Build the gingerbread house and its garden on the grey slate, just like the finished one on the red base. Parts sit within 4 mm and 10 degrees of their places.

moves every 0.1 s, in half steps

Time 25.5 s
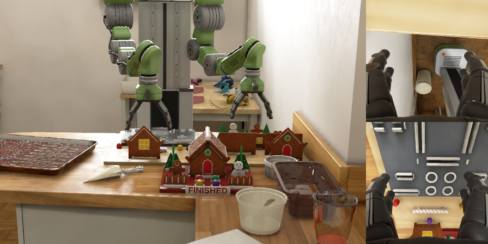C514 R472614691500600500600500502126t518426647i518574647m482574647r482426647e448567763 L567614740500600500400500498126t518574647i518426647m482426647r482574647e536574807

R498498503 L499498502t500499500i500501500m500501500r500499500
R498498503500476500500t500506500i500494500m500494500r500506500 L487498500500508500500t500494500i500506500m500506500r500494500
R499498502500438500500t500512500i500489500m500489500r500511500 L471498495500522500500t500488500i500512500m500512500r500488500
R499498502500410500500t500511500i500489500m500489500r500511500 L456498492500534500500t500489500i500512500m500512500r500488500
R498498503500400500500t500509499i500489499m500490499r500510499 L450498489500538500500t500491500i500511500m500511500r500489500
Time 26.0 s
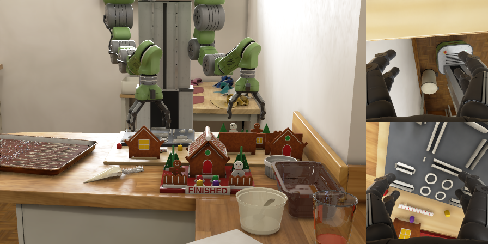C514 R472614691500600500589500546108t518438647i518562647m482562647r482438647e448566763 L561614738500600500401500515107t518562647i518439647m482439647r482561647e535574807

R498500503500400500500t500506500i500489500m500489500r500511500 L449498488500538500500t500494500i500511500m500511500r500489500
R498500503500400500500t500505500i500489500m500489500r500511500 L451500488500538500500t500495500i500511500m500511500r500489500
R499498502500400500500t500505500i500488500m500488500r500512500 L451500488500538500500t500495500i500511500m500511500r500489500
R499498502498402499500t500507500i500489500m500489500r500511500 L450498489499538502500t500493500i500511500m500511500r500489500
R499498502498426499500t500508500i500489500m500489500r500511500 L450498489499538502500t500492500i500511500m500511500r500489500
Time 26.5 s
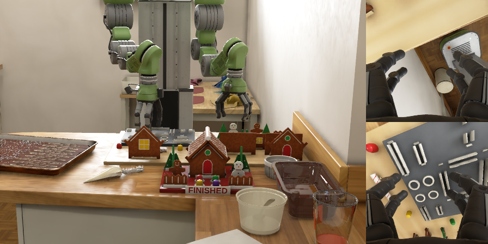C514 R472614691500600500523500597081t518448647i518545647m482546647r482454647e448562764 L549614734500600500412500547081t518552647i518455647m482455647r482545647e532575807

R498498503500462500500t500508500i500488500m500488500r500512500 L450498489500538500500t500491500i500512500m500512500r500488500e490508490
Rt500509500i500488500m500488500r500512500e501496496 L453498489500536500500t500491500i500512500m500512500r500488500e493510487
Rt500509500i500488500m500488500r500512500 L457498490500534500500t500491500i500512500m500512500r500488500
Rt500509500i500488500m500488500r500512500 L469498494499524502500t500492500i500512500m500512500r500488500
Rt500511500i500488500m500488500r500512500 L484498498t500490500i500513500m500513500r500487500
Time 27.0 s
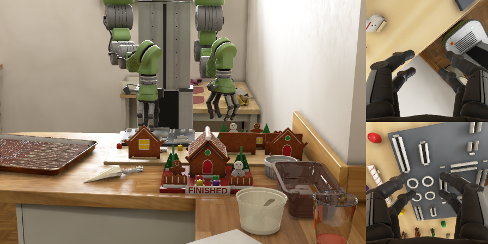C514 R471614691500600500513500599050t518461647i518528647m482528647r482472647e448562764 L539614732500600500428500569050t518538647i518472647m482472647r482528647e530577805

R499498504t500512500i500487500m500487500r500513500 Lt500488500i500513500m500513500r500487500
Rt500512500i500493500m500489500r500511500 L500500503500500500500t500488500i500506500m500506500r500494500
Rt500512500i500494500m500494500r500506500 L500500503t500487500i500506500m500506500r500494500
Rt500513500i500496500m500496500r500504500 Lt500487500
Rt500504498i500491497m500492497r500508497 Lt500495498i500510497m500510497r500490497
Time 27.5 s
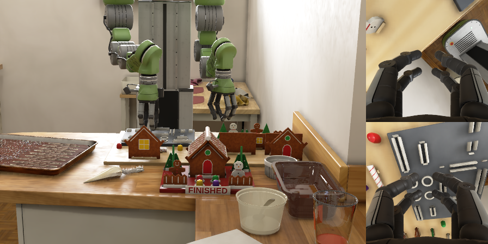C514 R472614691500600500514500599020t518481647i518517647m482516647r482484647e448562764 L539614732500600500428500569020t518519647i518483647m482483647r482517647e530577805

Rt500514494i500476489m500476489r500524489 L498498503t500485493i500525488m500525488r500475488
R498498503t500502500i500499500m500499500r500501500 Lt500496498i500505498m500505498r500495498
Rt500510497i500490496m500491496r500509496 Lt500488497i500511495m500511495r500489495
Rt500495503i500513505m500509503r500491503 Lt500505504i500487506m500491504r500509504
R498498503t500497502i500509503 L498498503t500504503
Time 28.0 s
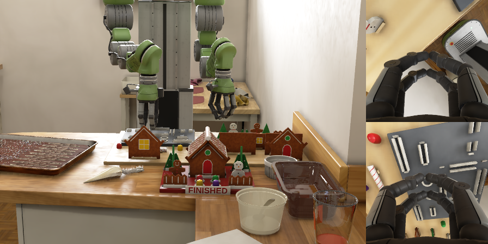C514 R471614691500600500514500599005t518487645i518508644m482509644r482491644e448562764 L539614732500600500428500569004t518512645i518493644m482491644r482509644e530577805

Li500489504m500491503r500509503
Re500492497 L499496502e501498496
R499488504m500502501r500498501e500482497 L500486503t500501500e501488496
R499472504e500470497 L500470503e501474496
R499456504e500460497 L498456503e501460496
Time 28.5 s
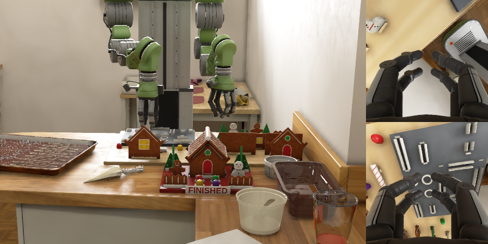C514 R471611691500600500514500599015t518484647i518515646m482516647r482484647e448559765 L539610732500600500428500569015t518515646i518485646m482484646r482516646e530574805

R498446503e501452496 L498446503e501450496
R499446502e501450496 L498446503e501448496
R499450502e501450496 L500450503e501450496
R499458502e500454497 L499458502e501456496
R499470502e500464497 L499472502e500468497
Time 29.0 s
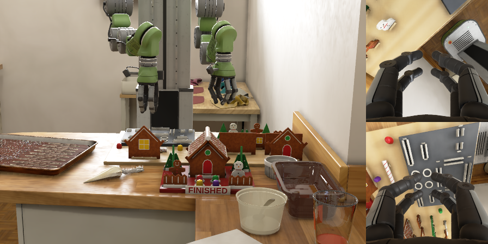C514 R471598691500600500514500599015t518484647i518515646m482516647r482484647e448546765 L539598732500600500428500569015t518516646i518485646m482484646r482516646e530561805

L499488502e498484499
Le500496497
hold
hold
hold
B502501501
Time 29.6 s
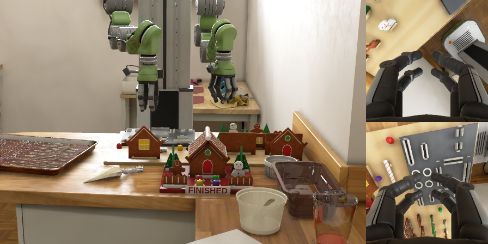C514 R471598691500600500514500599015t518484647i518515646m482516647r482484647e448544765 L539598732500600500428500569015t518516646i518485646m482484646r482516646e530560805

B508503503
B518507506
B530511509
B539515512
B546517515
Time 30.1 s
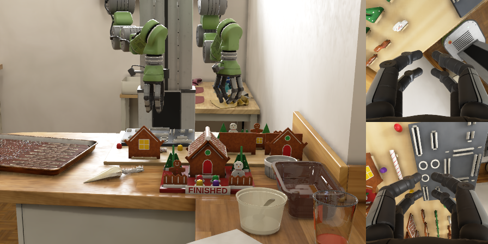C514 R479597682500600499511501599015t518484647i518515646m482516647r482484647e454544753 L545597724500600499426501567015t518516646i518485646m482484646r482516646e535560795

B549519516
B549519516
B545518515
B539515513
B531512510
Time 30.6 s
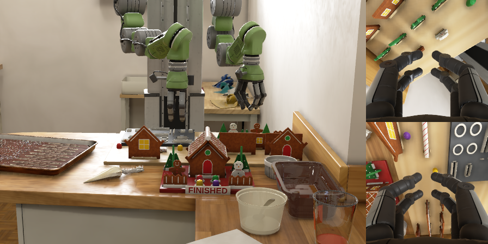C514 R499598657500600500506500600015t518484647i518515646m482516647r482484647e469544729 L563598702500600500423500563015t518516646i518485646m482484646r482516646e548560776

B521508507
hold
hold
hold
hold
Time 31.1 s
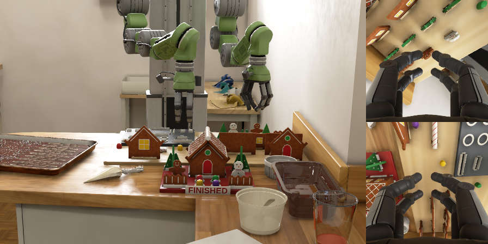C514 R502597653500600500505500600015t518484647i518515646m482516647r482484647e472545724 L566597699500600500422500562015t518516646i518485646m482484646r482516646e551559772

hold
hold
hold
hold
hold
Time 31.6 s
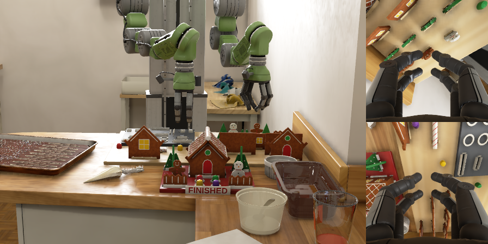C514 R503598652500600500505500600015t518484647i518515646m482516647r482484647e473544723 L566598699500600500422500562015t518516646i518485646m482484646r482516646e551560771

hold
hold
R475498513 L512500504500514500500
R452500524 L526504502500528500500
R425502536 L534504506500536500500
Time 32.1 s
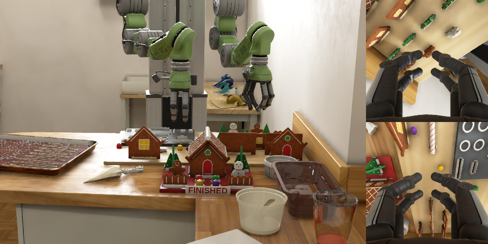C514 R498598655500600500505500600015t518484647i518515646m482516647r482484647e470546726 L569598699500600500428500569015t518516646i518485646m482484646r482516646e552560771

R408500545 L532504507500538500500
R397500552e470516530 L531508509500538500500e510504497
R396500554e450514555 L534512508498538499500e508502499
R397502552 L534516508498536499500
R397504552 L534520506500536497500
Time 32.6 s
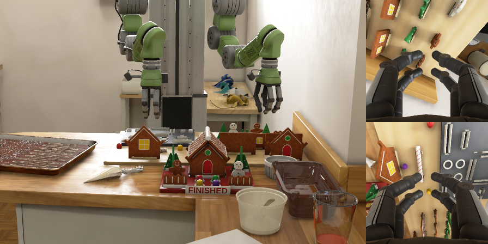C514 R474598667501600499505501600015t518484647i518515646m482516647r482484647e457551741 L577601701500600500455500589015t518516646i518485646m482484646r482516646e554562771

R397504549 L534522506501538498500
R397502549e465514546 L536522505500538500500
R397502549e468522541 L536522505500536500500e510506500
R397502549e472518539 L534522506500536500500
R398500551e475514536 L532518507498536499500e505500496
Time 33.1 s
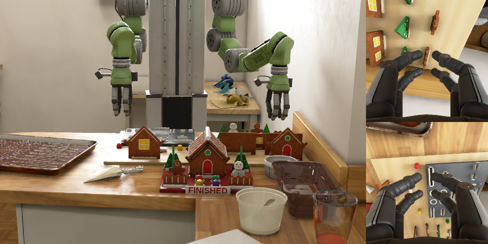C514 R448598678500600499505501600015t518484647i518515646m482516647r482484647e448556754 L586607702500600500486500599015t518516646i518485646m482484646r482516646e557565769

R397502552 L527518508498532499500
R397500552e478514529 L516510505500520497500e503502500
R395502551e481512525
R397504549 L500500503500500500500
R397502549
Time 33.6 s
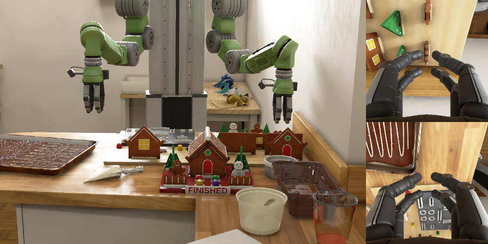C514 R422599691501600499505501600015t518484647i518515646m482516647r482484647e443559762 L590610702500600500501500600015t518516646i518485646m482484646r482516646e557566770

R398502551
R398502551
R400502552
R404500547
R422500539
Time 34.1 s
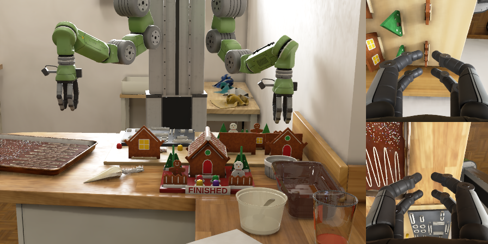C514 R396600703501600499505500600015t518484647i518515646m482516647r482484647e438557765 L590610703500600500500500600015t518516646i518485646m482484646r482516646e557566770

R442500529
R469500517
hold
hold
hold
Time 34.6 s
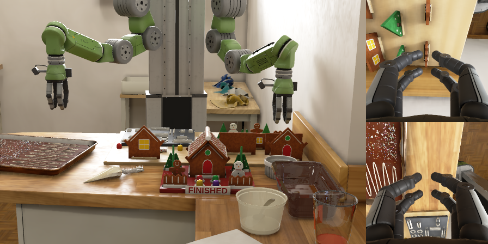C514 R388600707500600500505500600015t518484647i518515646m482516647r482484647e435556765 L590609702500600500500500600015t518516646i518485646m482484646r482516646e557566770

hold
hold
R503500502 L502498501
hold
R502498501
hold
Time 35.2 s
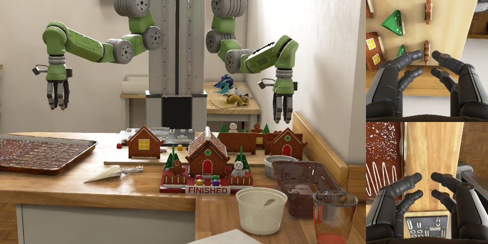C514 R389600707500600500505500600015t518484647i518515646m482516647r482484647e436557765 L591609702500600500500500600015t518516646i518485646m482484646r482516646e558566769

R502498501 L500500503
L500502503
L503516502
L507530500500502500500
L508540499
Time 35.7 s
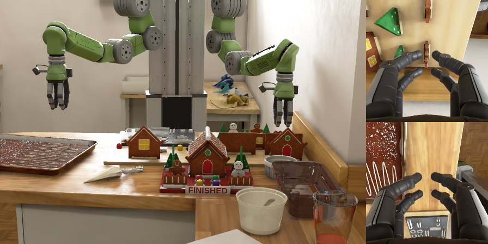C514 R389600707500600500505500600015t518484647i518515646m482516647r482484647e436557765 L591614702500600500501500600015t518516646i518485646m482484646r482516646e558568769

L507542500t500498500i500502500m500502500r500498500
L504544501t500496500i500505500m500504500r500496500
L500542503498500499500t500496500m500504500r500496500
L500526503t500496500i500505500m500505500r500495500
L500510503t500496500i500505500m500505500r500495500
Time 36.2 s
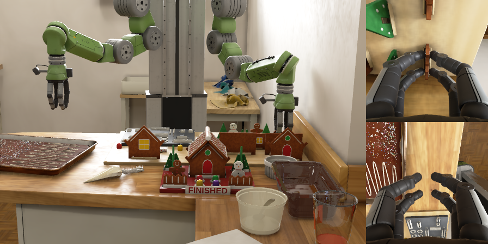C514 R389600707500600500505500600015t518484647i518515646m482516647r482484647e436557765 L592623702500600500501500600005t518511646i518490647m482489646r482511646e558572770

Lt500496500i500505500m500505500r500495500
Lt500501500i500500499m500502500r500499500
Lt500497499i500505498m500505498r500495498
L500496503t500493497i500510495m500510495r500490495
L500476503t500490496i500514494m500513494r500487494
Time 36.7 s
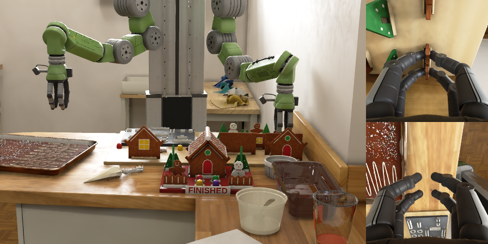C514 R389600707500600500505500600015t518484647i518515646m482516647r482484647e436557765 L592622702500600500501500600002t518509646i518491646m482491646r482509646e557572770

L499450502r500487494
L491430498t500492496
L477422497
Re500498500 L447436490e489474491
L418456482e480478497
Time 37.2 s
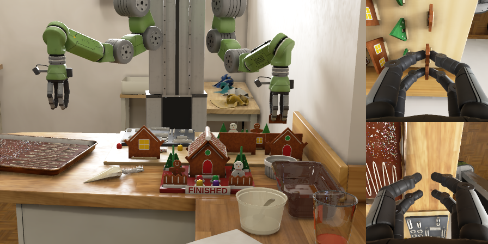C514 R389600707500600500505500600015t518484647i518515646m482516647r482484647e436556765 L585607700501600499501501600001t518509646i518492646m482492646r482509646e557565769

L399472478
L393480476
L391486477
L391484477
L394484477
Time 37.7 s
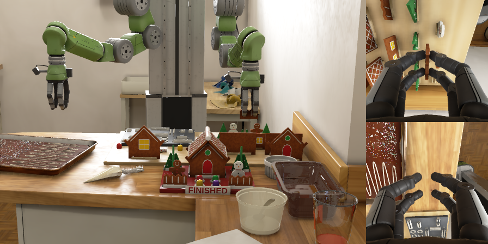C514 R389600707500600500505500600015t518484647i518515646m482516647r482484647e436556765 L557602694501600500501500600001t518509646i518492646m482492646r482509646e550560768

L394484477
L394486477e474488475
L394490477e472492471
L395504475
L397520477
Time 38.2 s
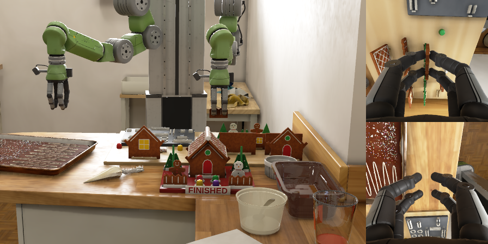C514 R389600707500600500505500600015t518484647i518515646m482516647r482484647e436556765 L530601687501600500501500600001t518509646i518492646m482492646r482509646e542557762

L402538480499502502500
L406548481
L409554481
L415552480
L431542485
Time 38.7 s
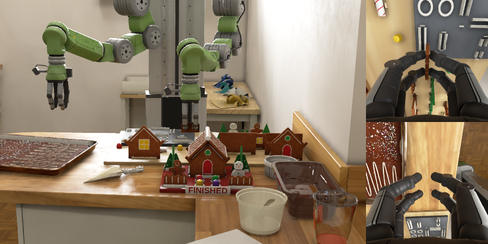C514 R389600707500600500505500600015t518484647i518515646m482516647r482484647e436556765 L506613682501600500502500600001t518509646i518492646m482492646r482509646e533559754

L452530491
L476516495
hold
hold
Re493524490 L505498504499500502500
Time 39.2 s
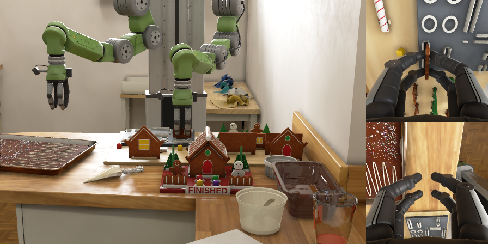C514 R389600707500600500505500600015t518484647i518515646m482516647r482484647e436556765 L501616680501600500502500600001t518509646i518492646m482492646r482509646e530560752

Re493524490
hold
L502500501
L503508500
L502516497500500503500
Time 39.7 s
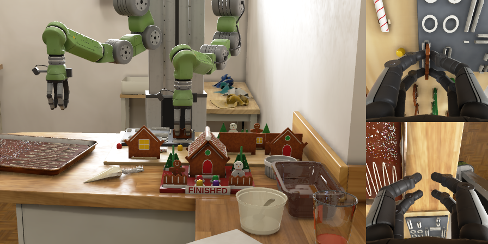C514 R389600707500600500505500600015t518484647i518515646m482516647r482484647e436557765 L501617680500600500502500600001t518509646i518492646m482492646r482509646e530560752

L504520498e501514496
L503518500
L503512502
hold
hold
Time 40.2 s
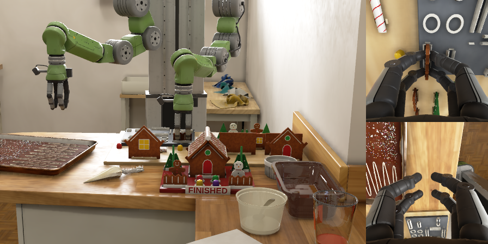C514 R389600707500600500505500600015t518484647i518515646m482516647r482484647e436557765 L502620680499600500502500600001t518509646i518492646m482492646r482509646e531562752

L500498503t500494497i500509496m500509496r500491496
Lt500498499i500503499m500503499r500497499
Lt500501500i500499500m500499500r500501500
Lt500501500i500499500m500499500r500501500
Lt500502500i500498500m500498500r500502500
L503494502t500502500i500498500m500498500r500502500
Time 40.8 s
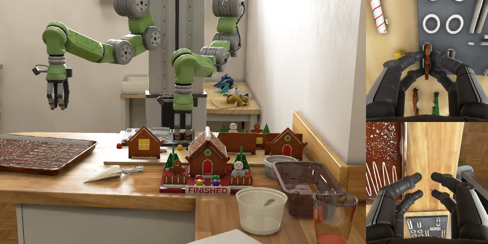C514 R389600707500600500505500600015t518484647i518515646m482516647r482484647e436557765 L502620680499600500502500600006t518511646i518489646m482489646r482511646e531562752

L503472502t500504500i500496500m500496500r500504500
L510450503t500503500i500496500m500496500
L536440505r500503500
L570444508t500501500i500498500m500498500
L597454509
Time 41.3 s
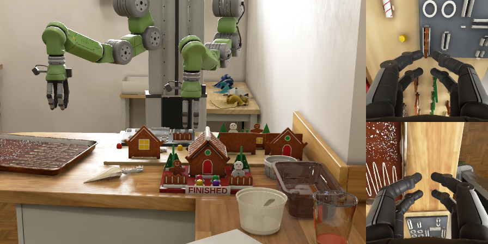C514 R389600707500600500505500600015t518484647i518515646m482516647r482484647e436557765 L511608680499600499502501600014t518515646i518485647m482485646r482515646e534558753

L611464510
L615470510501498498500
L615476510
L615486510
L617494509
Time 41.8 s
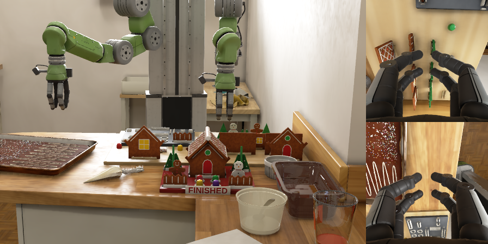C514 R389600707500600500505500600015t518484647i518515646m482516647r482484647e436557765 L540602682499600500501500600014t518515646i518485647m482485646r482515646e544557758

L617498509
L617502512
L617502512
L617502512
L617502509
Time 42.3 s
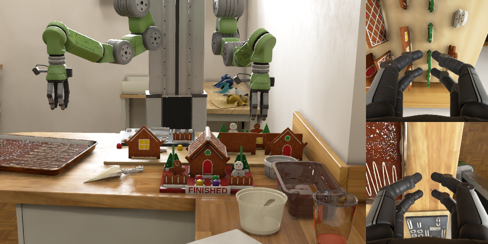C514 R389600707500600500505500600015t518484647i518515646m482516647r482484647e436557765 L570603685499600500501500600014t518515646i518485647m482485646r482515646e553557759

L617502509
L614504509
L605510510
L570526508
L532536504
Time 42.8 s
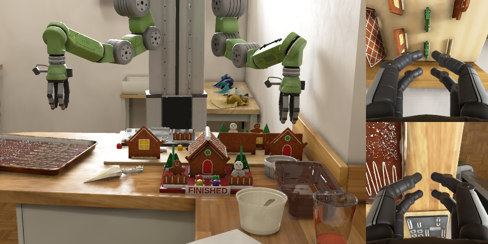C514 R389600707500600500505500600015t518484647i518515646m482516647r482484647e436557765 L594607686499600500501500600014t518515646i518485647m482485646r482515646e563558756

L506528502
hold
hold
hold
L499514502
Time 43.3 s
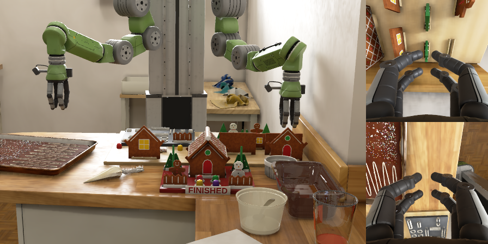C514 R389600707500600500505500600015t518484647i518515646m482516647r482484647e436557765 L594609686500600500501500600014t518515646i518485647m482485646r482515646e563560756

L498530499
L498546499
L500550500t500498500i500503500m500502500r500498500
L500548503t500496500i500505500m500505500r500495500
L500538503t500496500
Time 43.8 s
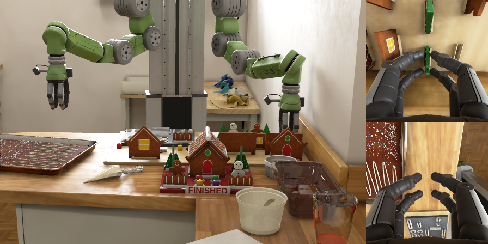C514 R389600707500600500505500600015t518484647i518515646m482516647r482484647e436557765 L593621686499600500501500600009t518512646i518488647m482487647r482512647e563565756

L500522503t500496500i500505500m500505500r500495500
Lt500496500i500505500m500505500r500495500
Lt500496500i500505500m500505500r500495500
Lt500498499i500503498m500503498r500497498
Lt500495497i500508496m500508496r500492496
L499496502t500492495i500513493m500513493r500487493
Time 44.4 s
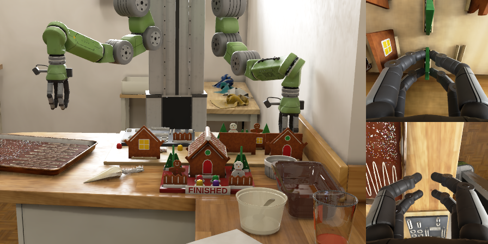C514 R389600707500600500505500600015t518484647i518515646m482516647r482484647e436557765 L593623686500600500501500600003t518510646i518491647m482491646r482509646e562566756

L499474502i500513494
L500448503
L500422503t500492497
L496412505
L474416511
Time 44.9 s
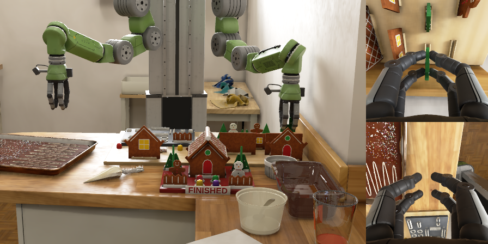C514 R389600707500600500505500600015t518484647i518515646m482516647r482484647e436557765 L593609686500600499501501600001t518509646i518492646m482491646r482509646e562560756

L448430518
L421462528
L400490535
L390508539e456512547
L388512538
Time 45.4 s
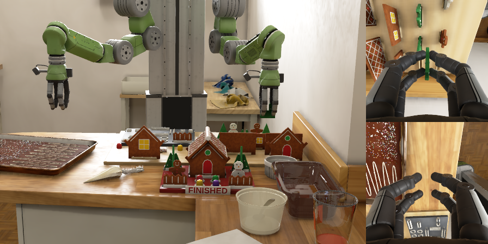C514 R389600707500600500505500600015t518484647i518515646m482516647r482484647e436557765 L573601693500600499501501600001t518509646i518492646m482491646r482509646e554557765

L388514538502500501500
L390512539
L390512539
L390514539
L390518539
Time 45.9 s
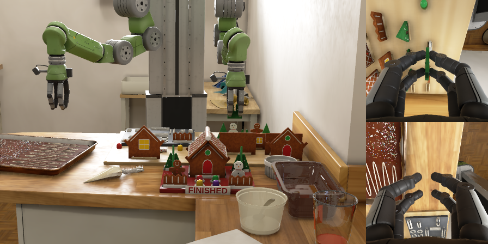C514 R389600707500600500505500600015t518484647i518515646m482516647r482484647e435557765 L545604702501600500501500600001t518509646i518492646m482491646r482509646e546558777

L391522537
L392528536
L394534537
L396538537
L402538536
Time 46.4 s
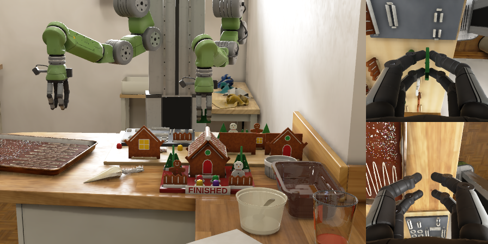C514 R389600707500600500505500600015t518484647i518515646m482516647r482484647e435557765 L518611710501600500501500600001t518509646i518492646m482491646r482509646e543559782

L418532531
L440522522
L469512514
hold
hold
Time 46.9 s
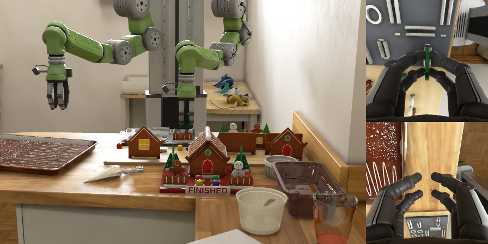C514 R389600707500600500505500600015t518484647i518515646m482516647r482484647e435557765 L505616715500600500501500600001t518509646i518492646m482491646r482509646e541560782

L502500501
hold
hold
L505506504
L506516505497502500500
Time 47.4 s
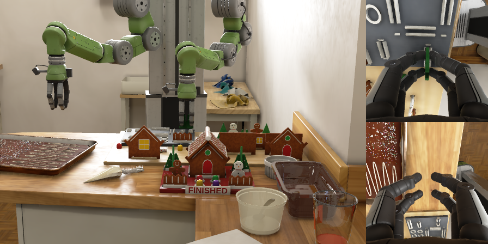C514 R389600707500600500505500600015t518484647i518515646m482516647r482484647e435557765 L505617715500600500501500600001t518509646i518492646m482491646r482509646e541560782

Re500498500 L504520505e502524507
L502518504
L502510501
L502504501
hold
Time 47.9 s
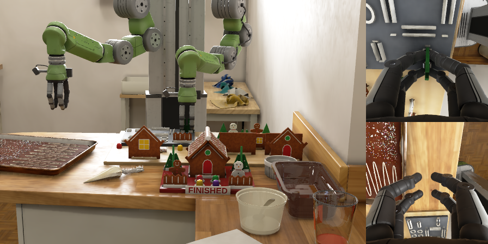C514 R389600707500600500505500600015t518484647i518515646m482516647r482484647e435557765 L505620715500600499502501600001t518509646i518492646m482491646r482509646e542564783

hold
Lt500494497i500509496m500509496r500491496
L503498502t500498499i500503499m500503499r500497499
Lt500501500i500499500m500499500r500501500
L500498503t500501500i500499500m500499500r500501500
L500498503t500502500i500498500m500498500r500502500
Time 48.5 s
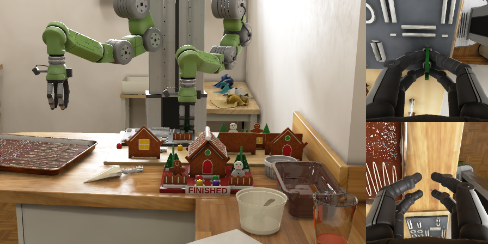C514 R389600707500600500505500600015t518484647i518515646m482516647r482484647e435557765 L505620715500600499502501600005t518511646i518490646m482490646r482510646e542564783

L500494503t500502500i500498500m500498500r500502500
L502476501t500503500i500497500m500497500r500503500
L502456501t500503500i500496500m500497500r500503500
L503436502m500497500r500503500
L508426499t500502500
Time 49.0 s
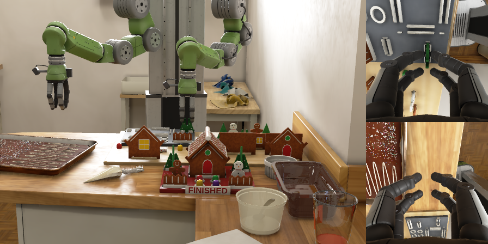C514 R389600707500600500505500600015t518484647i518515646m482516647r482484647e435557765 L505610715500600499502501600013t518514646i518486646m482486646r482514646e542560783

L529436479
L551458456501500498500i500499500m500499500r500501500
L568474441
L574484436
L578488434500498500500
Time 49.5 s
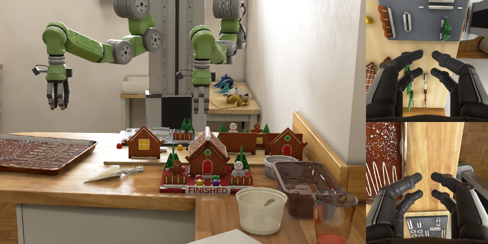C514 R389600707500600500505500600015t518484647i518515646m482516647r482484647e435557765 L520602702500600500502500600015t518515646i518485646m482485646r482515646e541557775

L577490436
L577492438
L572498442
L553508457
L532514474
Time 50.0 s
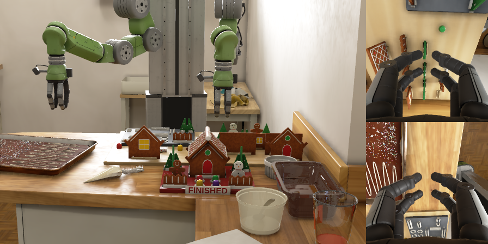C514 R389600707500600500505500600015t518484647i518515646m482516647r482484647e436557765 L536602688500600500501500600015t518515646i518485646m482485646r482515646e544556763

L514512491
hold
hold
hold
L500514503
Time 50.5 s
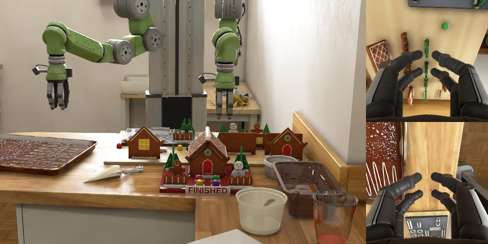C514 R389600707500600500505500600015t518484647i518515646m482516647r482484647e436557765 L537603687500600499501501600015t518515646i518485646m482485646r482515646e544557762

L499530502501498498500
L499546502
L502554501
L502560501
L500558503t500498500i500502500m500502500r500498500
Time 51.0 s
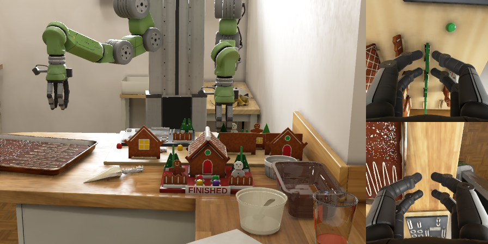C514 R389600707500600500505500600015t518484647i518515646m482516647r482484647e436557765 L537616687501600501500499600015t518515646i518485646m482485646r482515646e544563763

L500550503t500496500i500505500m500504500r500496500
L502540504m500504500r500496500
L503524502t500496500i500505500m500505500r500496500
Lt500496500i500505500m500505500r500495500
Lt500496500i500505500m500505500
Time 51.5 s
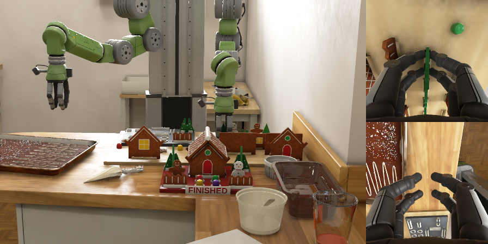C514 R389600707500600500505500600015t518484647i518515646m482516647r482484647e436557765 L537623687501600500500500600004t518510647i518490647m482490647r482510647e544567763

L500500503t500501500i500501500m500501500r500498500
Lt500497499i500505498m500505498r500495498
L500496503t500494497i500510495m500510495r500490495
L500476503t500490496i500513494m500513494r500487494
L499454504500502500500t500491496i500513494
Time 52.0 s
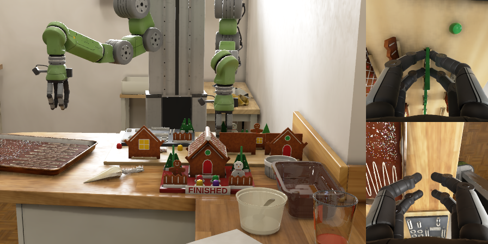C514 R389600707500600500505500600015t518484647i518515646m482516647r482484647e436557765 L537620687501600500500500600001t518509646i518492646m482491646r482509646e544566763

L490448510500512500500
L484456518500524500500
L479470521500534500500
L476480525502538501500
L473486525502538501500
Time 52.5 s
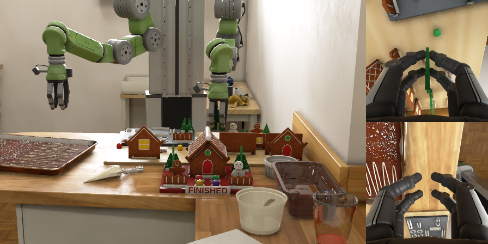C514 R389600707500600500505500600015t518484647i518515646m482516647r482484647e436557765 L532612691501600500525500597001t518509646i518492646m482492646r482509646e543563766

L473486525502538501500
L475486526500538500500e495506514
L475486526500540500500e495506514
L475486526500540500500e496502512
L473484525502538501500e496496512
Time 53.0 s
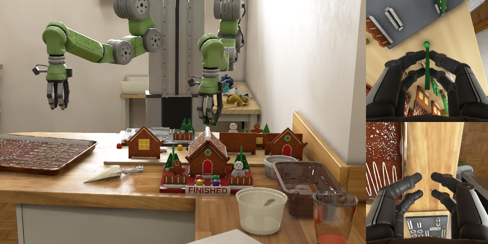C514 R389600707500600500505500600015t518484647i518515646m482516647r482484647e435557765 L525608697501600500557500582001t518509646i518492646m482492646r482509646e542564770

L474488528502538501500e496498512
L474488528500538500500e496500512
L473488525500538500500e496500512
L473486525500538500500e496498509
L473488525502538501500e496498509
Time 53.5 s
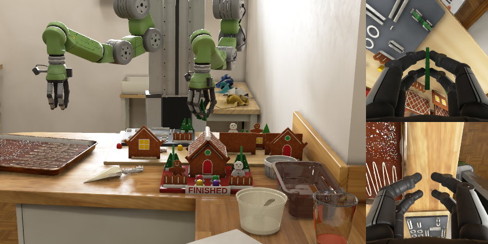C514 R389600707500600500505500600015t518484647i518515646m482516647r482484647e435557765 L518605703501600499581500559001t518509646i518492646m482492646r482509646e541563774

L475490526502540501500e497500510
L474494528502540501500e497500510
L475494526500538500500e497502510
Re500498500 L475496526500538500500e497506508
L475498526500538500500
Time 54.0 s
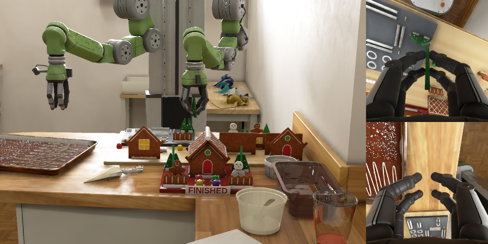C514 R389600707500600500505500600015t518484647i518515646m482516647r482484647e435557765 L511604710501600500596500528001t518509646i518492646m482492646r482509646e540564777

L473500525500538500500
L475500526502538501500
L477504523502532501500
L484508518500526500500
L491506511500514500500
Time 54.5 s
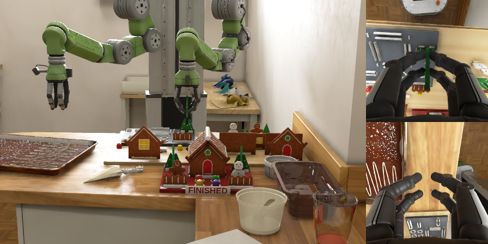C514 R389600707500600500505500600015t518484647i518515646m482516647r482484647e436557765 L505605715501600500600499500001t518509646i518492646m482492646r482509646e540566779

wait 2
L502500501500500500500
hold
L502502504
L502516504500504500500e504502505
Re500498500 L503532502499506502500e506510509
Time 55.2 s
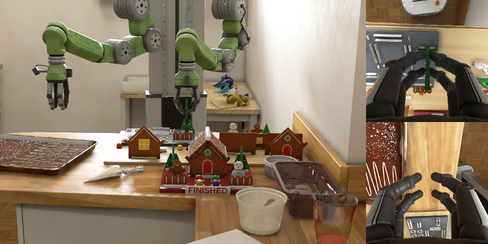C514 R389600707500600500505500600015t518484647i518515646m482516647r482484647e436557765 L505606715501600500600499498001t518509646i518492646m482492646r482509646e540566779

L503536502
L503532502
L502524501
L502522501
L500522503
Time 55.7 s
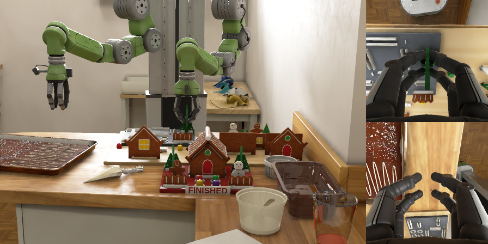C514 R389600707500600500505500600015t518484647i518515646m482516647r482484647e436557765 L505614715500600500600500497001t518509646i518492646m482492646r482509646e541570781

L502524504
L502526504
L502524501
L502516501
L502506501
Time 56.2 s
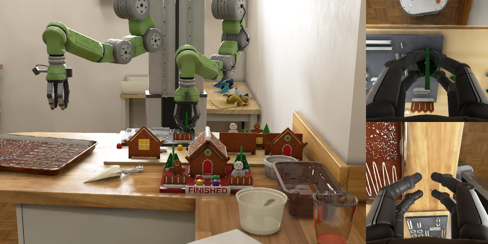C514 R389600707500600500505500600015t518484647i518515646m482516647r482484647e436557765 L505620715500600500600500497001t518509646i518492646m482492646r482509646e541573781

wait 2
Lt500496498i500506497m500506497r500494497
Lt500499500i500501500m500501500r500499500
L502498504t500501500i500499500m500499500r500501500
Lt500502500i500498500m500498500r500502500
Lt500502500i500498500m500498500r500502500
L502496501t500503500i500497500m500497500r500503500
L502474501499500502500t500503500i500496500m500496500r500504500
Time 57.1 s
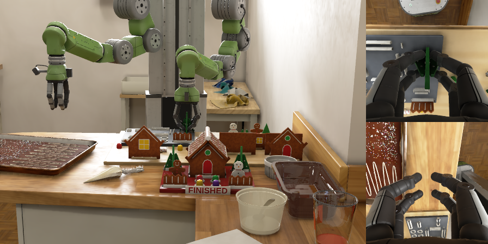C514 R389600707500600500505500600015t518484647i518515646m482516647r482484647e436557765 L505620715500600500600500497009t518513646i518488647m482488647r482512646e541573782

L502448501496500502500t500503500i500496500
L503426502496500502500m500497500
L504416501496502502500t500502500i500497500m500497500r500503500
L516422482496508502500t500506500i500494500m500494500r500506500
L532440462497514500500t500505500
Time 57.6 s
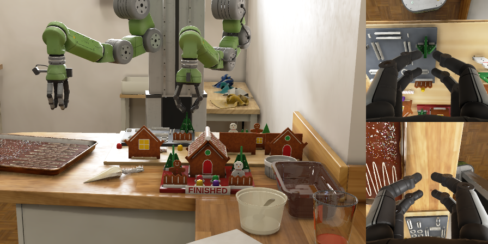C514 R389600707500600500505500600015t518484647i518515646m482516647r482484647e436557765 L507602712498600496600502493020t518518646i518482647m482482646r482518646e541565781

L547488442502518497500
L553534435506522495500
L551568436507522498500
L545578444504520498500
L536568460501514498500
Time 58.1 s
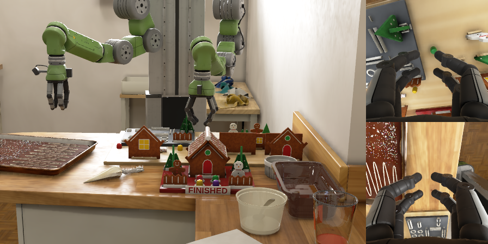C514 R389600706500600500505500600015t518484647i518515646m482516647r482484647e436557765 L519613697500600501597501476025t518520646i518480647m482480647r482521646e540569769

L525550474498510499500
L514526488
hold
L500500503
hold
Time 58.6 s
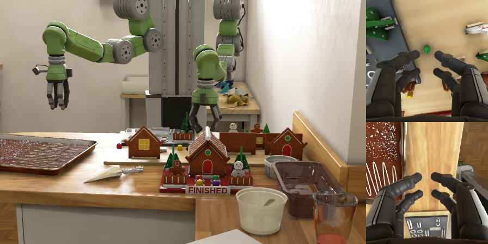C514 R389600707500600500505500600015t518484647i518515646m482516647r482484647e436557765 L521618694500600501596500473025t518520646i518480647m482480647r482521646e540572767

hold
hold
L502512501
L500526500497500500500t500498500i500503500m500503500r500497500
L502534501t500495500i500505500m500505500r500495500
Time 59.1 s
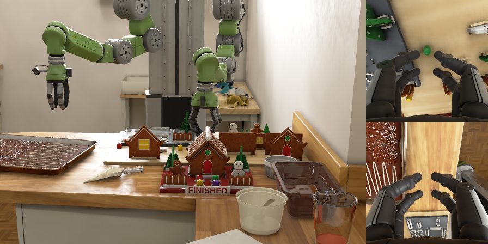C514 R389600707500600500505500600015t518484647i518515646m482516647r482484647e436557765 L521621694500600500596500473023t518519646i518481647m482481647r482519646e540574767

L502532501i500505500
L502520501t500495500i500505500m500505500r500495500
L502508501t500499500i500502500m500501500r500499500
Lt500496499i500507498m500506498r500494498
Lt500493497i500512495m500510496r500490496
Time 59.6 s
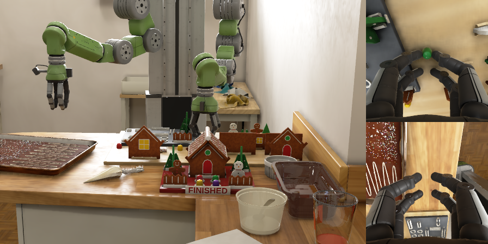C514 R389600707500600500505500600015t518484647i518515646m482516647r482484647e436557765 L521625694500600499596500473015t518515647i518485647m482487646r482513646e540576768

Lt500491496i500514494m500512495r500488495
Lm500508497r500492497
L500496503t500491497i500514495m500505498r500495498
L500476503
L496456502
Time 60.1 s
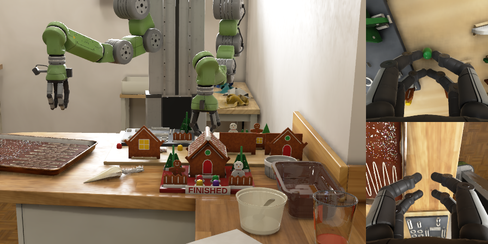C514 R389600707500600500505500600015t518484647i518515646m482516647r482484647e436557765 L521622694500600499596500473013t518515646i518486646m482494643r482506643e540575768

L472446497500506500500
L446448491500512500500
L423456486500516500500
L408466482502518501500
L399476483502520501500
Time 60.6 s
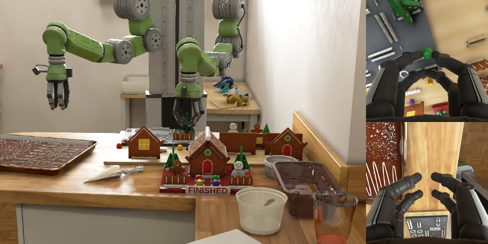C514 R389600707500600500505500600015t518484647i518515646m482516647r482484647e436557765 L503611690500600500592500461013t518515647i518486646m482494643r482506643e534568761

L399484483499520502500
L405502485499520502500
L413518486499518502500
L443532492499512502500
L477536497
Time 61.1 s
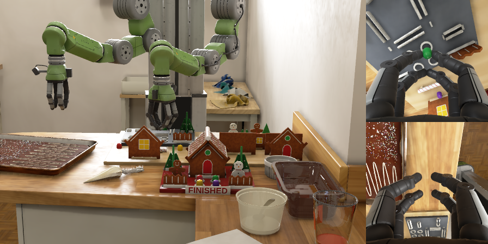C514 R388600707500600500505500600015t518484647i518515646m482516647r482484647e436557765 L483615687500600500586500449013t518515647i518486646m482494643r482506643e523564752

L499526502
L503510502
hold
hold
L502506501
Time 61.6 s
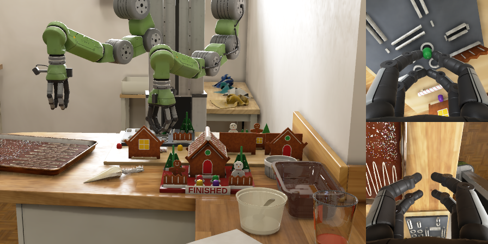C514 R389600707500600500505500600015t518484647i518515646m482516647r482484647e436557765 L483617687500600500586500449013t518515647i518486646m482494643r482506643e523566752

L502514501500498500500
L503516502
L503514502
L503512502
L503512502
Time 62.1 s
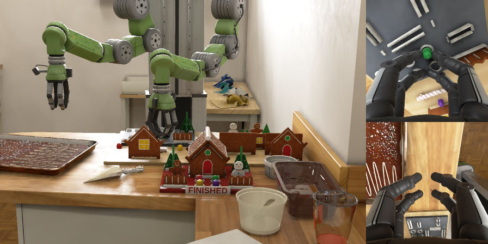C514 R389600707500600500505500600015t518484647i518515646m482516647r482484647e436557765 L483621686500600500586500449013t518515647i518486646m482494643r482506643e523568752

hold
hold
hold
Lt500492497i500510497m500504499r500497499
L502500501t500497499i500503499m500501500r500499500
Lt500501500i500499500m500499500r500501500
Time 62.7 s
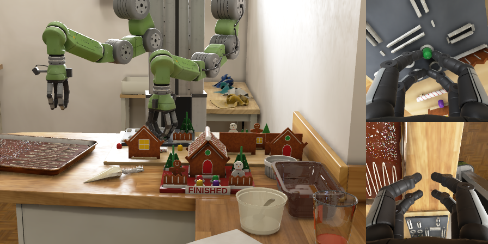C514 R389600707500600500505500600015t518484647i518515646m482516647r482484647e436557765 L483622686500600500586500449013t518515647i518486646m482494644r482507644e523568752

Lt500501500i500499500r500501500
Lt500502500i500498500m500498500r500502500
L500496503t500502500i500497500m500497500r500503500
L502474504t500503499i500495500m500496500r500503500
L508448503500502500500m500495500r500504500
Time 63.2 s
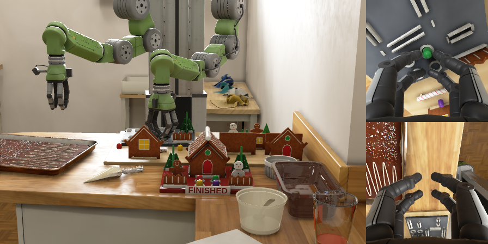C514 R389600707500600500505500600015t518484647i518515646m482516647r482484647e436557765 L483620687500600500586500449020t518518647i518482646m482490644r482510644e523567752

L529440502500512500500t500501500i500498501m500494502r500506502
L554452501500522500500t500497500i500502500m500496503r500505503
L579472502500532500500t500499500m500498502r500502502
L594488502500538500500t500495499i500508498m500506499r500494499
L600496501501540498500t500500501i500500501m500499500r500501500
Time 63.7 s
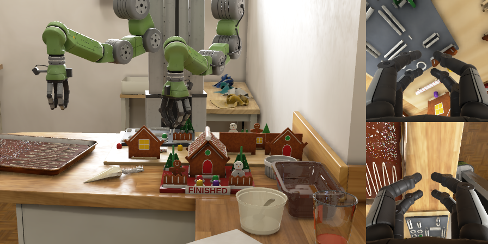C514 R389600707500600500505500600015t518484647i518515646m482516647r482484647e436557765 L497610687499600499574500432018t518517646i518483646m482486646r482514646e530566755

L600498501501540498500t500497499i500504499m500503499r500497499
L599496503501540498500t500500501i500499501m500497501r500503501
L599498503500540500500t500499500r500502501
L599496503500542500500
L600498501500542497500e531500512
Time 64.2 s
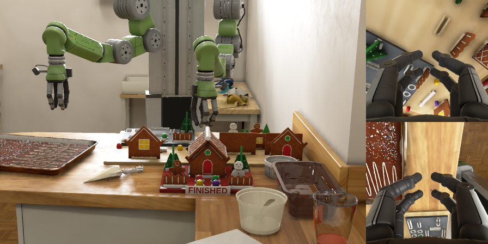C514 R389600707500600500505500600015t518484647i518515646m482516647r482484647e436557765 L522610687499600500545501411015t518516647i518484647m482485646r482515646e539570759

L600496501500540497500e530494510
L599498503498540499500e531496506
L599500503500542500500e529498505
Re497506498 L596498503500540500500e527500501
L583496503500534497500e525498497
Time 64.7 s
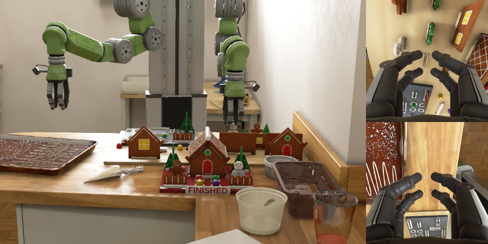C514 R389600707500600500505500600015t518484647i518515646m482516647r482484647e436556765 L547609687499600500511500401015t518516647i518484647m482485646r482515646e547568761

L563498503500526497500e520498497
L536498502498516499500e510494497
hold
hold
L499498502
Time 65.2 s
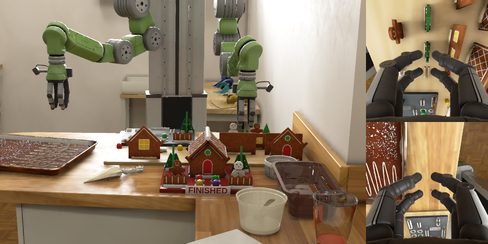C514 R389600707500600500505500600015t518484647i518515646m482516647r482484647e436557765 L556609687499600500498500400015t518516647i518484647m482485646r482515646e550568761

L500500500
L500514500501500498500
L499528502
L499544502
L500552503t500497500i500503500m500502500r500498500
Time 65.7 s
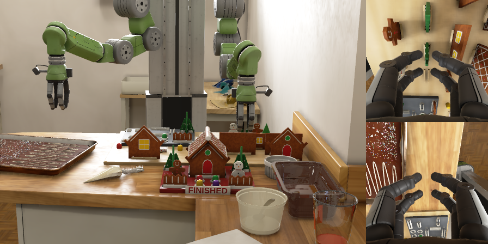C514 R389600707500600500505500600015t518484647i518515646m482516647r482484647e436557765 L556615686500600500498500400015t518516647i518484647m482485646r482515646e549571761

L500548503t500495500i500505500m500504500r500496500
L500538503t500495500i500505500r500495500
L500522503t500495500i500505500m500504500r500495500
Lt500495500i500505500m500504500r500495500
Lt500495500i500505500m500504500r500495500
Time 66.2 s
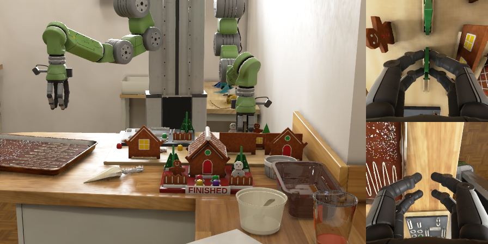C514 R389600707500600500505500600015t518484647i518515646m482516647r482484647e436557765 L556623686500600500498500400004t518509647i518490647m482489646r482510647e549574762

Lt500499500i500502499m500501500r500499500
Lt500496497i500508496m500506497r500494497
L502498501t500492496i500513494m500511495r500489495
L499476502t500490495i500515493m500513494r500487493
L493452502i500514494
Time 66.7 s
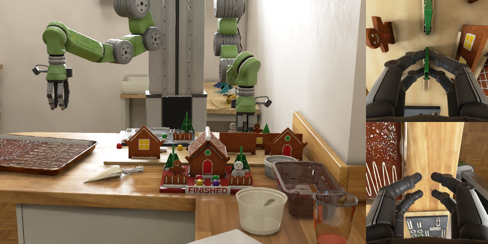C514 R389600707500600500505500600015t518484647i518515646m482516647r482484647e436557765 L556622686500600500498500400001t518508646i518491647m482491646r482508646e549574762

L466444512r500488494
L433452522
L408464531
L397472532
L394478533
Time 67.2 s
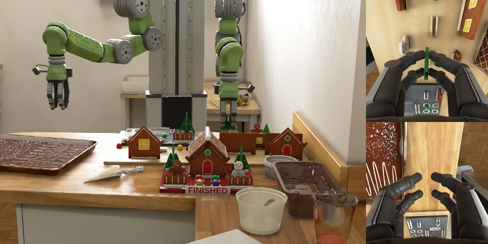C514 R389600707500600500505500600015t518484647i518515646m482516647r482484647e436557765 L538611691501600500498500400001t518508646i518491647m482491646r482508646e544569766

L394480533
L393484531
L393488534
L393490534
L393492534
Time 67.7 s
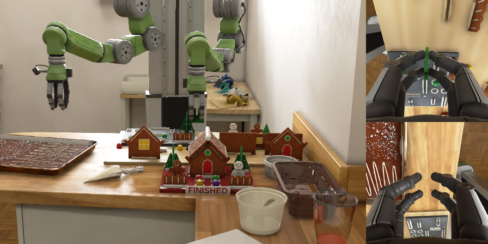C514 R389600707500600500505500600015t518484647i518515646m482516647r482484647e436557765 L511607699501600500498500400001t518508646i518491647m482491646r482508646e538565769

L392492533
L394496533
L394504533
L394514533
L397522532
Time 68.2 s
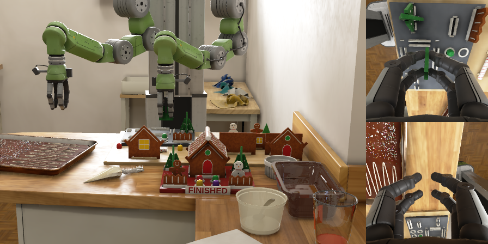C514 R389600707500600500505500600015t518484647i518515646m482516647r482484647e436557765 L483607707501600500498500400001t518508646i518491647m482491646r482508646e528562767

L399528533500498503500e454508490
Re498502499 L400530532e450510489
L404530530
L423522524
L445516519
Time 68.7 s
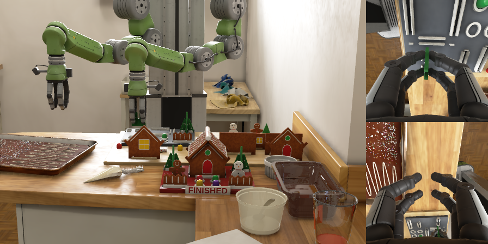C514 R389600707500600500505500600015t518484647i518515646m482516647r482484647e436557765 L458615714501600501499501400001t518508646i518491647m482491646r482508646e516563765

L473510509499500502500
hold
hold
hold
hold
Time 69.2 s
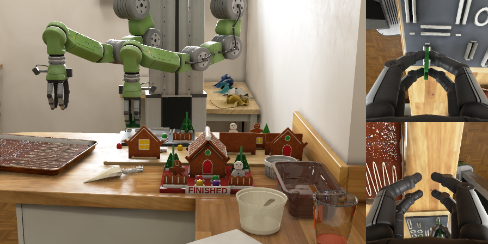C514 R389600707500600500505500600015t518484647i518515646m482516647r482484647e436557765 L455616715500600500499500400001t518508646i518491647m482491646r482508646e514563764

hold
L502506501
L502514501502500501500
L503518502
L503518502
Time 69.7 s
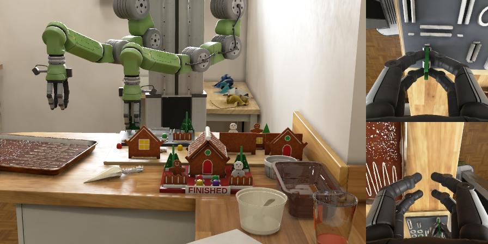C514 R389600707500600500505500600015t518484647i518515646m482516647r482484647e436557765 L455619715500600501499501400001t518508646i518491647m482491646r482508646e514564764

hold
hold
hold
hold
Lr500489496
L503500502
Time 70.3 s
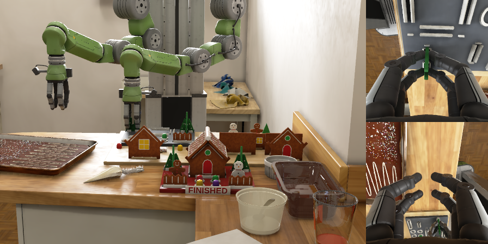C514 R389600707500600500505500600015t518484647i518515646m482516647r482484647e436557765 L455620715500600501499501400001t518508646i518491647m482491646r482508646e514564764

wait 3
Lt500495498i500507497m500506497r500494497
L503496502t500499500i500501500m500501500r500499500
Lt500501500i500499500m500499500r500501500
Lt500502500i500499500m500498500r500502500
Lt500502500i500498500m500498500r500502500
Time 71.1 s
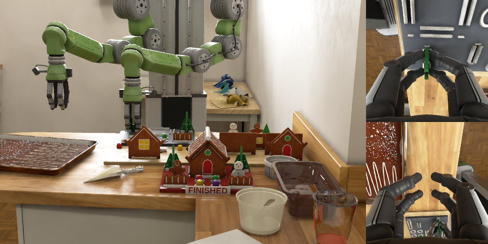C514 R389600707500600500505500600015t518484647i518515646m482516647r482484647e436557765 L455620715500600501499501400005t518510647i518489647m482489646r482510647e514564764

L500494503t500503500i500497500m500497500r500503500
L500474503t500504500i500495500m500496500r500505500
L500450500t500502500i500498500m500499500r500502500
L500432490500496500500t500506500i500494500m500494500r500506500
L497430478499492502500t500507500i500494500m500494501r500507500
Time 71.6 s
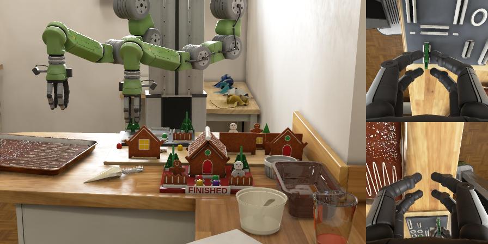C514 R389600707500600500505500600015t518484647i518515646m482516647r482484647e436557765 L455611715500600501500501400014t518515647i518485647m482485646r482514647e513560763

L493450457499480504500m500494501r500506500
L489476439498470506500m500497500
L487498425498462509500
L485506421498462509500
L486516419496462509500
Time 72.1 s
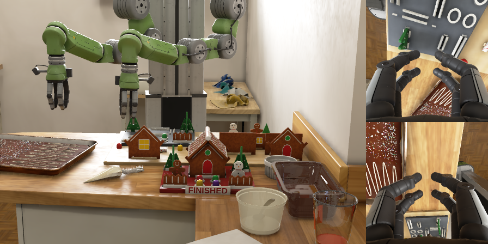C514 R389600706500600500505500600015t518484647i518515646m482516647r482484647e436557765 L451606698494600500525501403025t518521647i518480647m482480647r482520647e509554753

L485522421494462508500
L485526421494462508500
L485526421494462508500
L485530421493462510500
L486530423493462510500
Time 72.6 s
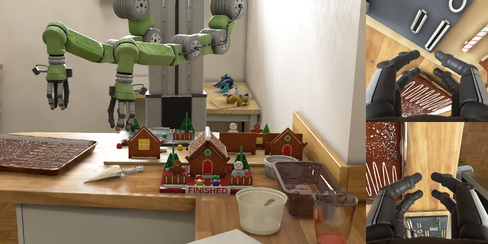C514 R389600707500600500505500600015t518484647i518515646m482516647r482484647e436557765 L447612677490599494555501417025t518521647i518480647m482480647r482520647e504549741

L488524433494468508500
L492518448494474505500
L496510472495486504500
hold
hold
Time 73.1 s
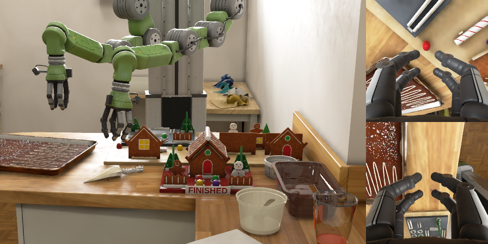C514 R389600706500600500505500600015t518484647i518515646m482516647r482484647e436557765 L445617666488599489570501428025t518521647i518480647m482480647r482520647e500544733

hold
hold
hold
L500514503
L500526503t500496500i500504500m500503500r500497500
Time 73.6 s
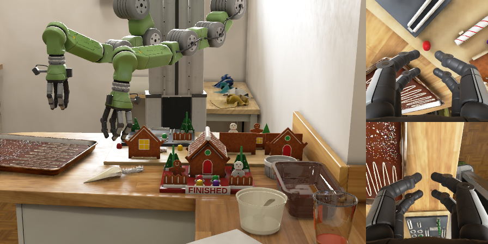C514 R389600707500600500505500600015t518484647i518515646m482516647r482484647e436557765 L445618666487598488570500428025t518521647i518480647m482480647r482520647e500545733

L501534506t500494500i500506500m500505500r500494500
L500528503499500502500t500494500i500506500m500505500
L502520504t500495500i500505500m500505500r500494500
L503506502t500497499i500505498m500504499r500496498
Lt500494498i500510496m500508497r500492497
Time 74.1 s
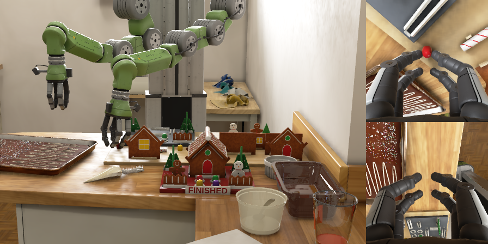C514 R389600707500600500505500600015t518484647i518515646m482516647r482484647e436557765 L444624666487598488569500428014t518515647i518485647m482486646r482513647e500545733

Lt500491496i500515494m500511495r500489495
Lm500510496
Lt500490496i500515494m500507497r500493497
L504496505m500505498
L504478505
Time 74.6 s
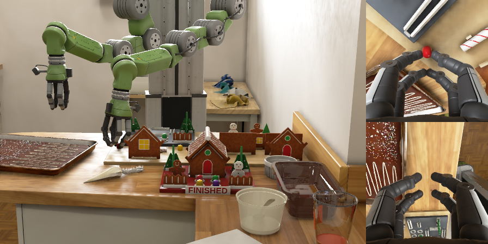C514 R389600707500600500505500600015t518484647i518515646m482516647r482484647e436557765 L444624666487598488570500428012t518514646i518486647m482494643r482506643e500546733

L507458508
L526452522499506502500
L552464545500514500500
L573480563500520500500
L579490571500522500500
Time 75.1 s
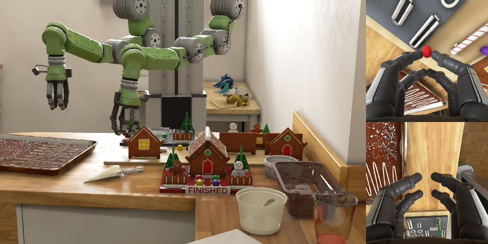C514 R389600707500600500505500600015t518484647i518515646m482516647r482484647e436557765 L453615673486598488563500423012t518514646i518486647m482494643r482506643e509554742

Re497498498 L581502572501522498500e563558563
L575506567501522498500
L560508553503518500500
L544506538503512500500
L523504520501506498500
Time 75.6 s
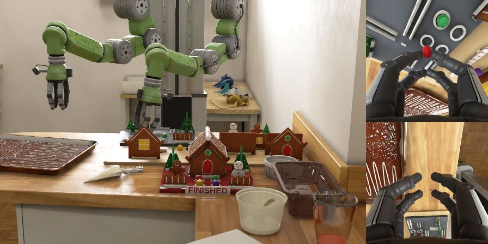C514 R389600707500600500505500600015t518484647i518515646m482516647r482484647e436557765 L469616688484598491550500414012t518514646i518486647m482494643r482506643e523565757

L508502509501504498500
hold
hold
L504508501
L504518501501500498500
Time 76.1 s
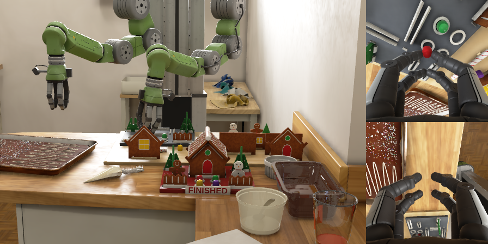C514 R389600707500600500505500600015t518484647i518515646m482516647r482484647e436557765 L470617689484598492549500413012t518514646i518486647m482494643r482506643e523566757

L504524501
L502520501
hold
L500502503
hold
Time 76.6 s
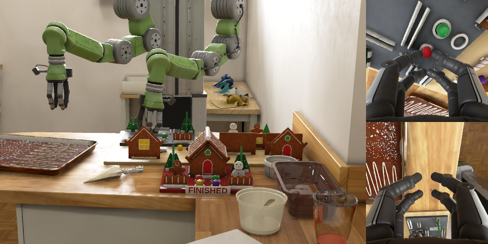C514 R389600707500600500505500600015t518484647i518515646m482516647r482484647e436557765 L470621688485599492549501413012t518514646i518486646m482494643r482506643e523567757

hold
Lt500495498i500507498m500502499r500497499
Lt500500501i500501500m500501500r500499500
Lt500501500i500499500m500499500r500501500
Lt500501500i500498500m500498500r500502500
Lt500502499i500497500m500498500r500503500
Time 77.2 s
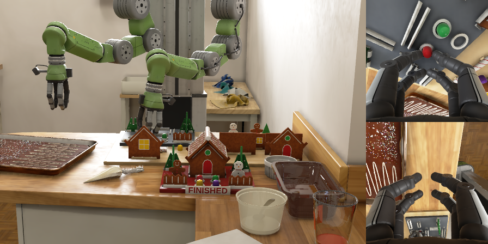C514 R389600707500600500505500600015t518484647i518515646m482516647r482484647e436557765 L470621688485599492549501413015t518516647i518485646m482492644r482507644e523567757

L503496502t500502499i500497500m500497500r500503500
L505476504t500504499i500495500m500496500r500504500
L512454504t500502500m500496500r500505500
L546452510500508497500m500494502r500506502
L583466516502518494500t500498500i500502500m500496503r500504503
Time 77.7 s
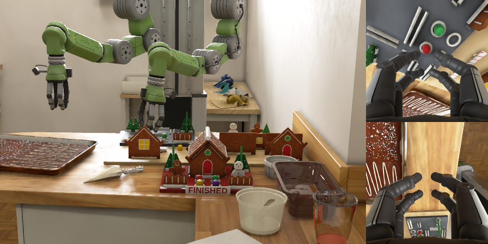C514 R389600707500600500505500600015t518484647i518515646m482516647r482484647e436557765 L473614689485599492547500412023t518519646i518480646m482487644r482513644e525565758

L607482522503524492500t500499500i500502500m500497502r500503502
L613486524503524492500t500496499i500507498m500505499r500495499
L613490524503524492500t500497500i500503500m500500501r500500501
L611490522503524492500i500503499m500503499r500497499
L613490521503524492500t500500501i500499501m500498501r500502501
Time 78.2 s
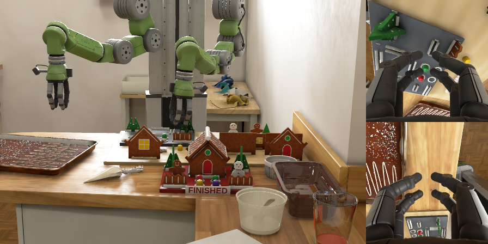C514 R389600707500600500505500600015t518484647i518515646m482516647r482484647e436557765 L501611695490599497528500404015t518515646i518485646m482486646r482514646e536566766

L613490521503524492500
L613490524503524490500i500499501m500498501
L613492524503524490500
L613492524502522491500
L609492523499522492500
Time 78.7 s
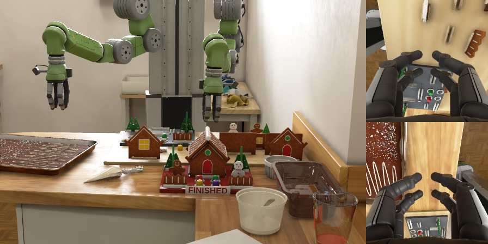C514 R389600707500600500505500600015t518484647i518515646m482516647r482484647e436557765 L529608700496600500508500400016t518516647i518484646m482485647r482515646e544567773

L588494520500518493500e516496522
L563496513500514493500e510492513
L535498507e505494506
Le500500503
hold
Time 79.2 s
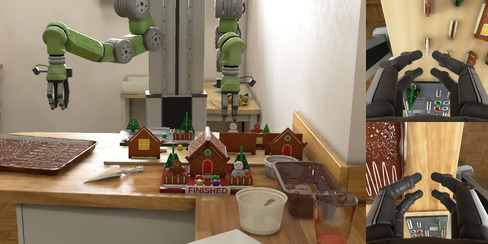C514 R389600707500600500505500600015t518484647i518515646m482516647r482484647e436556765 L543608703500600500498500400016t518516647i518484646m482485647r482515646e546566777

hold
L500498503
hold
L500508503
L499524504499502502500
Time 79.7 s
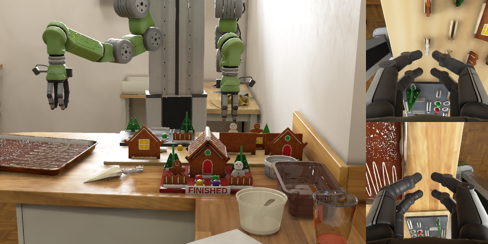C514 R389600707500600500505500600015t518484647i518515646m482516647r482484647e436556765 L543609703500600500498500400016t518516647i518484646m482485647r482515646e546566777

L499538504t500495500i500505500m500505500r500495500
L500542503
L500534503t500494500m500505500r500495500
L500518503t500495500i500505500m500505500r500495500
Lt500495500i500505500m500505500r500495500
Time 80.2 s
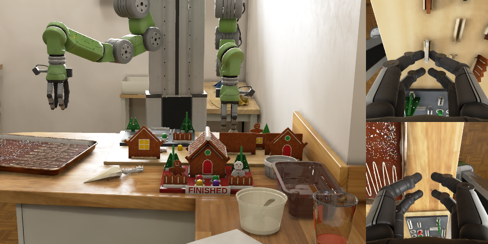C514 R389600707500600500505500600015t518484647i518515646m482516647r482484647e436556765 L543616703500600500497500400004t518509647i518489647m482491647r482509647e546571778

Lt500499500i500500501m500505500r500495500
Lt500497499i500503499m500503499r500498499
Lt500494497i500509496m500507496r500493496
L502486501t500490495i500514493m500511494r500489494
L502464501i500514493m500511494r500488494
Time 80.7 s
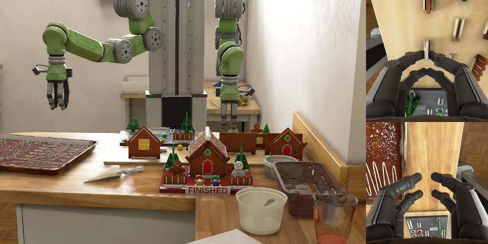C514 R389600707500600500505500600015t518484647i518515646m482516647r482484647e436556765 L543615703500600500497500400001t518508647i518490646m482494646r482506646e546570778

L481452495t500490496i500514494m500512495
L448458485
L417474474502500501500m500511495
L400488469
L394498467
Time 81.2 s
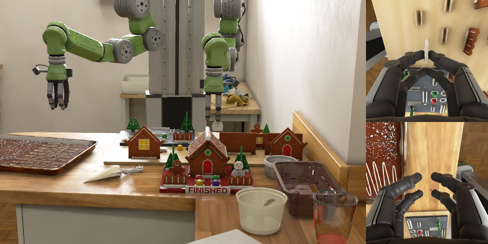C514 R389600707500600500505500600015t518484647i518515646m482516647r482484647e436556765 L525608697500600500497500400001t518507647i518490647m482495646r482506646e543564771

L394500467
L396500468
L398502469499498502500
L409504473
L430502479
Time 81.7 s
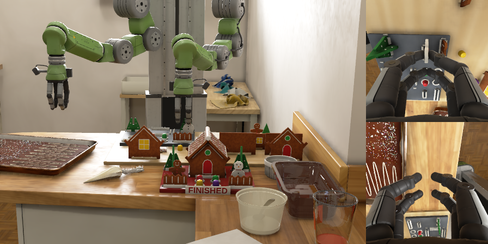C514 R389600707500600500505500600015t518484647i518515646m482516647r482484647e436556765 L500608689500600501498501400001t518507647i518490647m482495646r482506646e532561759

L459502488
L484500495
hold
hold
hold
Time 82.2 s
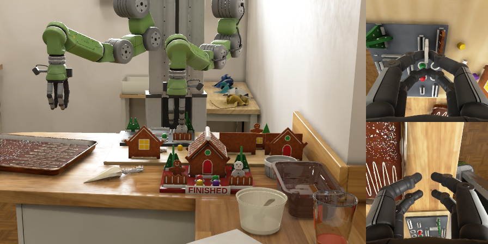C514 R389600707500600500505500600015t518484647i518515646m482516647r482484647e436556765 L496609688499600500498500400001t518507647i518490647m482495646r482506646e529560756

L503504515
L505510524502500501500
L504514521
L503518512
L504520505
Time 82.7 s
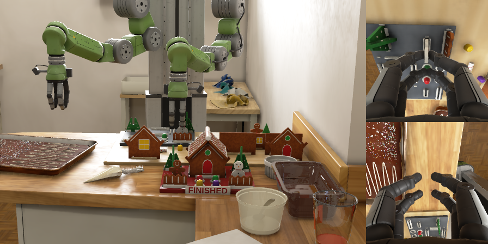C514 R389600707500600500505500600015t518484647i518515646m482516647r482484647e436556765 L496612691499600501498501400001t518507647i518490647m482495646r482506646e531562759

L503518502
L502510501
hold
hold
Lt500493497i500511496m500508496r500491496
Lt500498499i500504499m500503499r500497499
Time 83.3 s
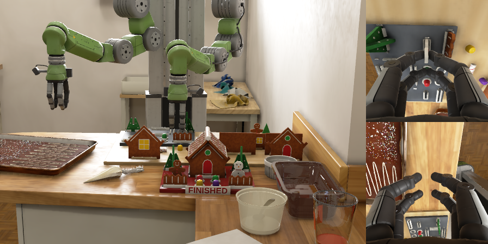C514 R389600707500600500505500600015t518484647i518515646m482516647r482484647e436556765 L496614691499600501498501400002t518508647i518490647m482494646r482506646e531563759

L503500502t500501500i500499500m500499500r500501500
Lt500501500i500499500m500499500r500501500
Lt500502500i500498500m500498500r500502500
L502498504t500502500i500498500m500498500r500502500
L503478502t500506500i500494500m500494500r500506500
L506456499t500506500i500495500m500493500r500506500
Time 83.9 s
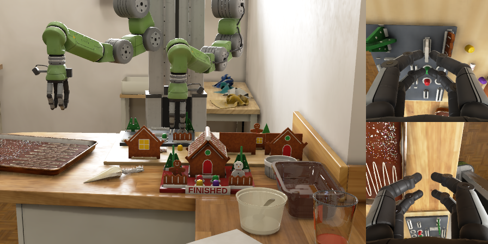C514 R389600707500600500505500600015t518484647i518515646m482516647r482484647e436556765 L497611691499600501498501400012t518513647i518485647m482490646r482511646e531562759

L528450486i500498499r500505500
L555460474r500503501
L578484464497498500500i500501500
L588504457
L592520455498500499500r500501500
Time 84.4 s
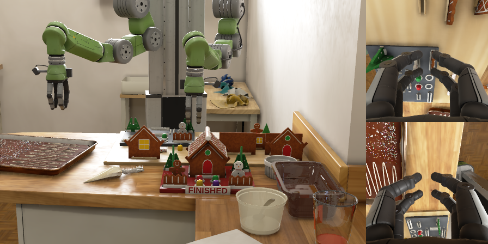C514 R389600707500600500505500600015t518484647i518515646m482516647r482484647e436556765 L513606682498600500499500400016t518516647i518484647m482485646r482515647e535559756

L591524454
L587530459
L582530459501500498500
L567524468
L547514478
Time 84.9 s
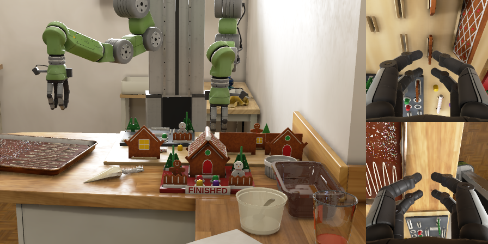C514 R389600707500600500505500600015t518484647i518515646m482516647r482484647e436556765 L533613672499600502499502400015t518516647i518485647m482485646r482516647e541561748

L524506491
L508502499
hold
hold
hold
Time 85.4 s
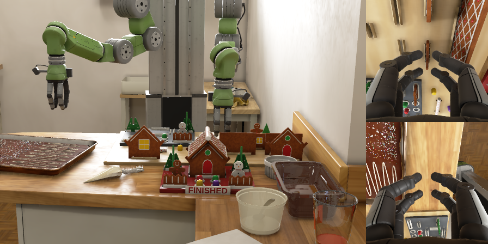C514 R389600707500600500505500600015t518484647i518515646m482516647r482484647e436556765 L534614671499600501499501400015t518516647i518485647m482485646r482516647e542562747

hold
L502516501
L499532502t500496500i500503500m500502501r500497500e500518497
Re498502499 L499542502t500494500i500505500m500504501r500495500e498524499
L500538503500500500500t500494500i500505500m500505500r500495500e498520499
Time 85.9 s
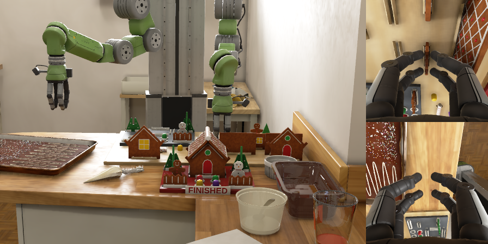C514 R389600707500600500505500600015t518484647i518515646m482516647r482484647e436557765 L534620671499600501499501400008t518511647i518488647m482487647r482513647e542565747

Re498498499 L502524504t500494500i500505500m500506500r500494500e500512500
Lt500494500i500505500m500506500r500494500
L500500503t500499500i500503500m500503500r500494500
L500502503t500496498i500505498m500505498r500496498
Lt500493496i500510495m500510495r500492495
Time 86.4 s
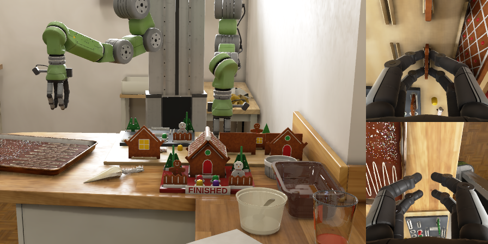C514 R389600707500600500505500600015t518484647i518515646m482516647r482484647e436556765 L534622671500600501499501400003t518509647i518490647m482491647r482509647e542566747

L500498503t500489495i500514493m500514493r500487493
L500478503i500514493m500514493r500486493
L496456502
L470444507
L439448511
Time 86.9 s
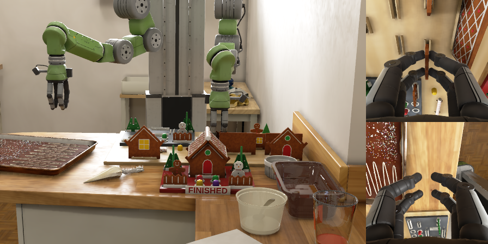C514 R389600707500600500505500600015t518484647i518515646m482516647r482484647e436556765 L530614672499600501499501400001t518508647i518491646m482492646r482509646e541564747

L415458513
L402468513498500499500
L396478514
L398484515
L398488515
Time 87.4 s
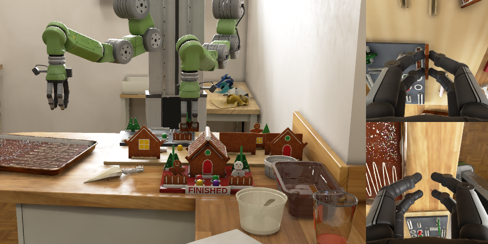C514 R389600707500600500505500600015t518484647i518515646m482516647r482484647e436556765 L505608674501600500499500400001t518508647i518491646m482492646r482509646e531558746

L395494515
L395500515
L397504517
L398512515
L398520515
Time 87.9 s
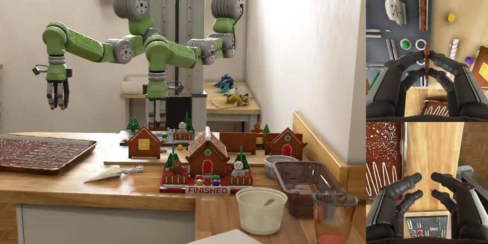C514 R389600707500600500505500600015t518484647i518515646m482516647r482484647e436556765 L477610678501600501499501400001t518508647i518491646m482492646r482509646e518554744

L401524515
L406526514
L426522511
L448514508
L475506506
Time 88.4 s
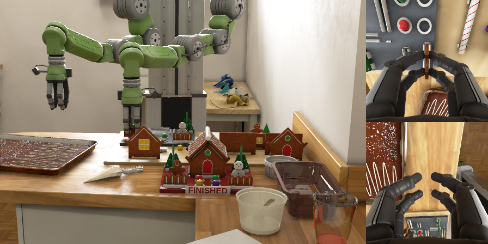C514 R388600707500600500505500600015t518484647i518515646m482516647r482484647e436556765 L458615680501600501499501400001t518508647i518491646m482492646r482509646e506551740

hold
hold
hold
L503508500500502503500
L503516500503504502500
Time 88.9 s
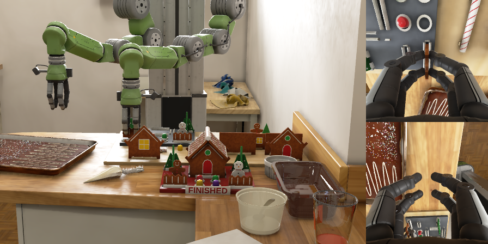C514 R389600707500600500505500600015t518484647i518515646m482516647r482484647e436556765 L457617680499600501498501400001t518508647i518491646m482492646r482509646e506551740

L502520501
L502516501
L502512504
hold
hold
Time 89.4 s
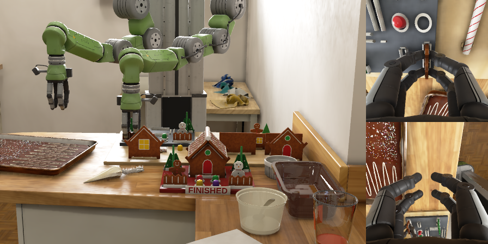C514 R389600707500600500505500600015t518484647i518515646m482516647r482484647e436556765 L457620680499600502497502400001t518508647i518491646m482492646r482509646e506552740

hold
L503498502t500492497i500510496m500510496r500490496
Lt500497499i500504499m500503499r500497499
Lt500501500i500499500m500499500r500501500
Lt500501500i500499500m500499500r500501500
Lt500502500i500498500m500498500r500502500
L503494502t500502500i500498500m500498500r500502500
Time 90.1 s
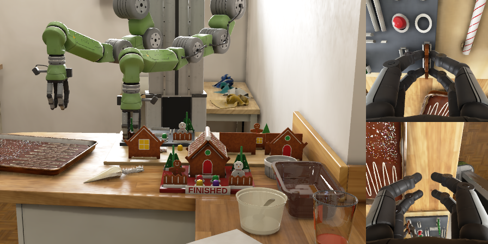C514 R389600707500600500505500600015t518484647i518515646m482516647r482484647e436556765 L457620680499600502497502400006t518510647i518488647m482489647r482511647e506552740

L503474502t500507499i500495499m500495499r500505499
L509452502t500505500r500504500
L538444504t500504500i500497500m500497500
L574454506
L600468508500500500500
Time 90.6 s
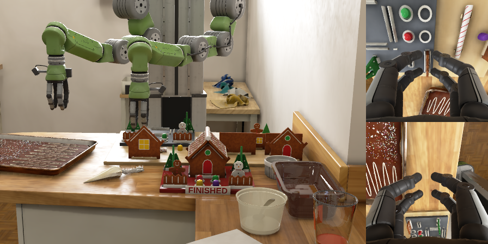C514 R388600707500600500505500600015t518484647i518515646m482516647r482484647e436556765 L467609680499600501497501400016t518516647i518484647m482485647r482515647e511551742

L611476510498500499500e562528527
L614482509498500499500
L612484508
L614486506500500500500
L615488508
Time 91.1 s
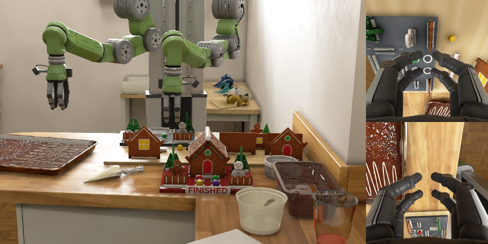C514 R389600707500600500505500600015t518484647i518515646m482516647r482484647e436556765 L495605682498600500497500400016t518516647i518484647m482485647r482515647e526557750

L615492508
L615496508501498498500
L615498508
L615498508
L614498509
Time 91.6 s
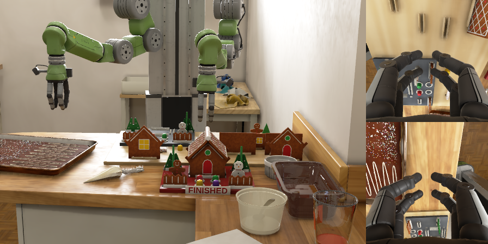C514 R389600707500600500505500600015t518484647i518515646m482516647r482484647e436556765 L524604683498600500498500400016t518516647i518484647m482485647r482515647e539560757

L614498509
L612498508
L612498508
L614498509
L614498506
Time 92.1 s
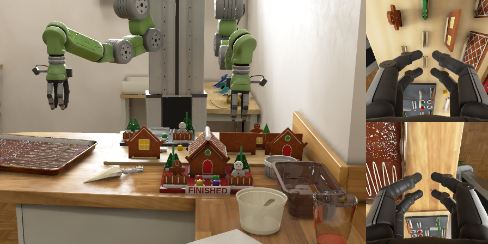C514 R389600707500600500505500600015t518484647i518515646m482516647r482484647e436556765 L553604685498600500498500400016t518516647i518484647m482485647r482515647e548561760

Re500498500 L611498507e534510491
L607498509501498498500
L586498506
L562500505
L532498504500500497500
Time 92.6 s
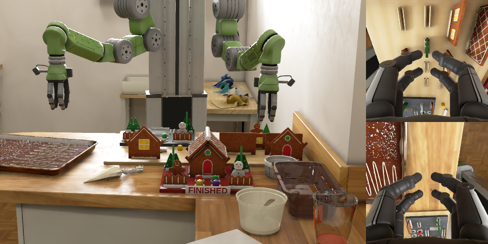C514 R389600707500600500505500600015t518484647i518515646m482516647r482484647e436556765 L575604686498600501499501400016t518516647i518484647m482485647r482515647e556562758

hold
hold
hold
hold
hold
hold
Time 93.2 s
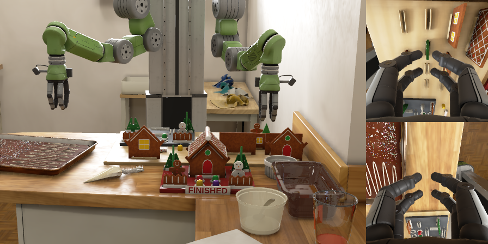C514 R389600707500600500505500600015t518484647i518515646m482516647r482484647e436556765 L575604686499600501499501400016t518516647i518484647m482485647r482515647e556562758

L500500500
hold
hold
hold
L498520503
L496544505
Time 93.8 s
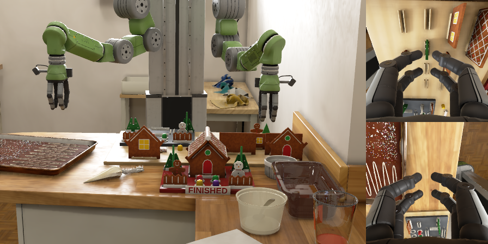C514 R389600707500600500505500600015t518484647i518515646m482516647r482484647e436556765 L575605686499600501499501400016t518516647i518484647m482485647r482515647e556563758

L496564505
L499570502t500496500i500503500m500503500r500497500
L502566501t500494500i500505500m500505500r500495500
L502554501t500494500i500505500m500505500r500495500
L500532503t500494500i500505500m500505500r500495500
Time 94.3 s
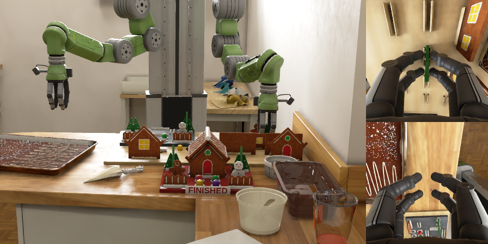C514 R389600707500600500505500600015t518484647i518515646m482516647r482484647e436556765 L574621686499600501499501400007t518511647i518488647m482489647r482511647e555571759

Lt500494500i500505500m500505500r500495500
Lt500499500i500505500m500501500r500497500
Lt500496498i500505498m500505498r500495498
L500502503t500492496i500510495m500511495r500490495
L500498503t500489494i500513493m500515493r500486493
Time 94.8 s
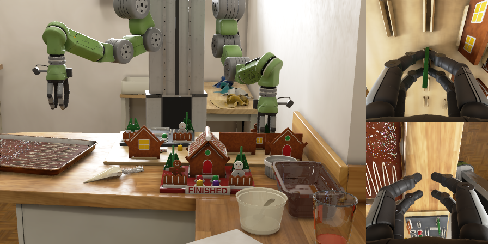C514 R389600707500600500505500600015t518484647i518515646m482516647r482484647e436556765 L574623686499600501499501400002t518508647i518490647m482490647r482509647e555572760

L500476503
L495452504t500490495r500488494
L470442510500490500500i500513494
L439450517500476500500t500491496
L415464523500466500500
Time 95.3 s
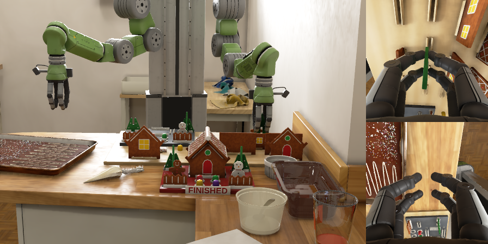C514 R389600707500600500505500600015t518484647i518515646m482516647r482484647e436556765 L568613688500600500506500400001t518507646i518491646m482491647r482508646e553568761

L402474526500462500500
L395482528500462500500
L395482528502462501500
L397482527502460501500
L397482527500460503500
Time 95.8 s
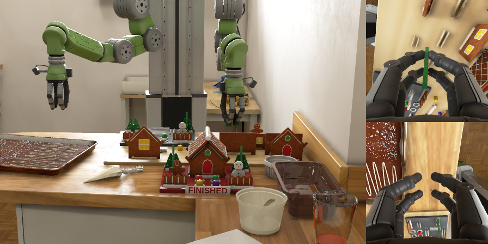C514 R389600707500600500505500600015t518484647i518515646m482516647r482484647e436556765 L542608694500600500539500408001t518508646i518491646m482491647r482508646e546563769

L395484528500460503500e477488513
L395482528500460503500e477494507
L395480528500460500500e476496502
L395482528502460501500e474492498
L397482527502460501500e472492494
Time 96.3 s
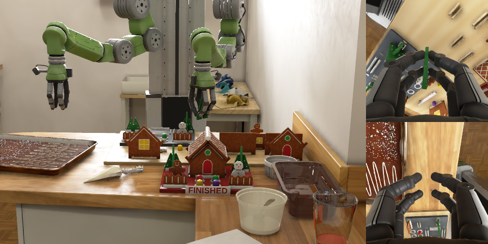C514 R389600707500600500505500600015t518484647i518515646m482516647r482484647e436556765 L516603701500600500568500427001t518508646i518491646m482491647r482508646e540561771

L397482527500460503500e470492490
L398486528500460503500e467492490
L398490528500460503500e463490486
L398498528502460501500e460488487
Re497506498 L398504528500460500500e459486488
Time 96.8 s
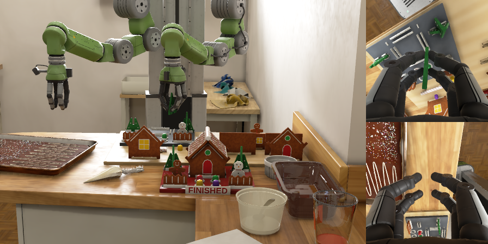C514 R389600707500600500505500600015t518484647i518515646m482516647r482484647e436556765 L489601707500600500589500455001t518508646i518491646m482491647r482508646e531558769

L398508528499460502500
L398510528500460503500
L398510528500462503500
L402510526499462502500
L420506522499468502500
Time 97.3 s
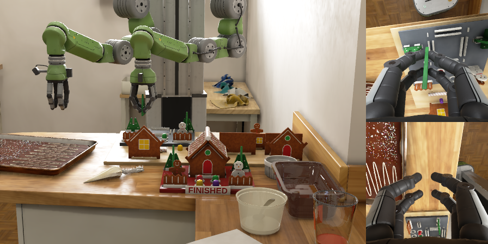C514 R389600707500600500505500600015t518484647i518515646m482516647r482484647e436557765 L462604714501600500599499488001t518508646i518491646m482491647r482508646e518554765

L442504516500476503500
L470502510
L492500504499496502500
hold
hold
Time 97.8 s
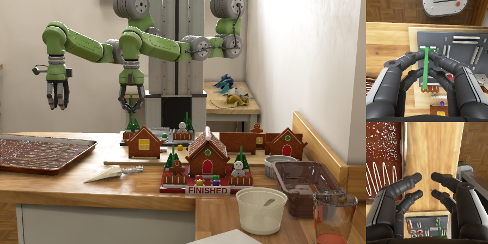C514 R389600707500600500505500600015t518484647i518515646m482516647r482484647e436557765 L454604715500600500600500499001t518508646i518491646m482491647r482508646e513553764

hold
hold
L504516501500500507500
L508532499500502510500
L510542500500502507500
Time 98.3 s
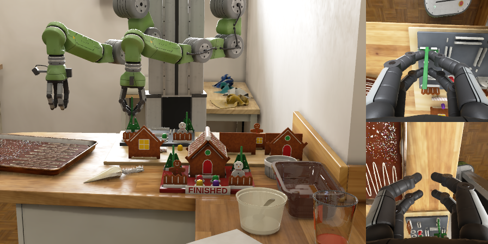C514 R388600707500600500505500600015t518484647i518515646m482516647r482484647e436557765 L455608715496600500600504498001t518508646i518491646m482491647r482508646e515555765

L504536501
L502530504
L500522503
L500522503
L502524501
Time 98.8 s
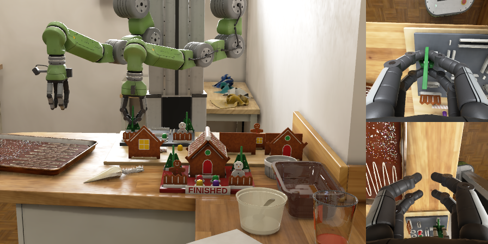C514 R389600707500600500505500600015t518484647i518515646m482516647r482484647e436557765 L455615715495600500600505498001t518508646i518491646m482491647r482508646e516559766

L503528502
L503526502
L500516503
L500506503
hold
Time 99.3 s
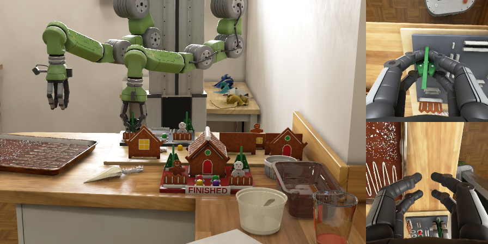C514 R389600707500600500505500600015t518484647i518515646m482516647r482484647e436557765 L455620715495600500600505498001t518508646i518491646m482491646r482508646e516561766

hold
L502500501t500496498i500507497m500507497r500494497
Lt500499500i500501500m500501500r500499500
Lt500501500i500499500m500499500r500501500
Lt500501500i500498500m500498500r500501500
L503500502t500502500i500498500m500498500r500502500
L503496502t500503500i500497500m500497500r500503500
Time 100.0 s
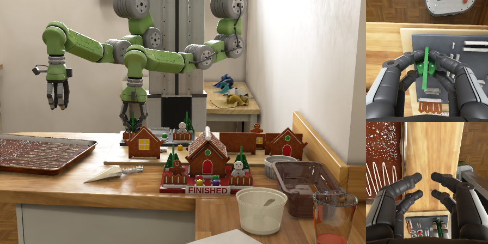C514 R389600707500600500505500600015t518484647i518515646m482516647r482484647e436557765 L455620715495600500600505498006t518510647i518488647m482489647r482511646e517561766

L502474501t500506500i500495500m500495500r500505500
R504498501 L503448502i500497500m500496500
R523496487e500510493 L506424502
R543496470e505518486 L512416501500498500500
R566494450e507518478 L528428496500488500500
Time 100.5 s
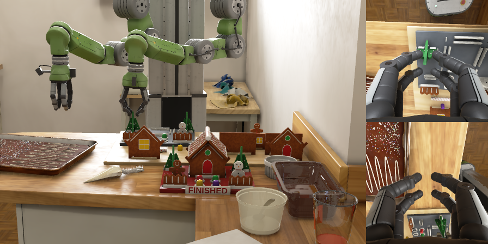C514 R394600702500600500505500600015t518484647i518515646m482516647r482484647e436559764 L456605715495600499600505499015t518516647i518485647m482485647r482515646e517556766

R581492436500498500500e509512472 L544450491501478498500
R591492431e511504466 L561474489502468497500e525492504
R592490429e512496464 L568486487502464497500e529504505
R591492431 L575496487501462496500e531514506
R590490433 L575500487501462496500
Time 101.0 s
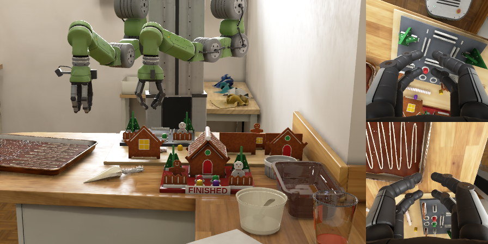C514 R417598684499600501504499600015t518484647i518515646m482516647r482484647e439559755 L473600711497600499596503528015t518516647i518485647m482485647r482515647e524554767

R590492433498498499500e516488452 L575502487501460496500
R590490433e519480452 L575500487501460496500
R591492431e521484446 L577500486502462497500
R591494431 L578502487501462498500
R591494431498498499500 L578500484500462500500
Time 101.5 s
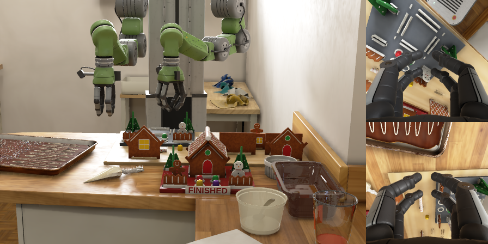C514 R439596666499600501503499600015t518484647i518515646m482516647r482484647e445556741 L492600707499600500580501559015t518516647i518485647m482485647r482515647e533554771

R591492431 L577500486500462500500
R591492431 L577500486501462498500
R589492430496500499500 L578500487501460498500
R588494431496498499500 L578500487501460498500
R583494435 L575502487498462499500
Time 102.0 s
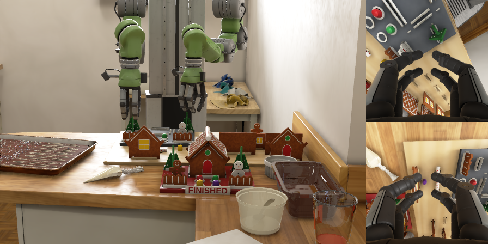C514 R462595648499600501501499600015t518484647i518515646m482516647r482484647e454552724 L512601703499600500555500583015t518516647i518485647m482485647r482515647e539555773

R569494447 L575502487498462499500
R549494462 L577502486500462500500
R526496482 L577502486501460498500
L575502487501460498500
L573502488500462497500
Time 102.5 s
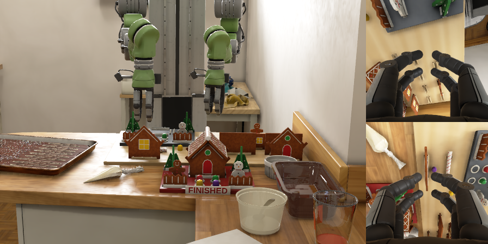C514 R472595641500600500501500600015t518484647i518515646m482516647r482484647e459547716 L531602699499600500523500597015t518516647i518485647m482485647r482515647e543556774

L573502488498464499500
L564504489500466500500
L553502490500472500500
L529500495498484499500
L512500501
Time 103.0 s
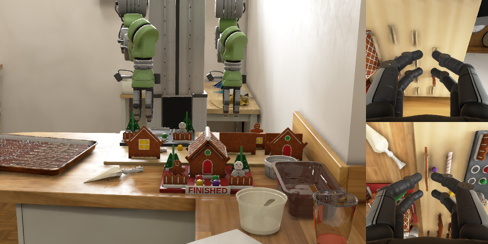C514 R471595641500600499501501600015t518484647i518515646m482516647r482484647e459548716 L544602696499600500501500600015t518516647i518485647m482485647r482515647e546555772

Le498538486
Le499538484
L499498502
Le499538482
hold
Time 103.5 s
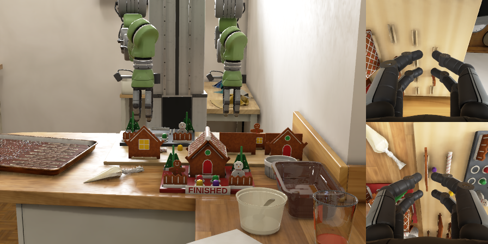C514 R471595641500600499501501600015t518484647i518515646m482516647r482484647e459548716 L544602696499600499501501600015t518516647i518485647m482485647r482515647e546556772

hold
R500512500
R501528498
R500542500
R502548501t500503500i500498500m500497500r500503500
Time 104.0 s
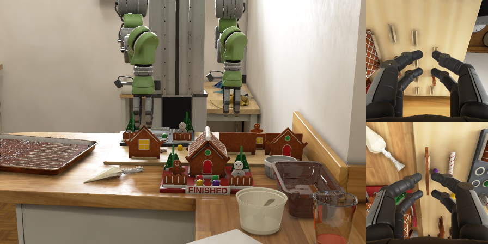C514 R471601640500600500501500600015t518484647i518515646m482516647r482484647e459550716 L544602696499600499501501600015t518516647i518485647m482485647r482515647e546556772

R500548503t500505500i500496500m500495500r500505500
R500538503t500505500m500495500r500505500
R500520503t500505500i500496500m500495500r500505500
Rt500505500i500496500m500495500r500505500
R499500504t500505500i500496500m500495500r500505500
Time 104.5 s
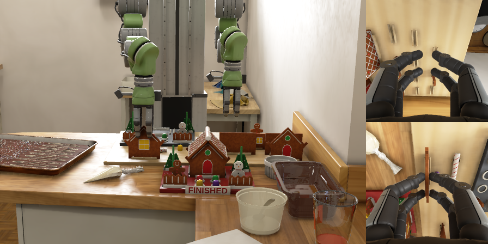C514 R472608640500600499501501600003t518491647i518511647m482510647r482490647e459554717 L544602696499600499501501600015t518516647i518485647m482485647r482515647e546556772

Rt500501500i500498500m500497499r500503499
Rt500504497i500493497m500492496r500507496
R499498502t500507496i500488494m500487493r500512494
R500476503t500509495i500487493m500486493r500514493
R501452508i500488494r500513494
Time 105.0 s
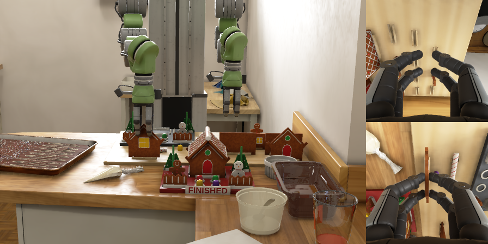C514 R472605641500600499501501600001t518492646i518509646m482508646r482491646e459553717 L544602696499600500501500600015t518516647i518485647m482485647r482515647e546556772

R504442538i500489495
R507448573
R509458600 L499498504500500500500
R512468610
R511478614501500498500
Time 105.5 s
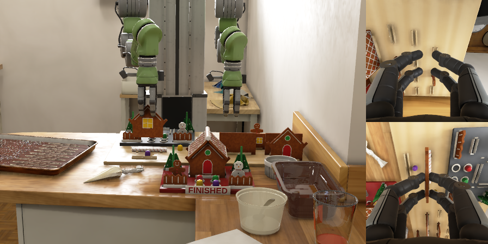C514 R474594661500600498501502600001t518492646i518509646m482508646r482491646e458556732 L544602696499600500501500600015t518516647i518485647m482485647r482515647e546556772

R511484614500500497500
R511490614497500498500
R512496615494500498500
R511502617491500498500e480510618 Le500502497
R511506617492500497500
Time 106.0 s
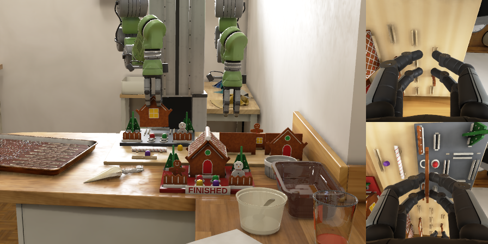C514 R476593689503600491501509600001t518492646i518509646m482508646r482491646e455561760 L544602696499600500501500600015t518516647i518485647m482485647r482515647e546556772

R512514615500500500500
R512524613509500502500
R513528608513500503500e478512569
R511530601513500503500
R508526584512498504500
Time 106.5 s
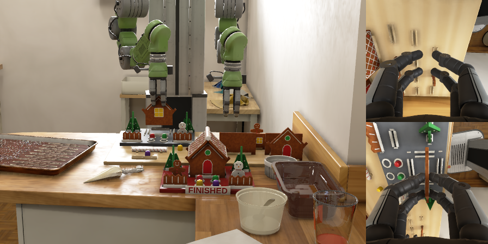C514 R479599716501600497501503600001t518492646i518509646m482508646r482491646e448565782 L544602696499600500501500600015t518516647i518485647m482485647r482515647e546556772

R507518563
R505512536506500502500
R501506516
hold
hold
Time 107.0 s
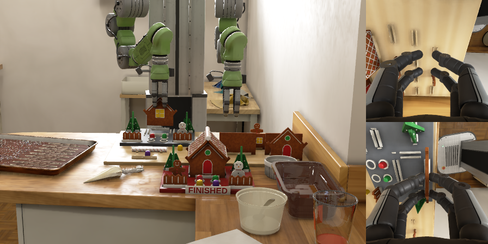C514 R480601722500600500501500600001t518492646i518509646m482508646r482491646e446565786 L544602696499600500501500600015t518516647i518485647m482485647r482515647e546556772

R502508501501498498500
R502516501
R500520503
R499518504
hold
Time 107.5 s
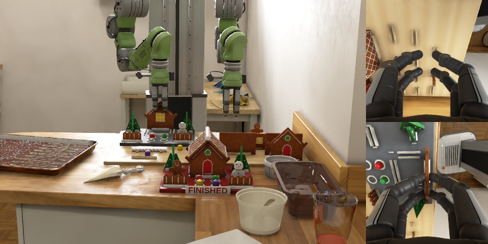C514 R480605723501600501500499600001t518492646i518509646m482508646r482491646e445567786 L544602696499600500501500600015t518516647i518485647m482485647r482515647e546556772

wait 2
Rt500506498i500491497m500490496r500510496
Rt500502499i500497499m500497499r500503499
Rt500499500i500501500m500501500r500499500
Rt500499500m500501500r500499500
Rt500498500i500502500m500502500r500498500
R500494503497500500500t500498500i500502500m500502500r500498500
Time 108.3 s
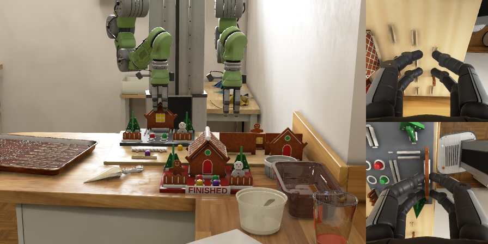C514 R480605723501600500500500600006t518489646i518511646m482511647r482489647e445568786 L544602696499600500501500600015t518516647i518485647m482485647r482515647e546556772

R500476503492500497500t500496500i500504500m500504500r500496500
R499454502488500493500t500498500i500502500m500502500r500498500
R503438492483502489500t500493500i500507500m500507500r500493500
R509434474482506491500t500493500m500507500r500493500
R523454444491514496500i500506500
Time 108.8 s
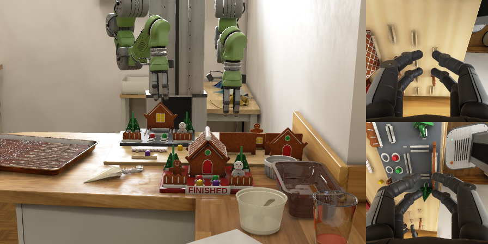C514 R481592719507599488504512599021t518481646i518518646m482518647r482482647e445566788 L544602696499600500501500600015t518516647i518485647m482485647r482515647e546556772

R533482417501522498500
R539506404507526500500
R540518402509526502500
R537530405510524503500e547494402
R535538408509524504500e543490407
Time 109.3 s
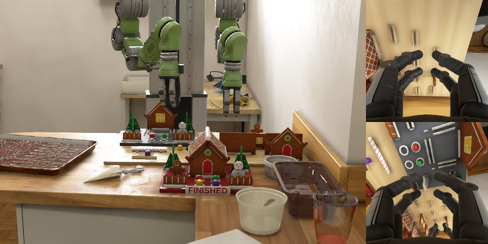C514 R491596694503600495524504597024t518480646i518520646m482520647r482480647e457563764 L544603696499600500501500600015t518516647i518485647m482485647r482515647e546556772

R534544413509524504500e540488412
R534548416508522503500e538492414
R534550416504522501500e537506415 Le500500497
R533550414500522500500e535514421 Le500496497
R533548414498524499500e532508426 Le500494497
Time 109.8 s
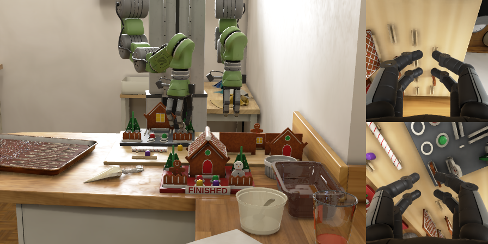C514 R500608672499600501543499590025t518480646i518520646m482520647r482480647e467562742 L544602696499600500501500600015t518516647i518485647m482485647r482515647e546556772

R531548420497522498500
R520546447496514499500 L499500504
R511540476496508499500
R502526497
hold
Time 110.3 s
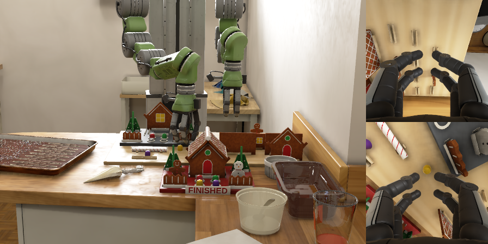C514 R504617662500600500551500586025t518480646i518521646m482520647r482480647e471563732 L544602696499600500501500600015t518516647i518485647m482485647r482515647e546556772

R498502503
hold
R499502502
R499512502
R498524503502500501500t500502500i500498500m500496500r500503500
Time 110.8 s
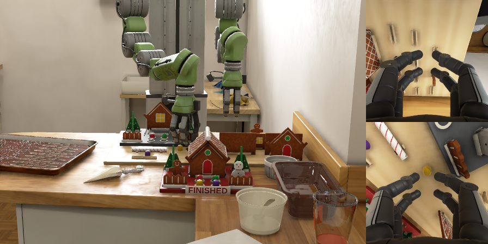C514 R504619663500600500551500586024t518480646i518520646m482520647r482480647e471564732 L544603696499600500501500600015t518516647i518485647m482485647r482515647e546556772

R498530503t500505500i500496500m500494500r500506500
R498530503i500496500
R498520503t500505500i500496500m500495499r500505499
Rt500504500i500496500
R499500502t500501500i500499500
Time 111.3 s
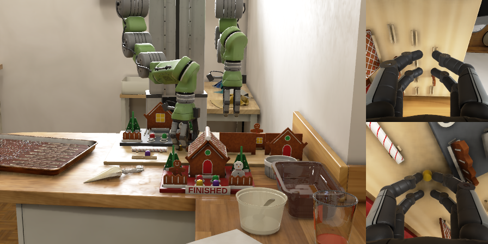C514 R503624663499600501551500586015t518486647i518516647m482513646r482486646e471566732 L544602696499600500501500600015t518516647i518485647m482485647r482515647e546556772

Rt500503499i500494498m500495498r500506498
Rt500506497i500489496m500490496r500510496
Rt500508496i500487495m500488495r500512495
hold
Rt500508497i500487495r500507498
hold
R496500502
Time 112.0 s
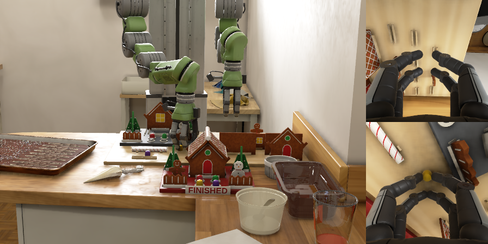C514 R504625663499600501551500586012t518487646i518515646m482506643r482494644e471566732 L544602696499600500501500600015t518516647i518485647m482485647r482515647e546556772

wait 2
R499500502
hold
R499486502
R498464503
R486446509498502499500
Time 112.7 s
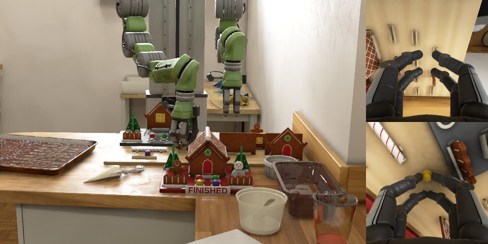C514 R503622663499600500551500586012t518486646i518515646m482506644r482494644e471565732 L544602696499600500501500600015t518516647i518485647m482485647r482515647e546556772

R462440524500510500500
R437450540500518500500
R418470551500522500500
R409492556502524501500
R409504556502526501500
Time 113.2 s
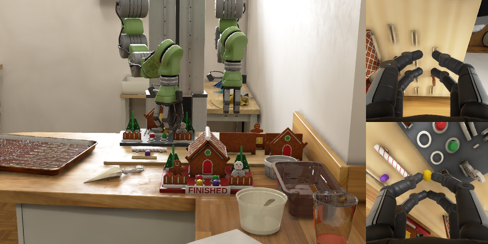C514 R487612672500600499563501577012t518486646i518515646m482506644r482494644e462567743 L544602696499600500501500600015t518516647i518485647m482485647r482515647e546556772

R426516544503520500500
R454530528502512501500
R480530513502506501500
hold
hold
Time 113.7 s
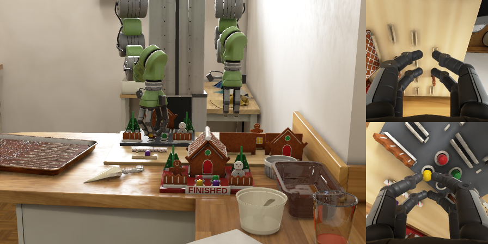C514 R477617678500600500571500570012t518486646i518515646m482506644r482494644e457572750 L544602696499600500501500600015t518516647i518485647m482485647r482515647e546556772

hold
hold
hold
R500506503
R502514504
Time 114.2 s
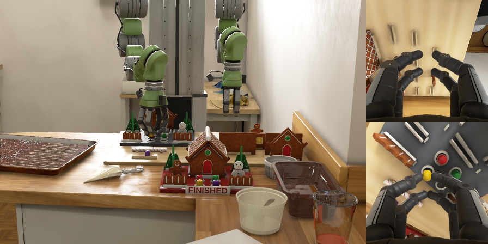C514 R477618678500600500571500570012t518486646i518515646m482506644r482494644e457572751 L544602696499600500501500600015t518516647i518485647m482485647r482515647e546556772

R502518504
R500516503500502500500
R499514502
R499512502500500500500
R499506502
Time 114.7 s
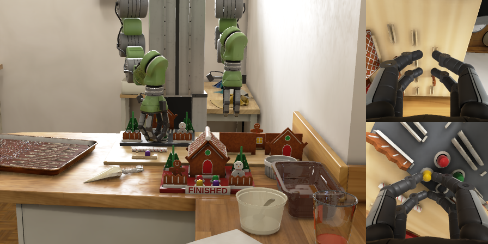C514 R477622678500600501572500570012t518486646i518515646m482506644r482494644e457574751 L544602696499600500501500600015t518516647i518485647m482485647r482515647e546556772

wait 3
Rt500504499i500494498m500497499r500503499
Rt500499500i500499500m500499500r500501500
Ri500501500m500501500r500499500
Rt500498500i500501500m500502500r500498500
R499500502t500498500i500502500m500502500r500498500
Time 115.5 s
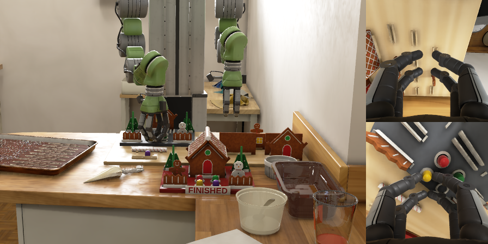C514 R477622678499600501571500570016t518484646i518516646m482508644r482493644e457574751 L544602696499600500501500600015t518516647i518485647m482485647r482515647e546556772

R499494502t500497500i500503500m500503500r500497500
R500474503t500497500i500504500m500503500r500497500
R500456500500502500500t500499500i500502500m500506501r500493501
R499450482497508498500t500498500i500502500m500508501r500491501
R496460462495518496500m500508502r500492502
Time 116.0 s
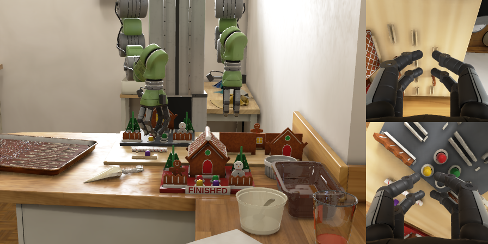C514 R477615677500600500573500568023t518481646i518520646m482514645r482486645e457571749 L544602696499600500501500600015t518516647i518485647m482485647r482515647e546556772

R495482441494526495500r500494501
R493502427492532494500m500503501
R492510421489534494500
R492510421488536493500m500501500
R494510422486536495500
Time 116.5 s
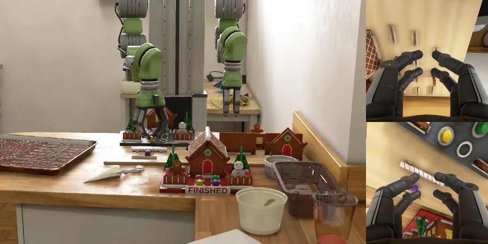C514 R476615658504600493589500546025t518480646i518521646m482519646r482480646e458570737 L544603696499600500501500600015t518516647i518485647m482485647r482515647e546556772

R494510425486534495500
R496508436488530496500
R495506451490524497500
R496504472
hold
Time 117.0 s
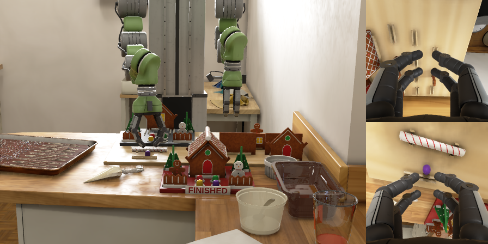C514 R475617643504599484597500525025t518480646i518521646m482520646r482480646e458568728 L544602696499600500501500600015t518516647i518485647m482485647r482515647e546556772

hold
hold
hold
R502512501500502500500
R502526501t500502500i500498500m500498500r500502500
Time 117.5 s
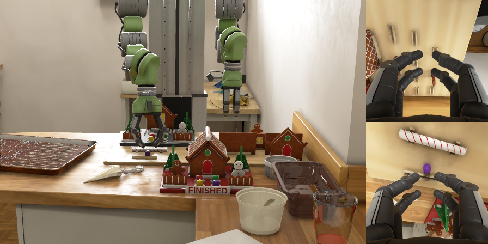C514 R475618643504599484597500525025t518480646i518521646m482520646r482480646e458568728 L544602696499600500501500600015t518516647i518485647m482485647r482515647e546556772

R502532501t500504500i500496500m500496500r500504500
R500528500497500500500t500504500
R499518502t500504500i500496500m500496500r500504500
R499508504t500504500i500496500m500496500r500504500
Ri500496500r500504500
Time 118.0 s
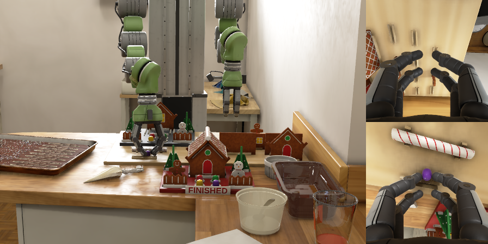C514 R475624643504598483597501524015t518485646i518516646m482515646r482485646e458570729 L544602696499600500501500600015t518516647i518485647m482485647r482515647e546556772

Rt500501499i500497499m500498499r500502499
Rt500505498i500493497m500494497r500506497
Rt500508496i500488495m500490495r500510495
R499494502m500491496
R500472503t500509497i500488496m500493498r500506498
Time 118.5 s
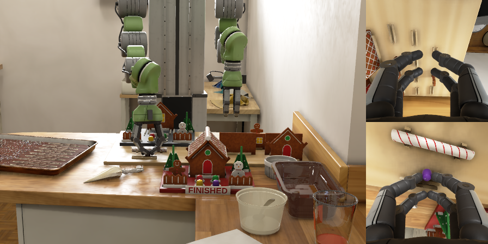C514 R475624643504598483597501524012t518486646i518515646m482507643r482493643e458570729 L544602696499600500501500600015t518516647i518485647m482485647r482515647e546556772

R503450510
R514446544
R525460579
R534474604
R538482612
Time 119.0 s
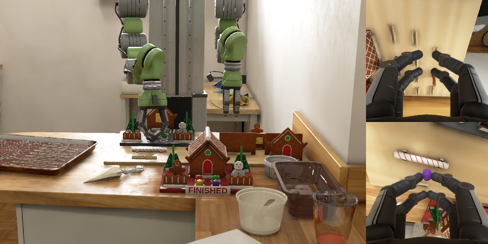C514 R479613656504598482597501524012t518487646i518515646m482506643r482493643e459573739 L544602696499600500501500600015t518516647i518485647m482485647r482515647e546556772

R538488615
R537494606
R524514574
R514532538
R505530514
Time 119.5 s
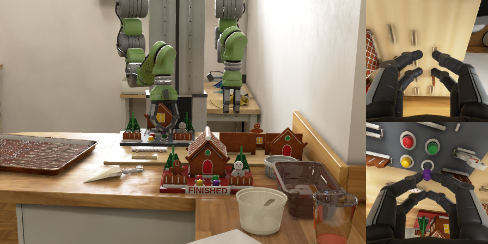C514 R486615677503598482597501524012t518487646i518515646m482506643r482493643e458579756 L544602696499600500501500600015t518516647i518485647m482485647r482515647e546556772

hold
R499502502501500498500
hold
R499498504
hold
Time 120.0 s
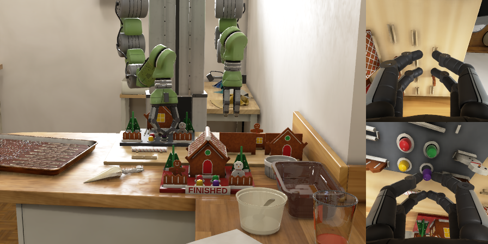C514 R486616677504598483597500524012t518487646i518515646m482506643r482493643e458580756 L544602696499600500501500600015t518516647i518485647m482485647r482515647e546556772

hold
R497508500500498500500
R497518500
R497524500
R499520502
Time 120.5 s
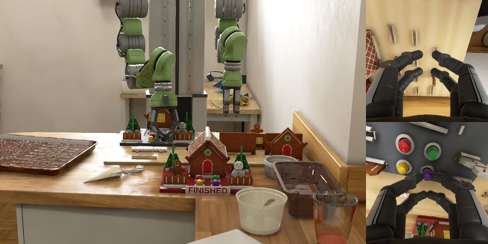C514 R486620677504599483597500525012t518487646i518515646m482506643r482493643e457581757 L544602696499600500501500600015t518516647i518485647m482485647r482515647e546556772

R499512502
hold
hold
hold
Rt500506498i500490497m500497499r500504499e500498500 L521502506e504512498
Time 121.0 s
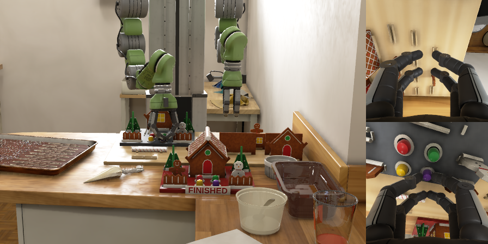C514 R486621677504598483597500525012t518487646i518515646m482506643r482493643e457581757 L544602696499600500501500600015t518516647i518485647m482485647r482515647e546556772

R500500503t500502499i500497499m500499500r500501500e500496500 L544508511e509524502
Rt500499500i500501500m500501500r500499500 L569512515
Rt500499500i500501500m500501500 L587516518
Rt500498500i500502500m500502500r500498500 L595518520501500498500
R499496502t500498500i500503500m500503500r500497500 L593518521503500500500
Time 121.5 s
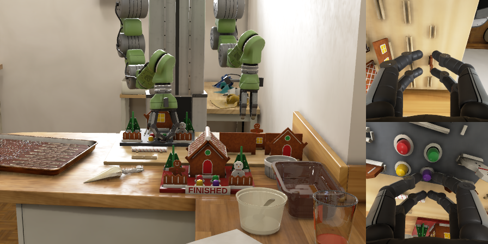C514 R486621677504598483597500525016t518484646i518516646m482508644r482492644e457581757 L562606700499600500501500600015t518516647i518485647m482485647r482515647e550561774

R499474502t500497500i500504500m500503500r500496500 L573512516
R494450501i500502500m500505501r500495501 L551508512501500498500
R471440498503506500500t500498500m500507502r500494502 L525504507e506512492
R442446493504514501500m500507502r500494502 L506500505501500498500e502514494
R413462489504520501500m500506502r500495502
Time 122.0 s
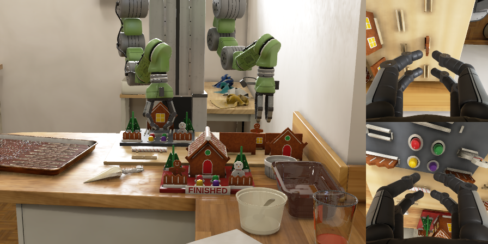C514 R481610676504599484598500521022t518481646i518519646m482515645r482485645e457576755 L574608702499600501501499600015t518516647i518485647m482485647r482515647e552563773

R395480485507524500500m500504501r500496501
R386488491507526500500
R387488496506528502500
R390488509506528502500m500501500
R390486519509528502500
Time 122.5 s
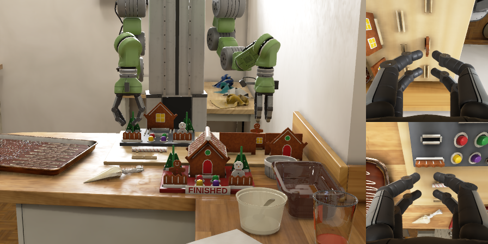C514 R453607675501599489600499498022t518481646i518519646m482519646r482481646e450573753 L573608702499600502501498600015t518516647i518485647m482485647r482515647e552563773

R391486527509528502500
R392488533507528500500
R397488542507526500500
R401488550507526500500
R406488557508526499500
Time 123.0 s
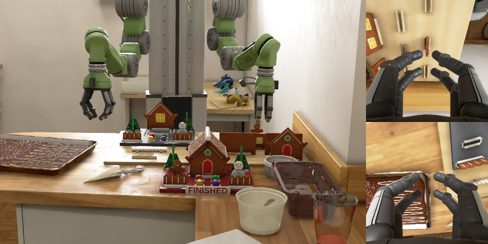C514 R426603684499600496597500474022t518481646i518519646m482519646r482481646e443569756 L573608702499600502501498600015t518516647i518485647m482485647r482515647e552563773

R412488559507524498500
R428490551506520499500
R449494537504514501500
R474496521
R491498508502502501500 L502500501
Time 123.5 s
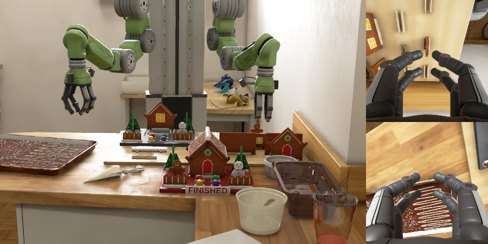C514 R410602694501600500592499460022t518481646i518519646m482519646r482481646e439565760 L573608702499600502501498600015t518516647i518485647m482485647r482515647e552563773

hold
hold
hold
hold
Re506478509
R503498502
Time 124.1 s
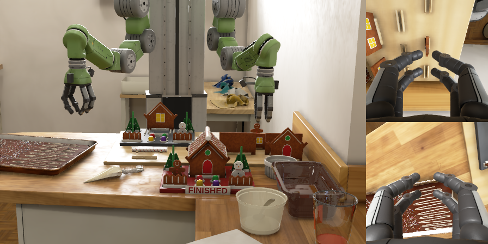C514 R409602694500600500592500460022t518481646i518519646m482519646r482481646e439565760 L573608702499600502501498600015t518516647i518485647m482485647r482515647e552563773

hold
hold
hold
L499514502500500497500
L499530502t500496500i500503500m500503500r500497500
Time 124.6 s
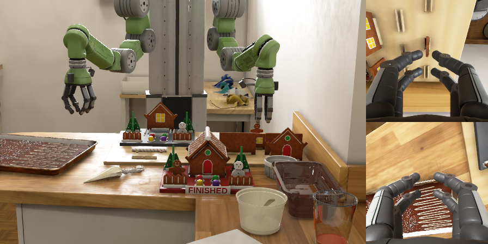C514 R410601694500600500592500460022t518481646i518519646m482519646r482481646e439565760 L573610702500600502501498600015t518516647i518485647m482485647r482515647e552564773

L499538502t500494500i500505500m500505500r500495500
L500534503t500494500i500505500m500505500
L500520503t500494500i500505500m500506500r500495500
Lt500494500i500505500m500506500r500495500
L502500501t500499500i500501500m500506500r500495500
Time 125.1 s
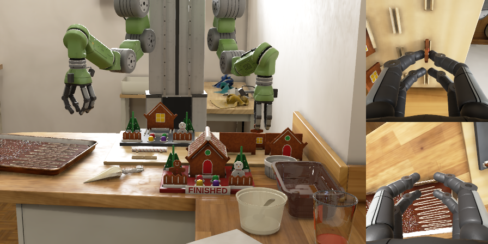C514 R410601694500600500592500460022t518481646i518519646m482519646r482481646e439565760 L573616702500600502501498600003t518508648i518489648m482492647r482508647e552567774

Lr500495500
Lt500495498i500507497m500504498r500496498
L500496503t500490496i500512495m500509495r500492495
L499476502t500488495i500516493m500513493r500488493
L493456500
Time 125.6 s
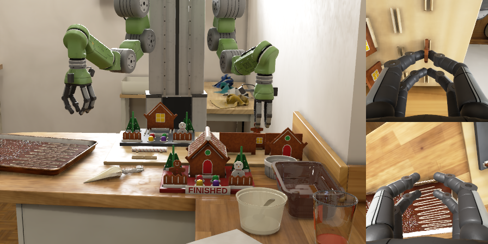C514 R410601694500600500592500460022t518481646i518519646m482519646r482481646e439565760 L573613702500600502501498600001t518507647i518490647m482495646r482506646e552567774

L466452489
L434462477
L409476468
L398488465
L397494464497500500500e478494473
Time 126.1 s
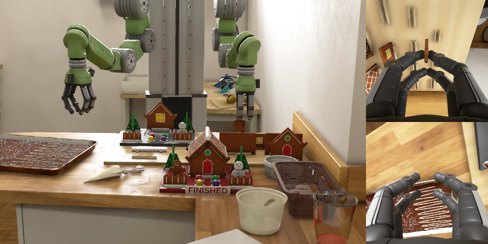C514 R410601694500600500592500460022t518481646i518519646m482519646r482481646e439565760 L554606695501600502501498600001t518507647i518490647m482495646r482506646e549560770

L396494465e476496469
L395494470e473492469
L395492475e470488470
L394494484e468490473
L390494489
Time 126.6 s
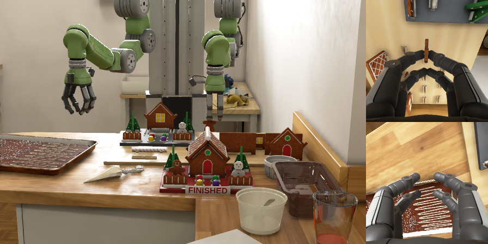C514 R410601694500600500592500460022t518481646i518519646m482519646r482481646e439565760 L526605688501600501501499600001t518507647i518490647m482495646r482506646e541558762

L390494492
L392494493
L392496496
L392496500
L393498508
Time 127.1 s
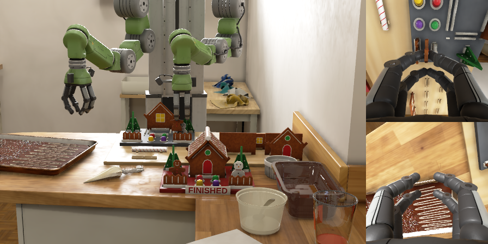C514 R410602694500600500592500460022t518481646i518519646m482519646r482481646e439565760 L498604686501600501501499600001t518507647i518490647m482495646r482506646e531554755

L392498516e453494486
L393500518
L394502520
L396502521
L401504520
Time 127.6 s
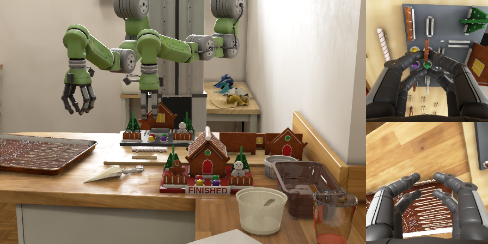C514 R410602694500600500592500460022t518481646i518519646m482519646r482481646e439565760 L470605690501600501501499600001t518507647i518490647m482495646r482506646e517551752

L431516515
L466526509
L494522505
hold
L503500502
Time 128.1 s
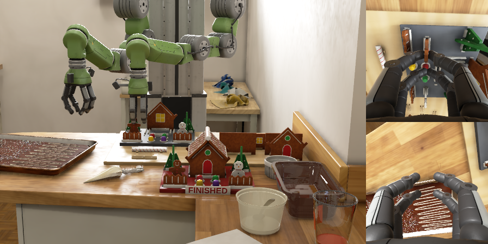C514 R410602694500600500592500460022t518481646i518519646m482519646r482481646e439565760 L463609692501600501501499600001t518507647i518490647m482495646r482506646e512551751

hold
L500500503497502500500
L502506504494502501500
L504514505494502501500
L504516505
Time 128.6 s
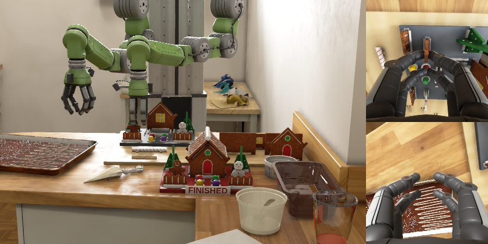C514 R410602694500600500592500460022t518481646i518519646m482519646r482481646e439565760 L463611692500600498502502600001t518507647i518490647m482495646r482506646e513553752

L502516504
L503510502
L503504502
hold
hold
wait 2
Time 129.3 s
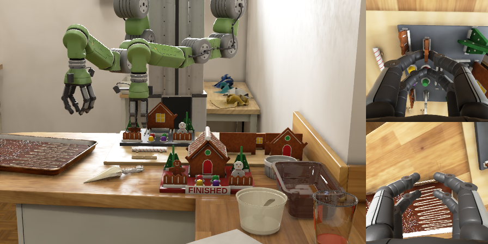C514 R410602694500600500592500460022t518481646i518519646m482519646r482481646e439565760 L463613692500600498502502600001t518507647i518490647m482495646r482506646e513554752

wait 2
L503498502t500495498i500508497m500506497r500494498
Lt500501500i500501500m500501500r500499500
Li500499500m500499500r500501500
L502498504t500501500i500498500m500498500r500502500
Lt500502499i500498499m500498499r500502499
L503494502t500503500i500497500m500497500r500503500
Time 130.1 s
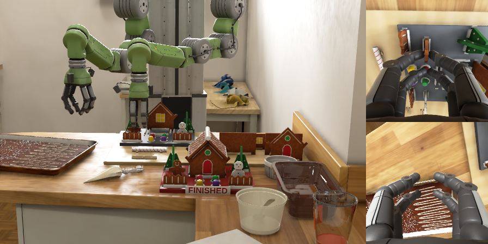C514 R410602694500600500592500460022t518481646i518519646m482519646r482481646e439565760 L463613692500600498502502600006t518509647i518488647m482493646r482509646e513554753

L504472501t500507499i500494499m500493500r500507500
L513450500i500496500m500493501r500506501
L546450492i500499500
Re498498499 L584470486t500501500m500497500e540506503
L609486480
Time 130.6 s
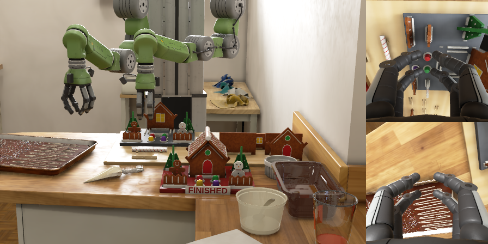C514 R409602694500600500592500460022t518481646i518519646m482519646r482481646e439565760 L471604690500600497502503600016t518516646i518484647m482486647r482515646e518552753

L618494477503500500500m500499500
L618498477
L617500476
L614502476
L615504478
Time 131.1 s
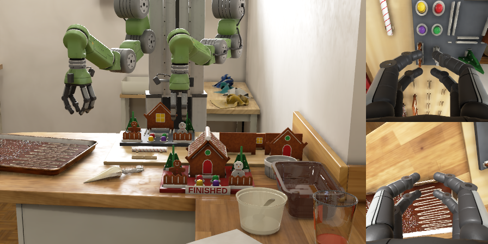C514 R410602694500600500592500460022t518481646i518519646m482519646r482481646e439565760 L501604684499600499502501600015t518516646i518484647m482485647r482515647e531555755

L617508479
L618508477
L617506476
L615508478
L615508478500498500500
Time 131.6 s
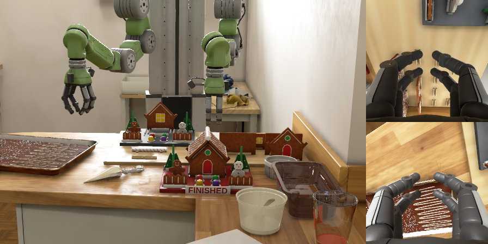C514 R410601694500600500592500460022t518481646i518519646m482519646r482481646e439565760 L531606678499600499503501600015t518516646i518484647m482485647r482515647e541557754

L615508478
L614506476
L610506478
L591504484
L566504490497500498500
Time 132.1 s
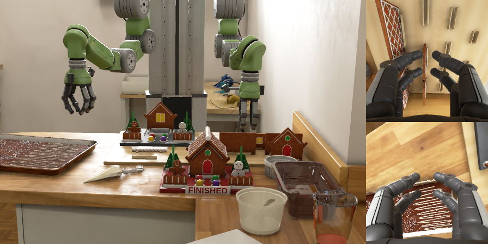C514 R410601694500600500592500460022t518481646i518519646m482519646r482481646e439565760 L558608672499600499502501600015t518516646i518484647m482485647r482515647e551557748

L534502496
L513498500498500499500
hold
hold
hold
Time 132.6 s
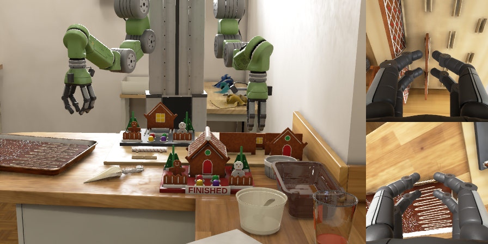C514 R410601694500600500592500460022t518481646i518519646m482519646r482481646e439565761 L563608671500600498502502600015t518516646i518484647m482485647r482515647e553557748

L499500502
L497500500
hold
hold
hold
L498514503501500498500
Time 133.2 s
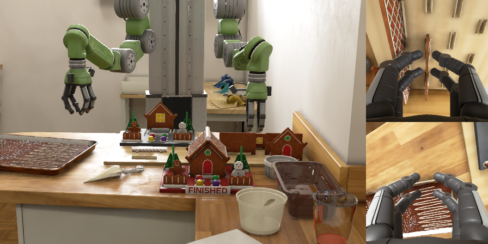C514 R410601694500600500592500460022t518481646i518519646m482519646r482481646e439565760 L562608671500600498502502600015t518516646i518484647m482485647r482515647e553557748

L496530502t500498500i500503500m500503500r500497500
L496538502t500495500i500506500m500505500r500495500
L499534502500500500500m500505500
L500522503t500495500i500506500m500505500r500495500
Lt500495500i500506500m500505500r500495500
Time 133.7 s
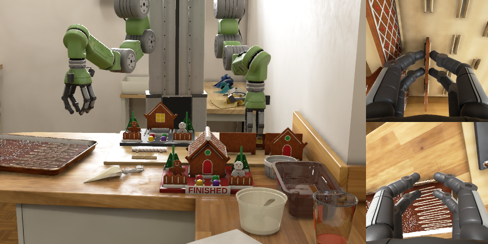C514 R410602694500600500592500460022t518481646i518519646m482519646r482481646e439565760 L562616671500600500502500600005t518511646i518490647m482489647r482510647e552560748

Li500503500m500505500r500498500
L500500503t500498499i500505498m500504498r500496498
Lt500495497i500510495m500509495r500491495
L502496501t500491495i500515492m500514493r500486493
L500476503i500513493m500513494
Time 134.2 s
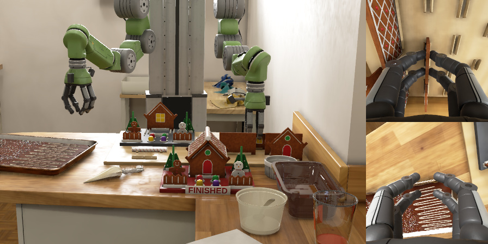C514 R410601694500600500592500460022t518481646i518519646m482519646r482481646e439565760 L562616671500600499502501600001t518509646i518492647m482492646r482509646e552560748

L495452504500502500500
L473444512500512500500
L452452524500524500500
L433464532502534501500
L422472533502538501500
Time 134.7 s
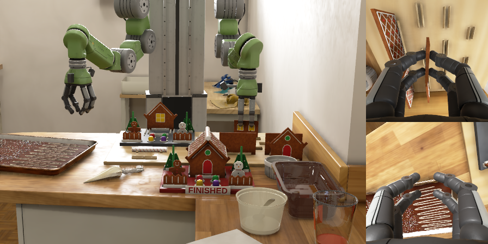C514 R410601694500600500592500460022t518481646i518519646m482519646r482481646e439565761 L553605674500600499516501599001t518509646i518492646m482492646r482509646e549556751

L419478534502538501500
L419480534503538500500
L419478534503540500500
L419478534502540501500
L420478535502540501500
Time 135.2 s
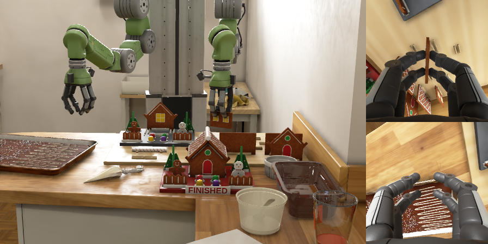C514 R410602694500600500592500460022t518481646i518519646m482519646r482481646e439565760 L532600682501600500549500587001t518509646i518492646m482492646r482509646e542554757

R500498503 L420480535502538501500
L420480535502538501500
L420480535502538501500
L420478535500540500500
L420480535499540502500
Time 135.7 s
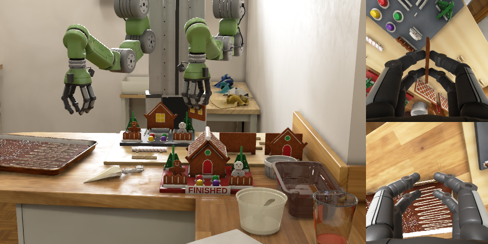C514 R410602694500600500592500460022t518481646i518519646m482519646r482481646e439565760 L511595691501600500575499566001t518509646i518492646m482492646r482509646e536552761

L422488533500538503500
L423498534502538501500
L420514535502538501500
L420528535502540501500
L420540535500538500500
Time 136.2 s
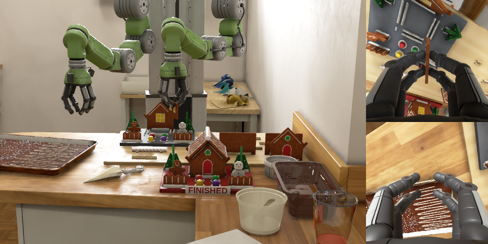C514 R410602694500600500592500460022t518481646i518519646m482519646r482481646e439565760 L490596699501600501593499536001t518509646i518492646m482492646r482509646e529553762

L422544533499538502500
L420546535500538503500
L424544533500538503500
L438536528499532502500
L453526522499524502500
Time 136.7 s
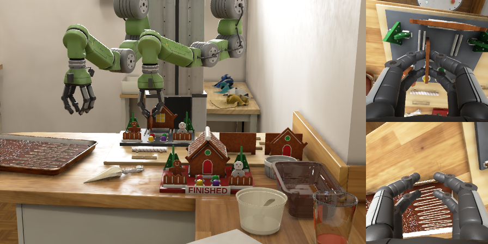C514 R409602694500600500592500460022t518481646i518519646m482519646r482481646e439565760 L471608706501600500600499504001t518509646i518492646m482492646r482509646e521559763

L475514513
L495504506500504500500
L503498502
hold
hold
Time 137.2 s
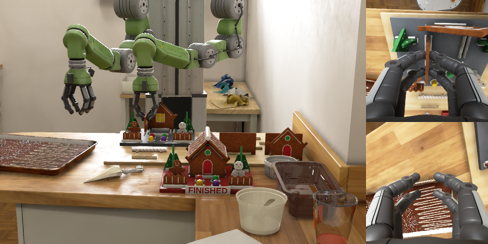C514 R410602694500600500592500460022t518481646i518519646m482519646r482481646e439565760 L468609708501600500600499498001t518509646i518492646m482492646r482509646e519560763

hold
L503498502
L503496502
hold
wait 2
L505502514499498504500
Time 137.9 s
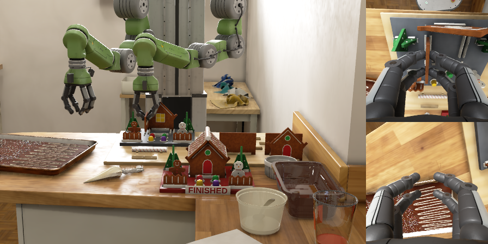C514 R410602694500600500592500460022t518481646i518519646m482519646r482481646e439565760 L468609708501600500600499498001t518509646i518492646m482492646r482509646e520560763

L505504524498498506500
L506510525499498504500
L505514516
L502518507
L500516503
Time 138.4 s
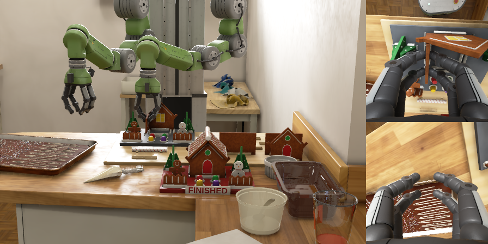C514 R410601695500600500592500460022t518481646i518519646m482519646r482481646e439565760 L468612712498600500600502500001t518509646i518492646m482492646r482509646e523562767

L502510501
hold
L503500502499500502500
hold
hold
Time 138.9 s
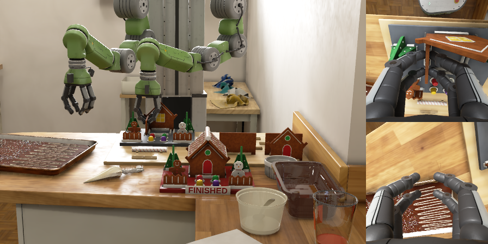C514 R410602694500600500592500460022t518481646i518519646m482519646r482481646e439565760 L468614712497600499600503500001t518509646i518492646m482492646r482509646e523563767

L502498501t500494497i500509496m500509496r500491496
Lt500498499i500503499m500503499r500497499
Lt500501500i500499500m500499500r500501500
Lt500501500i500499500m500499500r500501500
Lt500502500i500498500m500498500r500502500
L503494502t500502500i500498500m500498500r500502500
L503472502t500504500i500496500m500496500r500504500
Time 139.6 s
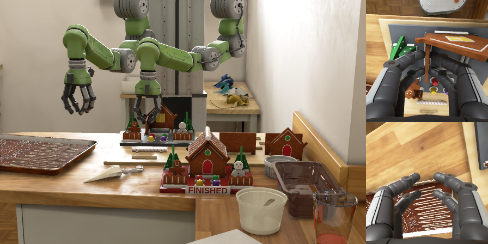C514 R410602694500600500592500460022t518481646i518519646m482519646r482481646e439565760 L468613712497600499600503500007t518512646i518489647m482489647r482511646e523563767

L504448501500498500500t500503500i500496500m500496500
L521436496500492500500r500503500
L544442488501484498500t500501500i500498500
L574466479501474498500m500499500
L596490470501466498500i500499500
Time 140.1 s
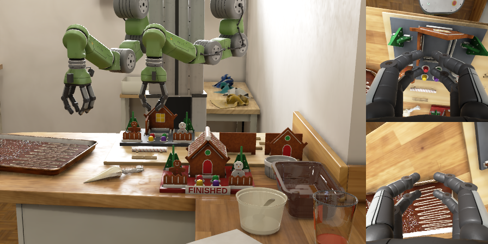C514 R409602694500600500592500460022t518481646i518519646m482519646r482481646e439565760 L476601709498600499599502510014t518515646i518485647m482485647r482515646e526557767

L610506466501462498500
L611508464501460498500
L610508466501460498500
L610506466500460497500
L610508466500460497500
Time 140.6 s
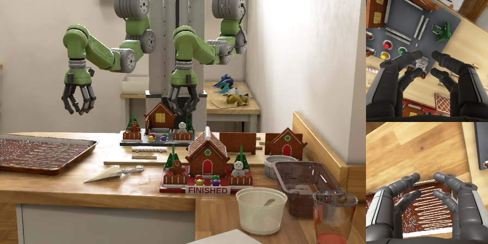C514 R410602694500600500592500460022t518481646i518519646m482519646r482481646e439565760 L504603699498600500590502544015t518515646i518485647m482485647r482515646e536557768

L610508466500460497500
L610508466500460497500
L610506466498460499500
L611506464500460500500
L610508466500460500500
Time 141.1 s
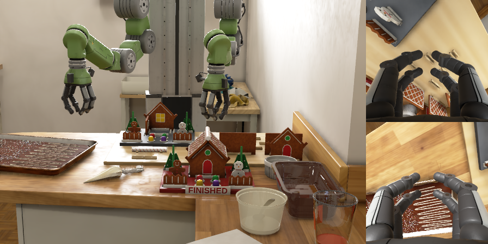C514 R410601694500600500592500460022t518481646i518519646m482519646r482481646e439565760 L532605690498600500569501572015t518515646i518485647m482485647r482515646e543557765

L610508466500460497500
L610508466500460497500
L608506464498460499500
L608506464498460499500
L610506466498460499500
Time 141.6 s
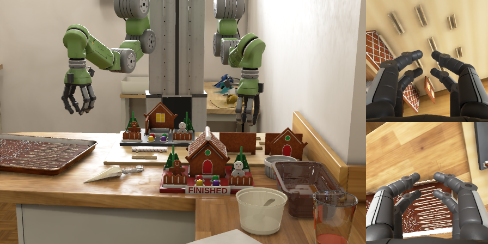C514 R410601694500600500592500460022t518481646i518519646m482519646r482481646e439565760 L560607681499600500539500592015t518515646i518485647m482485647r482515646e551556757

L610506466498460499500
L608506464498460499500
L602506465498462499500
L585504472500470497500
L561502479500478497500
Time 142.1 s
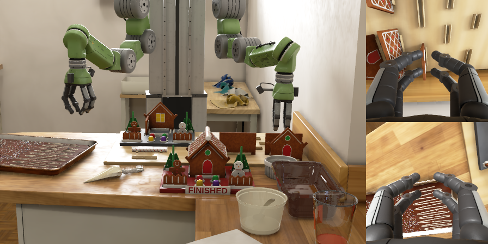C514 R410601694500600500592500460022t518481646i518519646m482519646r482481646e439565760 L586609672498600500507500600015t518515646i518485647m482485647r482515646e562552745

L531500489498488499500
hold
hold
hold
hold
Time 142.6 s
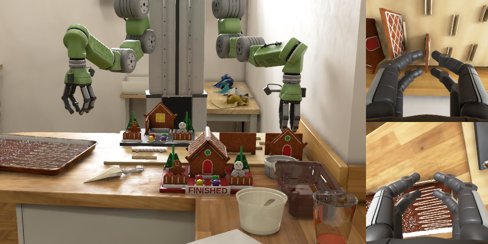C514 R410601694500600500592500460022t518481646i518519646m482519646r482481646e439565761 L590609670499600500502500600015t518515646i518485647m482485647r482515646e565551743

hold
hold
L499500502
hold
hold
hold
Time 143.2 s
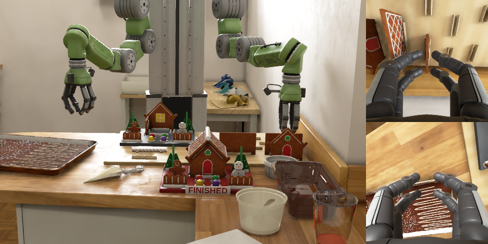C514 R410601694500600500592500460022t518481646i518519646m482519646r482481646e439565761 L590609670499600500502500600015t518515646i518485647m482485647r482515646e564551743

L498512503501500498500
L496526502t500498500i500503500m500503500r500498500
L494534501t500496500i500505500m500505500r500496500
L497530500498500499500i500505500m500505500r500496500
L499520502t500496500i500506500m500505500r500495500
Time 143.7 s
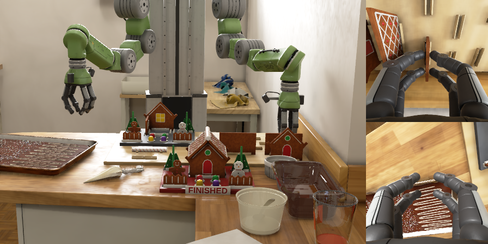C514 R410601694500600500592500460022t518481646i518519646m482519646r482481646e439565760 L590616670500600500502500600007t518511646i518489647m482489647r482512646e564554743

Lt500496500i500506500m500505500r500495500
Lt500496500i500506500m500505500r500495500
Lt500499500i500504499m500503499r500498499
Lt500496497i500508495m500508496r500493496
L500496503t500492496i500513493m500512494r500488494
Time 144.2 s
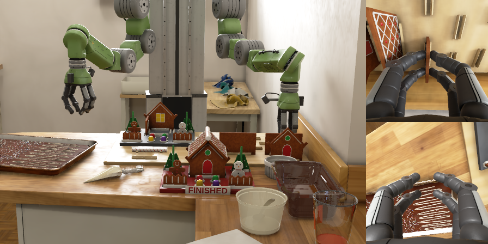C514 R410601694500600500592500460022t518481646i518519646m482519646r482481646e439565760 L589616670500600500502500600002t518510646i518492647m482492647r482510646e564554743

L498474503t500491495i500513493m500513493r500486493
L492450504500504500500t500491496m500512494r500487494
L466446504500514500500
L438458508500526500500t500492497
L414472510500534500500
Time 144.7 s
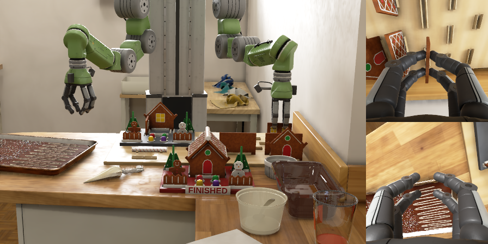C514 R410601694500600500592500460022t518481646i518519646m482519646r482481646e439565761 L581607671500600499514500599001t518510646i518492646m482492646r482509646e561551745

L406480511500540500500
L401486510502540501500
L403488511502540501500
L403488514502540501500
L407486519500540500500
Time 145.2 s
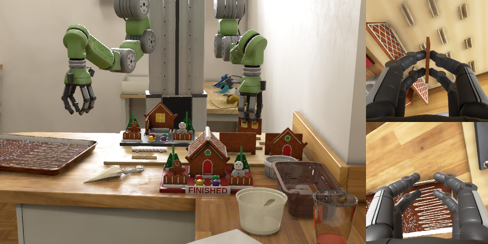C514 R410602694500600500592500460022t518481646i518519646m482519646r482481646e439565760 L556603674501600500548500588001t518510646i518492646m482492646r482509646e551551750

L409486523500540500500
L411486530502540501500e470506520
L413486534502540501500
L415486536502540501500
L415486536500540503500
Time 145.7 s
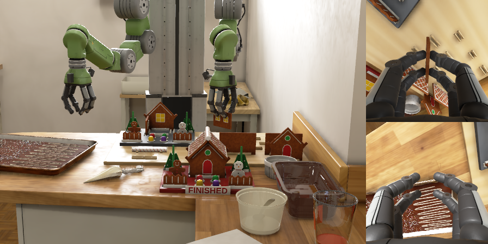C514 R410601694500600500592500460022t518481646i518519646m482519646r482481646e439565760 L533600681501600500575499566001t518510646i518492646m482492646r482509646e543552756

L414488537502540501500
L414488543500540503500
L418486548499540502500
L421486553499540502500
L423486557499540502500
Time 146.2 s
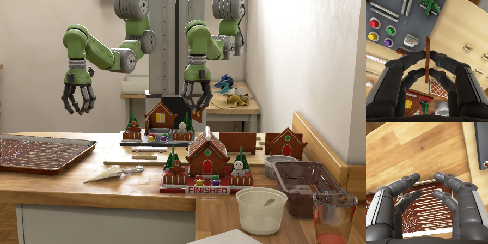C514 R410602694500600500592500460022t518481646i518519646m482519646r482481646e439565760 L512597692500600498594500535001t518509646i518492646m482492646r482509646e537552763

L424486560498540503500
L425488561496540502500
L429494556496540502500
L437506553499538502500
L454534538503526500500
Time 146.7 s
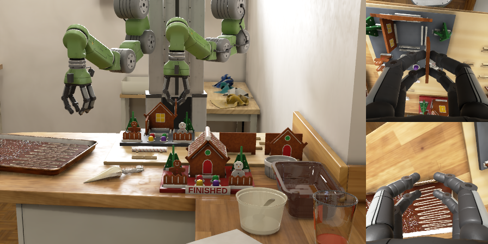C514 R410602694500600500592500460022t518481646i518519646m482519646r482481646e439565760 L493596706498600496600502501001t518509646i518492646m482492646r482509646e534555771

L473562522507512498500
L490570510507504498500
L498558503504500498500
L502532501
hold
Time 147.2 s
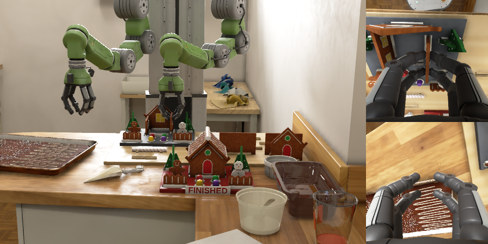C514 R410602694500600500592500460022t518481646i518519646m482519646r482481646e439565760 L491609708501600500600499498001t518509646i518492646m482492646r482509646e533560771

L502500504
hold
hold
hold
L504498501
hold
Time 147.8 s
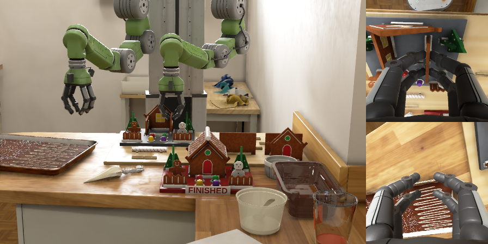C514 R410602694500600500592500460022t518481646i518519646m482519646r482481646e439565760 L491609708500600500600500498001t518509646i518492646m482492646r482509646e533561771

hold
Lt500491496i500511495m500511495
hold
hold
L502502514502500501500
L503504525500500503500
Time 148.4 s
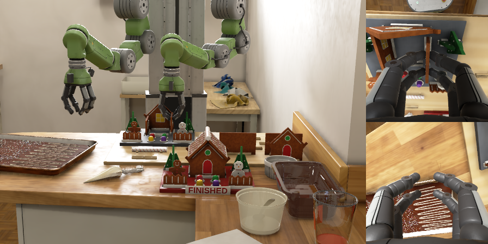C514 R410602694500600500592500460022t518481646i518519646m482519646r482481646e439565760 L491610709500600500600500498001t518509646i518492646m482492646r482509646e533561772

L505508524
L503512515
L502516507
L500516503
L500512500
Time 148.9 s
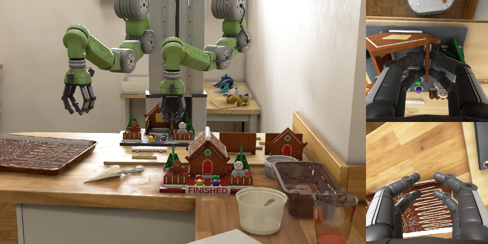C514 R410602694500600500592500460022t518481646i518519646m482519646r482481646e439565760 L491613712499600500600501499001t518509646i518492646m482492646r482509646e535563775

L500504503
hold
hold
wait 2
Lt500496498i500506498m500506498r500494498
L502498501t500500499i500501500m500501500r500499500
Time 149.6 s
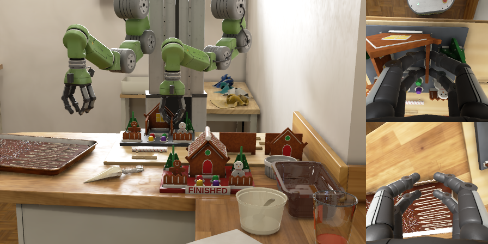C514 R410602694500600500592500460022t518481646i518519646m482519646r482481646e439565760 L491614712499600500600501498002t518509646i518492647m482492646r482509646e535563775

Lt500501500i500499500m500499500r500501500
Lt500501500i500498500m500498500r500502500
Lt500502500i500498499m500498499r500502499
L503494502t500503500i500497500m500497500r500503500
L503472502t500503500i500496500m500496500r500503500
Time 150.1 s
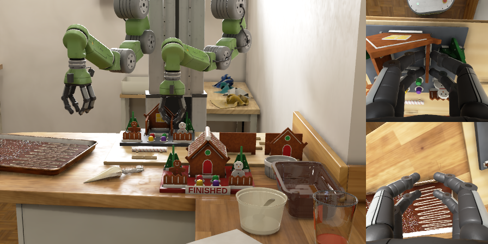C514 R410602694500600500592500460022t518481646i518519646m482519646r482481646e439565760 L491613712499600500600501498008t518513646i518489646m482489646r482512646e535563775

L504448501i500495500m500496500
L516436489502492501500t500501500m500497500r500502500
L534440476502484501500t500501500i500498500
L557460458500472500500
L574480446500464497500
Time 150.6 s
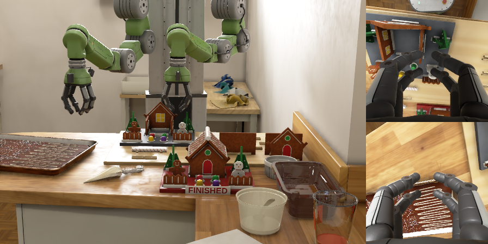C514 R409602694500600500592500460022t518481646i518519646m482519646r482481646e439565760 L497600707499600500600501509014t518515646i518485647m482485646r482515646e535555772

L585492439500460497500
L586492437500460500500
L583494438498460499500
L582494439500460497500
L585494439500460497500
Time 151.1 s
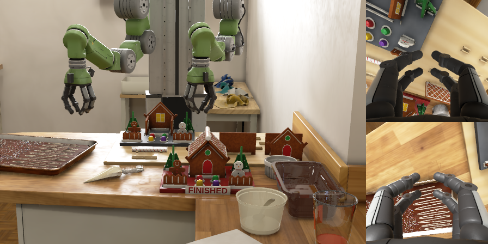C514 R410602694500600500592500460022t518481646i518519646m482519646r482481646e439565760 L518599690500600501590500543015t518515646i518485647m482485646r482515646e539552763

L586492437498460499500
L583494438498460499500
L583494438498460499500
L583494438498460499500
L583494438498460499500
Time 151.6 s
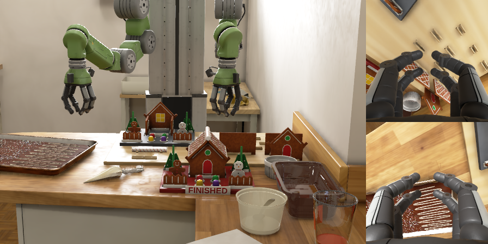C514 R410602694500600500592500460022t518481646i518519646m482519646r482481646e439565760 L540597674500600501569499572015t518515646i518485647m482485646r482515646e544548749

L582494439498460499500
L583492438497460498500
L583494438496460499500
L583494438497460500500
L582494439498460499500
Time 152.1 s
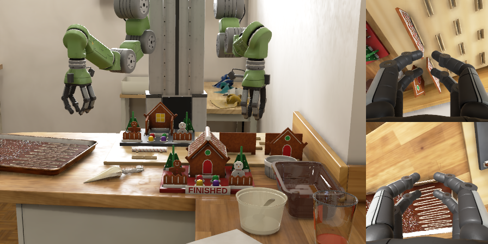C514 R410601694500600500592500460022t518481646i518519646m482519646r482481646e439565761 L561596658499600501540499592015t518515646i518485647m482485646r482515646e553541734

L581494436497460498500
L581496436497460498500
L577494438498462499500
L565494449498468499500
L549496462496476499500
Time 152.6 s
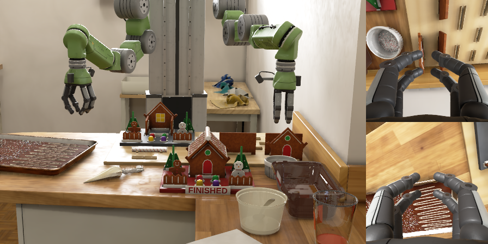C514 R410601694500600500592500460022t518481646i518519646m482519646r482481646e439565761 L581595642499600502507498600015t518515646i518485647m482485646r482515646e564528717

L526498482496488499500
L508496496
hold
L496498502498500499500
hold
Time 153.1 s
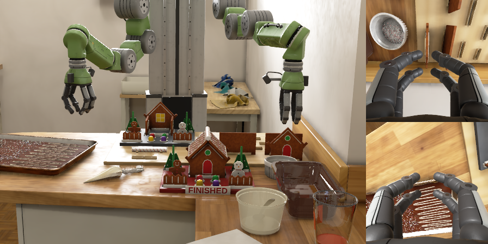C514 R410601695500600500592500460022t518481646i518519646m482519646r482481646e439565761 L585595639500600500502500600015t518515646i518485647m482485646r482515646e566526714

hold
L499500504
hold
L498506506
L497518508
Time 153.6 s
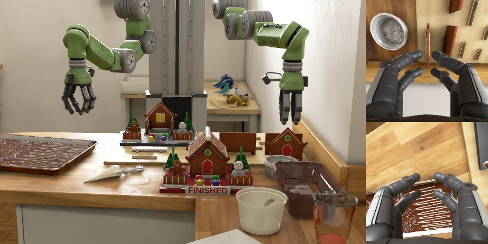C514 R410601694500600500592500460022t518481646i518519646m482519646r482481646e439565761 L584595639500600500502500600015t518515646i518485647m482485646r482515646e566526714

L497534508
L496546505
L498548503t500496500i500505500m500505500r500496500
L500542503
L500526503i500505500m500505500r500496500
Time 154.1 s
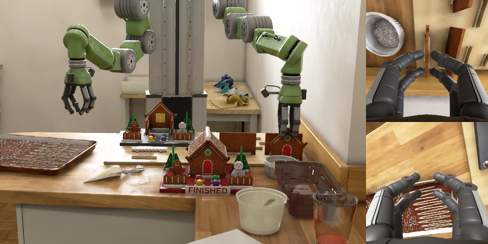C514 R410601694500600500592500460022t518481646i518519646m482519646r482481646e439565761 L584606639500600500502500600009t518512646i518488647m482488647r482513646e566531714

L501512506t500496500i500505500m500505500r500496500
Li500505500m500505500r500496500
Lt500496500i500505500m500505500r500496500
L499498504t500498499i500505498m500505498r500496498
Lt500495497i500509495m500509495r500491496
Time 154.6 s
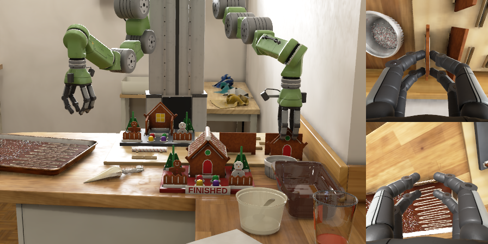C514 R410601694500600500592500460022t518481646i518519646m482519646r482481646e439565761 L584608639500600500502500600003t518510647i518491648m482491648r482510647e566532713

L499486504t500492496i500513493m500513493r500487494e496514505
L499460504r500487494e497508508
L498434506e499494504
L495414506
L479416517e491492508
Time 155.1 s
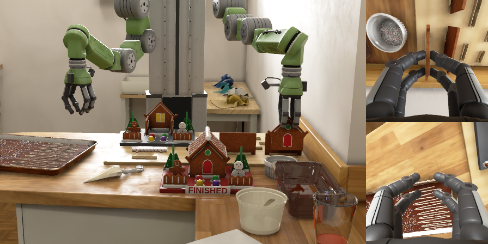C514 R410602694500600501592500460022t518481646i518519646m482519646r482481646e439565761 L584597639500600499502501600001t518510646i518492646m482492646r482510646e565532715

L454428530
L428452545
L410476555
L399494559
L398500561
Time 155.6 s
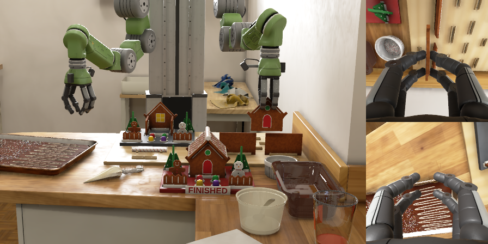C514 R410602694500600500592500460022t518481646i518519646m482519646r482481646e439565761 L566586649500600499502501600001t518510646i518492646m482492646r482510646e556538726

L398502561
L398502561
L397502559
L398502558
L399502559
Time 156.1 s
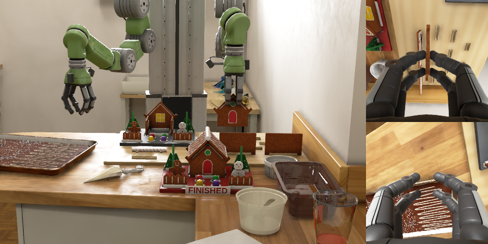C514 R410602694500600500592500460022t518481646i518519646m482519646r482481646e439565761 L540586663501600499502501600001t518510646i518492646m482492646r482510646e544542739

L398502561
L397502559
L398502558e463506535
L399502559e465512529
L399502559e467512527
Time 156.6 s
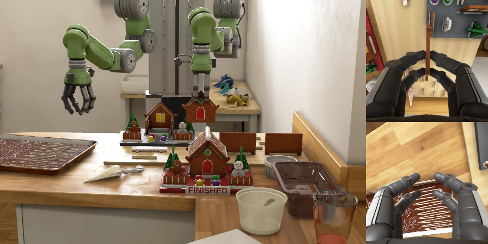C514 R410602694500600500592500460022t518481646i518519646m482519646r482481646e439565760 L514586678500600499502501600001t518510646i518492646m482492646r482510646e535543750

L399502559e466508524
L399500559e464508520
L402502559e465504519
L401502557e464498518
Re498498499 L415518551e469508514
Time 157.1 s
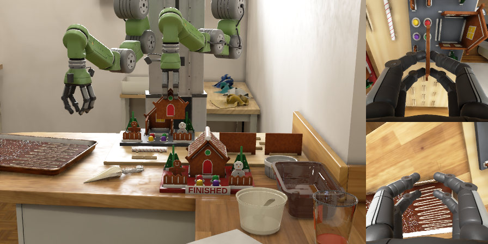C514 R410601694500600500592500460022t518481646i518519646m482519646r482481646e439565760 L488587692501600500502500600001t518510646i518492646m482492646r482510646e526545757

L441548538
L469566521
L488562509t500492496i500511495m500511495
L500544503
hold
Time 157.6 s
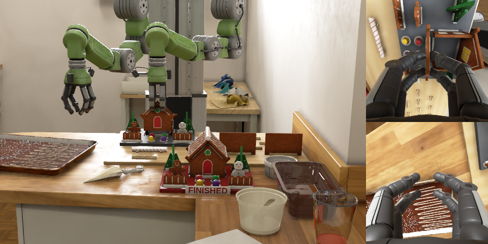C514 R410602694500600500592500460022t518481646i518519646m482519646r482481646e439565760 L479600697500600500502500600001t518509646i518492646m482492646r482509646e523552759

L503504502
hold
hold
L503500512498500499500
L506504522
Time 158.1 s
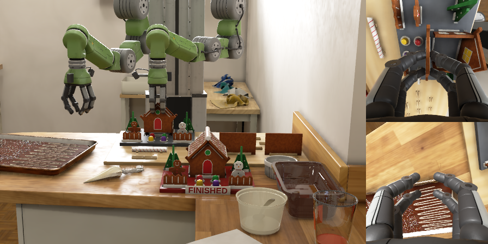C514 R409602694500600500592500460022t518481646i518519646m482519646r482481646e439565760 L479601698500600500502500600001t518509646i518492646m482492646r482509646e523553760

L505510519
L503514512501500498500
L502516507
L500514503
L502510501
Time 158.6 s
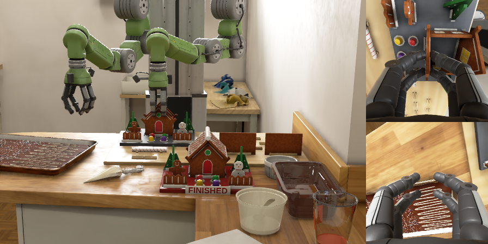C514 R410602694500600500592500460022t518481646i518519646m482519646r482481646e439565760 L480605700501600500502500600001t518509646i518492646m482492646r482509646e524555761

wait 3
Lt500494498i500508497m500509496r500491496
L500498503t500498499i500503499m500503499r500497499
Lt500501500i500499500m500499500r500501500
Lt500501500i500499500m500499500r500501500
Lt500502500i500498500m500498500r500502500
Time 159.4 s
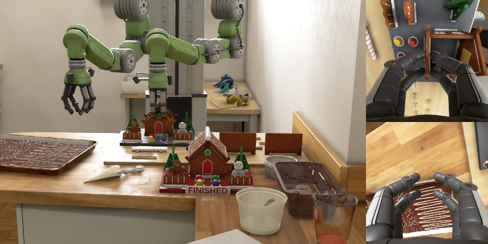C514 R410602694500600500592500460022t518481646i518519646m482519646r482481646e439565760 L480605700501600500502500600004t518511646i518491647m482491647r482511646e524555762

L503494502t500502500i500498500m500498500r500502500
L503472502t500503500i500497500m500497500r500503500
L504448501i500496500m500496500r500502500
L511436496498494503500t500508500i500491500m500491500r500507500
L523438490498488506500t500513500i500487500m500486500r500512500
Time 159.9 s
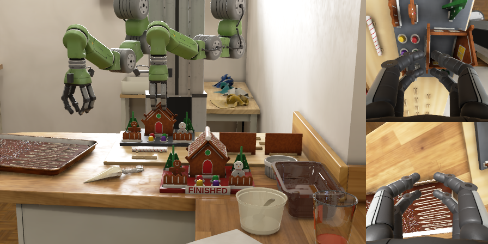C514 R409602694500600500592500460022t518481646i518519646m482519646r482481646e439565760 L480597700501600499501501600014t518516646i518486647m482486647r482515646e524551761

L536460482497478510500t500517500i500483500m500483500r500517500
L547484475496470515500t500518500i500481500m500481500r500519500
L553502473497466518500t500518500i500481500m500481500r500519500
L556506473495464519500t500518500i500481500m500481500r500519500
L558506471494464518500t500518500i500481500m500481500r500519500
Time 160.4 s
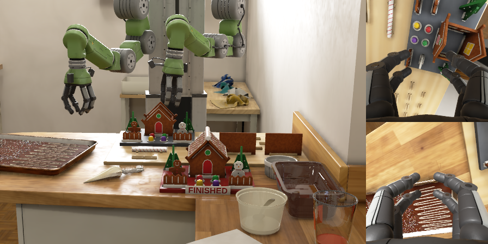C514 R410602694500600500592500460022t518481646i518519646m482519646r482481646e439565760 L491592693488599495475502597068t518543646i518459647m482459647r482541647e532550763

L558506471494464518500t500517500i500481500m500481500r500519500
L555508471494464518500t500515500i500481499m500482499r500518499
L555508471492464517500t500517500i500482499m500482499r500518499
L555508471491466516500t500514500i500484499m500484499r500516499
L555508471487466513500t500509500i500490500r500510500
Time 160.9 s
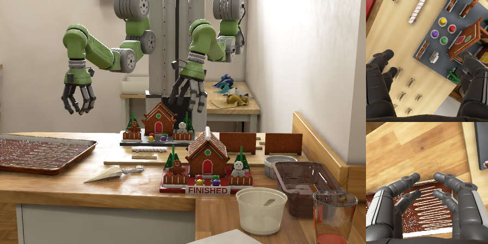C514 R410602694500600500592500460022t518481646i518519646m482519646r482481646e439565760 L505594685476596483446501584124t518570647i518431646m482430646r482569646e540555767

L555508474486464512500t500504500
L555506474486464512500
L553506473487464513500
L555508471487466513500
L552508472486466512500
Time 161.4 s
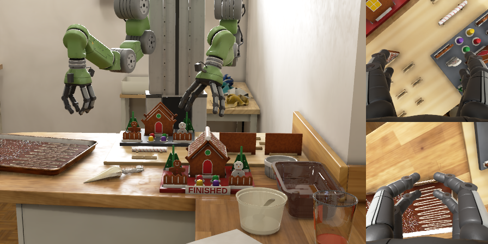C514 R410601694500600500592500460022t518481646i518519646m482519646r482481646e439565760 L518596677474590465422501563126t518574647i518426647m482426646r482574646e544560772

L553508473484464511500
L553508473483464509500
L553508473482464507500
L552508472481464505500
L550508471481464505500
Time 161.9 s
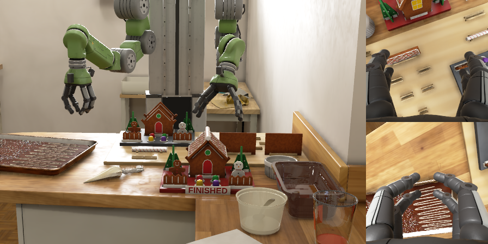C514 R410601694500600500592500460022t518481646i518519646m482519646r482481646e439565760 L532598668481582446406502535126t518574647i518426647m482426646r482574647e546565778

L552508472482464504500
L551510473482464504500
L548510474481466505500
L543518477482468504500
L529530485489478501500
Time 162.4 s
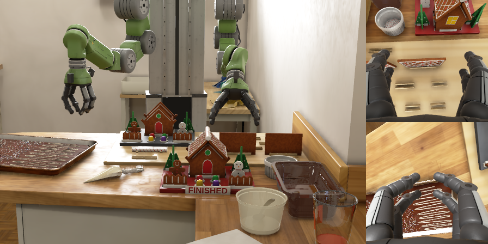C514 R410601694500600500592500460022t518481646i518519646m482519646r482481646e439565760 L545601660496572430400500506126t518574647i518426647m482426646r482574647e547569780

L515542494
L506530499
hold
hold
L499500504
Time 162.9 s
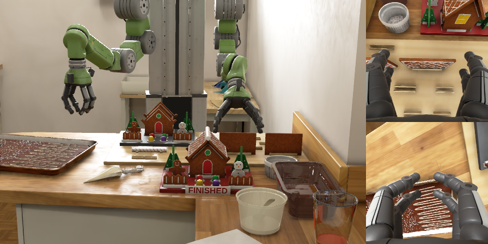C514 R410601694500600500592500460022t518481646i518519646m482519646r482481646e439565760 L547607659499570429400500501126t518574647i518426647m482426646r482574647e547571781

L500502503
L499514502
L499528502
L498542503
L500550503t500497500i500503500m500504500r500497500
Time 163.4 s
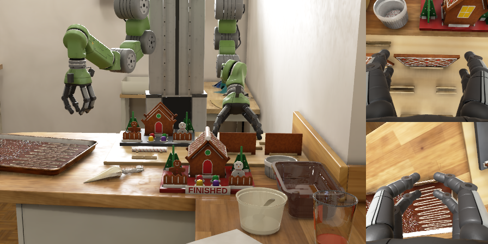C514 R410601694500600500592500460022t518481646i518519646m482519646r482481646e439565760 L546614659499570429400501501126t518574647i518426647m482426646r482574647e547572781

L500548503t500491500i500508500m500510501r500491500
L502540504t500490501i500507501m500507501r500493501
L500522503t500496501i500506502m500506502r500494502
L500508503t500494502i500511503m500511503r500490503
Lt500492502i500515503m500514503r500486503
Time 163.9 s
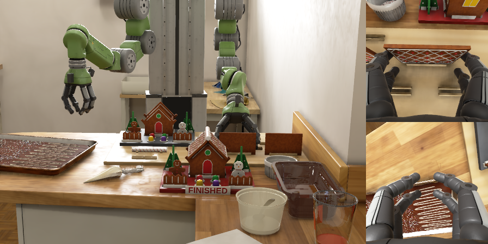C514 R410601694500600500592500460022t518481646i518519646m482519646r482481646e439565760 L547620659499570429400501501117t519566648i518434648m482439649r482561649e547575781

L500502503i500513503
Lt500491501i500514502m500508500r500492500
L502498501
L500476503
L496452505502502501500
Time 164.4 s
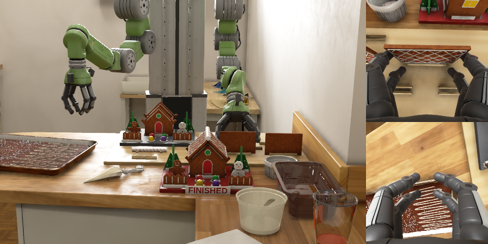C514 R410602694500600500592500460022t518481646i518519646m482519646r482481646e439565760 L546618660499570429400500502116t519566647i518434648m482450650r482550650e547574781

L485442513506510499500
L475450526510522497500
L466464537514530495500t500494502i500509502m500495500r500505500
L462470539516534495500t500496501i500506501m500492499r500508499
L460476540519536495500t500497501i500504501m500491499r500509499
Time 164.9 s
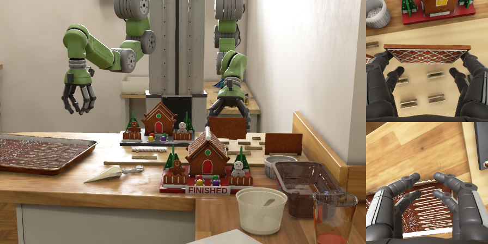C514 R410601694500600500592500460022t518481646i518519646m482519646r482481646e439565760 L539608667487578438403502523117t519566647i518434647m482445649r482556649e547570782

L457478540518536496500t500494501i500508501m500497499r500503499
L457478540518536496500t500491502i500514503m500505501r500495501
L457478540518536496500t500490502m500508501r500492501e499490482
L456476542518536493500t500486501i500519502m500511500r500489500e497496478
Re500498500 L456476542517536491500e495502476
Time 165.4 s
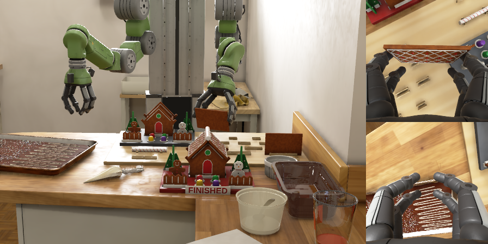C514 R410601694500600500592500460022t518481646i518519646m482519646r482481646e439565760 L527603677475587457415502552115t519565647i518434647m482452649r482549649e546567780

Re500494500 L456476542516536489500e493498477
Re500494500 L457478540514536488500t500490501i500516502m500498499r500502499e493498477
L456478542514538488500t500492501i500513502m500494499r500506499e490488477
L454476540513536487500t500494501i500510502m500491499r500509499e488486476
L454478540513536487500t500495501i500508501m500492499r500509499e485486476
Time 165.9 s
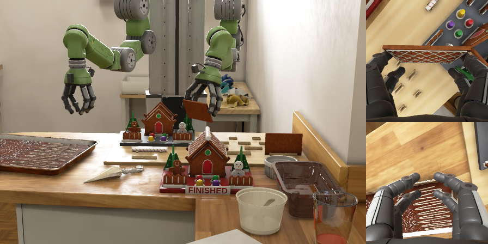C514 R410601694500600500592500460022t518481646i518519646m482519646r482481646e439564761 L516598688475594475435503576116t519565646i518433646m482448648r482553648e544565775

L454482540513536487500i500507501m500493499r500507499e484490475
L456484542513536487500t500496501i500507501m500495499r500505499e483490479
L456488542511536486500i500506502m500496500r500504500e481488485
L454492543507536485500t500497501m500497500r500503500
L454496543503536482500
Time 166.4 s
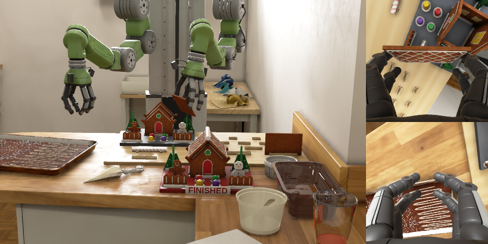C514 R410602694500600500592500460022t518481646i518519646m482519646r482481646e439564761 L504595698482598490463503593117t519566646i518433646m482440647r482560647e540563772

L453498545502536484500i500506501
L454500543502536484500t500492502i500511502m500505501r500495501
L456502544502536484500t500488502i500517502m500511501r500489501
L456502542502534484500t500486502i500519503m500513501r500487501
L463508535507528485500
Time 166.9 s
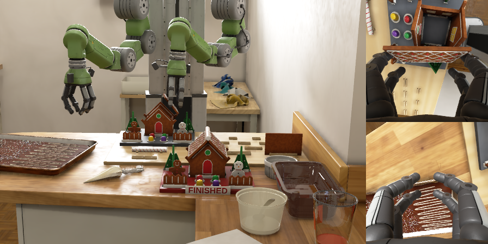C514 R410602694500600500592500460022t518481646i518519646m482519646r482481646e439564761 L492596709495600495494504600115t519565646i518434646m482451648r482550648e535560773

L473512525511520486500t500489501i500515502m500501500r500499500
L487508513509512492500t500492501i500512502m500495500r500505500
Lt500494501i500510502m500492499r500508499
Lt500495501i500508502m500492499r500508499
Lt500495501i500507502m500494499r500506499
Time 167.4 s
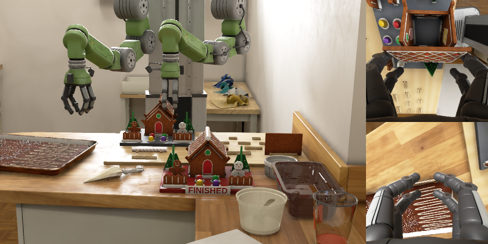C514 R410602694500600500592500460022t518481646i518519646m482519646r482481646e439564761 L490597711500600500501500600116t519565646i518433646m482445648r482556648e532558771

Lt500496501m500495499r500505499
Li501506502m500496500
L500504503500500497500t500497501i501506501m500497500r500503500
L499510504499500492500m500498500
L501516506500500490500
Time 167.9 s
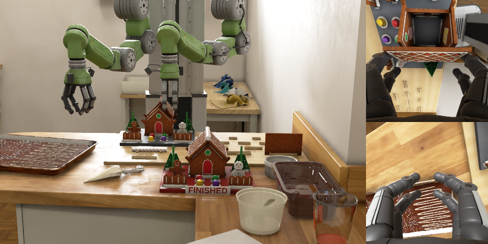C514 R410602694500600500592500460022t518481646i518519646m482519646r482481646e439564761 L490599712504600500501500600117t519566646i518434646m482440647r482561647e532558771

L502516504t500492501i501511502m500505500r500495500
L503516502t500488502i501516503m500511501r500488501
L502514501t500486502i501519503m500513501r500487501
L503510502t500489502i501516503m500507501r500493501
L500504503t500492501i501513502m500499500r500501500
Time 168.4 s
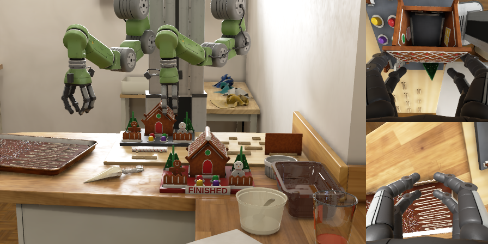C514 R410601694500600500592500460022t518481646i518519646m482519646r482481646e439564761 L490602712505600500501499600115t519565646i518434646m482451648r482549648e531560771

L500502503t500494501i501510502m500494500r500506500
Lt500495501i501509502m500492499r500508499
Li501508502m500493499r500507499
Lt500497501i500504501m500499500r500501500
L500498503t500499500i500501500m500504501r500496501
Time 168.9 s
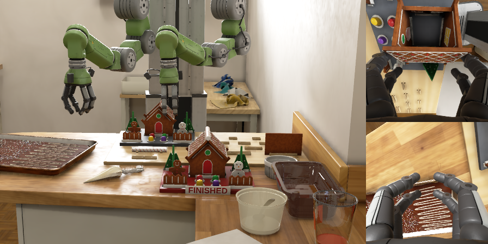C514 R410602694500600500592500460022t518481646i518519646m482519646r482481646e439564761 L490602712505600501501499600117t518566646i518433646m482444648r482557648e531560771

Lt500501500i500499500m500504501r500496501
Lt500501500i500499500m500501500r500498500
L503498502t500502500i500498500m500499500r500501500
Lt500503500i500497500m500497500r500503500
Lt500506500i500493501m500487500r500513500
Lt500507500i500495501m500482499r500518499
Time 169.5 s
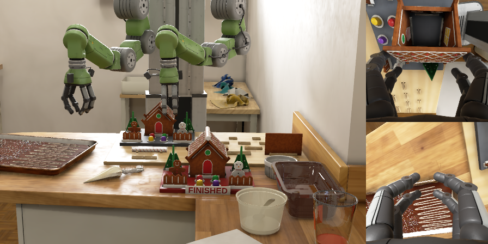C514 R410602694500600500592500460022t518481646i518519646m482519646r482481646e439564761 L490602712505600500501499600126t518572646i518426646m482439649r482562649e531560771

Lt500504501i500498501
Lm500492499r500508499
L500484503495500504500m500497499r500503499
Re500498500 L502460504486500509500t500499500e512510517
L509442502477502513500
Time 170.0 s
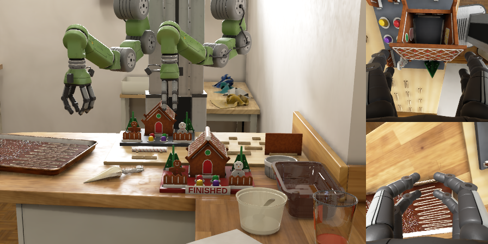C514 R409602694500600500592500460022t518481646i518519646m482519646r482481646e439564761 L490597711501600494501506600126t518574647i518425647m482427647r482573647e532560773

L516438495475506513500
L529450479482512507500t500498501i500503501m500502501r500498501
L542476462493522492500t500494502i500509503m500508503r500492503
L553496447502530481500t500499500i500502500m500501500r500499500
L558506441505534476500t500496501i500505502m500505502r500495502
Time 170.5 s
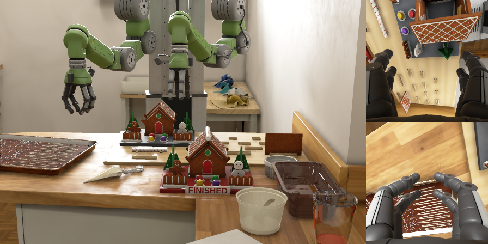C514 R410601694500600500592500460022t518481646i518519646m482519646r482481646e439564761 L499590703502599485519514597124t518571647i518431648m482431648r482570648e534561772

L559510439505534476500t500493501i500509502m500509502r500490502
L561510441505532476500t500501499i500498498m500498498r500502498e494492458
L563508445505532476500t500500499i500500499m500499499r500501499e496490462
L565508449504534478500t500505498i500493497m500493497r500508497e498494466
L569512450500536480500e507508475
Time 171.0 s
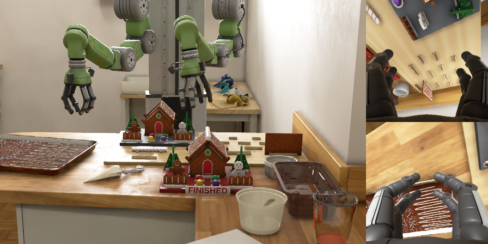C514 R410602694500600500592500460022t518481646i518519646m482519646r482481646e439564761 L515592688518598488549502587123t518570647i518431647m482431648r482569648e533559762

L575510452494536485500
Re500498497 L578510454490538487500t500501500e521532499
L580510458487538490500i500499500
L583512460487538490500
L583512460487538490500
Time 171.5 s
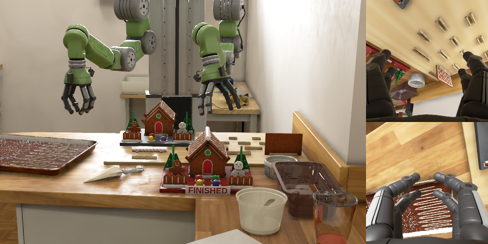C514 R410601694500600500592500460022t518481646i518519646m482519646r482481646e439564761 L535596675521594474575502566126t518572646i518428646m482429647r482572647e538566760

L583512460489540489500
L584510463489538489500
L587510469487538490500
L591512474486538495500
L594512479485538496500
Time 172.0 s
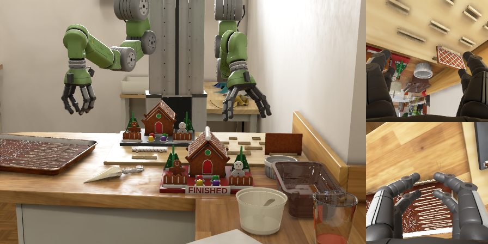C514 R410602694500600500592500460022t518481646i518519646m482519646r482481646e439564761 L557599666515590459593501537126t518572646i518428646m482429647r482572647e546574762

L597512481485538496500
L596512483485540496500
L595512482485540496500
L586510483486534495500
L573508488488528496500
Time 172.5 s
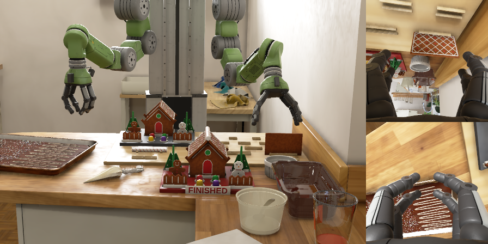C514 R410601694500600500592500460022t518481646i518519646m482519646r482481646e439564761 L581602660502584446600501505126t518572646i518428646m482429647r482572647e556578763

L549504492492520497500
hold
hold
L498498503
hold
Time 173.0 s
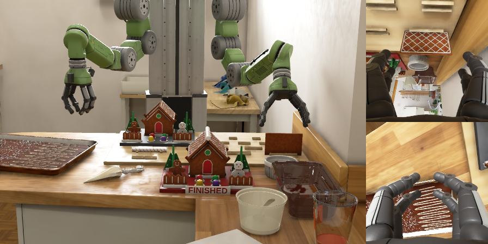C514 R410601694500600500592500460022t518481646i518519646m482519646r482481646e439564761 L585602660499583444600500499126t518572646i518428646m482429647r482572647e559578762

hold
hold
L499500502
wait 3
L494506501
L493514500502502501500
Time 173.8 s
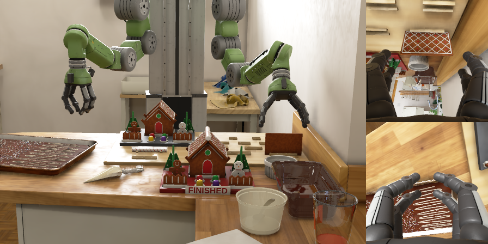C514 R410601694500600500592500460022t518481646i518519646m482519646r482481646e439564761 L584603659499583444600500499126t518572646i518428646m482429647r482572647e558578762

L496526499
L497534500
L499544502
L499546502
L500546503
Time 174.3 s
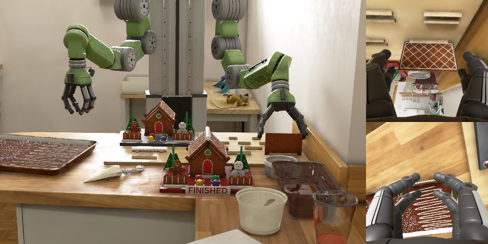C514 R410601694500600500592500460022t518481646i518519646m482519646r482481646e439564761 L583613659499583444600500498126t518572646i518428646m482429647r482572647e558581763

L500540503t500497500i500503500m500503500r500497500
L500532503t500494500i500505500m500505500r500495500
L503524502i500505500m500505500
L503512502t500496500i500505500m500505500r500495500
Lt500498500i500505500m500499500r500500499
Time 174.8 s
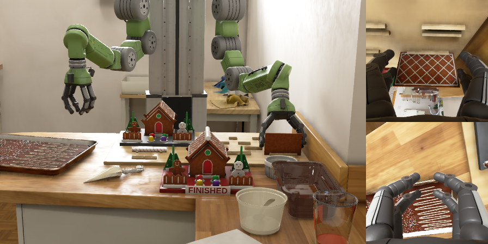C514 R410601694500600500592500460022t518481646i518519646m482519646r482481646e439564761 L584620659499583444600500498114t518565647i518435647m482433646r482567646e557583765

L502500501t500498500m500500501r500501500
Lt500498500
Lt500499501i500504501m500507502r500493502
L500494503t500496502i500509502m500513502r500486503
L500474503t500492502i500515502m500518502r500481503
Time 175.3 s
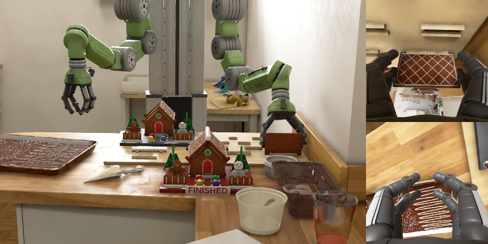C514 R410601694500600500592500460022t518481646i518519646m482519646r482481646e439564761 L584619659499583444600500498102t518561648i518443648m482435647r482566647e557582764

L493452502500498500500
L464442500504488501500
L432448500510478503500
L407458499515470504500t500507498i500486498m500503500r500496500
L393466498516468505500t500507498i500485498m500504500r500495500
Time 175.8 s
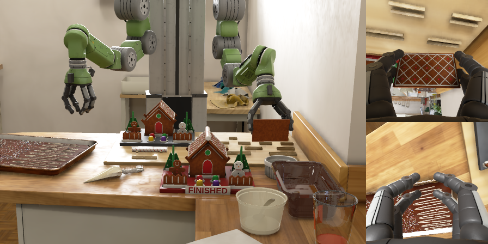C514 R410601694500600500592500460022t518481646i518519646m482519646r482481646e439564761 L570607659506587451599502515096t518559648i518447648m482434646r482566646e553579762

L388472498516466505500m500505500r500494500
L391472497518466506500m500506500r500493500
L393472498518464506500m500507501r500492501
Re498498499 L395472503518464506500m500508501r500492501e456460449
L397472512517466508500m500509502r500491502
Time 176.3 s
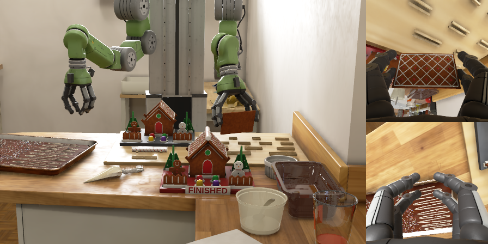C514 R410601694500600500592500460022t518481646i518519646m482519646r482481646e439564761 L542601659515594468590501544108t518562647i518438647m482434645r482566645e543570752

L401470520516466509500m500510502
L407472529514466511500m500511502r500490502
Re498512496 L411472537513464513500m500512503r500489503
L414474543513464515500m500513503r500488503
L416472541513466515500
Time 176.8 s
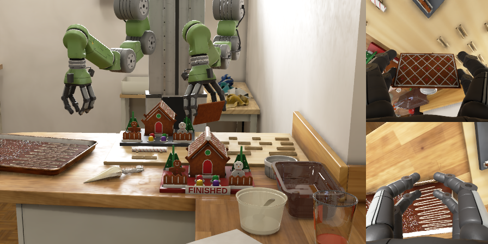C514 R410602694500600500592500460022t518481646i518519646m482519646r482481646e439565761 L518594667513598484572502570108t518562647i518438647m482434646r482566646e533559748

L416472541515466514500m500514503r500486503
L414472543515464514500
L418474548512464514500m500515503r500485503
L423474557509466517500r500484503
L430474568508466519500m500516503
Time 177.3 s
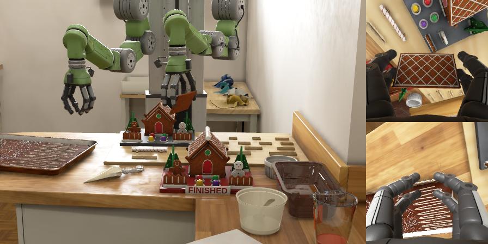C514 R409602694500600500592500460022t518481646i518519646m482519646r482481646e439565761 L497588680503600496547502588108t518562647i518438647m482434646r482566646e527546749

L433474577506466522500m500517502r500483502e500486540
Re500498497 L437474583504466521500m500518502r500482502e502504544
L438474584504466521500
L437474583504466521500m500519503r500481503
L438476581504466521500m500520503
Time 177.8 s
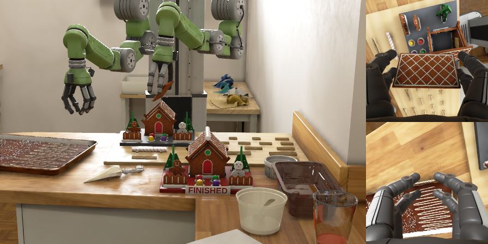C514 R410601694500600500592500460022t518481646i518519646m482519646r482481646e439565761 L479581700487599497519505598108t518562647i518438647m482435646r482565646e527546761

L444490576504468521500r500480503
L452508566504470518500m500521503r500479503
L468542546506480509500
L483568525507492500500m500522503r500478503
L496572509507500498500m500523503r500477503
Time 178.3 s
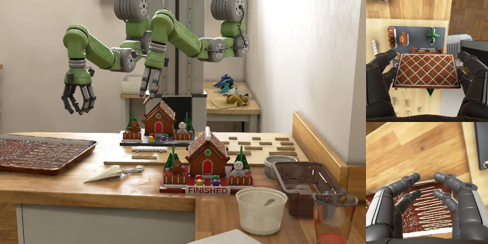C514 R410601695500600500592500460022t518481646i518519646m482519646r482481646e439565760 L469590712480598499501502600108t518562647i518438647m482435646r482565646e528555769

L499556502504500498500r500476503
L502532501501500498500m500524503
Lr500475503
Lm500525503
Lr500474503
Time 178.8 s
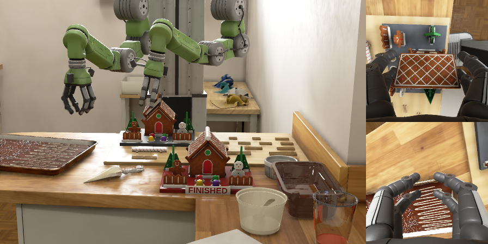C514 R410602694500600500592500460022t518481646i518519646m482519646r482481646e439565761 L469596712480598500501501600108t518562647i518438647m482435646r482565646e528558769

Lm500526502r500473502
Lm500527502r500472502
L503498500
L504498501m500528502r500471502
Lm500529502
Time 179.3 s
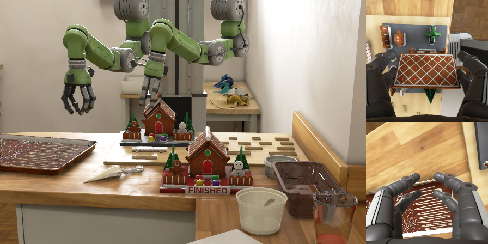C514 R410602694500600500592500460022t518481646i518519646m482519646r482481646e439565760 L470596712480598500501500600108t518562647i518438647m482435646r482565646e528558769

Lr500470502
Lm500530502
Lm500531502r500469502
L502504501500500503500
L503512502501502508500m500532502r500468502
L503518502501502508500
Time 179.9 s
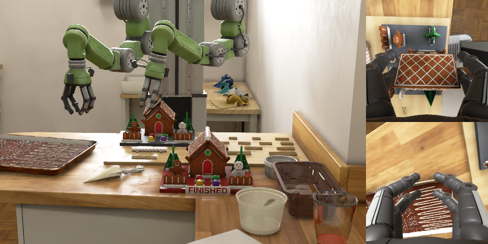C514 R409602694500600500592500460022t518481646i518519646m482519646r482481646e439565761 L470597712477597500502500600108t518562647i518438647m482435646r482565646e529559769

L503520502m500533502r500467502
L503520502r500466502
L503520502m500534502
L500514503m500535502r500465502
L500506503
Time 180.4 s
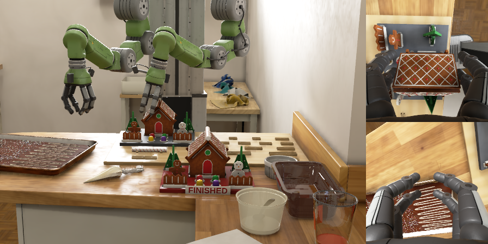C514 R410602694500600500592500460022t518481646i518519646m482519646r482481646e439565761 L470602712476597501502500600108t518562647i518438647m482435646r482565646e530562770

Lm500536502r500464501
hold
Lm500537501r500463501
hold
Lt500504500i500496500m500535503r500466503
Lt500509500i500490500m500529506r500472506
L502498501t500511500i500489500m500525508r500475508
Lm500523508r500477508
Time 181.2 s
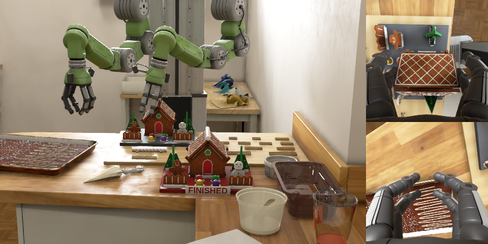C514 R410601694500600500592500460022t518481646i518519646m482519646r482481646e439565760 L470601711476597500502500600126t518572647i518428647m482435649r482566649e530562770

Li500497500m500521507r500478507
Lm500520506r500480506
Lm500519505r500481505
Lm500517504r500482504
L502506504m500515504r500483504
Lm500514503r500485503
L502502504m500512503r500487503
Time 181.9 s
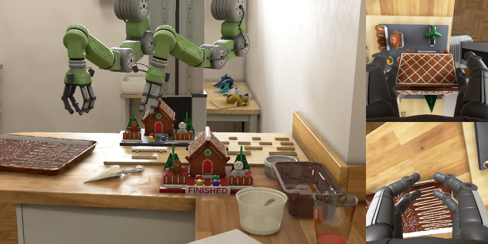C514 R410602694500600500592500460022t518481646i518519646m482519646r482481646e439565760 L470601712477597500502501600126t518574647i518426647m482433650r482566650e530562770

L502480501m500511502r500488502
L502456501502502501500m500510502r500490502
L503442490500510500500m500508501r500492501
L505450481500518497500m500507501r500494501
L505468471498528496500m500505501r500495501
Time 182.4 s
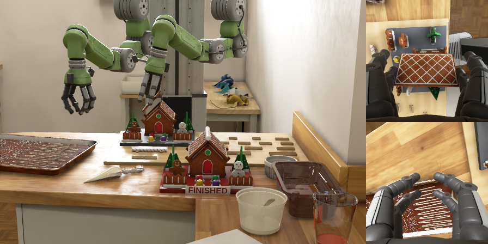C514 R410601694500600500592500460022t518481646i518519646m482519646r482481646e439565761 L470591709478597502511500599126t518574647i518426647m482433649r482566649e528556767

L504484465498534496500m500504501r500497501
L504496462499538494500m500502500r500498500
L505498461499540494500m500501500r500499500
L505500461496540495500m500500499r500501500
L505498461496538495500m500499500r500502500
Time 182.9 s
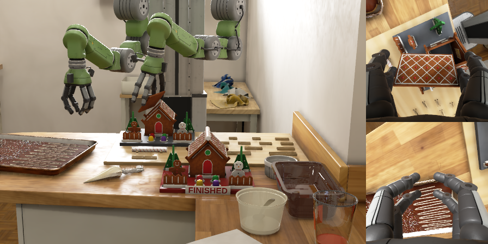C514 R410602694500600500592500460022t518481646i518519646m482519646r482481646e439565761 L471590698484598508544500590126t518574647i518426647m482432648r482568649e523551756

L505500464496538495500m500498499r500502499
L506500462495540496500m500496499r500503499
L505502461495540496500m500495498r500504498
L505500461494538495500r500504499e484486468
L504502462492538497500m500497499r500503499e485486471
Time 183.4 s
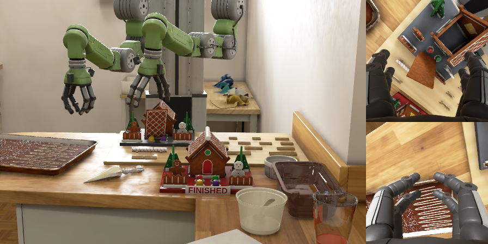C514 R410602694500600500592500460022t518481646i518519646m482519646r482481646e439565761 L472591688491599509572500570126t518574647i518426647m482427647r482573647e518548746

L505506464494538498500
L506512466495538496500
L506516466494538495500
L505532464494540498500
L504548458493540500500
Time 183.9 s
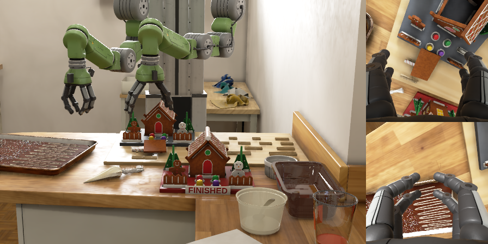C514 R410602694500600500592500460022t518481646i518519646m482519646r482481646e439565761 L473597678497600507591500541126t518574647i518426647m482426646r482574647e514548739

L506562456493538500500
L506568459493538500500
L506572462492540501500
L505570464490538500500
L504562468491532498500
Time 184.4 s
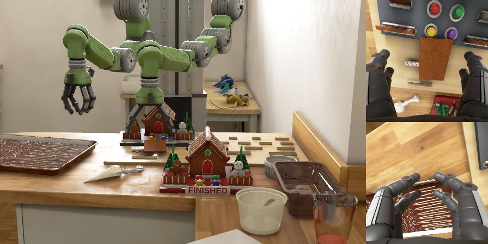C514 R410602694500600500592500460022t518481646i518519646m482519646r482481646e439565761 L474614667500600503600500508126t518574647i518426647m482426646r482574647e513555733

L504548475493526500500
L503528487496516502500
hold
hold
hold
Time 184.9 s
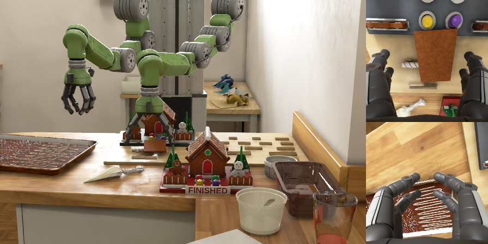C514 R410602694500600500592500460022t518481646i518519646m482519646r482481646e439565761 L474619664499600501600501498126t518574647i518426647m482426646r482574647e513556731

hold
hold
hold
L502498504
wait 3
L510500513501494498500t500494500i500506500m500506500r500495500
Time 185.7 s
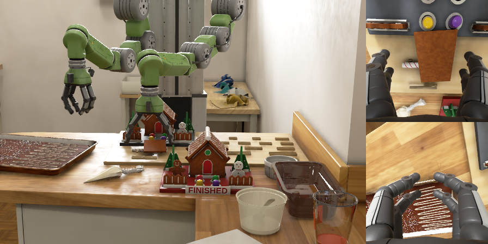C514 R410602694500600500592500460022t518481646i518519646m482519646r482481646e439565761 L474619664499600501600501499126t518574647i518426647m482426646r482574647e513556731

L520504520504488498500t500489500i500511500m500512500r500489500
L525510524506488499500t500489500i500511500m500512500r500489500
L520510520506490499500t500491499i500510499m500511499r500490499
L512516514t500494500i500510500m500512500r500489500
L505516506t500495500i500510500m500505500r500490500
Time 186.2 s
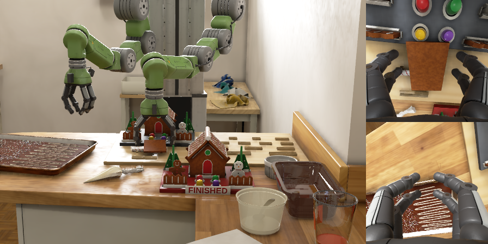C514 R410601694500600500592500460022t518481646i518519646m482519646r482481646e439565761 L478623668500600504600499507099t518559647i518444647m482445646r482556647e515559734

L503512502t500494500i500504500m500506500r500495500
Lt500493500i500504500m500503500r500496500
Lt500501500i500505500m500507500r500495500
Lt500502500i500501500m500502500r500498500
Lt500497500i500505500m500507500r500494500
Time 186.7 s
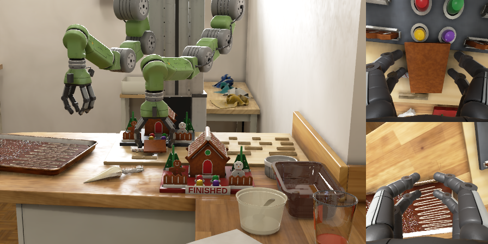C514 R410602694500600500592500460022t518481646i518519646m482519646r482481646e439565761 L478624668500600504600499507090t518555647i518450647m482451646r482550647e515560734

Lt500490500i500510500r500490500
Lt500487500m500505500r500495500
Lt500489500i500504500m500505500r500495500
Lt500503500i500502500m500503500
Lt500502500i500508499m500508500r500491499
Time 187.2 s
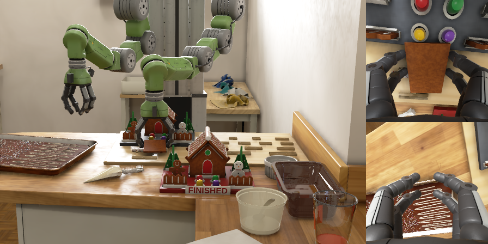C514 R410602694500600500592500460022t518481646i518519646m482519646r482481646e439565761 L478624668500600504600499507073t518546647i518456647m482456646r482544647e515560734

Lt500497499i500514498m500513499r500486498
Lt500493500i500514499m500514499r500485499
Lt500494500i500512499
Lt500495500r500484499
hold
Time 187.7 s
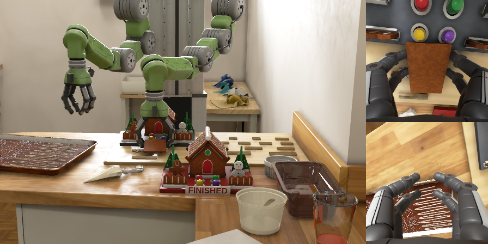C514 R410602694500600500592500460022t518481646i518519646m482519646r482481646e439565761 L478624668500600504600499507070t518545647i518459646m482458647r482544647e515560734

hold
L500494503
L502488501
L501478498
L502468497
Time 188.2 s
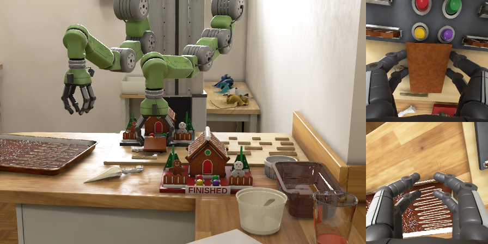C514 R410602694500600500592500460022t518481646i518519646m482519646r482481646e439565761 L478621668500600504600499507070t518545647i518459646m482458647r482544647e515559734

L504456498
L514450501
L546458502499502502500
L582474505497504500500
L605488505497506500500
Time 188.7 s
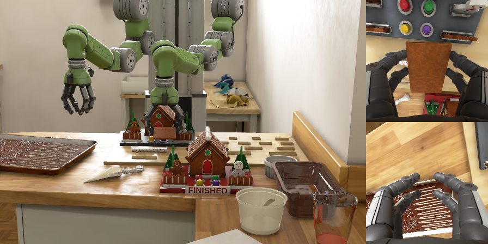C514 R409602694500600500592500460022t518481646i518519646m482519646r482481646e439565761 L489612668500600502600500505070t518545647i518459646m482458647r482544647e520559735

L610492504497506500500
L610494504497506500500
L608496504496508499500
L605506505496508499500
L603520503496506499500
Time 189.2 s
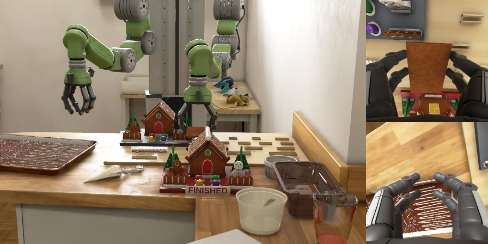C514 R410602694500600500592500460022t518481646i518519646m482519646r482481646e439565761 L516612668499600499600501498070t518545647i518459646m482458647r482544647e533566741

L599534503497504498500
L590540504497504498500
L572536505498504499500
L550526503497504500500
L526512502
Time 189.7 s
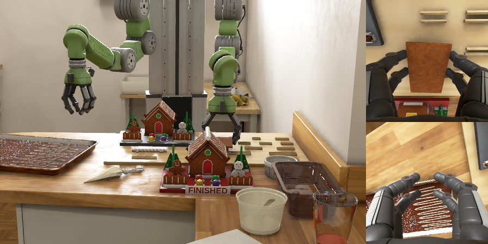C514 R410601694500600500592500460022t518481646i518519646m482519646r482481646e439565761 L535620668499600497600501495070t518545647i518459646m482458647r482544647e542572745

L510504503
hold
hold
L500506503
L502514501500500497500
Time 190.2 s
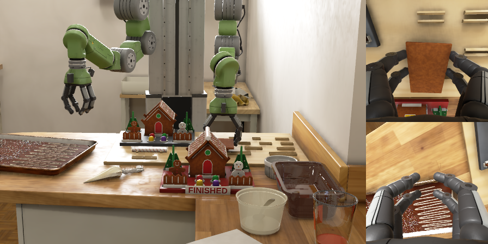C514 R410602694500600500592500460022t518481646i518519646m482519646r482481646e439565761 L535622668500600497600500495070t518545647i518459646m482458647r482544647e542573746

L503516502
L502512501
L500510503
L500508503t500496500i500509499m500509499r500488499
Lt500499500i500503500m500503500r500496500
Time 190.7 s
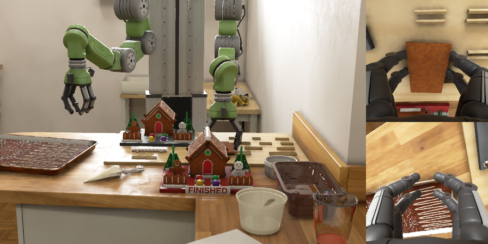C514 R410602694500600500592500460022t518481646i518519646m482519646r482481646e439565761 L535625668501600497600499495070t518545647i518459646m482458647r482544647e542574746

Lt500501500i500499500m500499500r500501500
Lt500501500i500499500m500499500r500501500
Lt500502500i500498500m500498500r500502500
Lt500503500i500498500m500498500r500502500
Lt500506500i500493500m500493500r500505500
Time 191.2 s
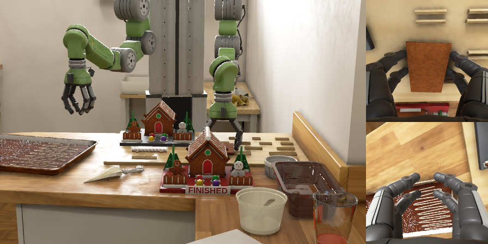C514 R410602694500600500592500460022t518481646i518519646m482519646r482481646e439565761 L535625668501600496600499495076t518548647i518456647m482456647r482547647e542574746

Lt500504500i500492500m500493500
Lt500502500
hold
L502498501t500501500i500498500m500498500r500502500
L502490501t500502500i500498500m500497500r500503500
L500478503m500498500
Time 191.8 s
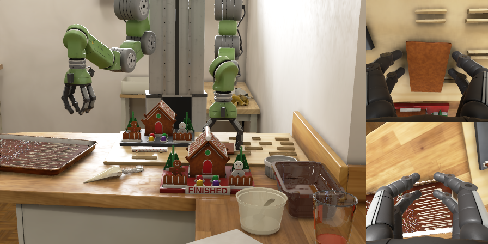C514 R410602694500600500592500460022t518481646i518519646m482519646r482481646e439565761 L535624668501600496600499495088t518552647i518448647m482448647r482552647e542574746

L500464503t500506500i500493500m500493500r500507500
L502458504t500511500i500488500m500488500r500512500
L503470502t500513500i500484500m500484500r500516500
Lt500513501i500484500m500484500r500516500
L502498501t500508500
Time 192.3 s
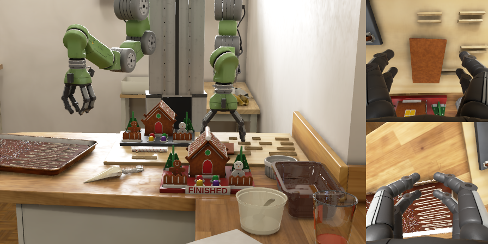C514 R410601694500600500592500460022t518481646i518519646m482519646r482481646e439565761 L535618668501600496600499495120t518567647i518431647m482431647r482569647e542572746

Lt500507499
Li500499500m500499500r500501500
L500498503499498502500
L500498503494486501500
L502498501488474499500
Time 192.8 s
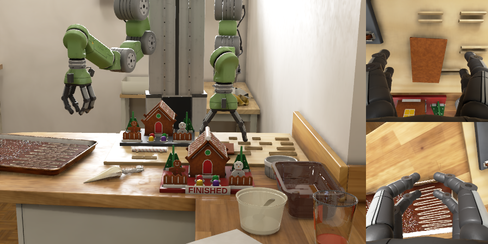C514 R410602694500600500592500460022t518481646i518519646m482519646r482481646e439565761 L535617668501600495600499498126t518574646i518426647m482426647r482574647e542572746

L500498500484466498500
L501496498481464498500
L503498500481464498500
L503498500482464497500
L500498500482464497500
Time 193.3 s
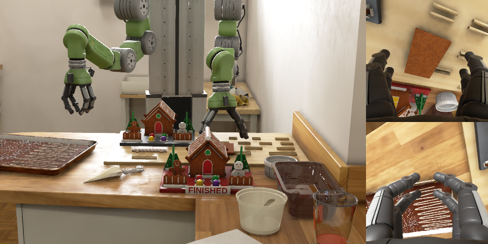C514 R410601694500600500592500460022t518481646i518519646m482519646r482481646e439565761 L536617667506598481596499529126t518574646i518426647m482426647r482574647e541576753

L500498500482464497500
L500498500484464495500
L501498498484464491500
L500498497487464487500
L500498497487464487500
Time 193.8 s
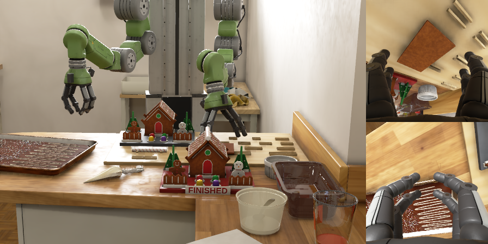C514 R410601694500600500592500460022t518481646i518519646m482519646r482481646e439565761 L536617666520594472581500558126t518574646i518426647m482426647r482574647e539578756

L498498499487464487500
L498498499486464489500
L500498497486464489500
L501498498487464487500
L501498498491464486500
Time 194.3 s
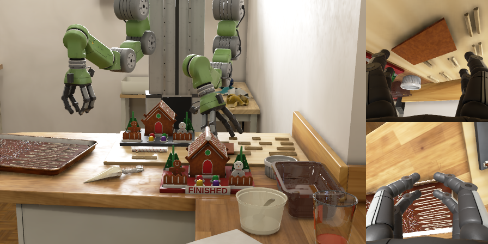C514 R410601694500600500592500460022t518481646i518519646m482519646r482481646e439565761 L536616665539587471558500581126t518574646i518426647m482426647r482574647e535577755

L501498496492464484500
L499498494492464484500
L500498497493464482500
L500496497495464484500
L500498497495464484500
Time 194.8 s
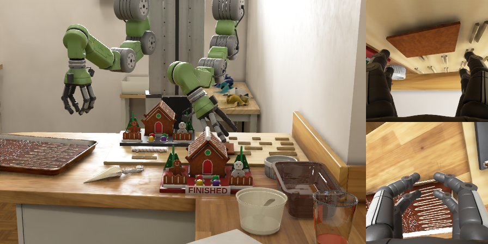C514 R410602694500600500592500460022t518481646i518519646m482519646r482481646e439565761 L536616663559579483529499596126t518574646i518426647m482426647r482574647e528572746

L501498496495464484500
L501498496494466485500
L501498498496478489500
hold
hold
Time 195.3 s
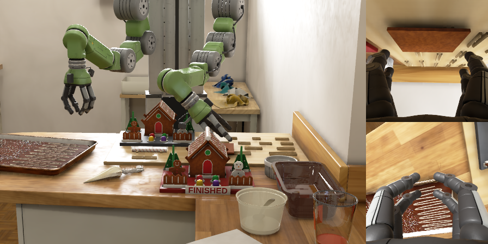C514 R409602694500600500592500460022t518481646i518519646m482519646r482481646e439565761 L536616662570571495507500600126t518574646i518426647m482426647r482574647e523564737

L504498505499500502500
hold
L503500502
L502508501
L503518502
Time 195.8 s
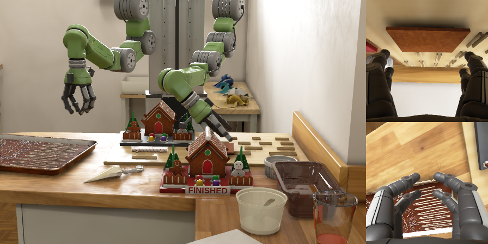C514 R410601694500600500592500460022t518481646i518519646m482519646r482481646e439565761 L537616663570571495507501600126t518574646i518426647m482426647r482574647e523565737

L505524504
L505522504
L503520502
L503518502
L502510501
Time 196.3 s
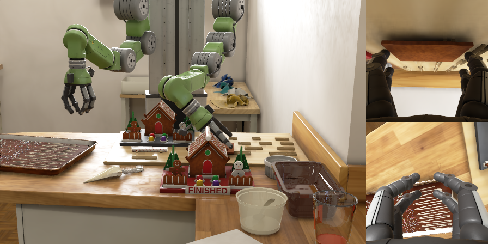C514 R410601694500600500592500460022t518481646i518519646m482519646r482481646e439565761 L537622663570571495507501600126t518574646i518426647m482426647r482574647e523566737

hold
hold
Lt500497500i500502500m500502500r500498500
Lt500491500i500508500m500508500r500492500
Lt500489500i500509500m500510500r500490500
Lt500496502i500505502m500505502r500495502
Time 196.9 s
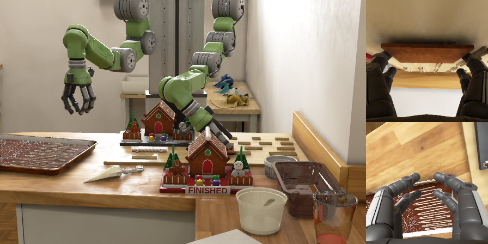C514 R410602694500600500592500460022t518481646i518519646m482519646r482481646e439565761 L537623663570571495507501600118t518567646i518433647m482433647r482567647e523566737

Lt500494502i500510503m500509503r500491503
Lt500492502i500515504m500512503r500488503
Li500514503
Lt500491501i500514502m500508500r500492500
Lt500490502i500515502m500505500r500495500
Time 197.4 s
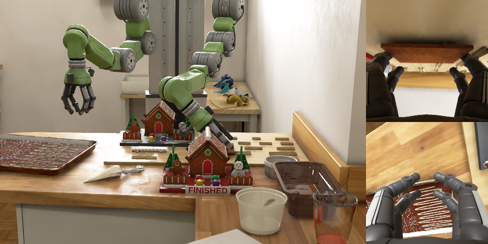C514 R410602694500600500592500460022t518481646i518519646m482519646r482481646e439565761 L537623663570571495507501600116t518566647i518434648m482446650r482554650e523566737

hold
hold
L502494504
L502486504
L503476502
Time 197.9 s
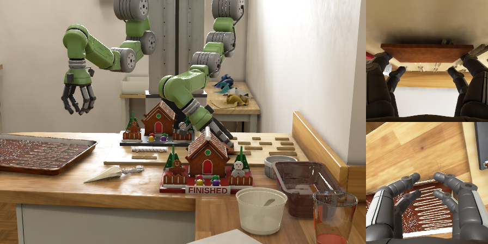C514 R410602694500600500592500460022t518481646i518519646m482519646r482481646e439565761 L537621663570571495507500600116t518566647i518434647m482449650r482551650e523566737

L502468501
L499466502501500506500
L496470505503502515500
L496478505502504527500
L494486505503506535500e526508512
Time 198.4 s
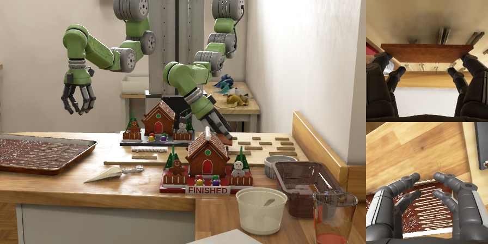C514 R409602694500600500592500460022t518481646i518519646m482519646r482481646e439565761 L536615663560580494509500600116t518566647i518434647m482449650r482551650e526565739

L492494507505508539500e527510508
L492494504505508539500
L492496504505506539500
L492496504504506541500
L491498506507506540500
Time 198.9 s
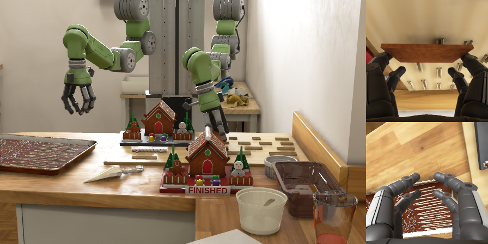C514 R410602694500600500592500460022t518481646i518519646m482519646r482481646e439565761 L532614664528596495515501599116t518566647i518434647m482449650r482551650e533566741

L492496504507506540500
L492496504508506539500
L492498504508506539500
L491500506510508540500
L492500504508508542500
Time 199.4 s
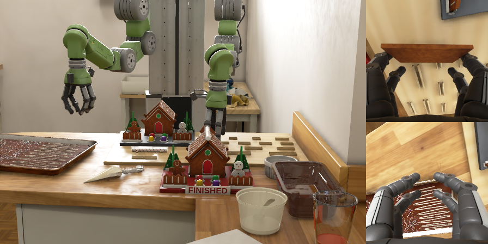C514 R410602694500600500592500460022t518481646i518519646m482519646r482481646e439565761 L528614665494600502522500598116t518566647i518434647m482449650r482551650e540564740

L492500504508506542500
L492500504508506539500
L492500504508506539500
L492502504511508539500
L492504504512508540500
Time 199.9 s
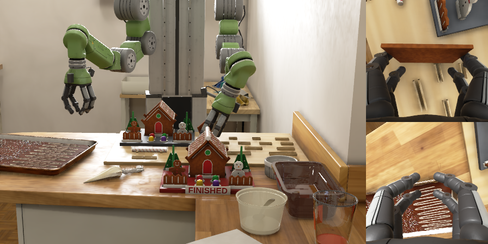C514 R410601694500600500592500460022t518481646i518519646m482519646r482481646e439565761 L525615665461591511528500596116t518566647i518434647m482449650r482551650e547562736

L490504503512506540500
L489506504511506539500
L489506504510506536500
L492510504508506532500
L495512504508504526500
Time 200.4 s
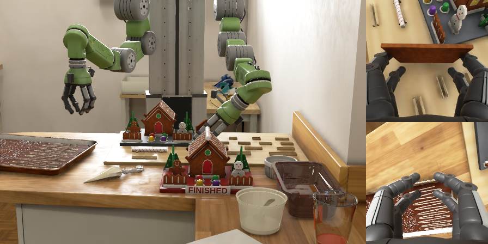C514 R410601694500600500592500460022t518481646i518519646m482519646r482481646e439565761 L521617666435573522533500594116t518566647i518434647m482449650r482551650e553558729

L498510503
L499502504
hold
hold
hold
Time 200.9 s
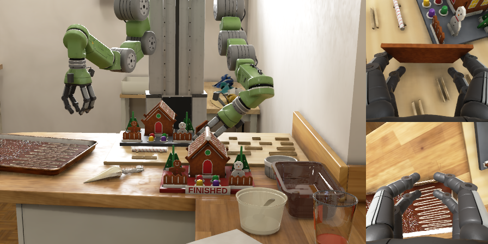C514 R410601694500600500592500460022t518481646i518519646m482519646r482481646e439565761 L521617666433570523533500594116t518566647i518434647m482449650r482551650e554557727

hold
L500508500
L500516500500502500500
L499516502
L499508502
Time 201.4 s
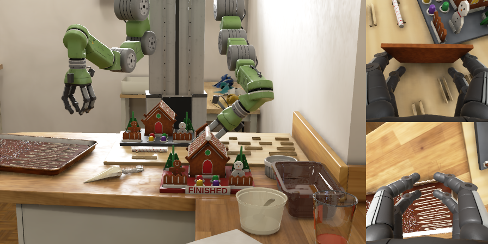C514 R410602694500600500592500460022t518481646i518519646m482519646r482481646e439565761 L521620666433570524534500594116t518566647i518434647m482449650r482551650e554557725

L499506504
L500504503
hold
L500500503
hold
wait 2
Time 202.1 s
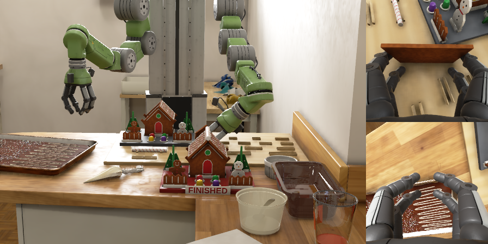C514 R410602694500600500592500460022t518481646i518519646m482519646r482481646e439565761 L521622666433570524534500594116t518566647i518434647m482449650r482551650e554558725

L500500503t500492501i500511502
Lt500498501i500504501
Lt500501500i500499500m500499500r500501500
Lt500501500i500499500m500498500r500502500
Lt500501500i500498500m500497500r500503500
Lt500502500i500498501m500497501r500503501
Lt500506499i500496500m500492500r500508500
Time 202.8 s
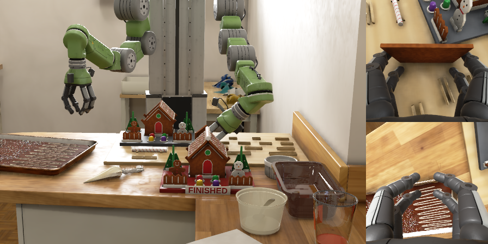C514 R410602694500600500592500460022t518481646i518519646m482519646r482481646e439565761 L521622666433570524534500594123t518569647i518430647m482446651r482555651e554558725

Lt500507500i500496500m500485499r500514499
Lt500505500m500485497r500515497
Lt500501500m500488497r500512497
Lm500493497r500507497
Lt500499500i500499499r500504498
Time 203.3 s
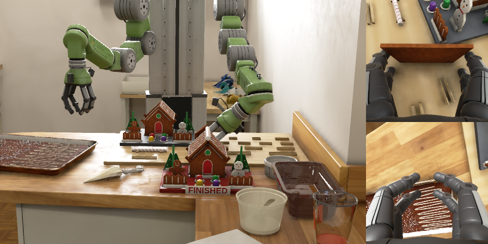C514 R410601694500600500592500460022t518481646i518519646m482519646r482481646e439565761 L521622666433570524534500594126t518574647i518427647m482428647r482572648e554558725

Lm500497499r500503499
hold
hold
L502484504
L502468504e501496506
L500460503e499494504
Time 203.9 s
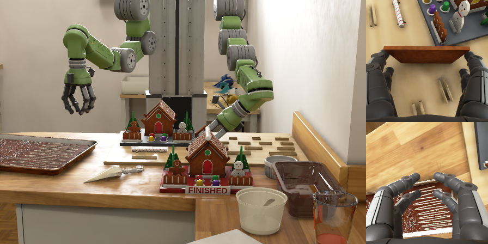C514 R410602694500600500592500460022t518481646i518519646m482519646r482481646e439565761 L521619665433571524534500594126t518574647i518426646m482426647r482574647e554558726

L499458504
L499448504
L499440504500500500500
L496450505497500488500
L494470505492500474500
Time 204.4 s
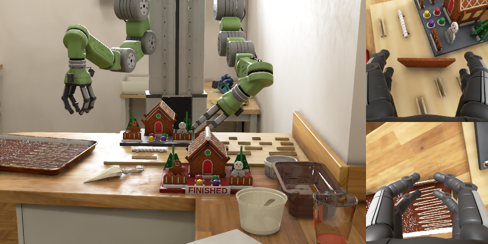C514 R410601694500600500592500460022t518481646i518519646m482519646r482481646e439565761 L521607666435573523533500594126t518574647i518426646m482426647r482574647e553554728

L491482506488500466500
L491486506486500462500
L492488507486500462500
L492488507486500462500
L491490506488500463500
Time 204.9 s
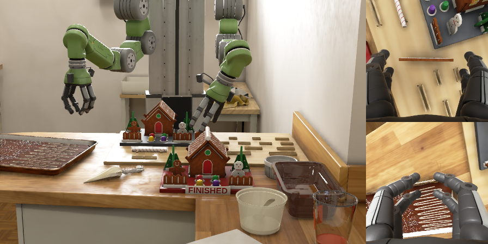C514 R410601694500600500592500460022t518481646i518519646m482519646r482481646e439565761 L519604666462592513533500594126t518574647i518426646m482426647r482574647e545555735

L491490506488500463500
L491492506486500462500
L490494507486498462500
L490498507486498462500e463516512
L490498507486500462500
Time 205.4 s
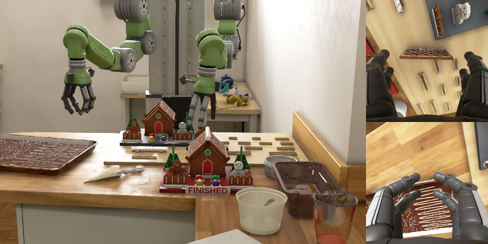C514 R410601694500600500592500460022t518481646i518519646m482519646r482481646e439565761 L517603667495600502532500595126t518574647i518426646m482426647r482574647e536558740

L490500507488500460500
L491502506488500463500
L491506506488500463500
L491508506486500462500
L490510507486498462500
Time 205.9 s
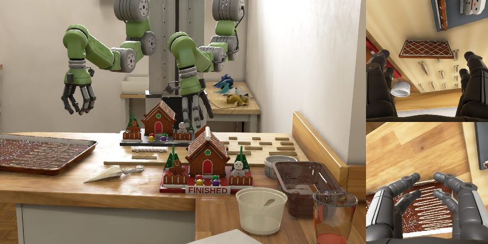C514 R410602694500600500592500460022t518481646i518519646m482519646r482481646e439565761 L515604667528596491532499595126t518574647i518426646m482426647r482574647e527561743

L491510508486498462500
L492510507486500462500
L491510506486500462500
L491512506486500462500
L491512506487500465500
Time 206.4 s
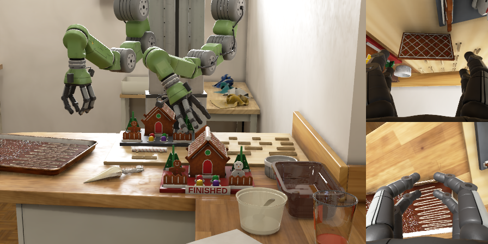C514 R410602694500600500592500460022t518481646i518519646m482519646r482481646e439565761 L514606668558579481531500595126t518574647i518426646m482426647r482574647e518565745

L496508505493500477500
L500500503496500492500
hold
hold
hold
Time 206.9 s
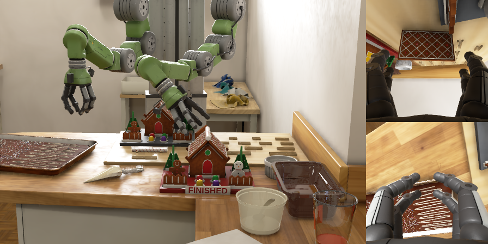C514 R410602694500600500592500460022t518481646i518519646m482519646r482481646e439565761 L513607668566572479531500595126t518574647i518426646m482426647r482574647e515565746

hold
L500500503
hold
L503500502
hold
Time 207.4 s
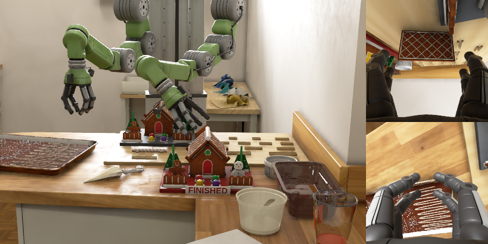C514 R409602694500600500592500460022t518481646i518519646m482519646r482481646e439565761 L513607668566572479531500595126t518574647i518426646m482426647r482574647e515565746

hold
hold
L503512502498502499500
L502528501
L500544503
L502550501t500497500i500504501m500503500r500497500
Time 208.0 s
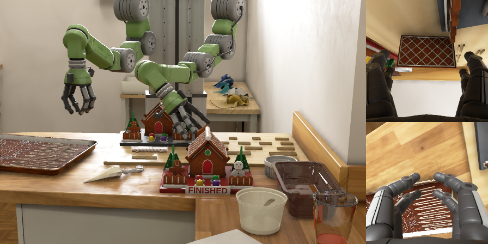C514 R410602694500600500592500460022t518481646i518519646m482519646r482481646e439565761 L513612668566572478532500595126t518574647i518426646m482426647r482574647e515567746

L503546502t500491500i500509501m500509500r500492500
L503536502t500490500i500508501m500508500
L500520503t500497501i500506502m500505502r500495502
L500508503t500495502i500510502m500510503r500490503
L500500503t500494503i500513503m500514504r500487504
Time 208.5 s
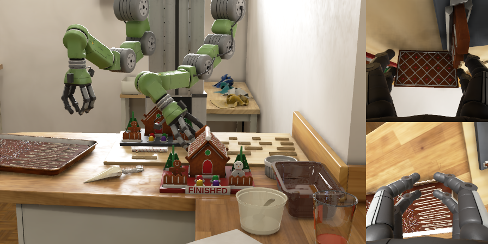C514 R410602694500600500592500460022t518481646i518519646m482519646r482481646e439565761 L513620668566572478532500595113t518565648i518436649m482433648r482567648e515569746

Lt500494502r500487503
Lt500496500i500507501m500513502r500486502
L503496502r500487502
L503476502
L498450503
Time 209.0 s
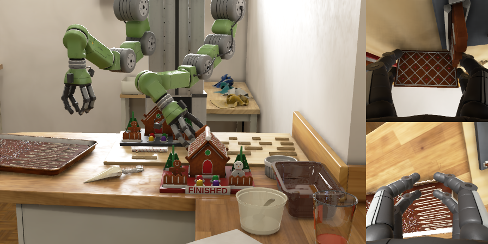C514 R410602694500600500592500460022t518481646i518519646m482519646r482481646e439565761 L513619668566572478532500595094t518558649i518448650m482434648r482566648e516569746

L480428510502498507500
L459418517505494514500e484464491
L442412523507490520500e477452485
L432414526507490523500
L427418530506490525500
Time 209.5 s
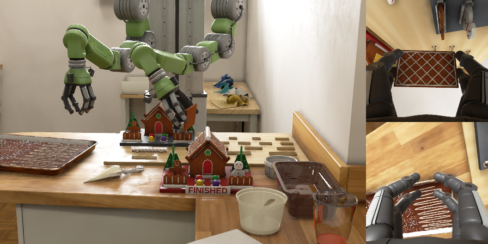C514 R410601694500600500592500460022t518481646i518519646m482519646r482481646e439565761 L502600672557580483527501596094t518558649i518448650m482434648r482566648e512559745

L426426537508488526500
L431434548507486530500
L435446559509486534500
L438462568508486536500
L442476576508484536500
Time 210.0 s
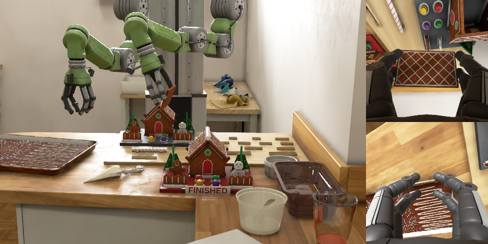C514 R410602694500600500592500460022t518481646i518519646m482519646r482481646e439565761 L483585684535593493517501599094t518558649i518448650m482434648r482566648e510542748

L450502585506484535500
L457524593506486535500
L465542594504486534500
L473548591504486531500
L482548569505490524500
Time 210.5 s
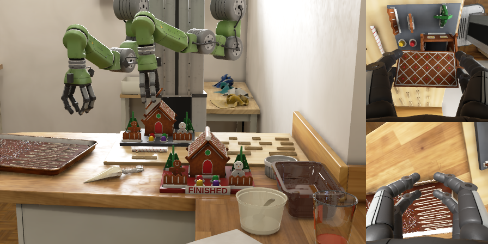C514 R410602694500600500592500460022t518481646i518519646m482519646r482481646e439565761 L472591706507600498504501600094t518558649i518448650m482434648r482566648e519547762

L490540543503494515500
L495524519
hold
L500500503
hold
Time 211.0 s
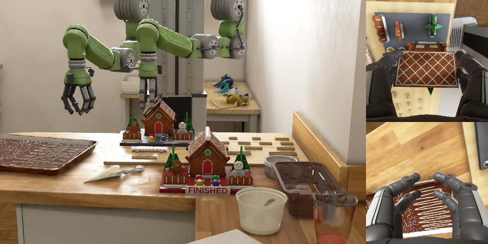C514 R409602694500600500592500460022t518481646i518519646m482519646r482481646e439565760 L470597712500600500502500600094t518558649i518448650m482434648r482566648e522551766

hold
L503506502501498506500
L502514501501498508500
L502520501501498506500
L502518501
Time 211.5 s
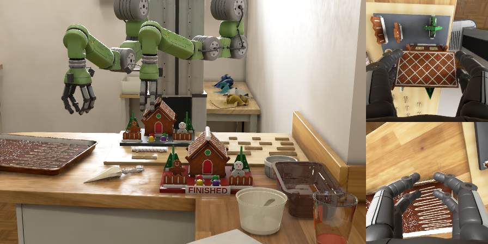C514 R410601694500600500592500460022t518481646i518519646m482519646r482481646e439565761 L470600712497600500501500600094t518558649i518448650m482434648r482566648e523553767

L502516501
L500514503
hold
L502502504
Lm500513503
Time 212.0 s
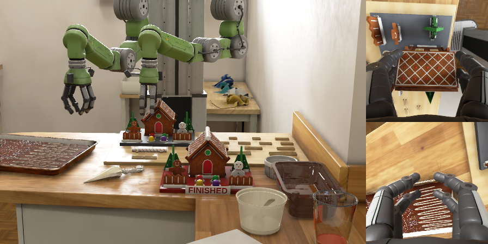C514 R410602694500600500592500460022t518481646i518519646m482519646r482481646e439565761 L469602712497600500501500600094t518558649i518448650m482434648r482565648e523554767

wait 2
Lt500504500i500495500m500508503r500493502
Lt500511499i500485498m500499501r500502500
Lt500514498i500479496m500493499r500508499
Lt500511498m500493499r500508499
Lr500506499
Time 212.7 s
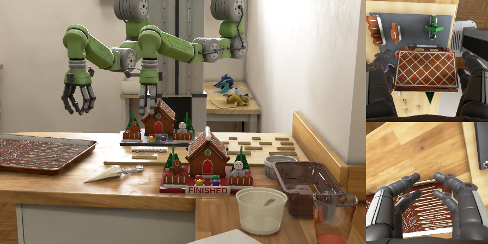C514 R410602694500600500592500460022t518481646i518519646m482519646r482481646e439565761 L470603712497600500501500600126t518572647i518430647m482428647r482572647e523555767

hold
hold
hold
hold
L502484501
L503468502
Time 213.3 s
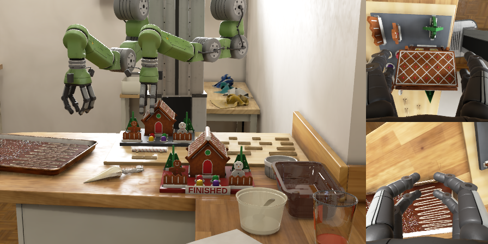C514 R410602694500600500592500460022t518481646i518519646m482519646r482481646e439565761 L469601712497600500501500600126t518574647i518427647m482426647r482574647e523554767

L503456502
L503454502
L502456501
L503466500500502500500
L503480487500514500500
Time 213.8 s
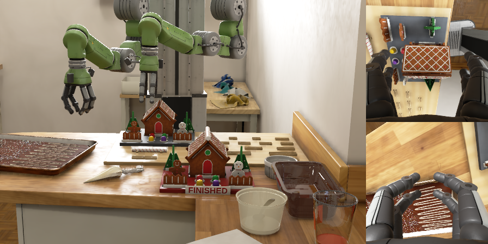C514 R410602694500600500592500460022t518481646i518519646m482519646r482481646e439565761 L470591711496600500502500600126t518574647i518427647m482426647r482574647e523548766

L505492471500528500500
L506498462500536500500
L506500462500538500500
L505500461498540499500
L505500461498540499500
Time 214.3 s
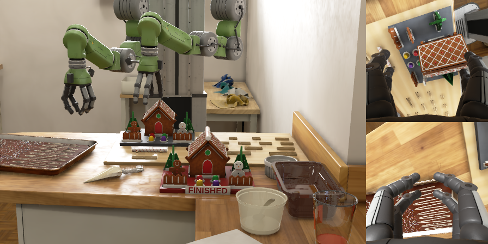C514 R410602694500600500592500460022t518481646i518519646m482519646r482481646e439565761 L471591701498600502534499594126t518574647i518427647m482426647r482574647e520548759

L506498462497538500500
L506498462497538500500
L505498464497538500500
L506500462498538499500
L506500462500538500500
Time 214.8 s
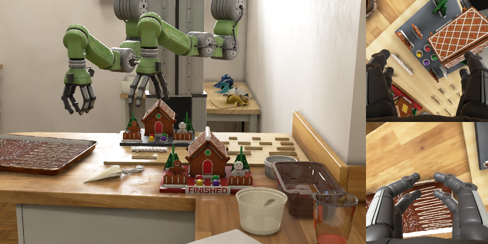C514 R410602694500600500592500460022t518481646i518519646m482519646r482481646e439565761 L472591691499600502564500577126t518574647i518427647m482426647r482574647e517548751

L505500461499540502500
L505500464497540500500
L506504466497538500500
L506512466497538500500
L506520462497538500500
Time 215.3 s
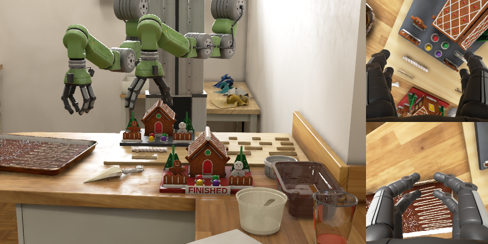C514 R410602694500600500592500460022t518481646i518519646m482519646r482481646e439565761 L473593681499600501586500551126t518574647i518427646m482426647r482574647e515548744

L506538459498538499500
L504552458497538500500
L506562459497538500500
L506566462497540500500
L506568462499540502500
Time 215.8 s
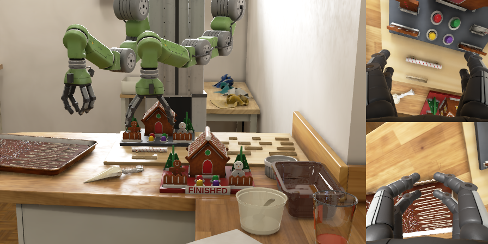C514 R410602694500600500592500460022t518481646i518519646m482519646r482481646e439565761 L474608670500600501598500518126t518574647i518427646m482426647r482574647e513553736

L505566464497538500500
L505558471497530500500
L503548482497520500500
L503528492497510500500
hold
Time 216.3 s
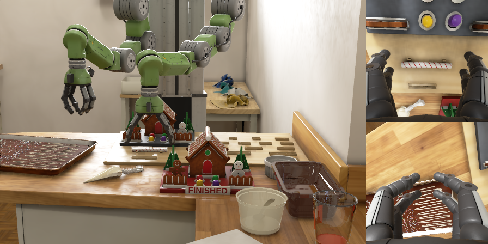C514 R410602694500600500592500460022t518481646i518519646m482519646r482481646e439565761 L474620664500600501600500499126t518574647i518427646m482426647r482574647e512555731

hold
L502496504499500502500
hold
hold
L502512501
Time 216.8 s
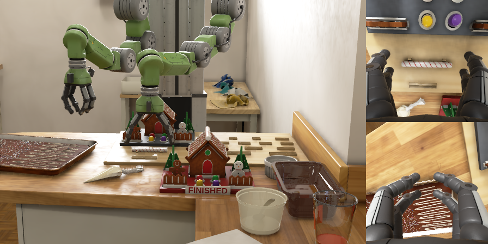C514 R410602694500600500592500460022t518481646i518519646m482519646r482481646e439565761 L474619664499600500600501498126t518574647i518427646m482426647r482574647e513555731

L502522501t500497500i500503500m500503500r500497500
L502528501t500492500i500509500m500509500r500491500
L502522501t500488500i500512500m500512500r500488500
L502514504t500490500i500506500m500510500r500490500
L502504504t500497500i500504500m500503500r500496500
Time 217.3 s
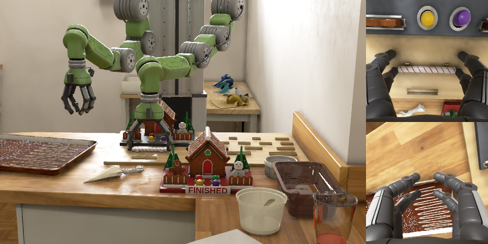C514 R410602694500600500592500460022t518481646i518519646m482519646r482481646e439565761 L474625663499600500600501499108t518561647i518438647m482436647r482565646e512556731

Lt500501500i500502500m500497500r500502500
Lt500501500
Lt500498500
L503496502t500499500i500503501m500504501r500495501
L503474502t500496501i500509501m500511502r500488502
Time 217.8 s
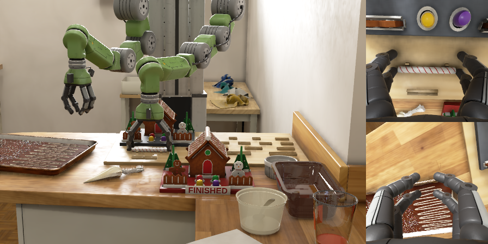C514 R410602694500600500592500460022t518481646i518519646m482519646r482481646e439565761 L474625663499600500600501499105t518561647i518441647m482434647r482565647e512556731

L504450505500498500500t500499500i500500499m500504500r500495500
L502432514500488500500t500501500i500501500m500501501r500498501e504496508
L503428525500478500500t500497500i500504501m500507502r500492502e500502513
L503430535500470500500t500493501i500512502m500514503r500486503
L502432540500464500500t500492501i500512501m500515502r500485502
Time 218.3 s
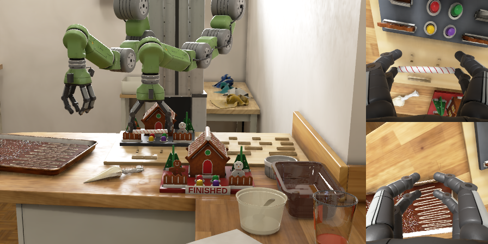C514 R410602694500600500592500460022t518481646i518519646m482519646r482481646e439564761 L474608668499600499599501515090t518555648i518450648m482435647r482563647e513556734

L503436542503462500500
L503436542503462500500
L503440545503462500500t500507498i500486498m500505499r500497499
L502446550503460500500m500506499
L502460547503460500500m500507499r500496499
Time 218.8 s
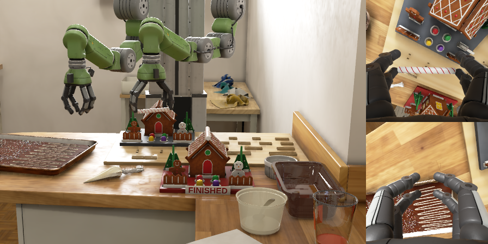C514 R410602694500600500592500460022t518481646i518519646m482519646r482481646e439564761 L475594679499600500588501547100t518559647i518443647m482436646r482564646e515552742

L504474544501462498500m500507500r500494500
L504484541501462498500m500508501r500492501
L502488540500462500500i500499500
L502492540502462501500m500509502r500491502
L503496542503462500500r500490502
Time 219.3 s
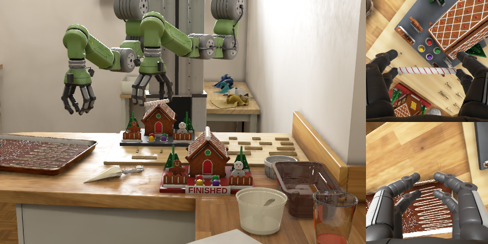C514 R410602694500600500592500460022t518481646i518519646m482519646r482481646e439564761 L475590689499600500568501574104t518560646i518440646m482437645r482564645e518550749

L503496542503462500500m500510502r500489502
L503496542500462500500m500511502r500488502
L503496542500462500500m500512502r500487502
L504498544500462500500m500512503r500487503
L503498542501462498500m500513503r500486503
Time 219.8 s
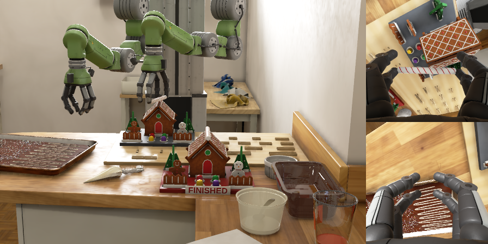C514 R410602694500600500592500460022t518481646i518519646m482519646r482481646e439564761 L475590699499600500539501592104t518560646i518440646m482436646r482564646e521548758

L503498542503462500500m500514503r500485503e511502526
L503498542502462501500m500515502e509508524
L503498542500462500500m500516502r500484502e511510526
L504496541500464500500e510504523
L502498537500468500500m500517502r500483502e508504519
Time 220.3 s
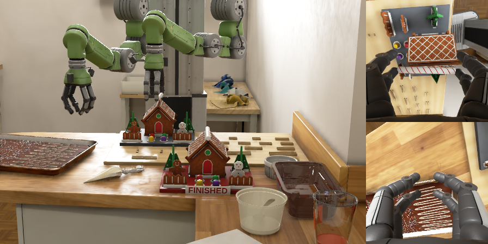C514 R410602694500600500592500460022t518481646i518519646m482519646r482481646e439565761 L475589709499600500507500600104t518560646i518440646m482436646r482563646e524550765

L503500522501480498500m500518502e504504511
L503498510r500482502e500502503
Lm500519502r500481502
L502500501m500520502
Lr500480502
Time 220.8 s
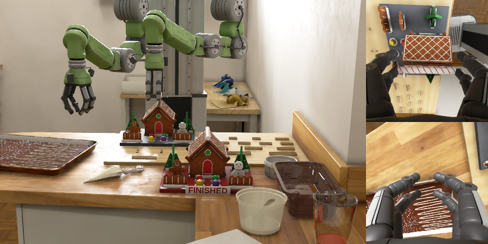C514 R410602694500600500592500460022t518481646i518519646m482519646r482481646e439565760 L475590711500600500501500600104t518560646i518440646m482437646r482563646e524550766

Lm500521502r500479502
Lm500522502
Lr500478502
L502506504m500523502r500477502
L501514506497502500500
L501516506m500524502r500476502
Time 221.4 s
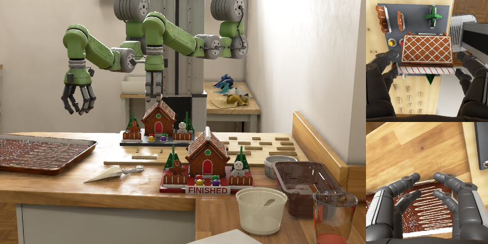C514 R410602694500600500592500460022t518481646i518519646m482519646r482481646e439565760 L475592712500600499502501600104t518560646i518440646m482437646r482563646e524551767

L500514503m500525502
L502514501r500475502
L502512501m500526502r500474502
L502506504m500527502
L502502504r500473502
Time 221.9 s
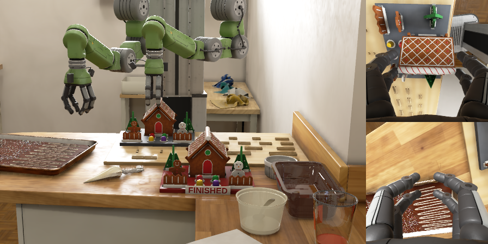C514 R410602694500600500592500460022t518481646i518519646m482519646r482481646e439565760 L475594712500600499502501600104t518560646i518440646m482437646r482563646e525554767

Lm500528502
Lr500472501e495512494
Lm500529502r500471501
hold
Lt500504500i500496500m500527503r500474503
Lt500509500i500491500m500521505r500480505
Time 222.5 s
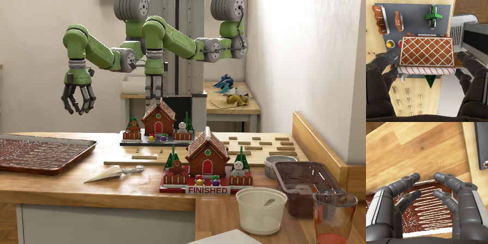C514 R410602694500600500592500460022t518481646i518519646m482519646r482481646e439565760 L475594712500600499502501600105t518561646i518439647m482437646r482563646e525555767

Lt500513500i500487500m500515508r500486507
Li500490500m500512507r500488507
Lm500511506r500490506
Lm500509504r500492504
Lm500507502r500494502
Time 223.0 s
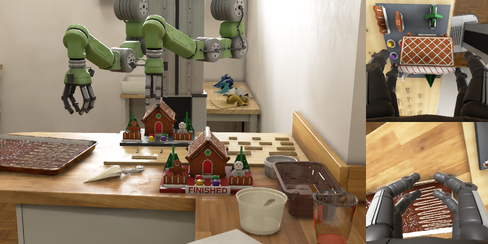C514 R410601694500600500592500460022t518481646i518519646m482519646r482481646e439565760 L475594712500600499502501600126t518574646i518426646m482435651r482564651e524554767

Lm500506501r500495501
Lm500504501r500497501
Lm500502500r500499500
Lm500500499r500501500
Lm500498499r500502499
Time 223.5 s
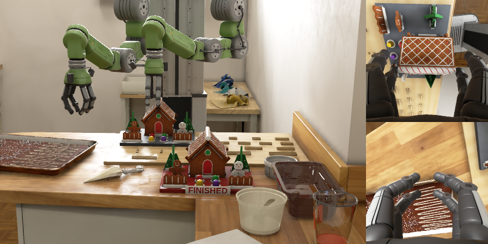C514 R410602694500600500592500460022t518481646i518519646m482519646r482481646e439565760 L475594712500600499502501600126t518574646i518426647m482434650r482566650e524555767

Lm500497498r500503498
Lm500496498r500505497
Lm500494497r500506497
Lm500494498r500506498
hold
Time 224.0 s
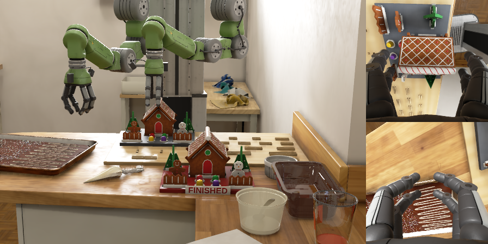C514 R410602694500600500592500460022t518481646i518519646m482519646r482481646e439565760 L475595712500600499502501600126t518574646i518426647m482427647r482574647e525555767

hold
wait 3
L502484501
L503470502e495486496
L503464502e496482495
L503468502499500502500e498488496
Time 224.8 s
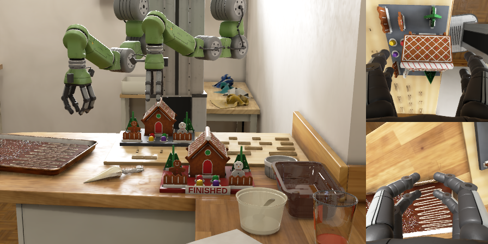C514 R410601694500600500592500460022t518481646i518519646m482519646r482481646e439565761 L475589712500600499502501600126t518574646i518426647m482426647r482574647e524552767

L507474500491500508500
L517484498485500513500
L547492488485500513500
L575498477488500506500
L594506466492500501500
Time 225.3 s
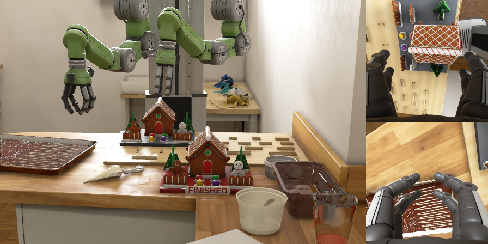C514 R410601695500600500592500460022t518481646i518519646m482519646r482481646e439565761 L486586708492599488502512599126t518574646i518426647m482426647r482574647e531558771

L599512463
L600520461500498497500
Re500498500 L598524461503498492500e521522486
L598528461506500492500
L598528461509500492500
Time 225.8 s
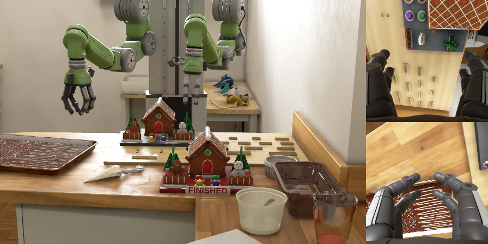C514 R410602694500600500592500460022t518481646i518519646m482519646r482481646e439565761 L511592697495599491502509600126t518574646i518426647m482426647r482574647e538563769

L596528463510500493500
L591528464510500493500
L575522472509500494500e513488473
L553514480506500495500
L527506491
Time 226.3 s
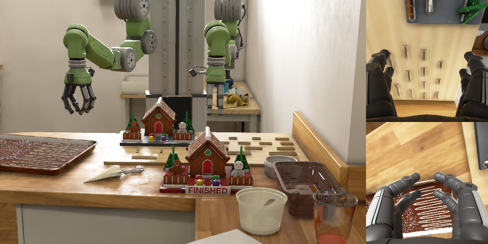C514 R410602694500600500592500460022t518481646i518519646m482519646r482481646e439564761 L530598690499600499502501600126t518574646i518426647m482426647r482574647e542561763

L510504500501500498500
hold
hold
hold
hold
L500498500
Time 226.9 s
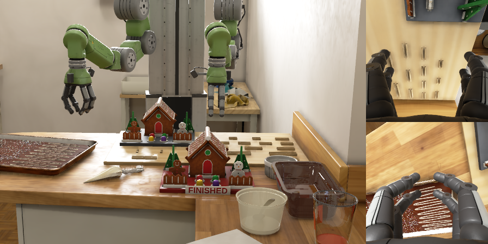C514 R410602694500600500592500460022t518481646i518519646m482519646r482481646e439564761 L530598690500600500502500600126t518574646i518426647m482426647r482574647e542561762

hold
hold
hold
R517500491500514500500
R536500480500526500500t500504499i500494499m500494499r500506499
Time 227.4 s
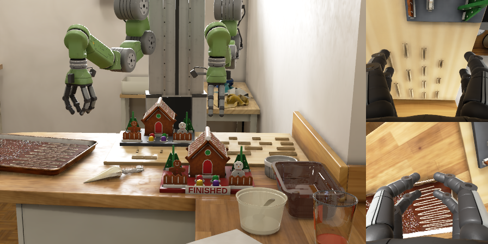C514 R412602693500600500589500454022t518481646i518519646m482519646r482481646e439564760 L530598689500600500502500600126t518574646i518426647m482426647r482574647e542561762

R548500471500534500500t500502500i500498500m500498500r500502500e506504482
R550502468499536502500i500498500m500498500r500502500e509500484
R552502472500538500500t500505499i500494498m500494498r500506498e511500486
R553502477498538499500t500501500i500499500m500499500r500501500e511500489
R552500485498538499500t500504499i500494499m500494499r500505499e513500493
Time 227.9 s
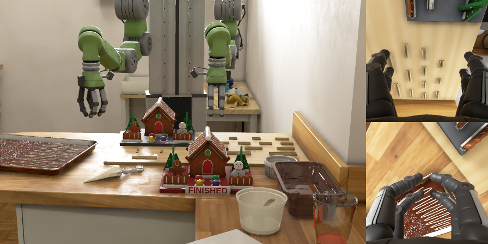C514 R425603685500600500570500428012t518486646i518514645m482514645r482486645e442565756 L530598689500600500502500600126t518574646i518426647m482426647r482574647e542561762

R550502491500538500500t500498501i500502502m500503502r500497502e512502497
R548502496500538500500i500502501e513502500
R550502501498538499500r500497501e514502505
R551500506498538499500i500502500e514502511
R550500511500538500500e513502513
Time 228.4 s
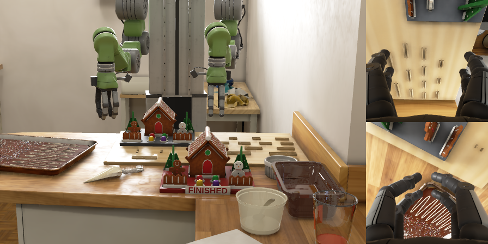C514 R437603685500600500542500409015t518484647i518516646m482516647r482484647e445565757 L530598689500600500502500600126t518574646i518426647m482426647r482574647e542561762

R549502518500538500500e512506517
R552502525500538500500e513506523
R551504532500538500500e512506530
R550502533500538500500e510508530
R546502532498534499500e508508526
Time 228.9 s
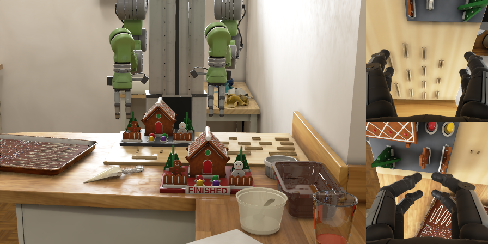C514 R450604691499600500509500400016t518484647i518516646m482516647r482484647e449566764 L530598689500600500502500600126t518574646i518426647m482426647r482574647e542561762

R539502528500528497500e505508519
R524500518501518498500
hold
hold
hold
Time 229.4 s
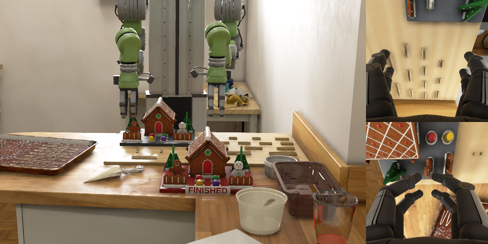C514 R454604694500600500499500400016t518484647i518516646m482516647r482484647e449567767 L530598689500600500502500600126t518574646i518426647m482426647r482574647e542561762

R498516503
R496534502498500499500e498518509
R498542503e499518512
R499538502e499512512
R500524503
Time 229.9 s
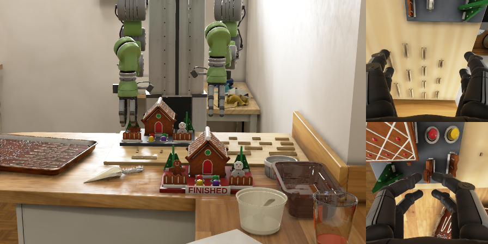C514 R453613694501600500499500400016t518484647i518516646m482516647r482484647e449571768 L530598689500600500502500600126t518574646i518426647m482426647r482574647e542561762

hold
hold
Rt500503500i500497500m500496500r500503500
Rt500505500i500495500m500494500r500505500
R500500503t500505500r500505500
Rt500505500i500495500m500494499r500505500
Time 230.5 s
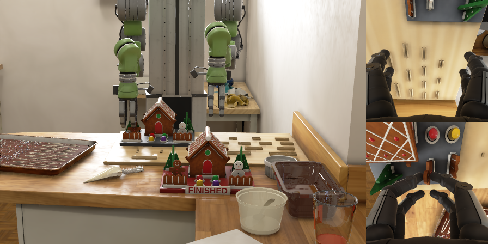C514 R453613694501600500499500400008t518488647i518512647m482512647r482488647e449571769 L530598689500600500502500600126t518574646i518426647m482426647r482574647e542561762

Rt500505500i500495500m500494499r500505500
Rt500505500i500495500m500494500r500505500
Rt500500499i500500499r500505500
Rt500504498i500494497m500497498r500504498
Rt500507496i500489495m500492495r500508495
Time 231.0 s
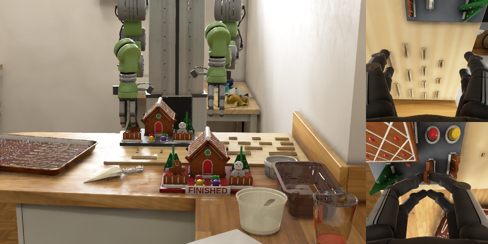C514 R453613694501600500499500400003t518491647i518510647m482506647r482493647e449571769 L530598689500600500502500600126t518574646i518426647m482426647r482574647e542561762

Rt500510496i500485494m500488493r500512493
hold
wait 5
R500500500
R501500496
R502498494
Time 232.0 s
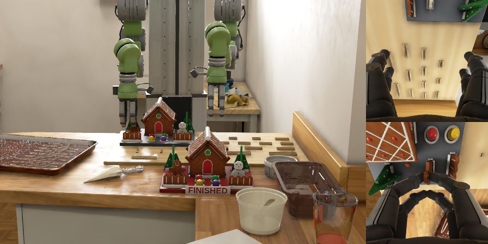C514 R453613694501600500499500400001t518492647i518509646m482505645r482494646e449571768 L530598689500600500502500600126t518574646i518426647m482426647r482574647e542561762

R502498491
R502498491
R502500494
hold
hold
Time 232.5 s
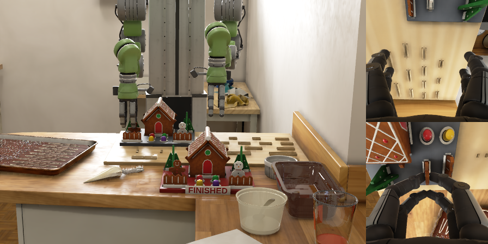C514 R454613692501600500499500400001t518492646i518509647m482505645r482494646e449571766 L530598689500600500502500600126t518574646i518426647m482426647r482574647e542561762

R500502503
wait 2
R502500501t500506497i500489495m500492496r500508496
R502498501t500502499i500496499m500497499r500503499
Rt500499500i500501500m500501500r500499500
Rt500499500m500501500r500499500
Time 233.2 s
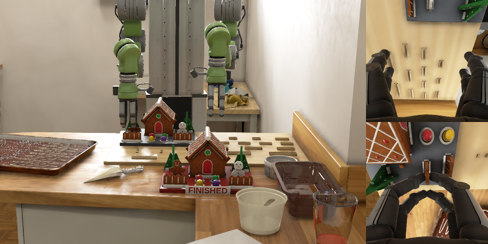C514 R454613692501600500499500400003t518492646i518510647m482506646r482493646e449571766 L530598689500600500502500600126t518574646i518426647m482426647r482574647e542561762

Rt500498500i500502500m500502500r500498500
Rt500498500i500502500m500502500r500498500
Rt500494500i500506500m500507500r500494500
Rt500493500i500506499m500509500r500492500
Rt500494500m500508500r500493500
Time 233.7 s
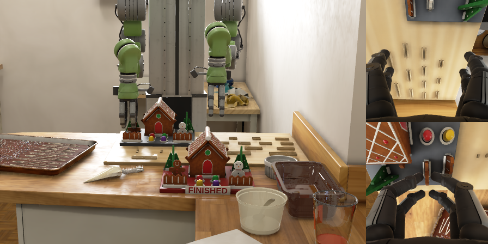C514 R454613692501600500499500400014t518485646i518516647m482512646r482487646e449571766 L530598689500600500502500600126t518574646i518426647m482426647r482574647e542561762

Rm500506501r500495501
Ri500501500
hold
R500496503r500499500
R500480503
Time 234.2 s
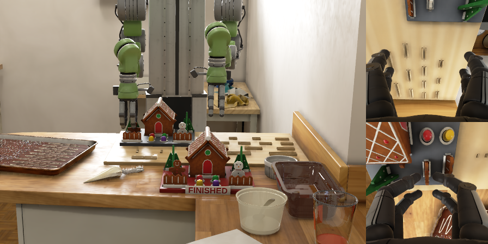C514 R454613692501600500499500400019t518482646i518518646m482518647r482482647e449571766 L530598689500600500502500600126t518574646i518426647m482426647r482574647e542561762

R499462502t500497500i500503500m500503500r500497500
R494450501500498500500t500491500i500509500m500509500r500491500
R483452499500496500500t500490500i500510500m500510500r500490500
R455464496500488500500
R426480491500480500500t500499500i500502500m500502500r500498500
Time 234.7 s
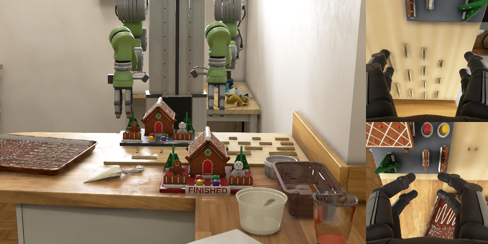C514 R448603691501600500505500400039t518472646i518527646m482527647r482473647e449564765 L530598689500600500502500600126t518574646i518426647m482426647r482574647e542561762

R409488491500474500500t500495500i500505500m500505500r500495500
R404492497499472502500t500495500i500506500m500506500r500494500
R404492510499470502500t500495500m500505500
R409494521499468502500r500497500
R425496523499474502500
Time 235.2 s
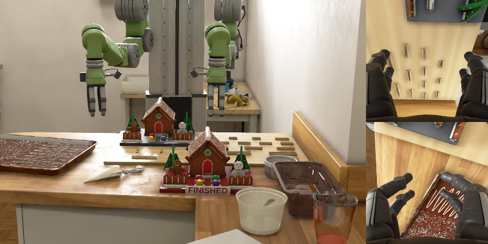C514 R424601692501600499530499405049t518467646i518533646m482532647r482467647e444560763 L530598689500600500502500600126t518574646i518426647m482426647r482574647e542561762

R445496519500480503500
R471498511
hold
hold
hold
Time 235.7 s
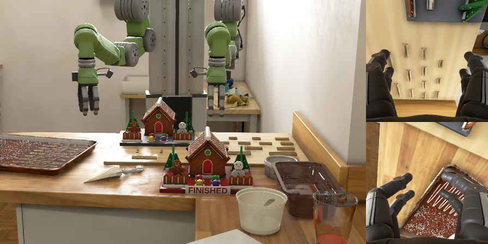C514 R418601693500600500536500407050t518467646i518533646m482533647r482467647e442559764 L530598689500600500502500600126t518574646i518426647m482426647r482574647e542561762

hold
hold
hold
hold
hold
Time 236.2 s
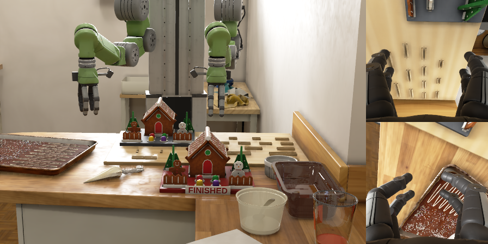C514 R418601693500600500536500407050t518467646i518533646m482533647r482467647e442559764 L530598689500600500502500600126t518574646i518426647m482426647r482574647e542561762

hold
hold
hold
hold
hold
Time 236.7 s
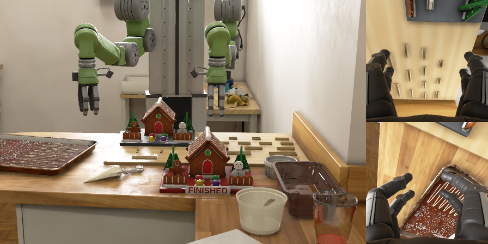C514 R418601693500600500536500407050t518467646i518533646m482533647r482467647e442559764 L530598689500600500502500600126t518574646i518426647m482426647r482574647e542561762

done
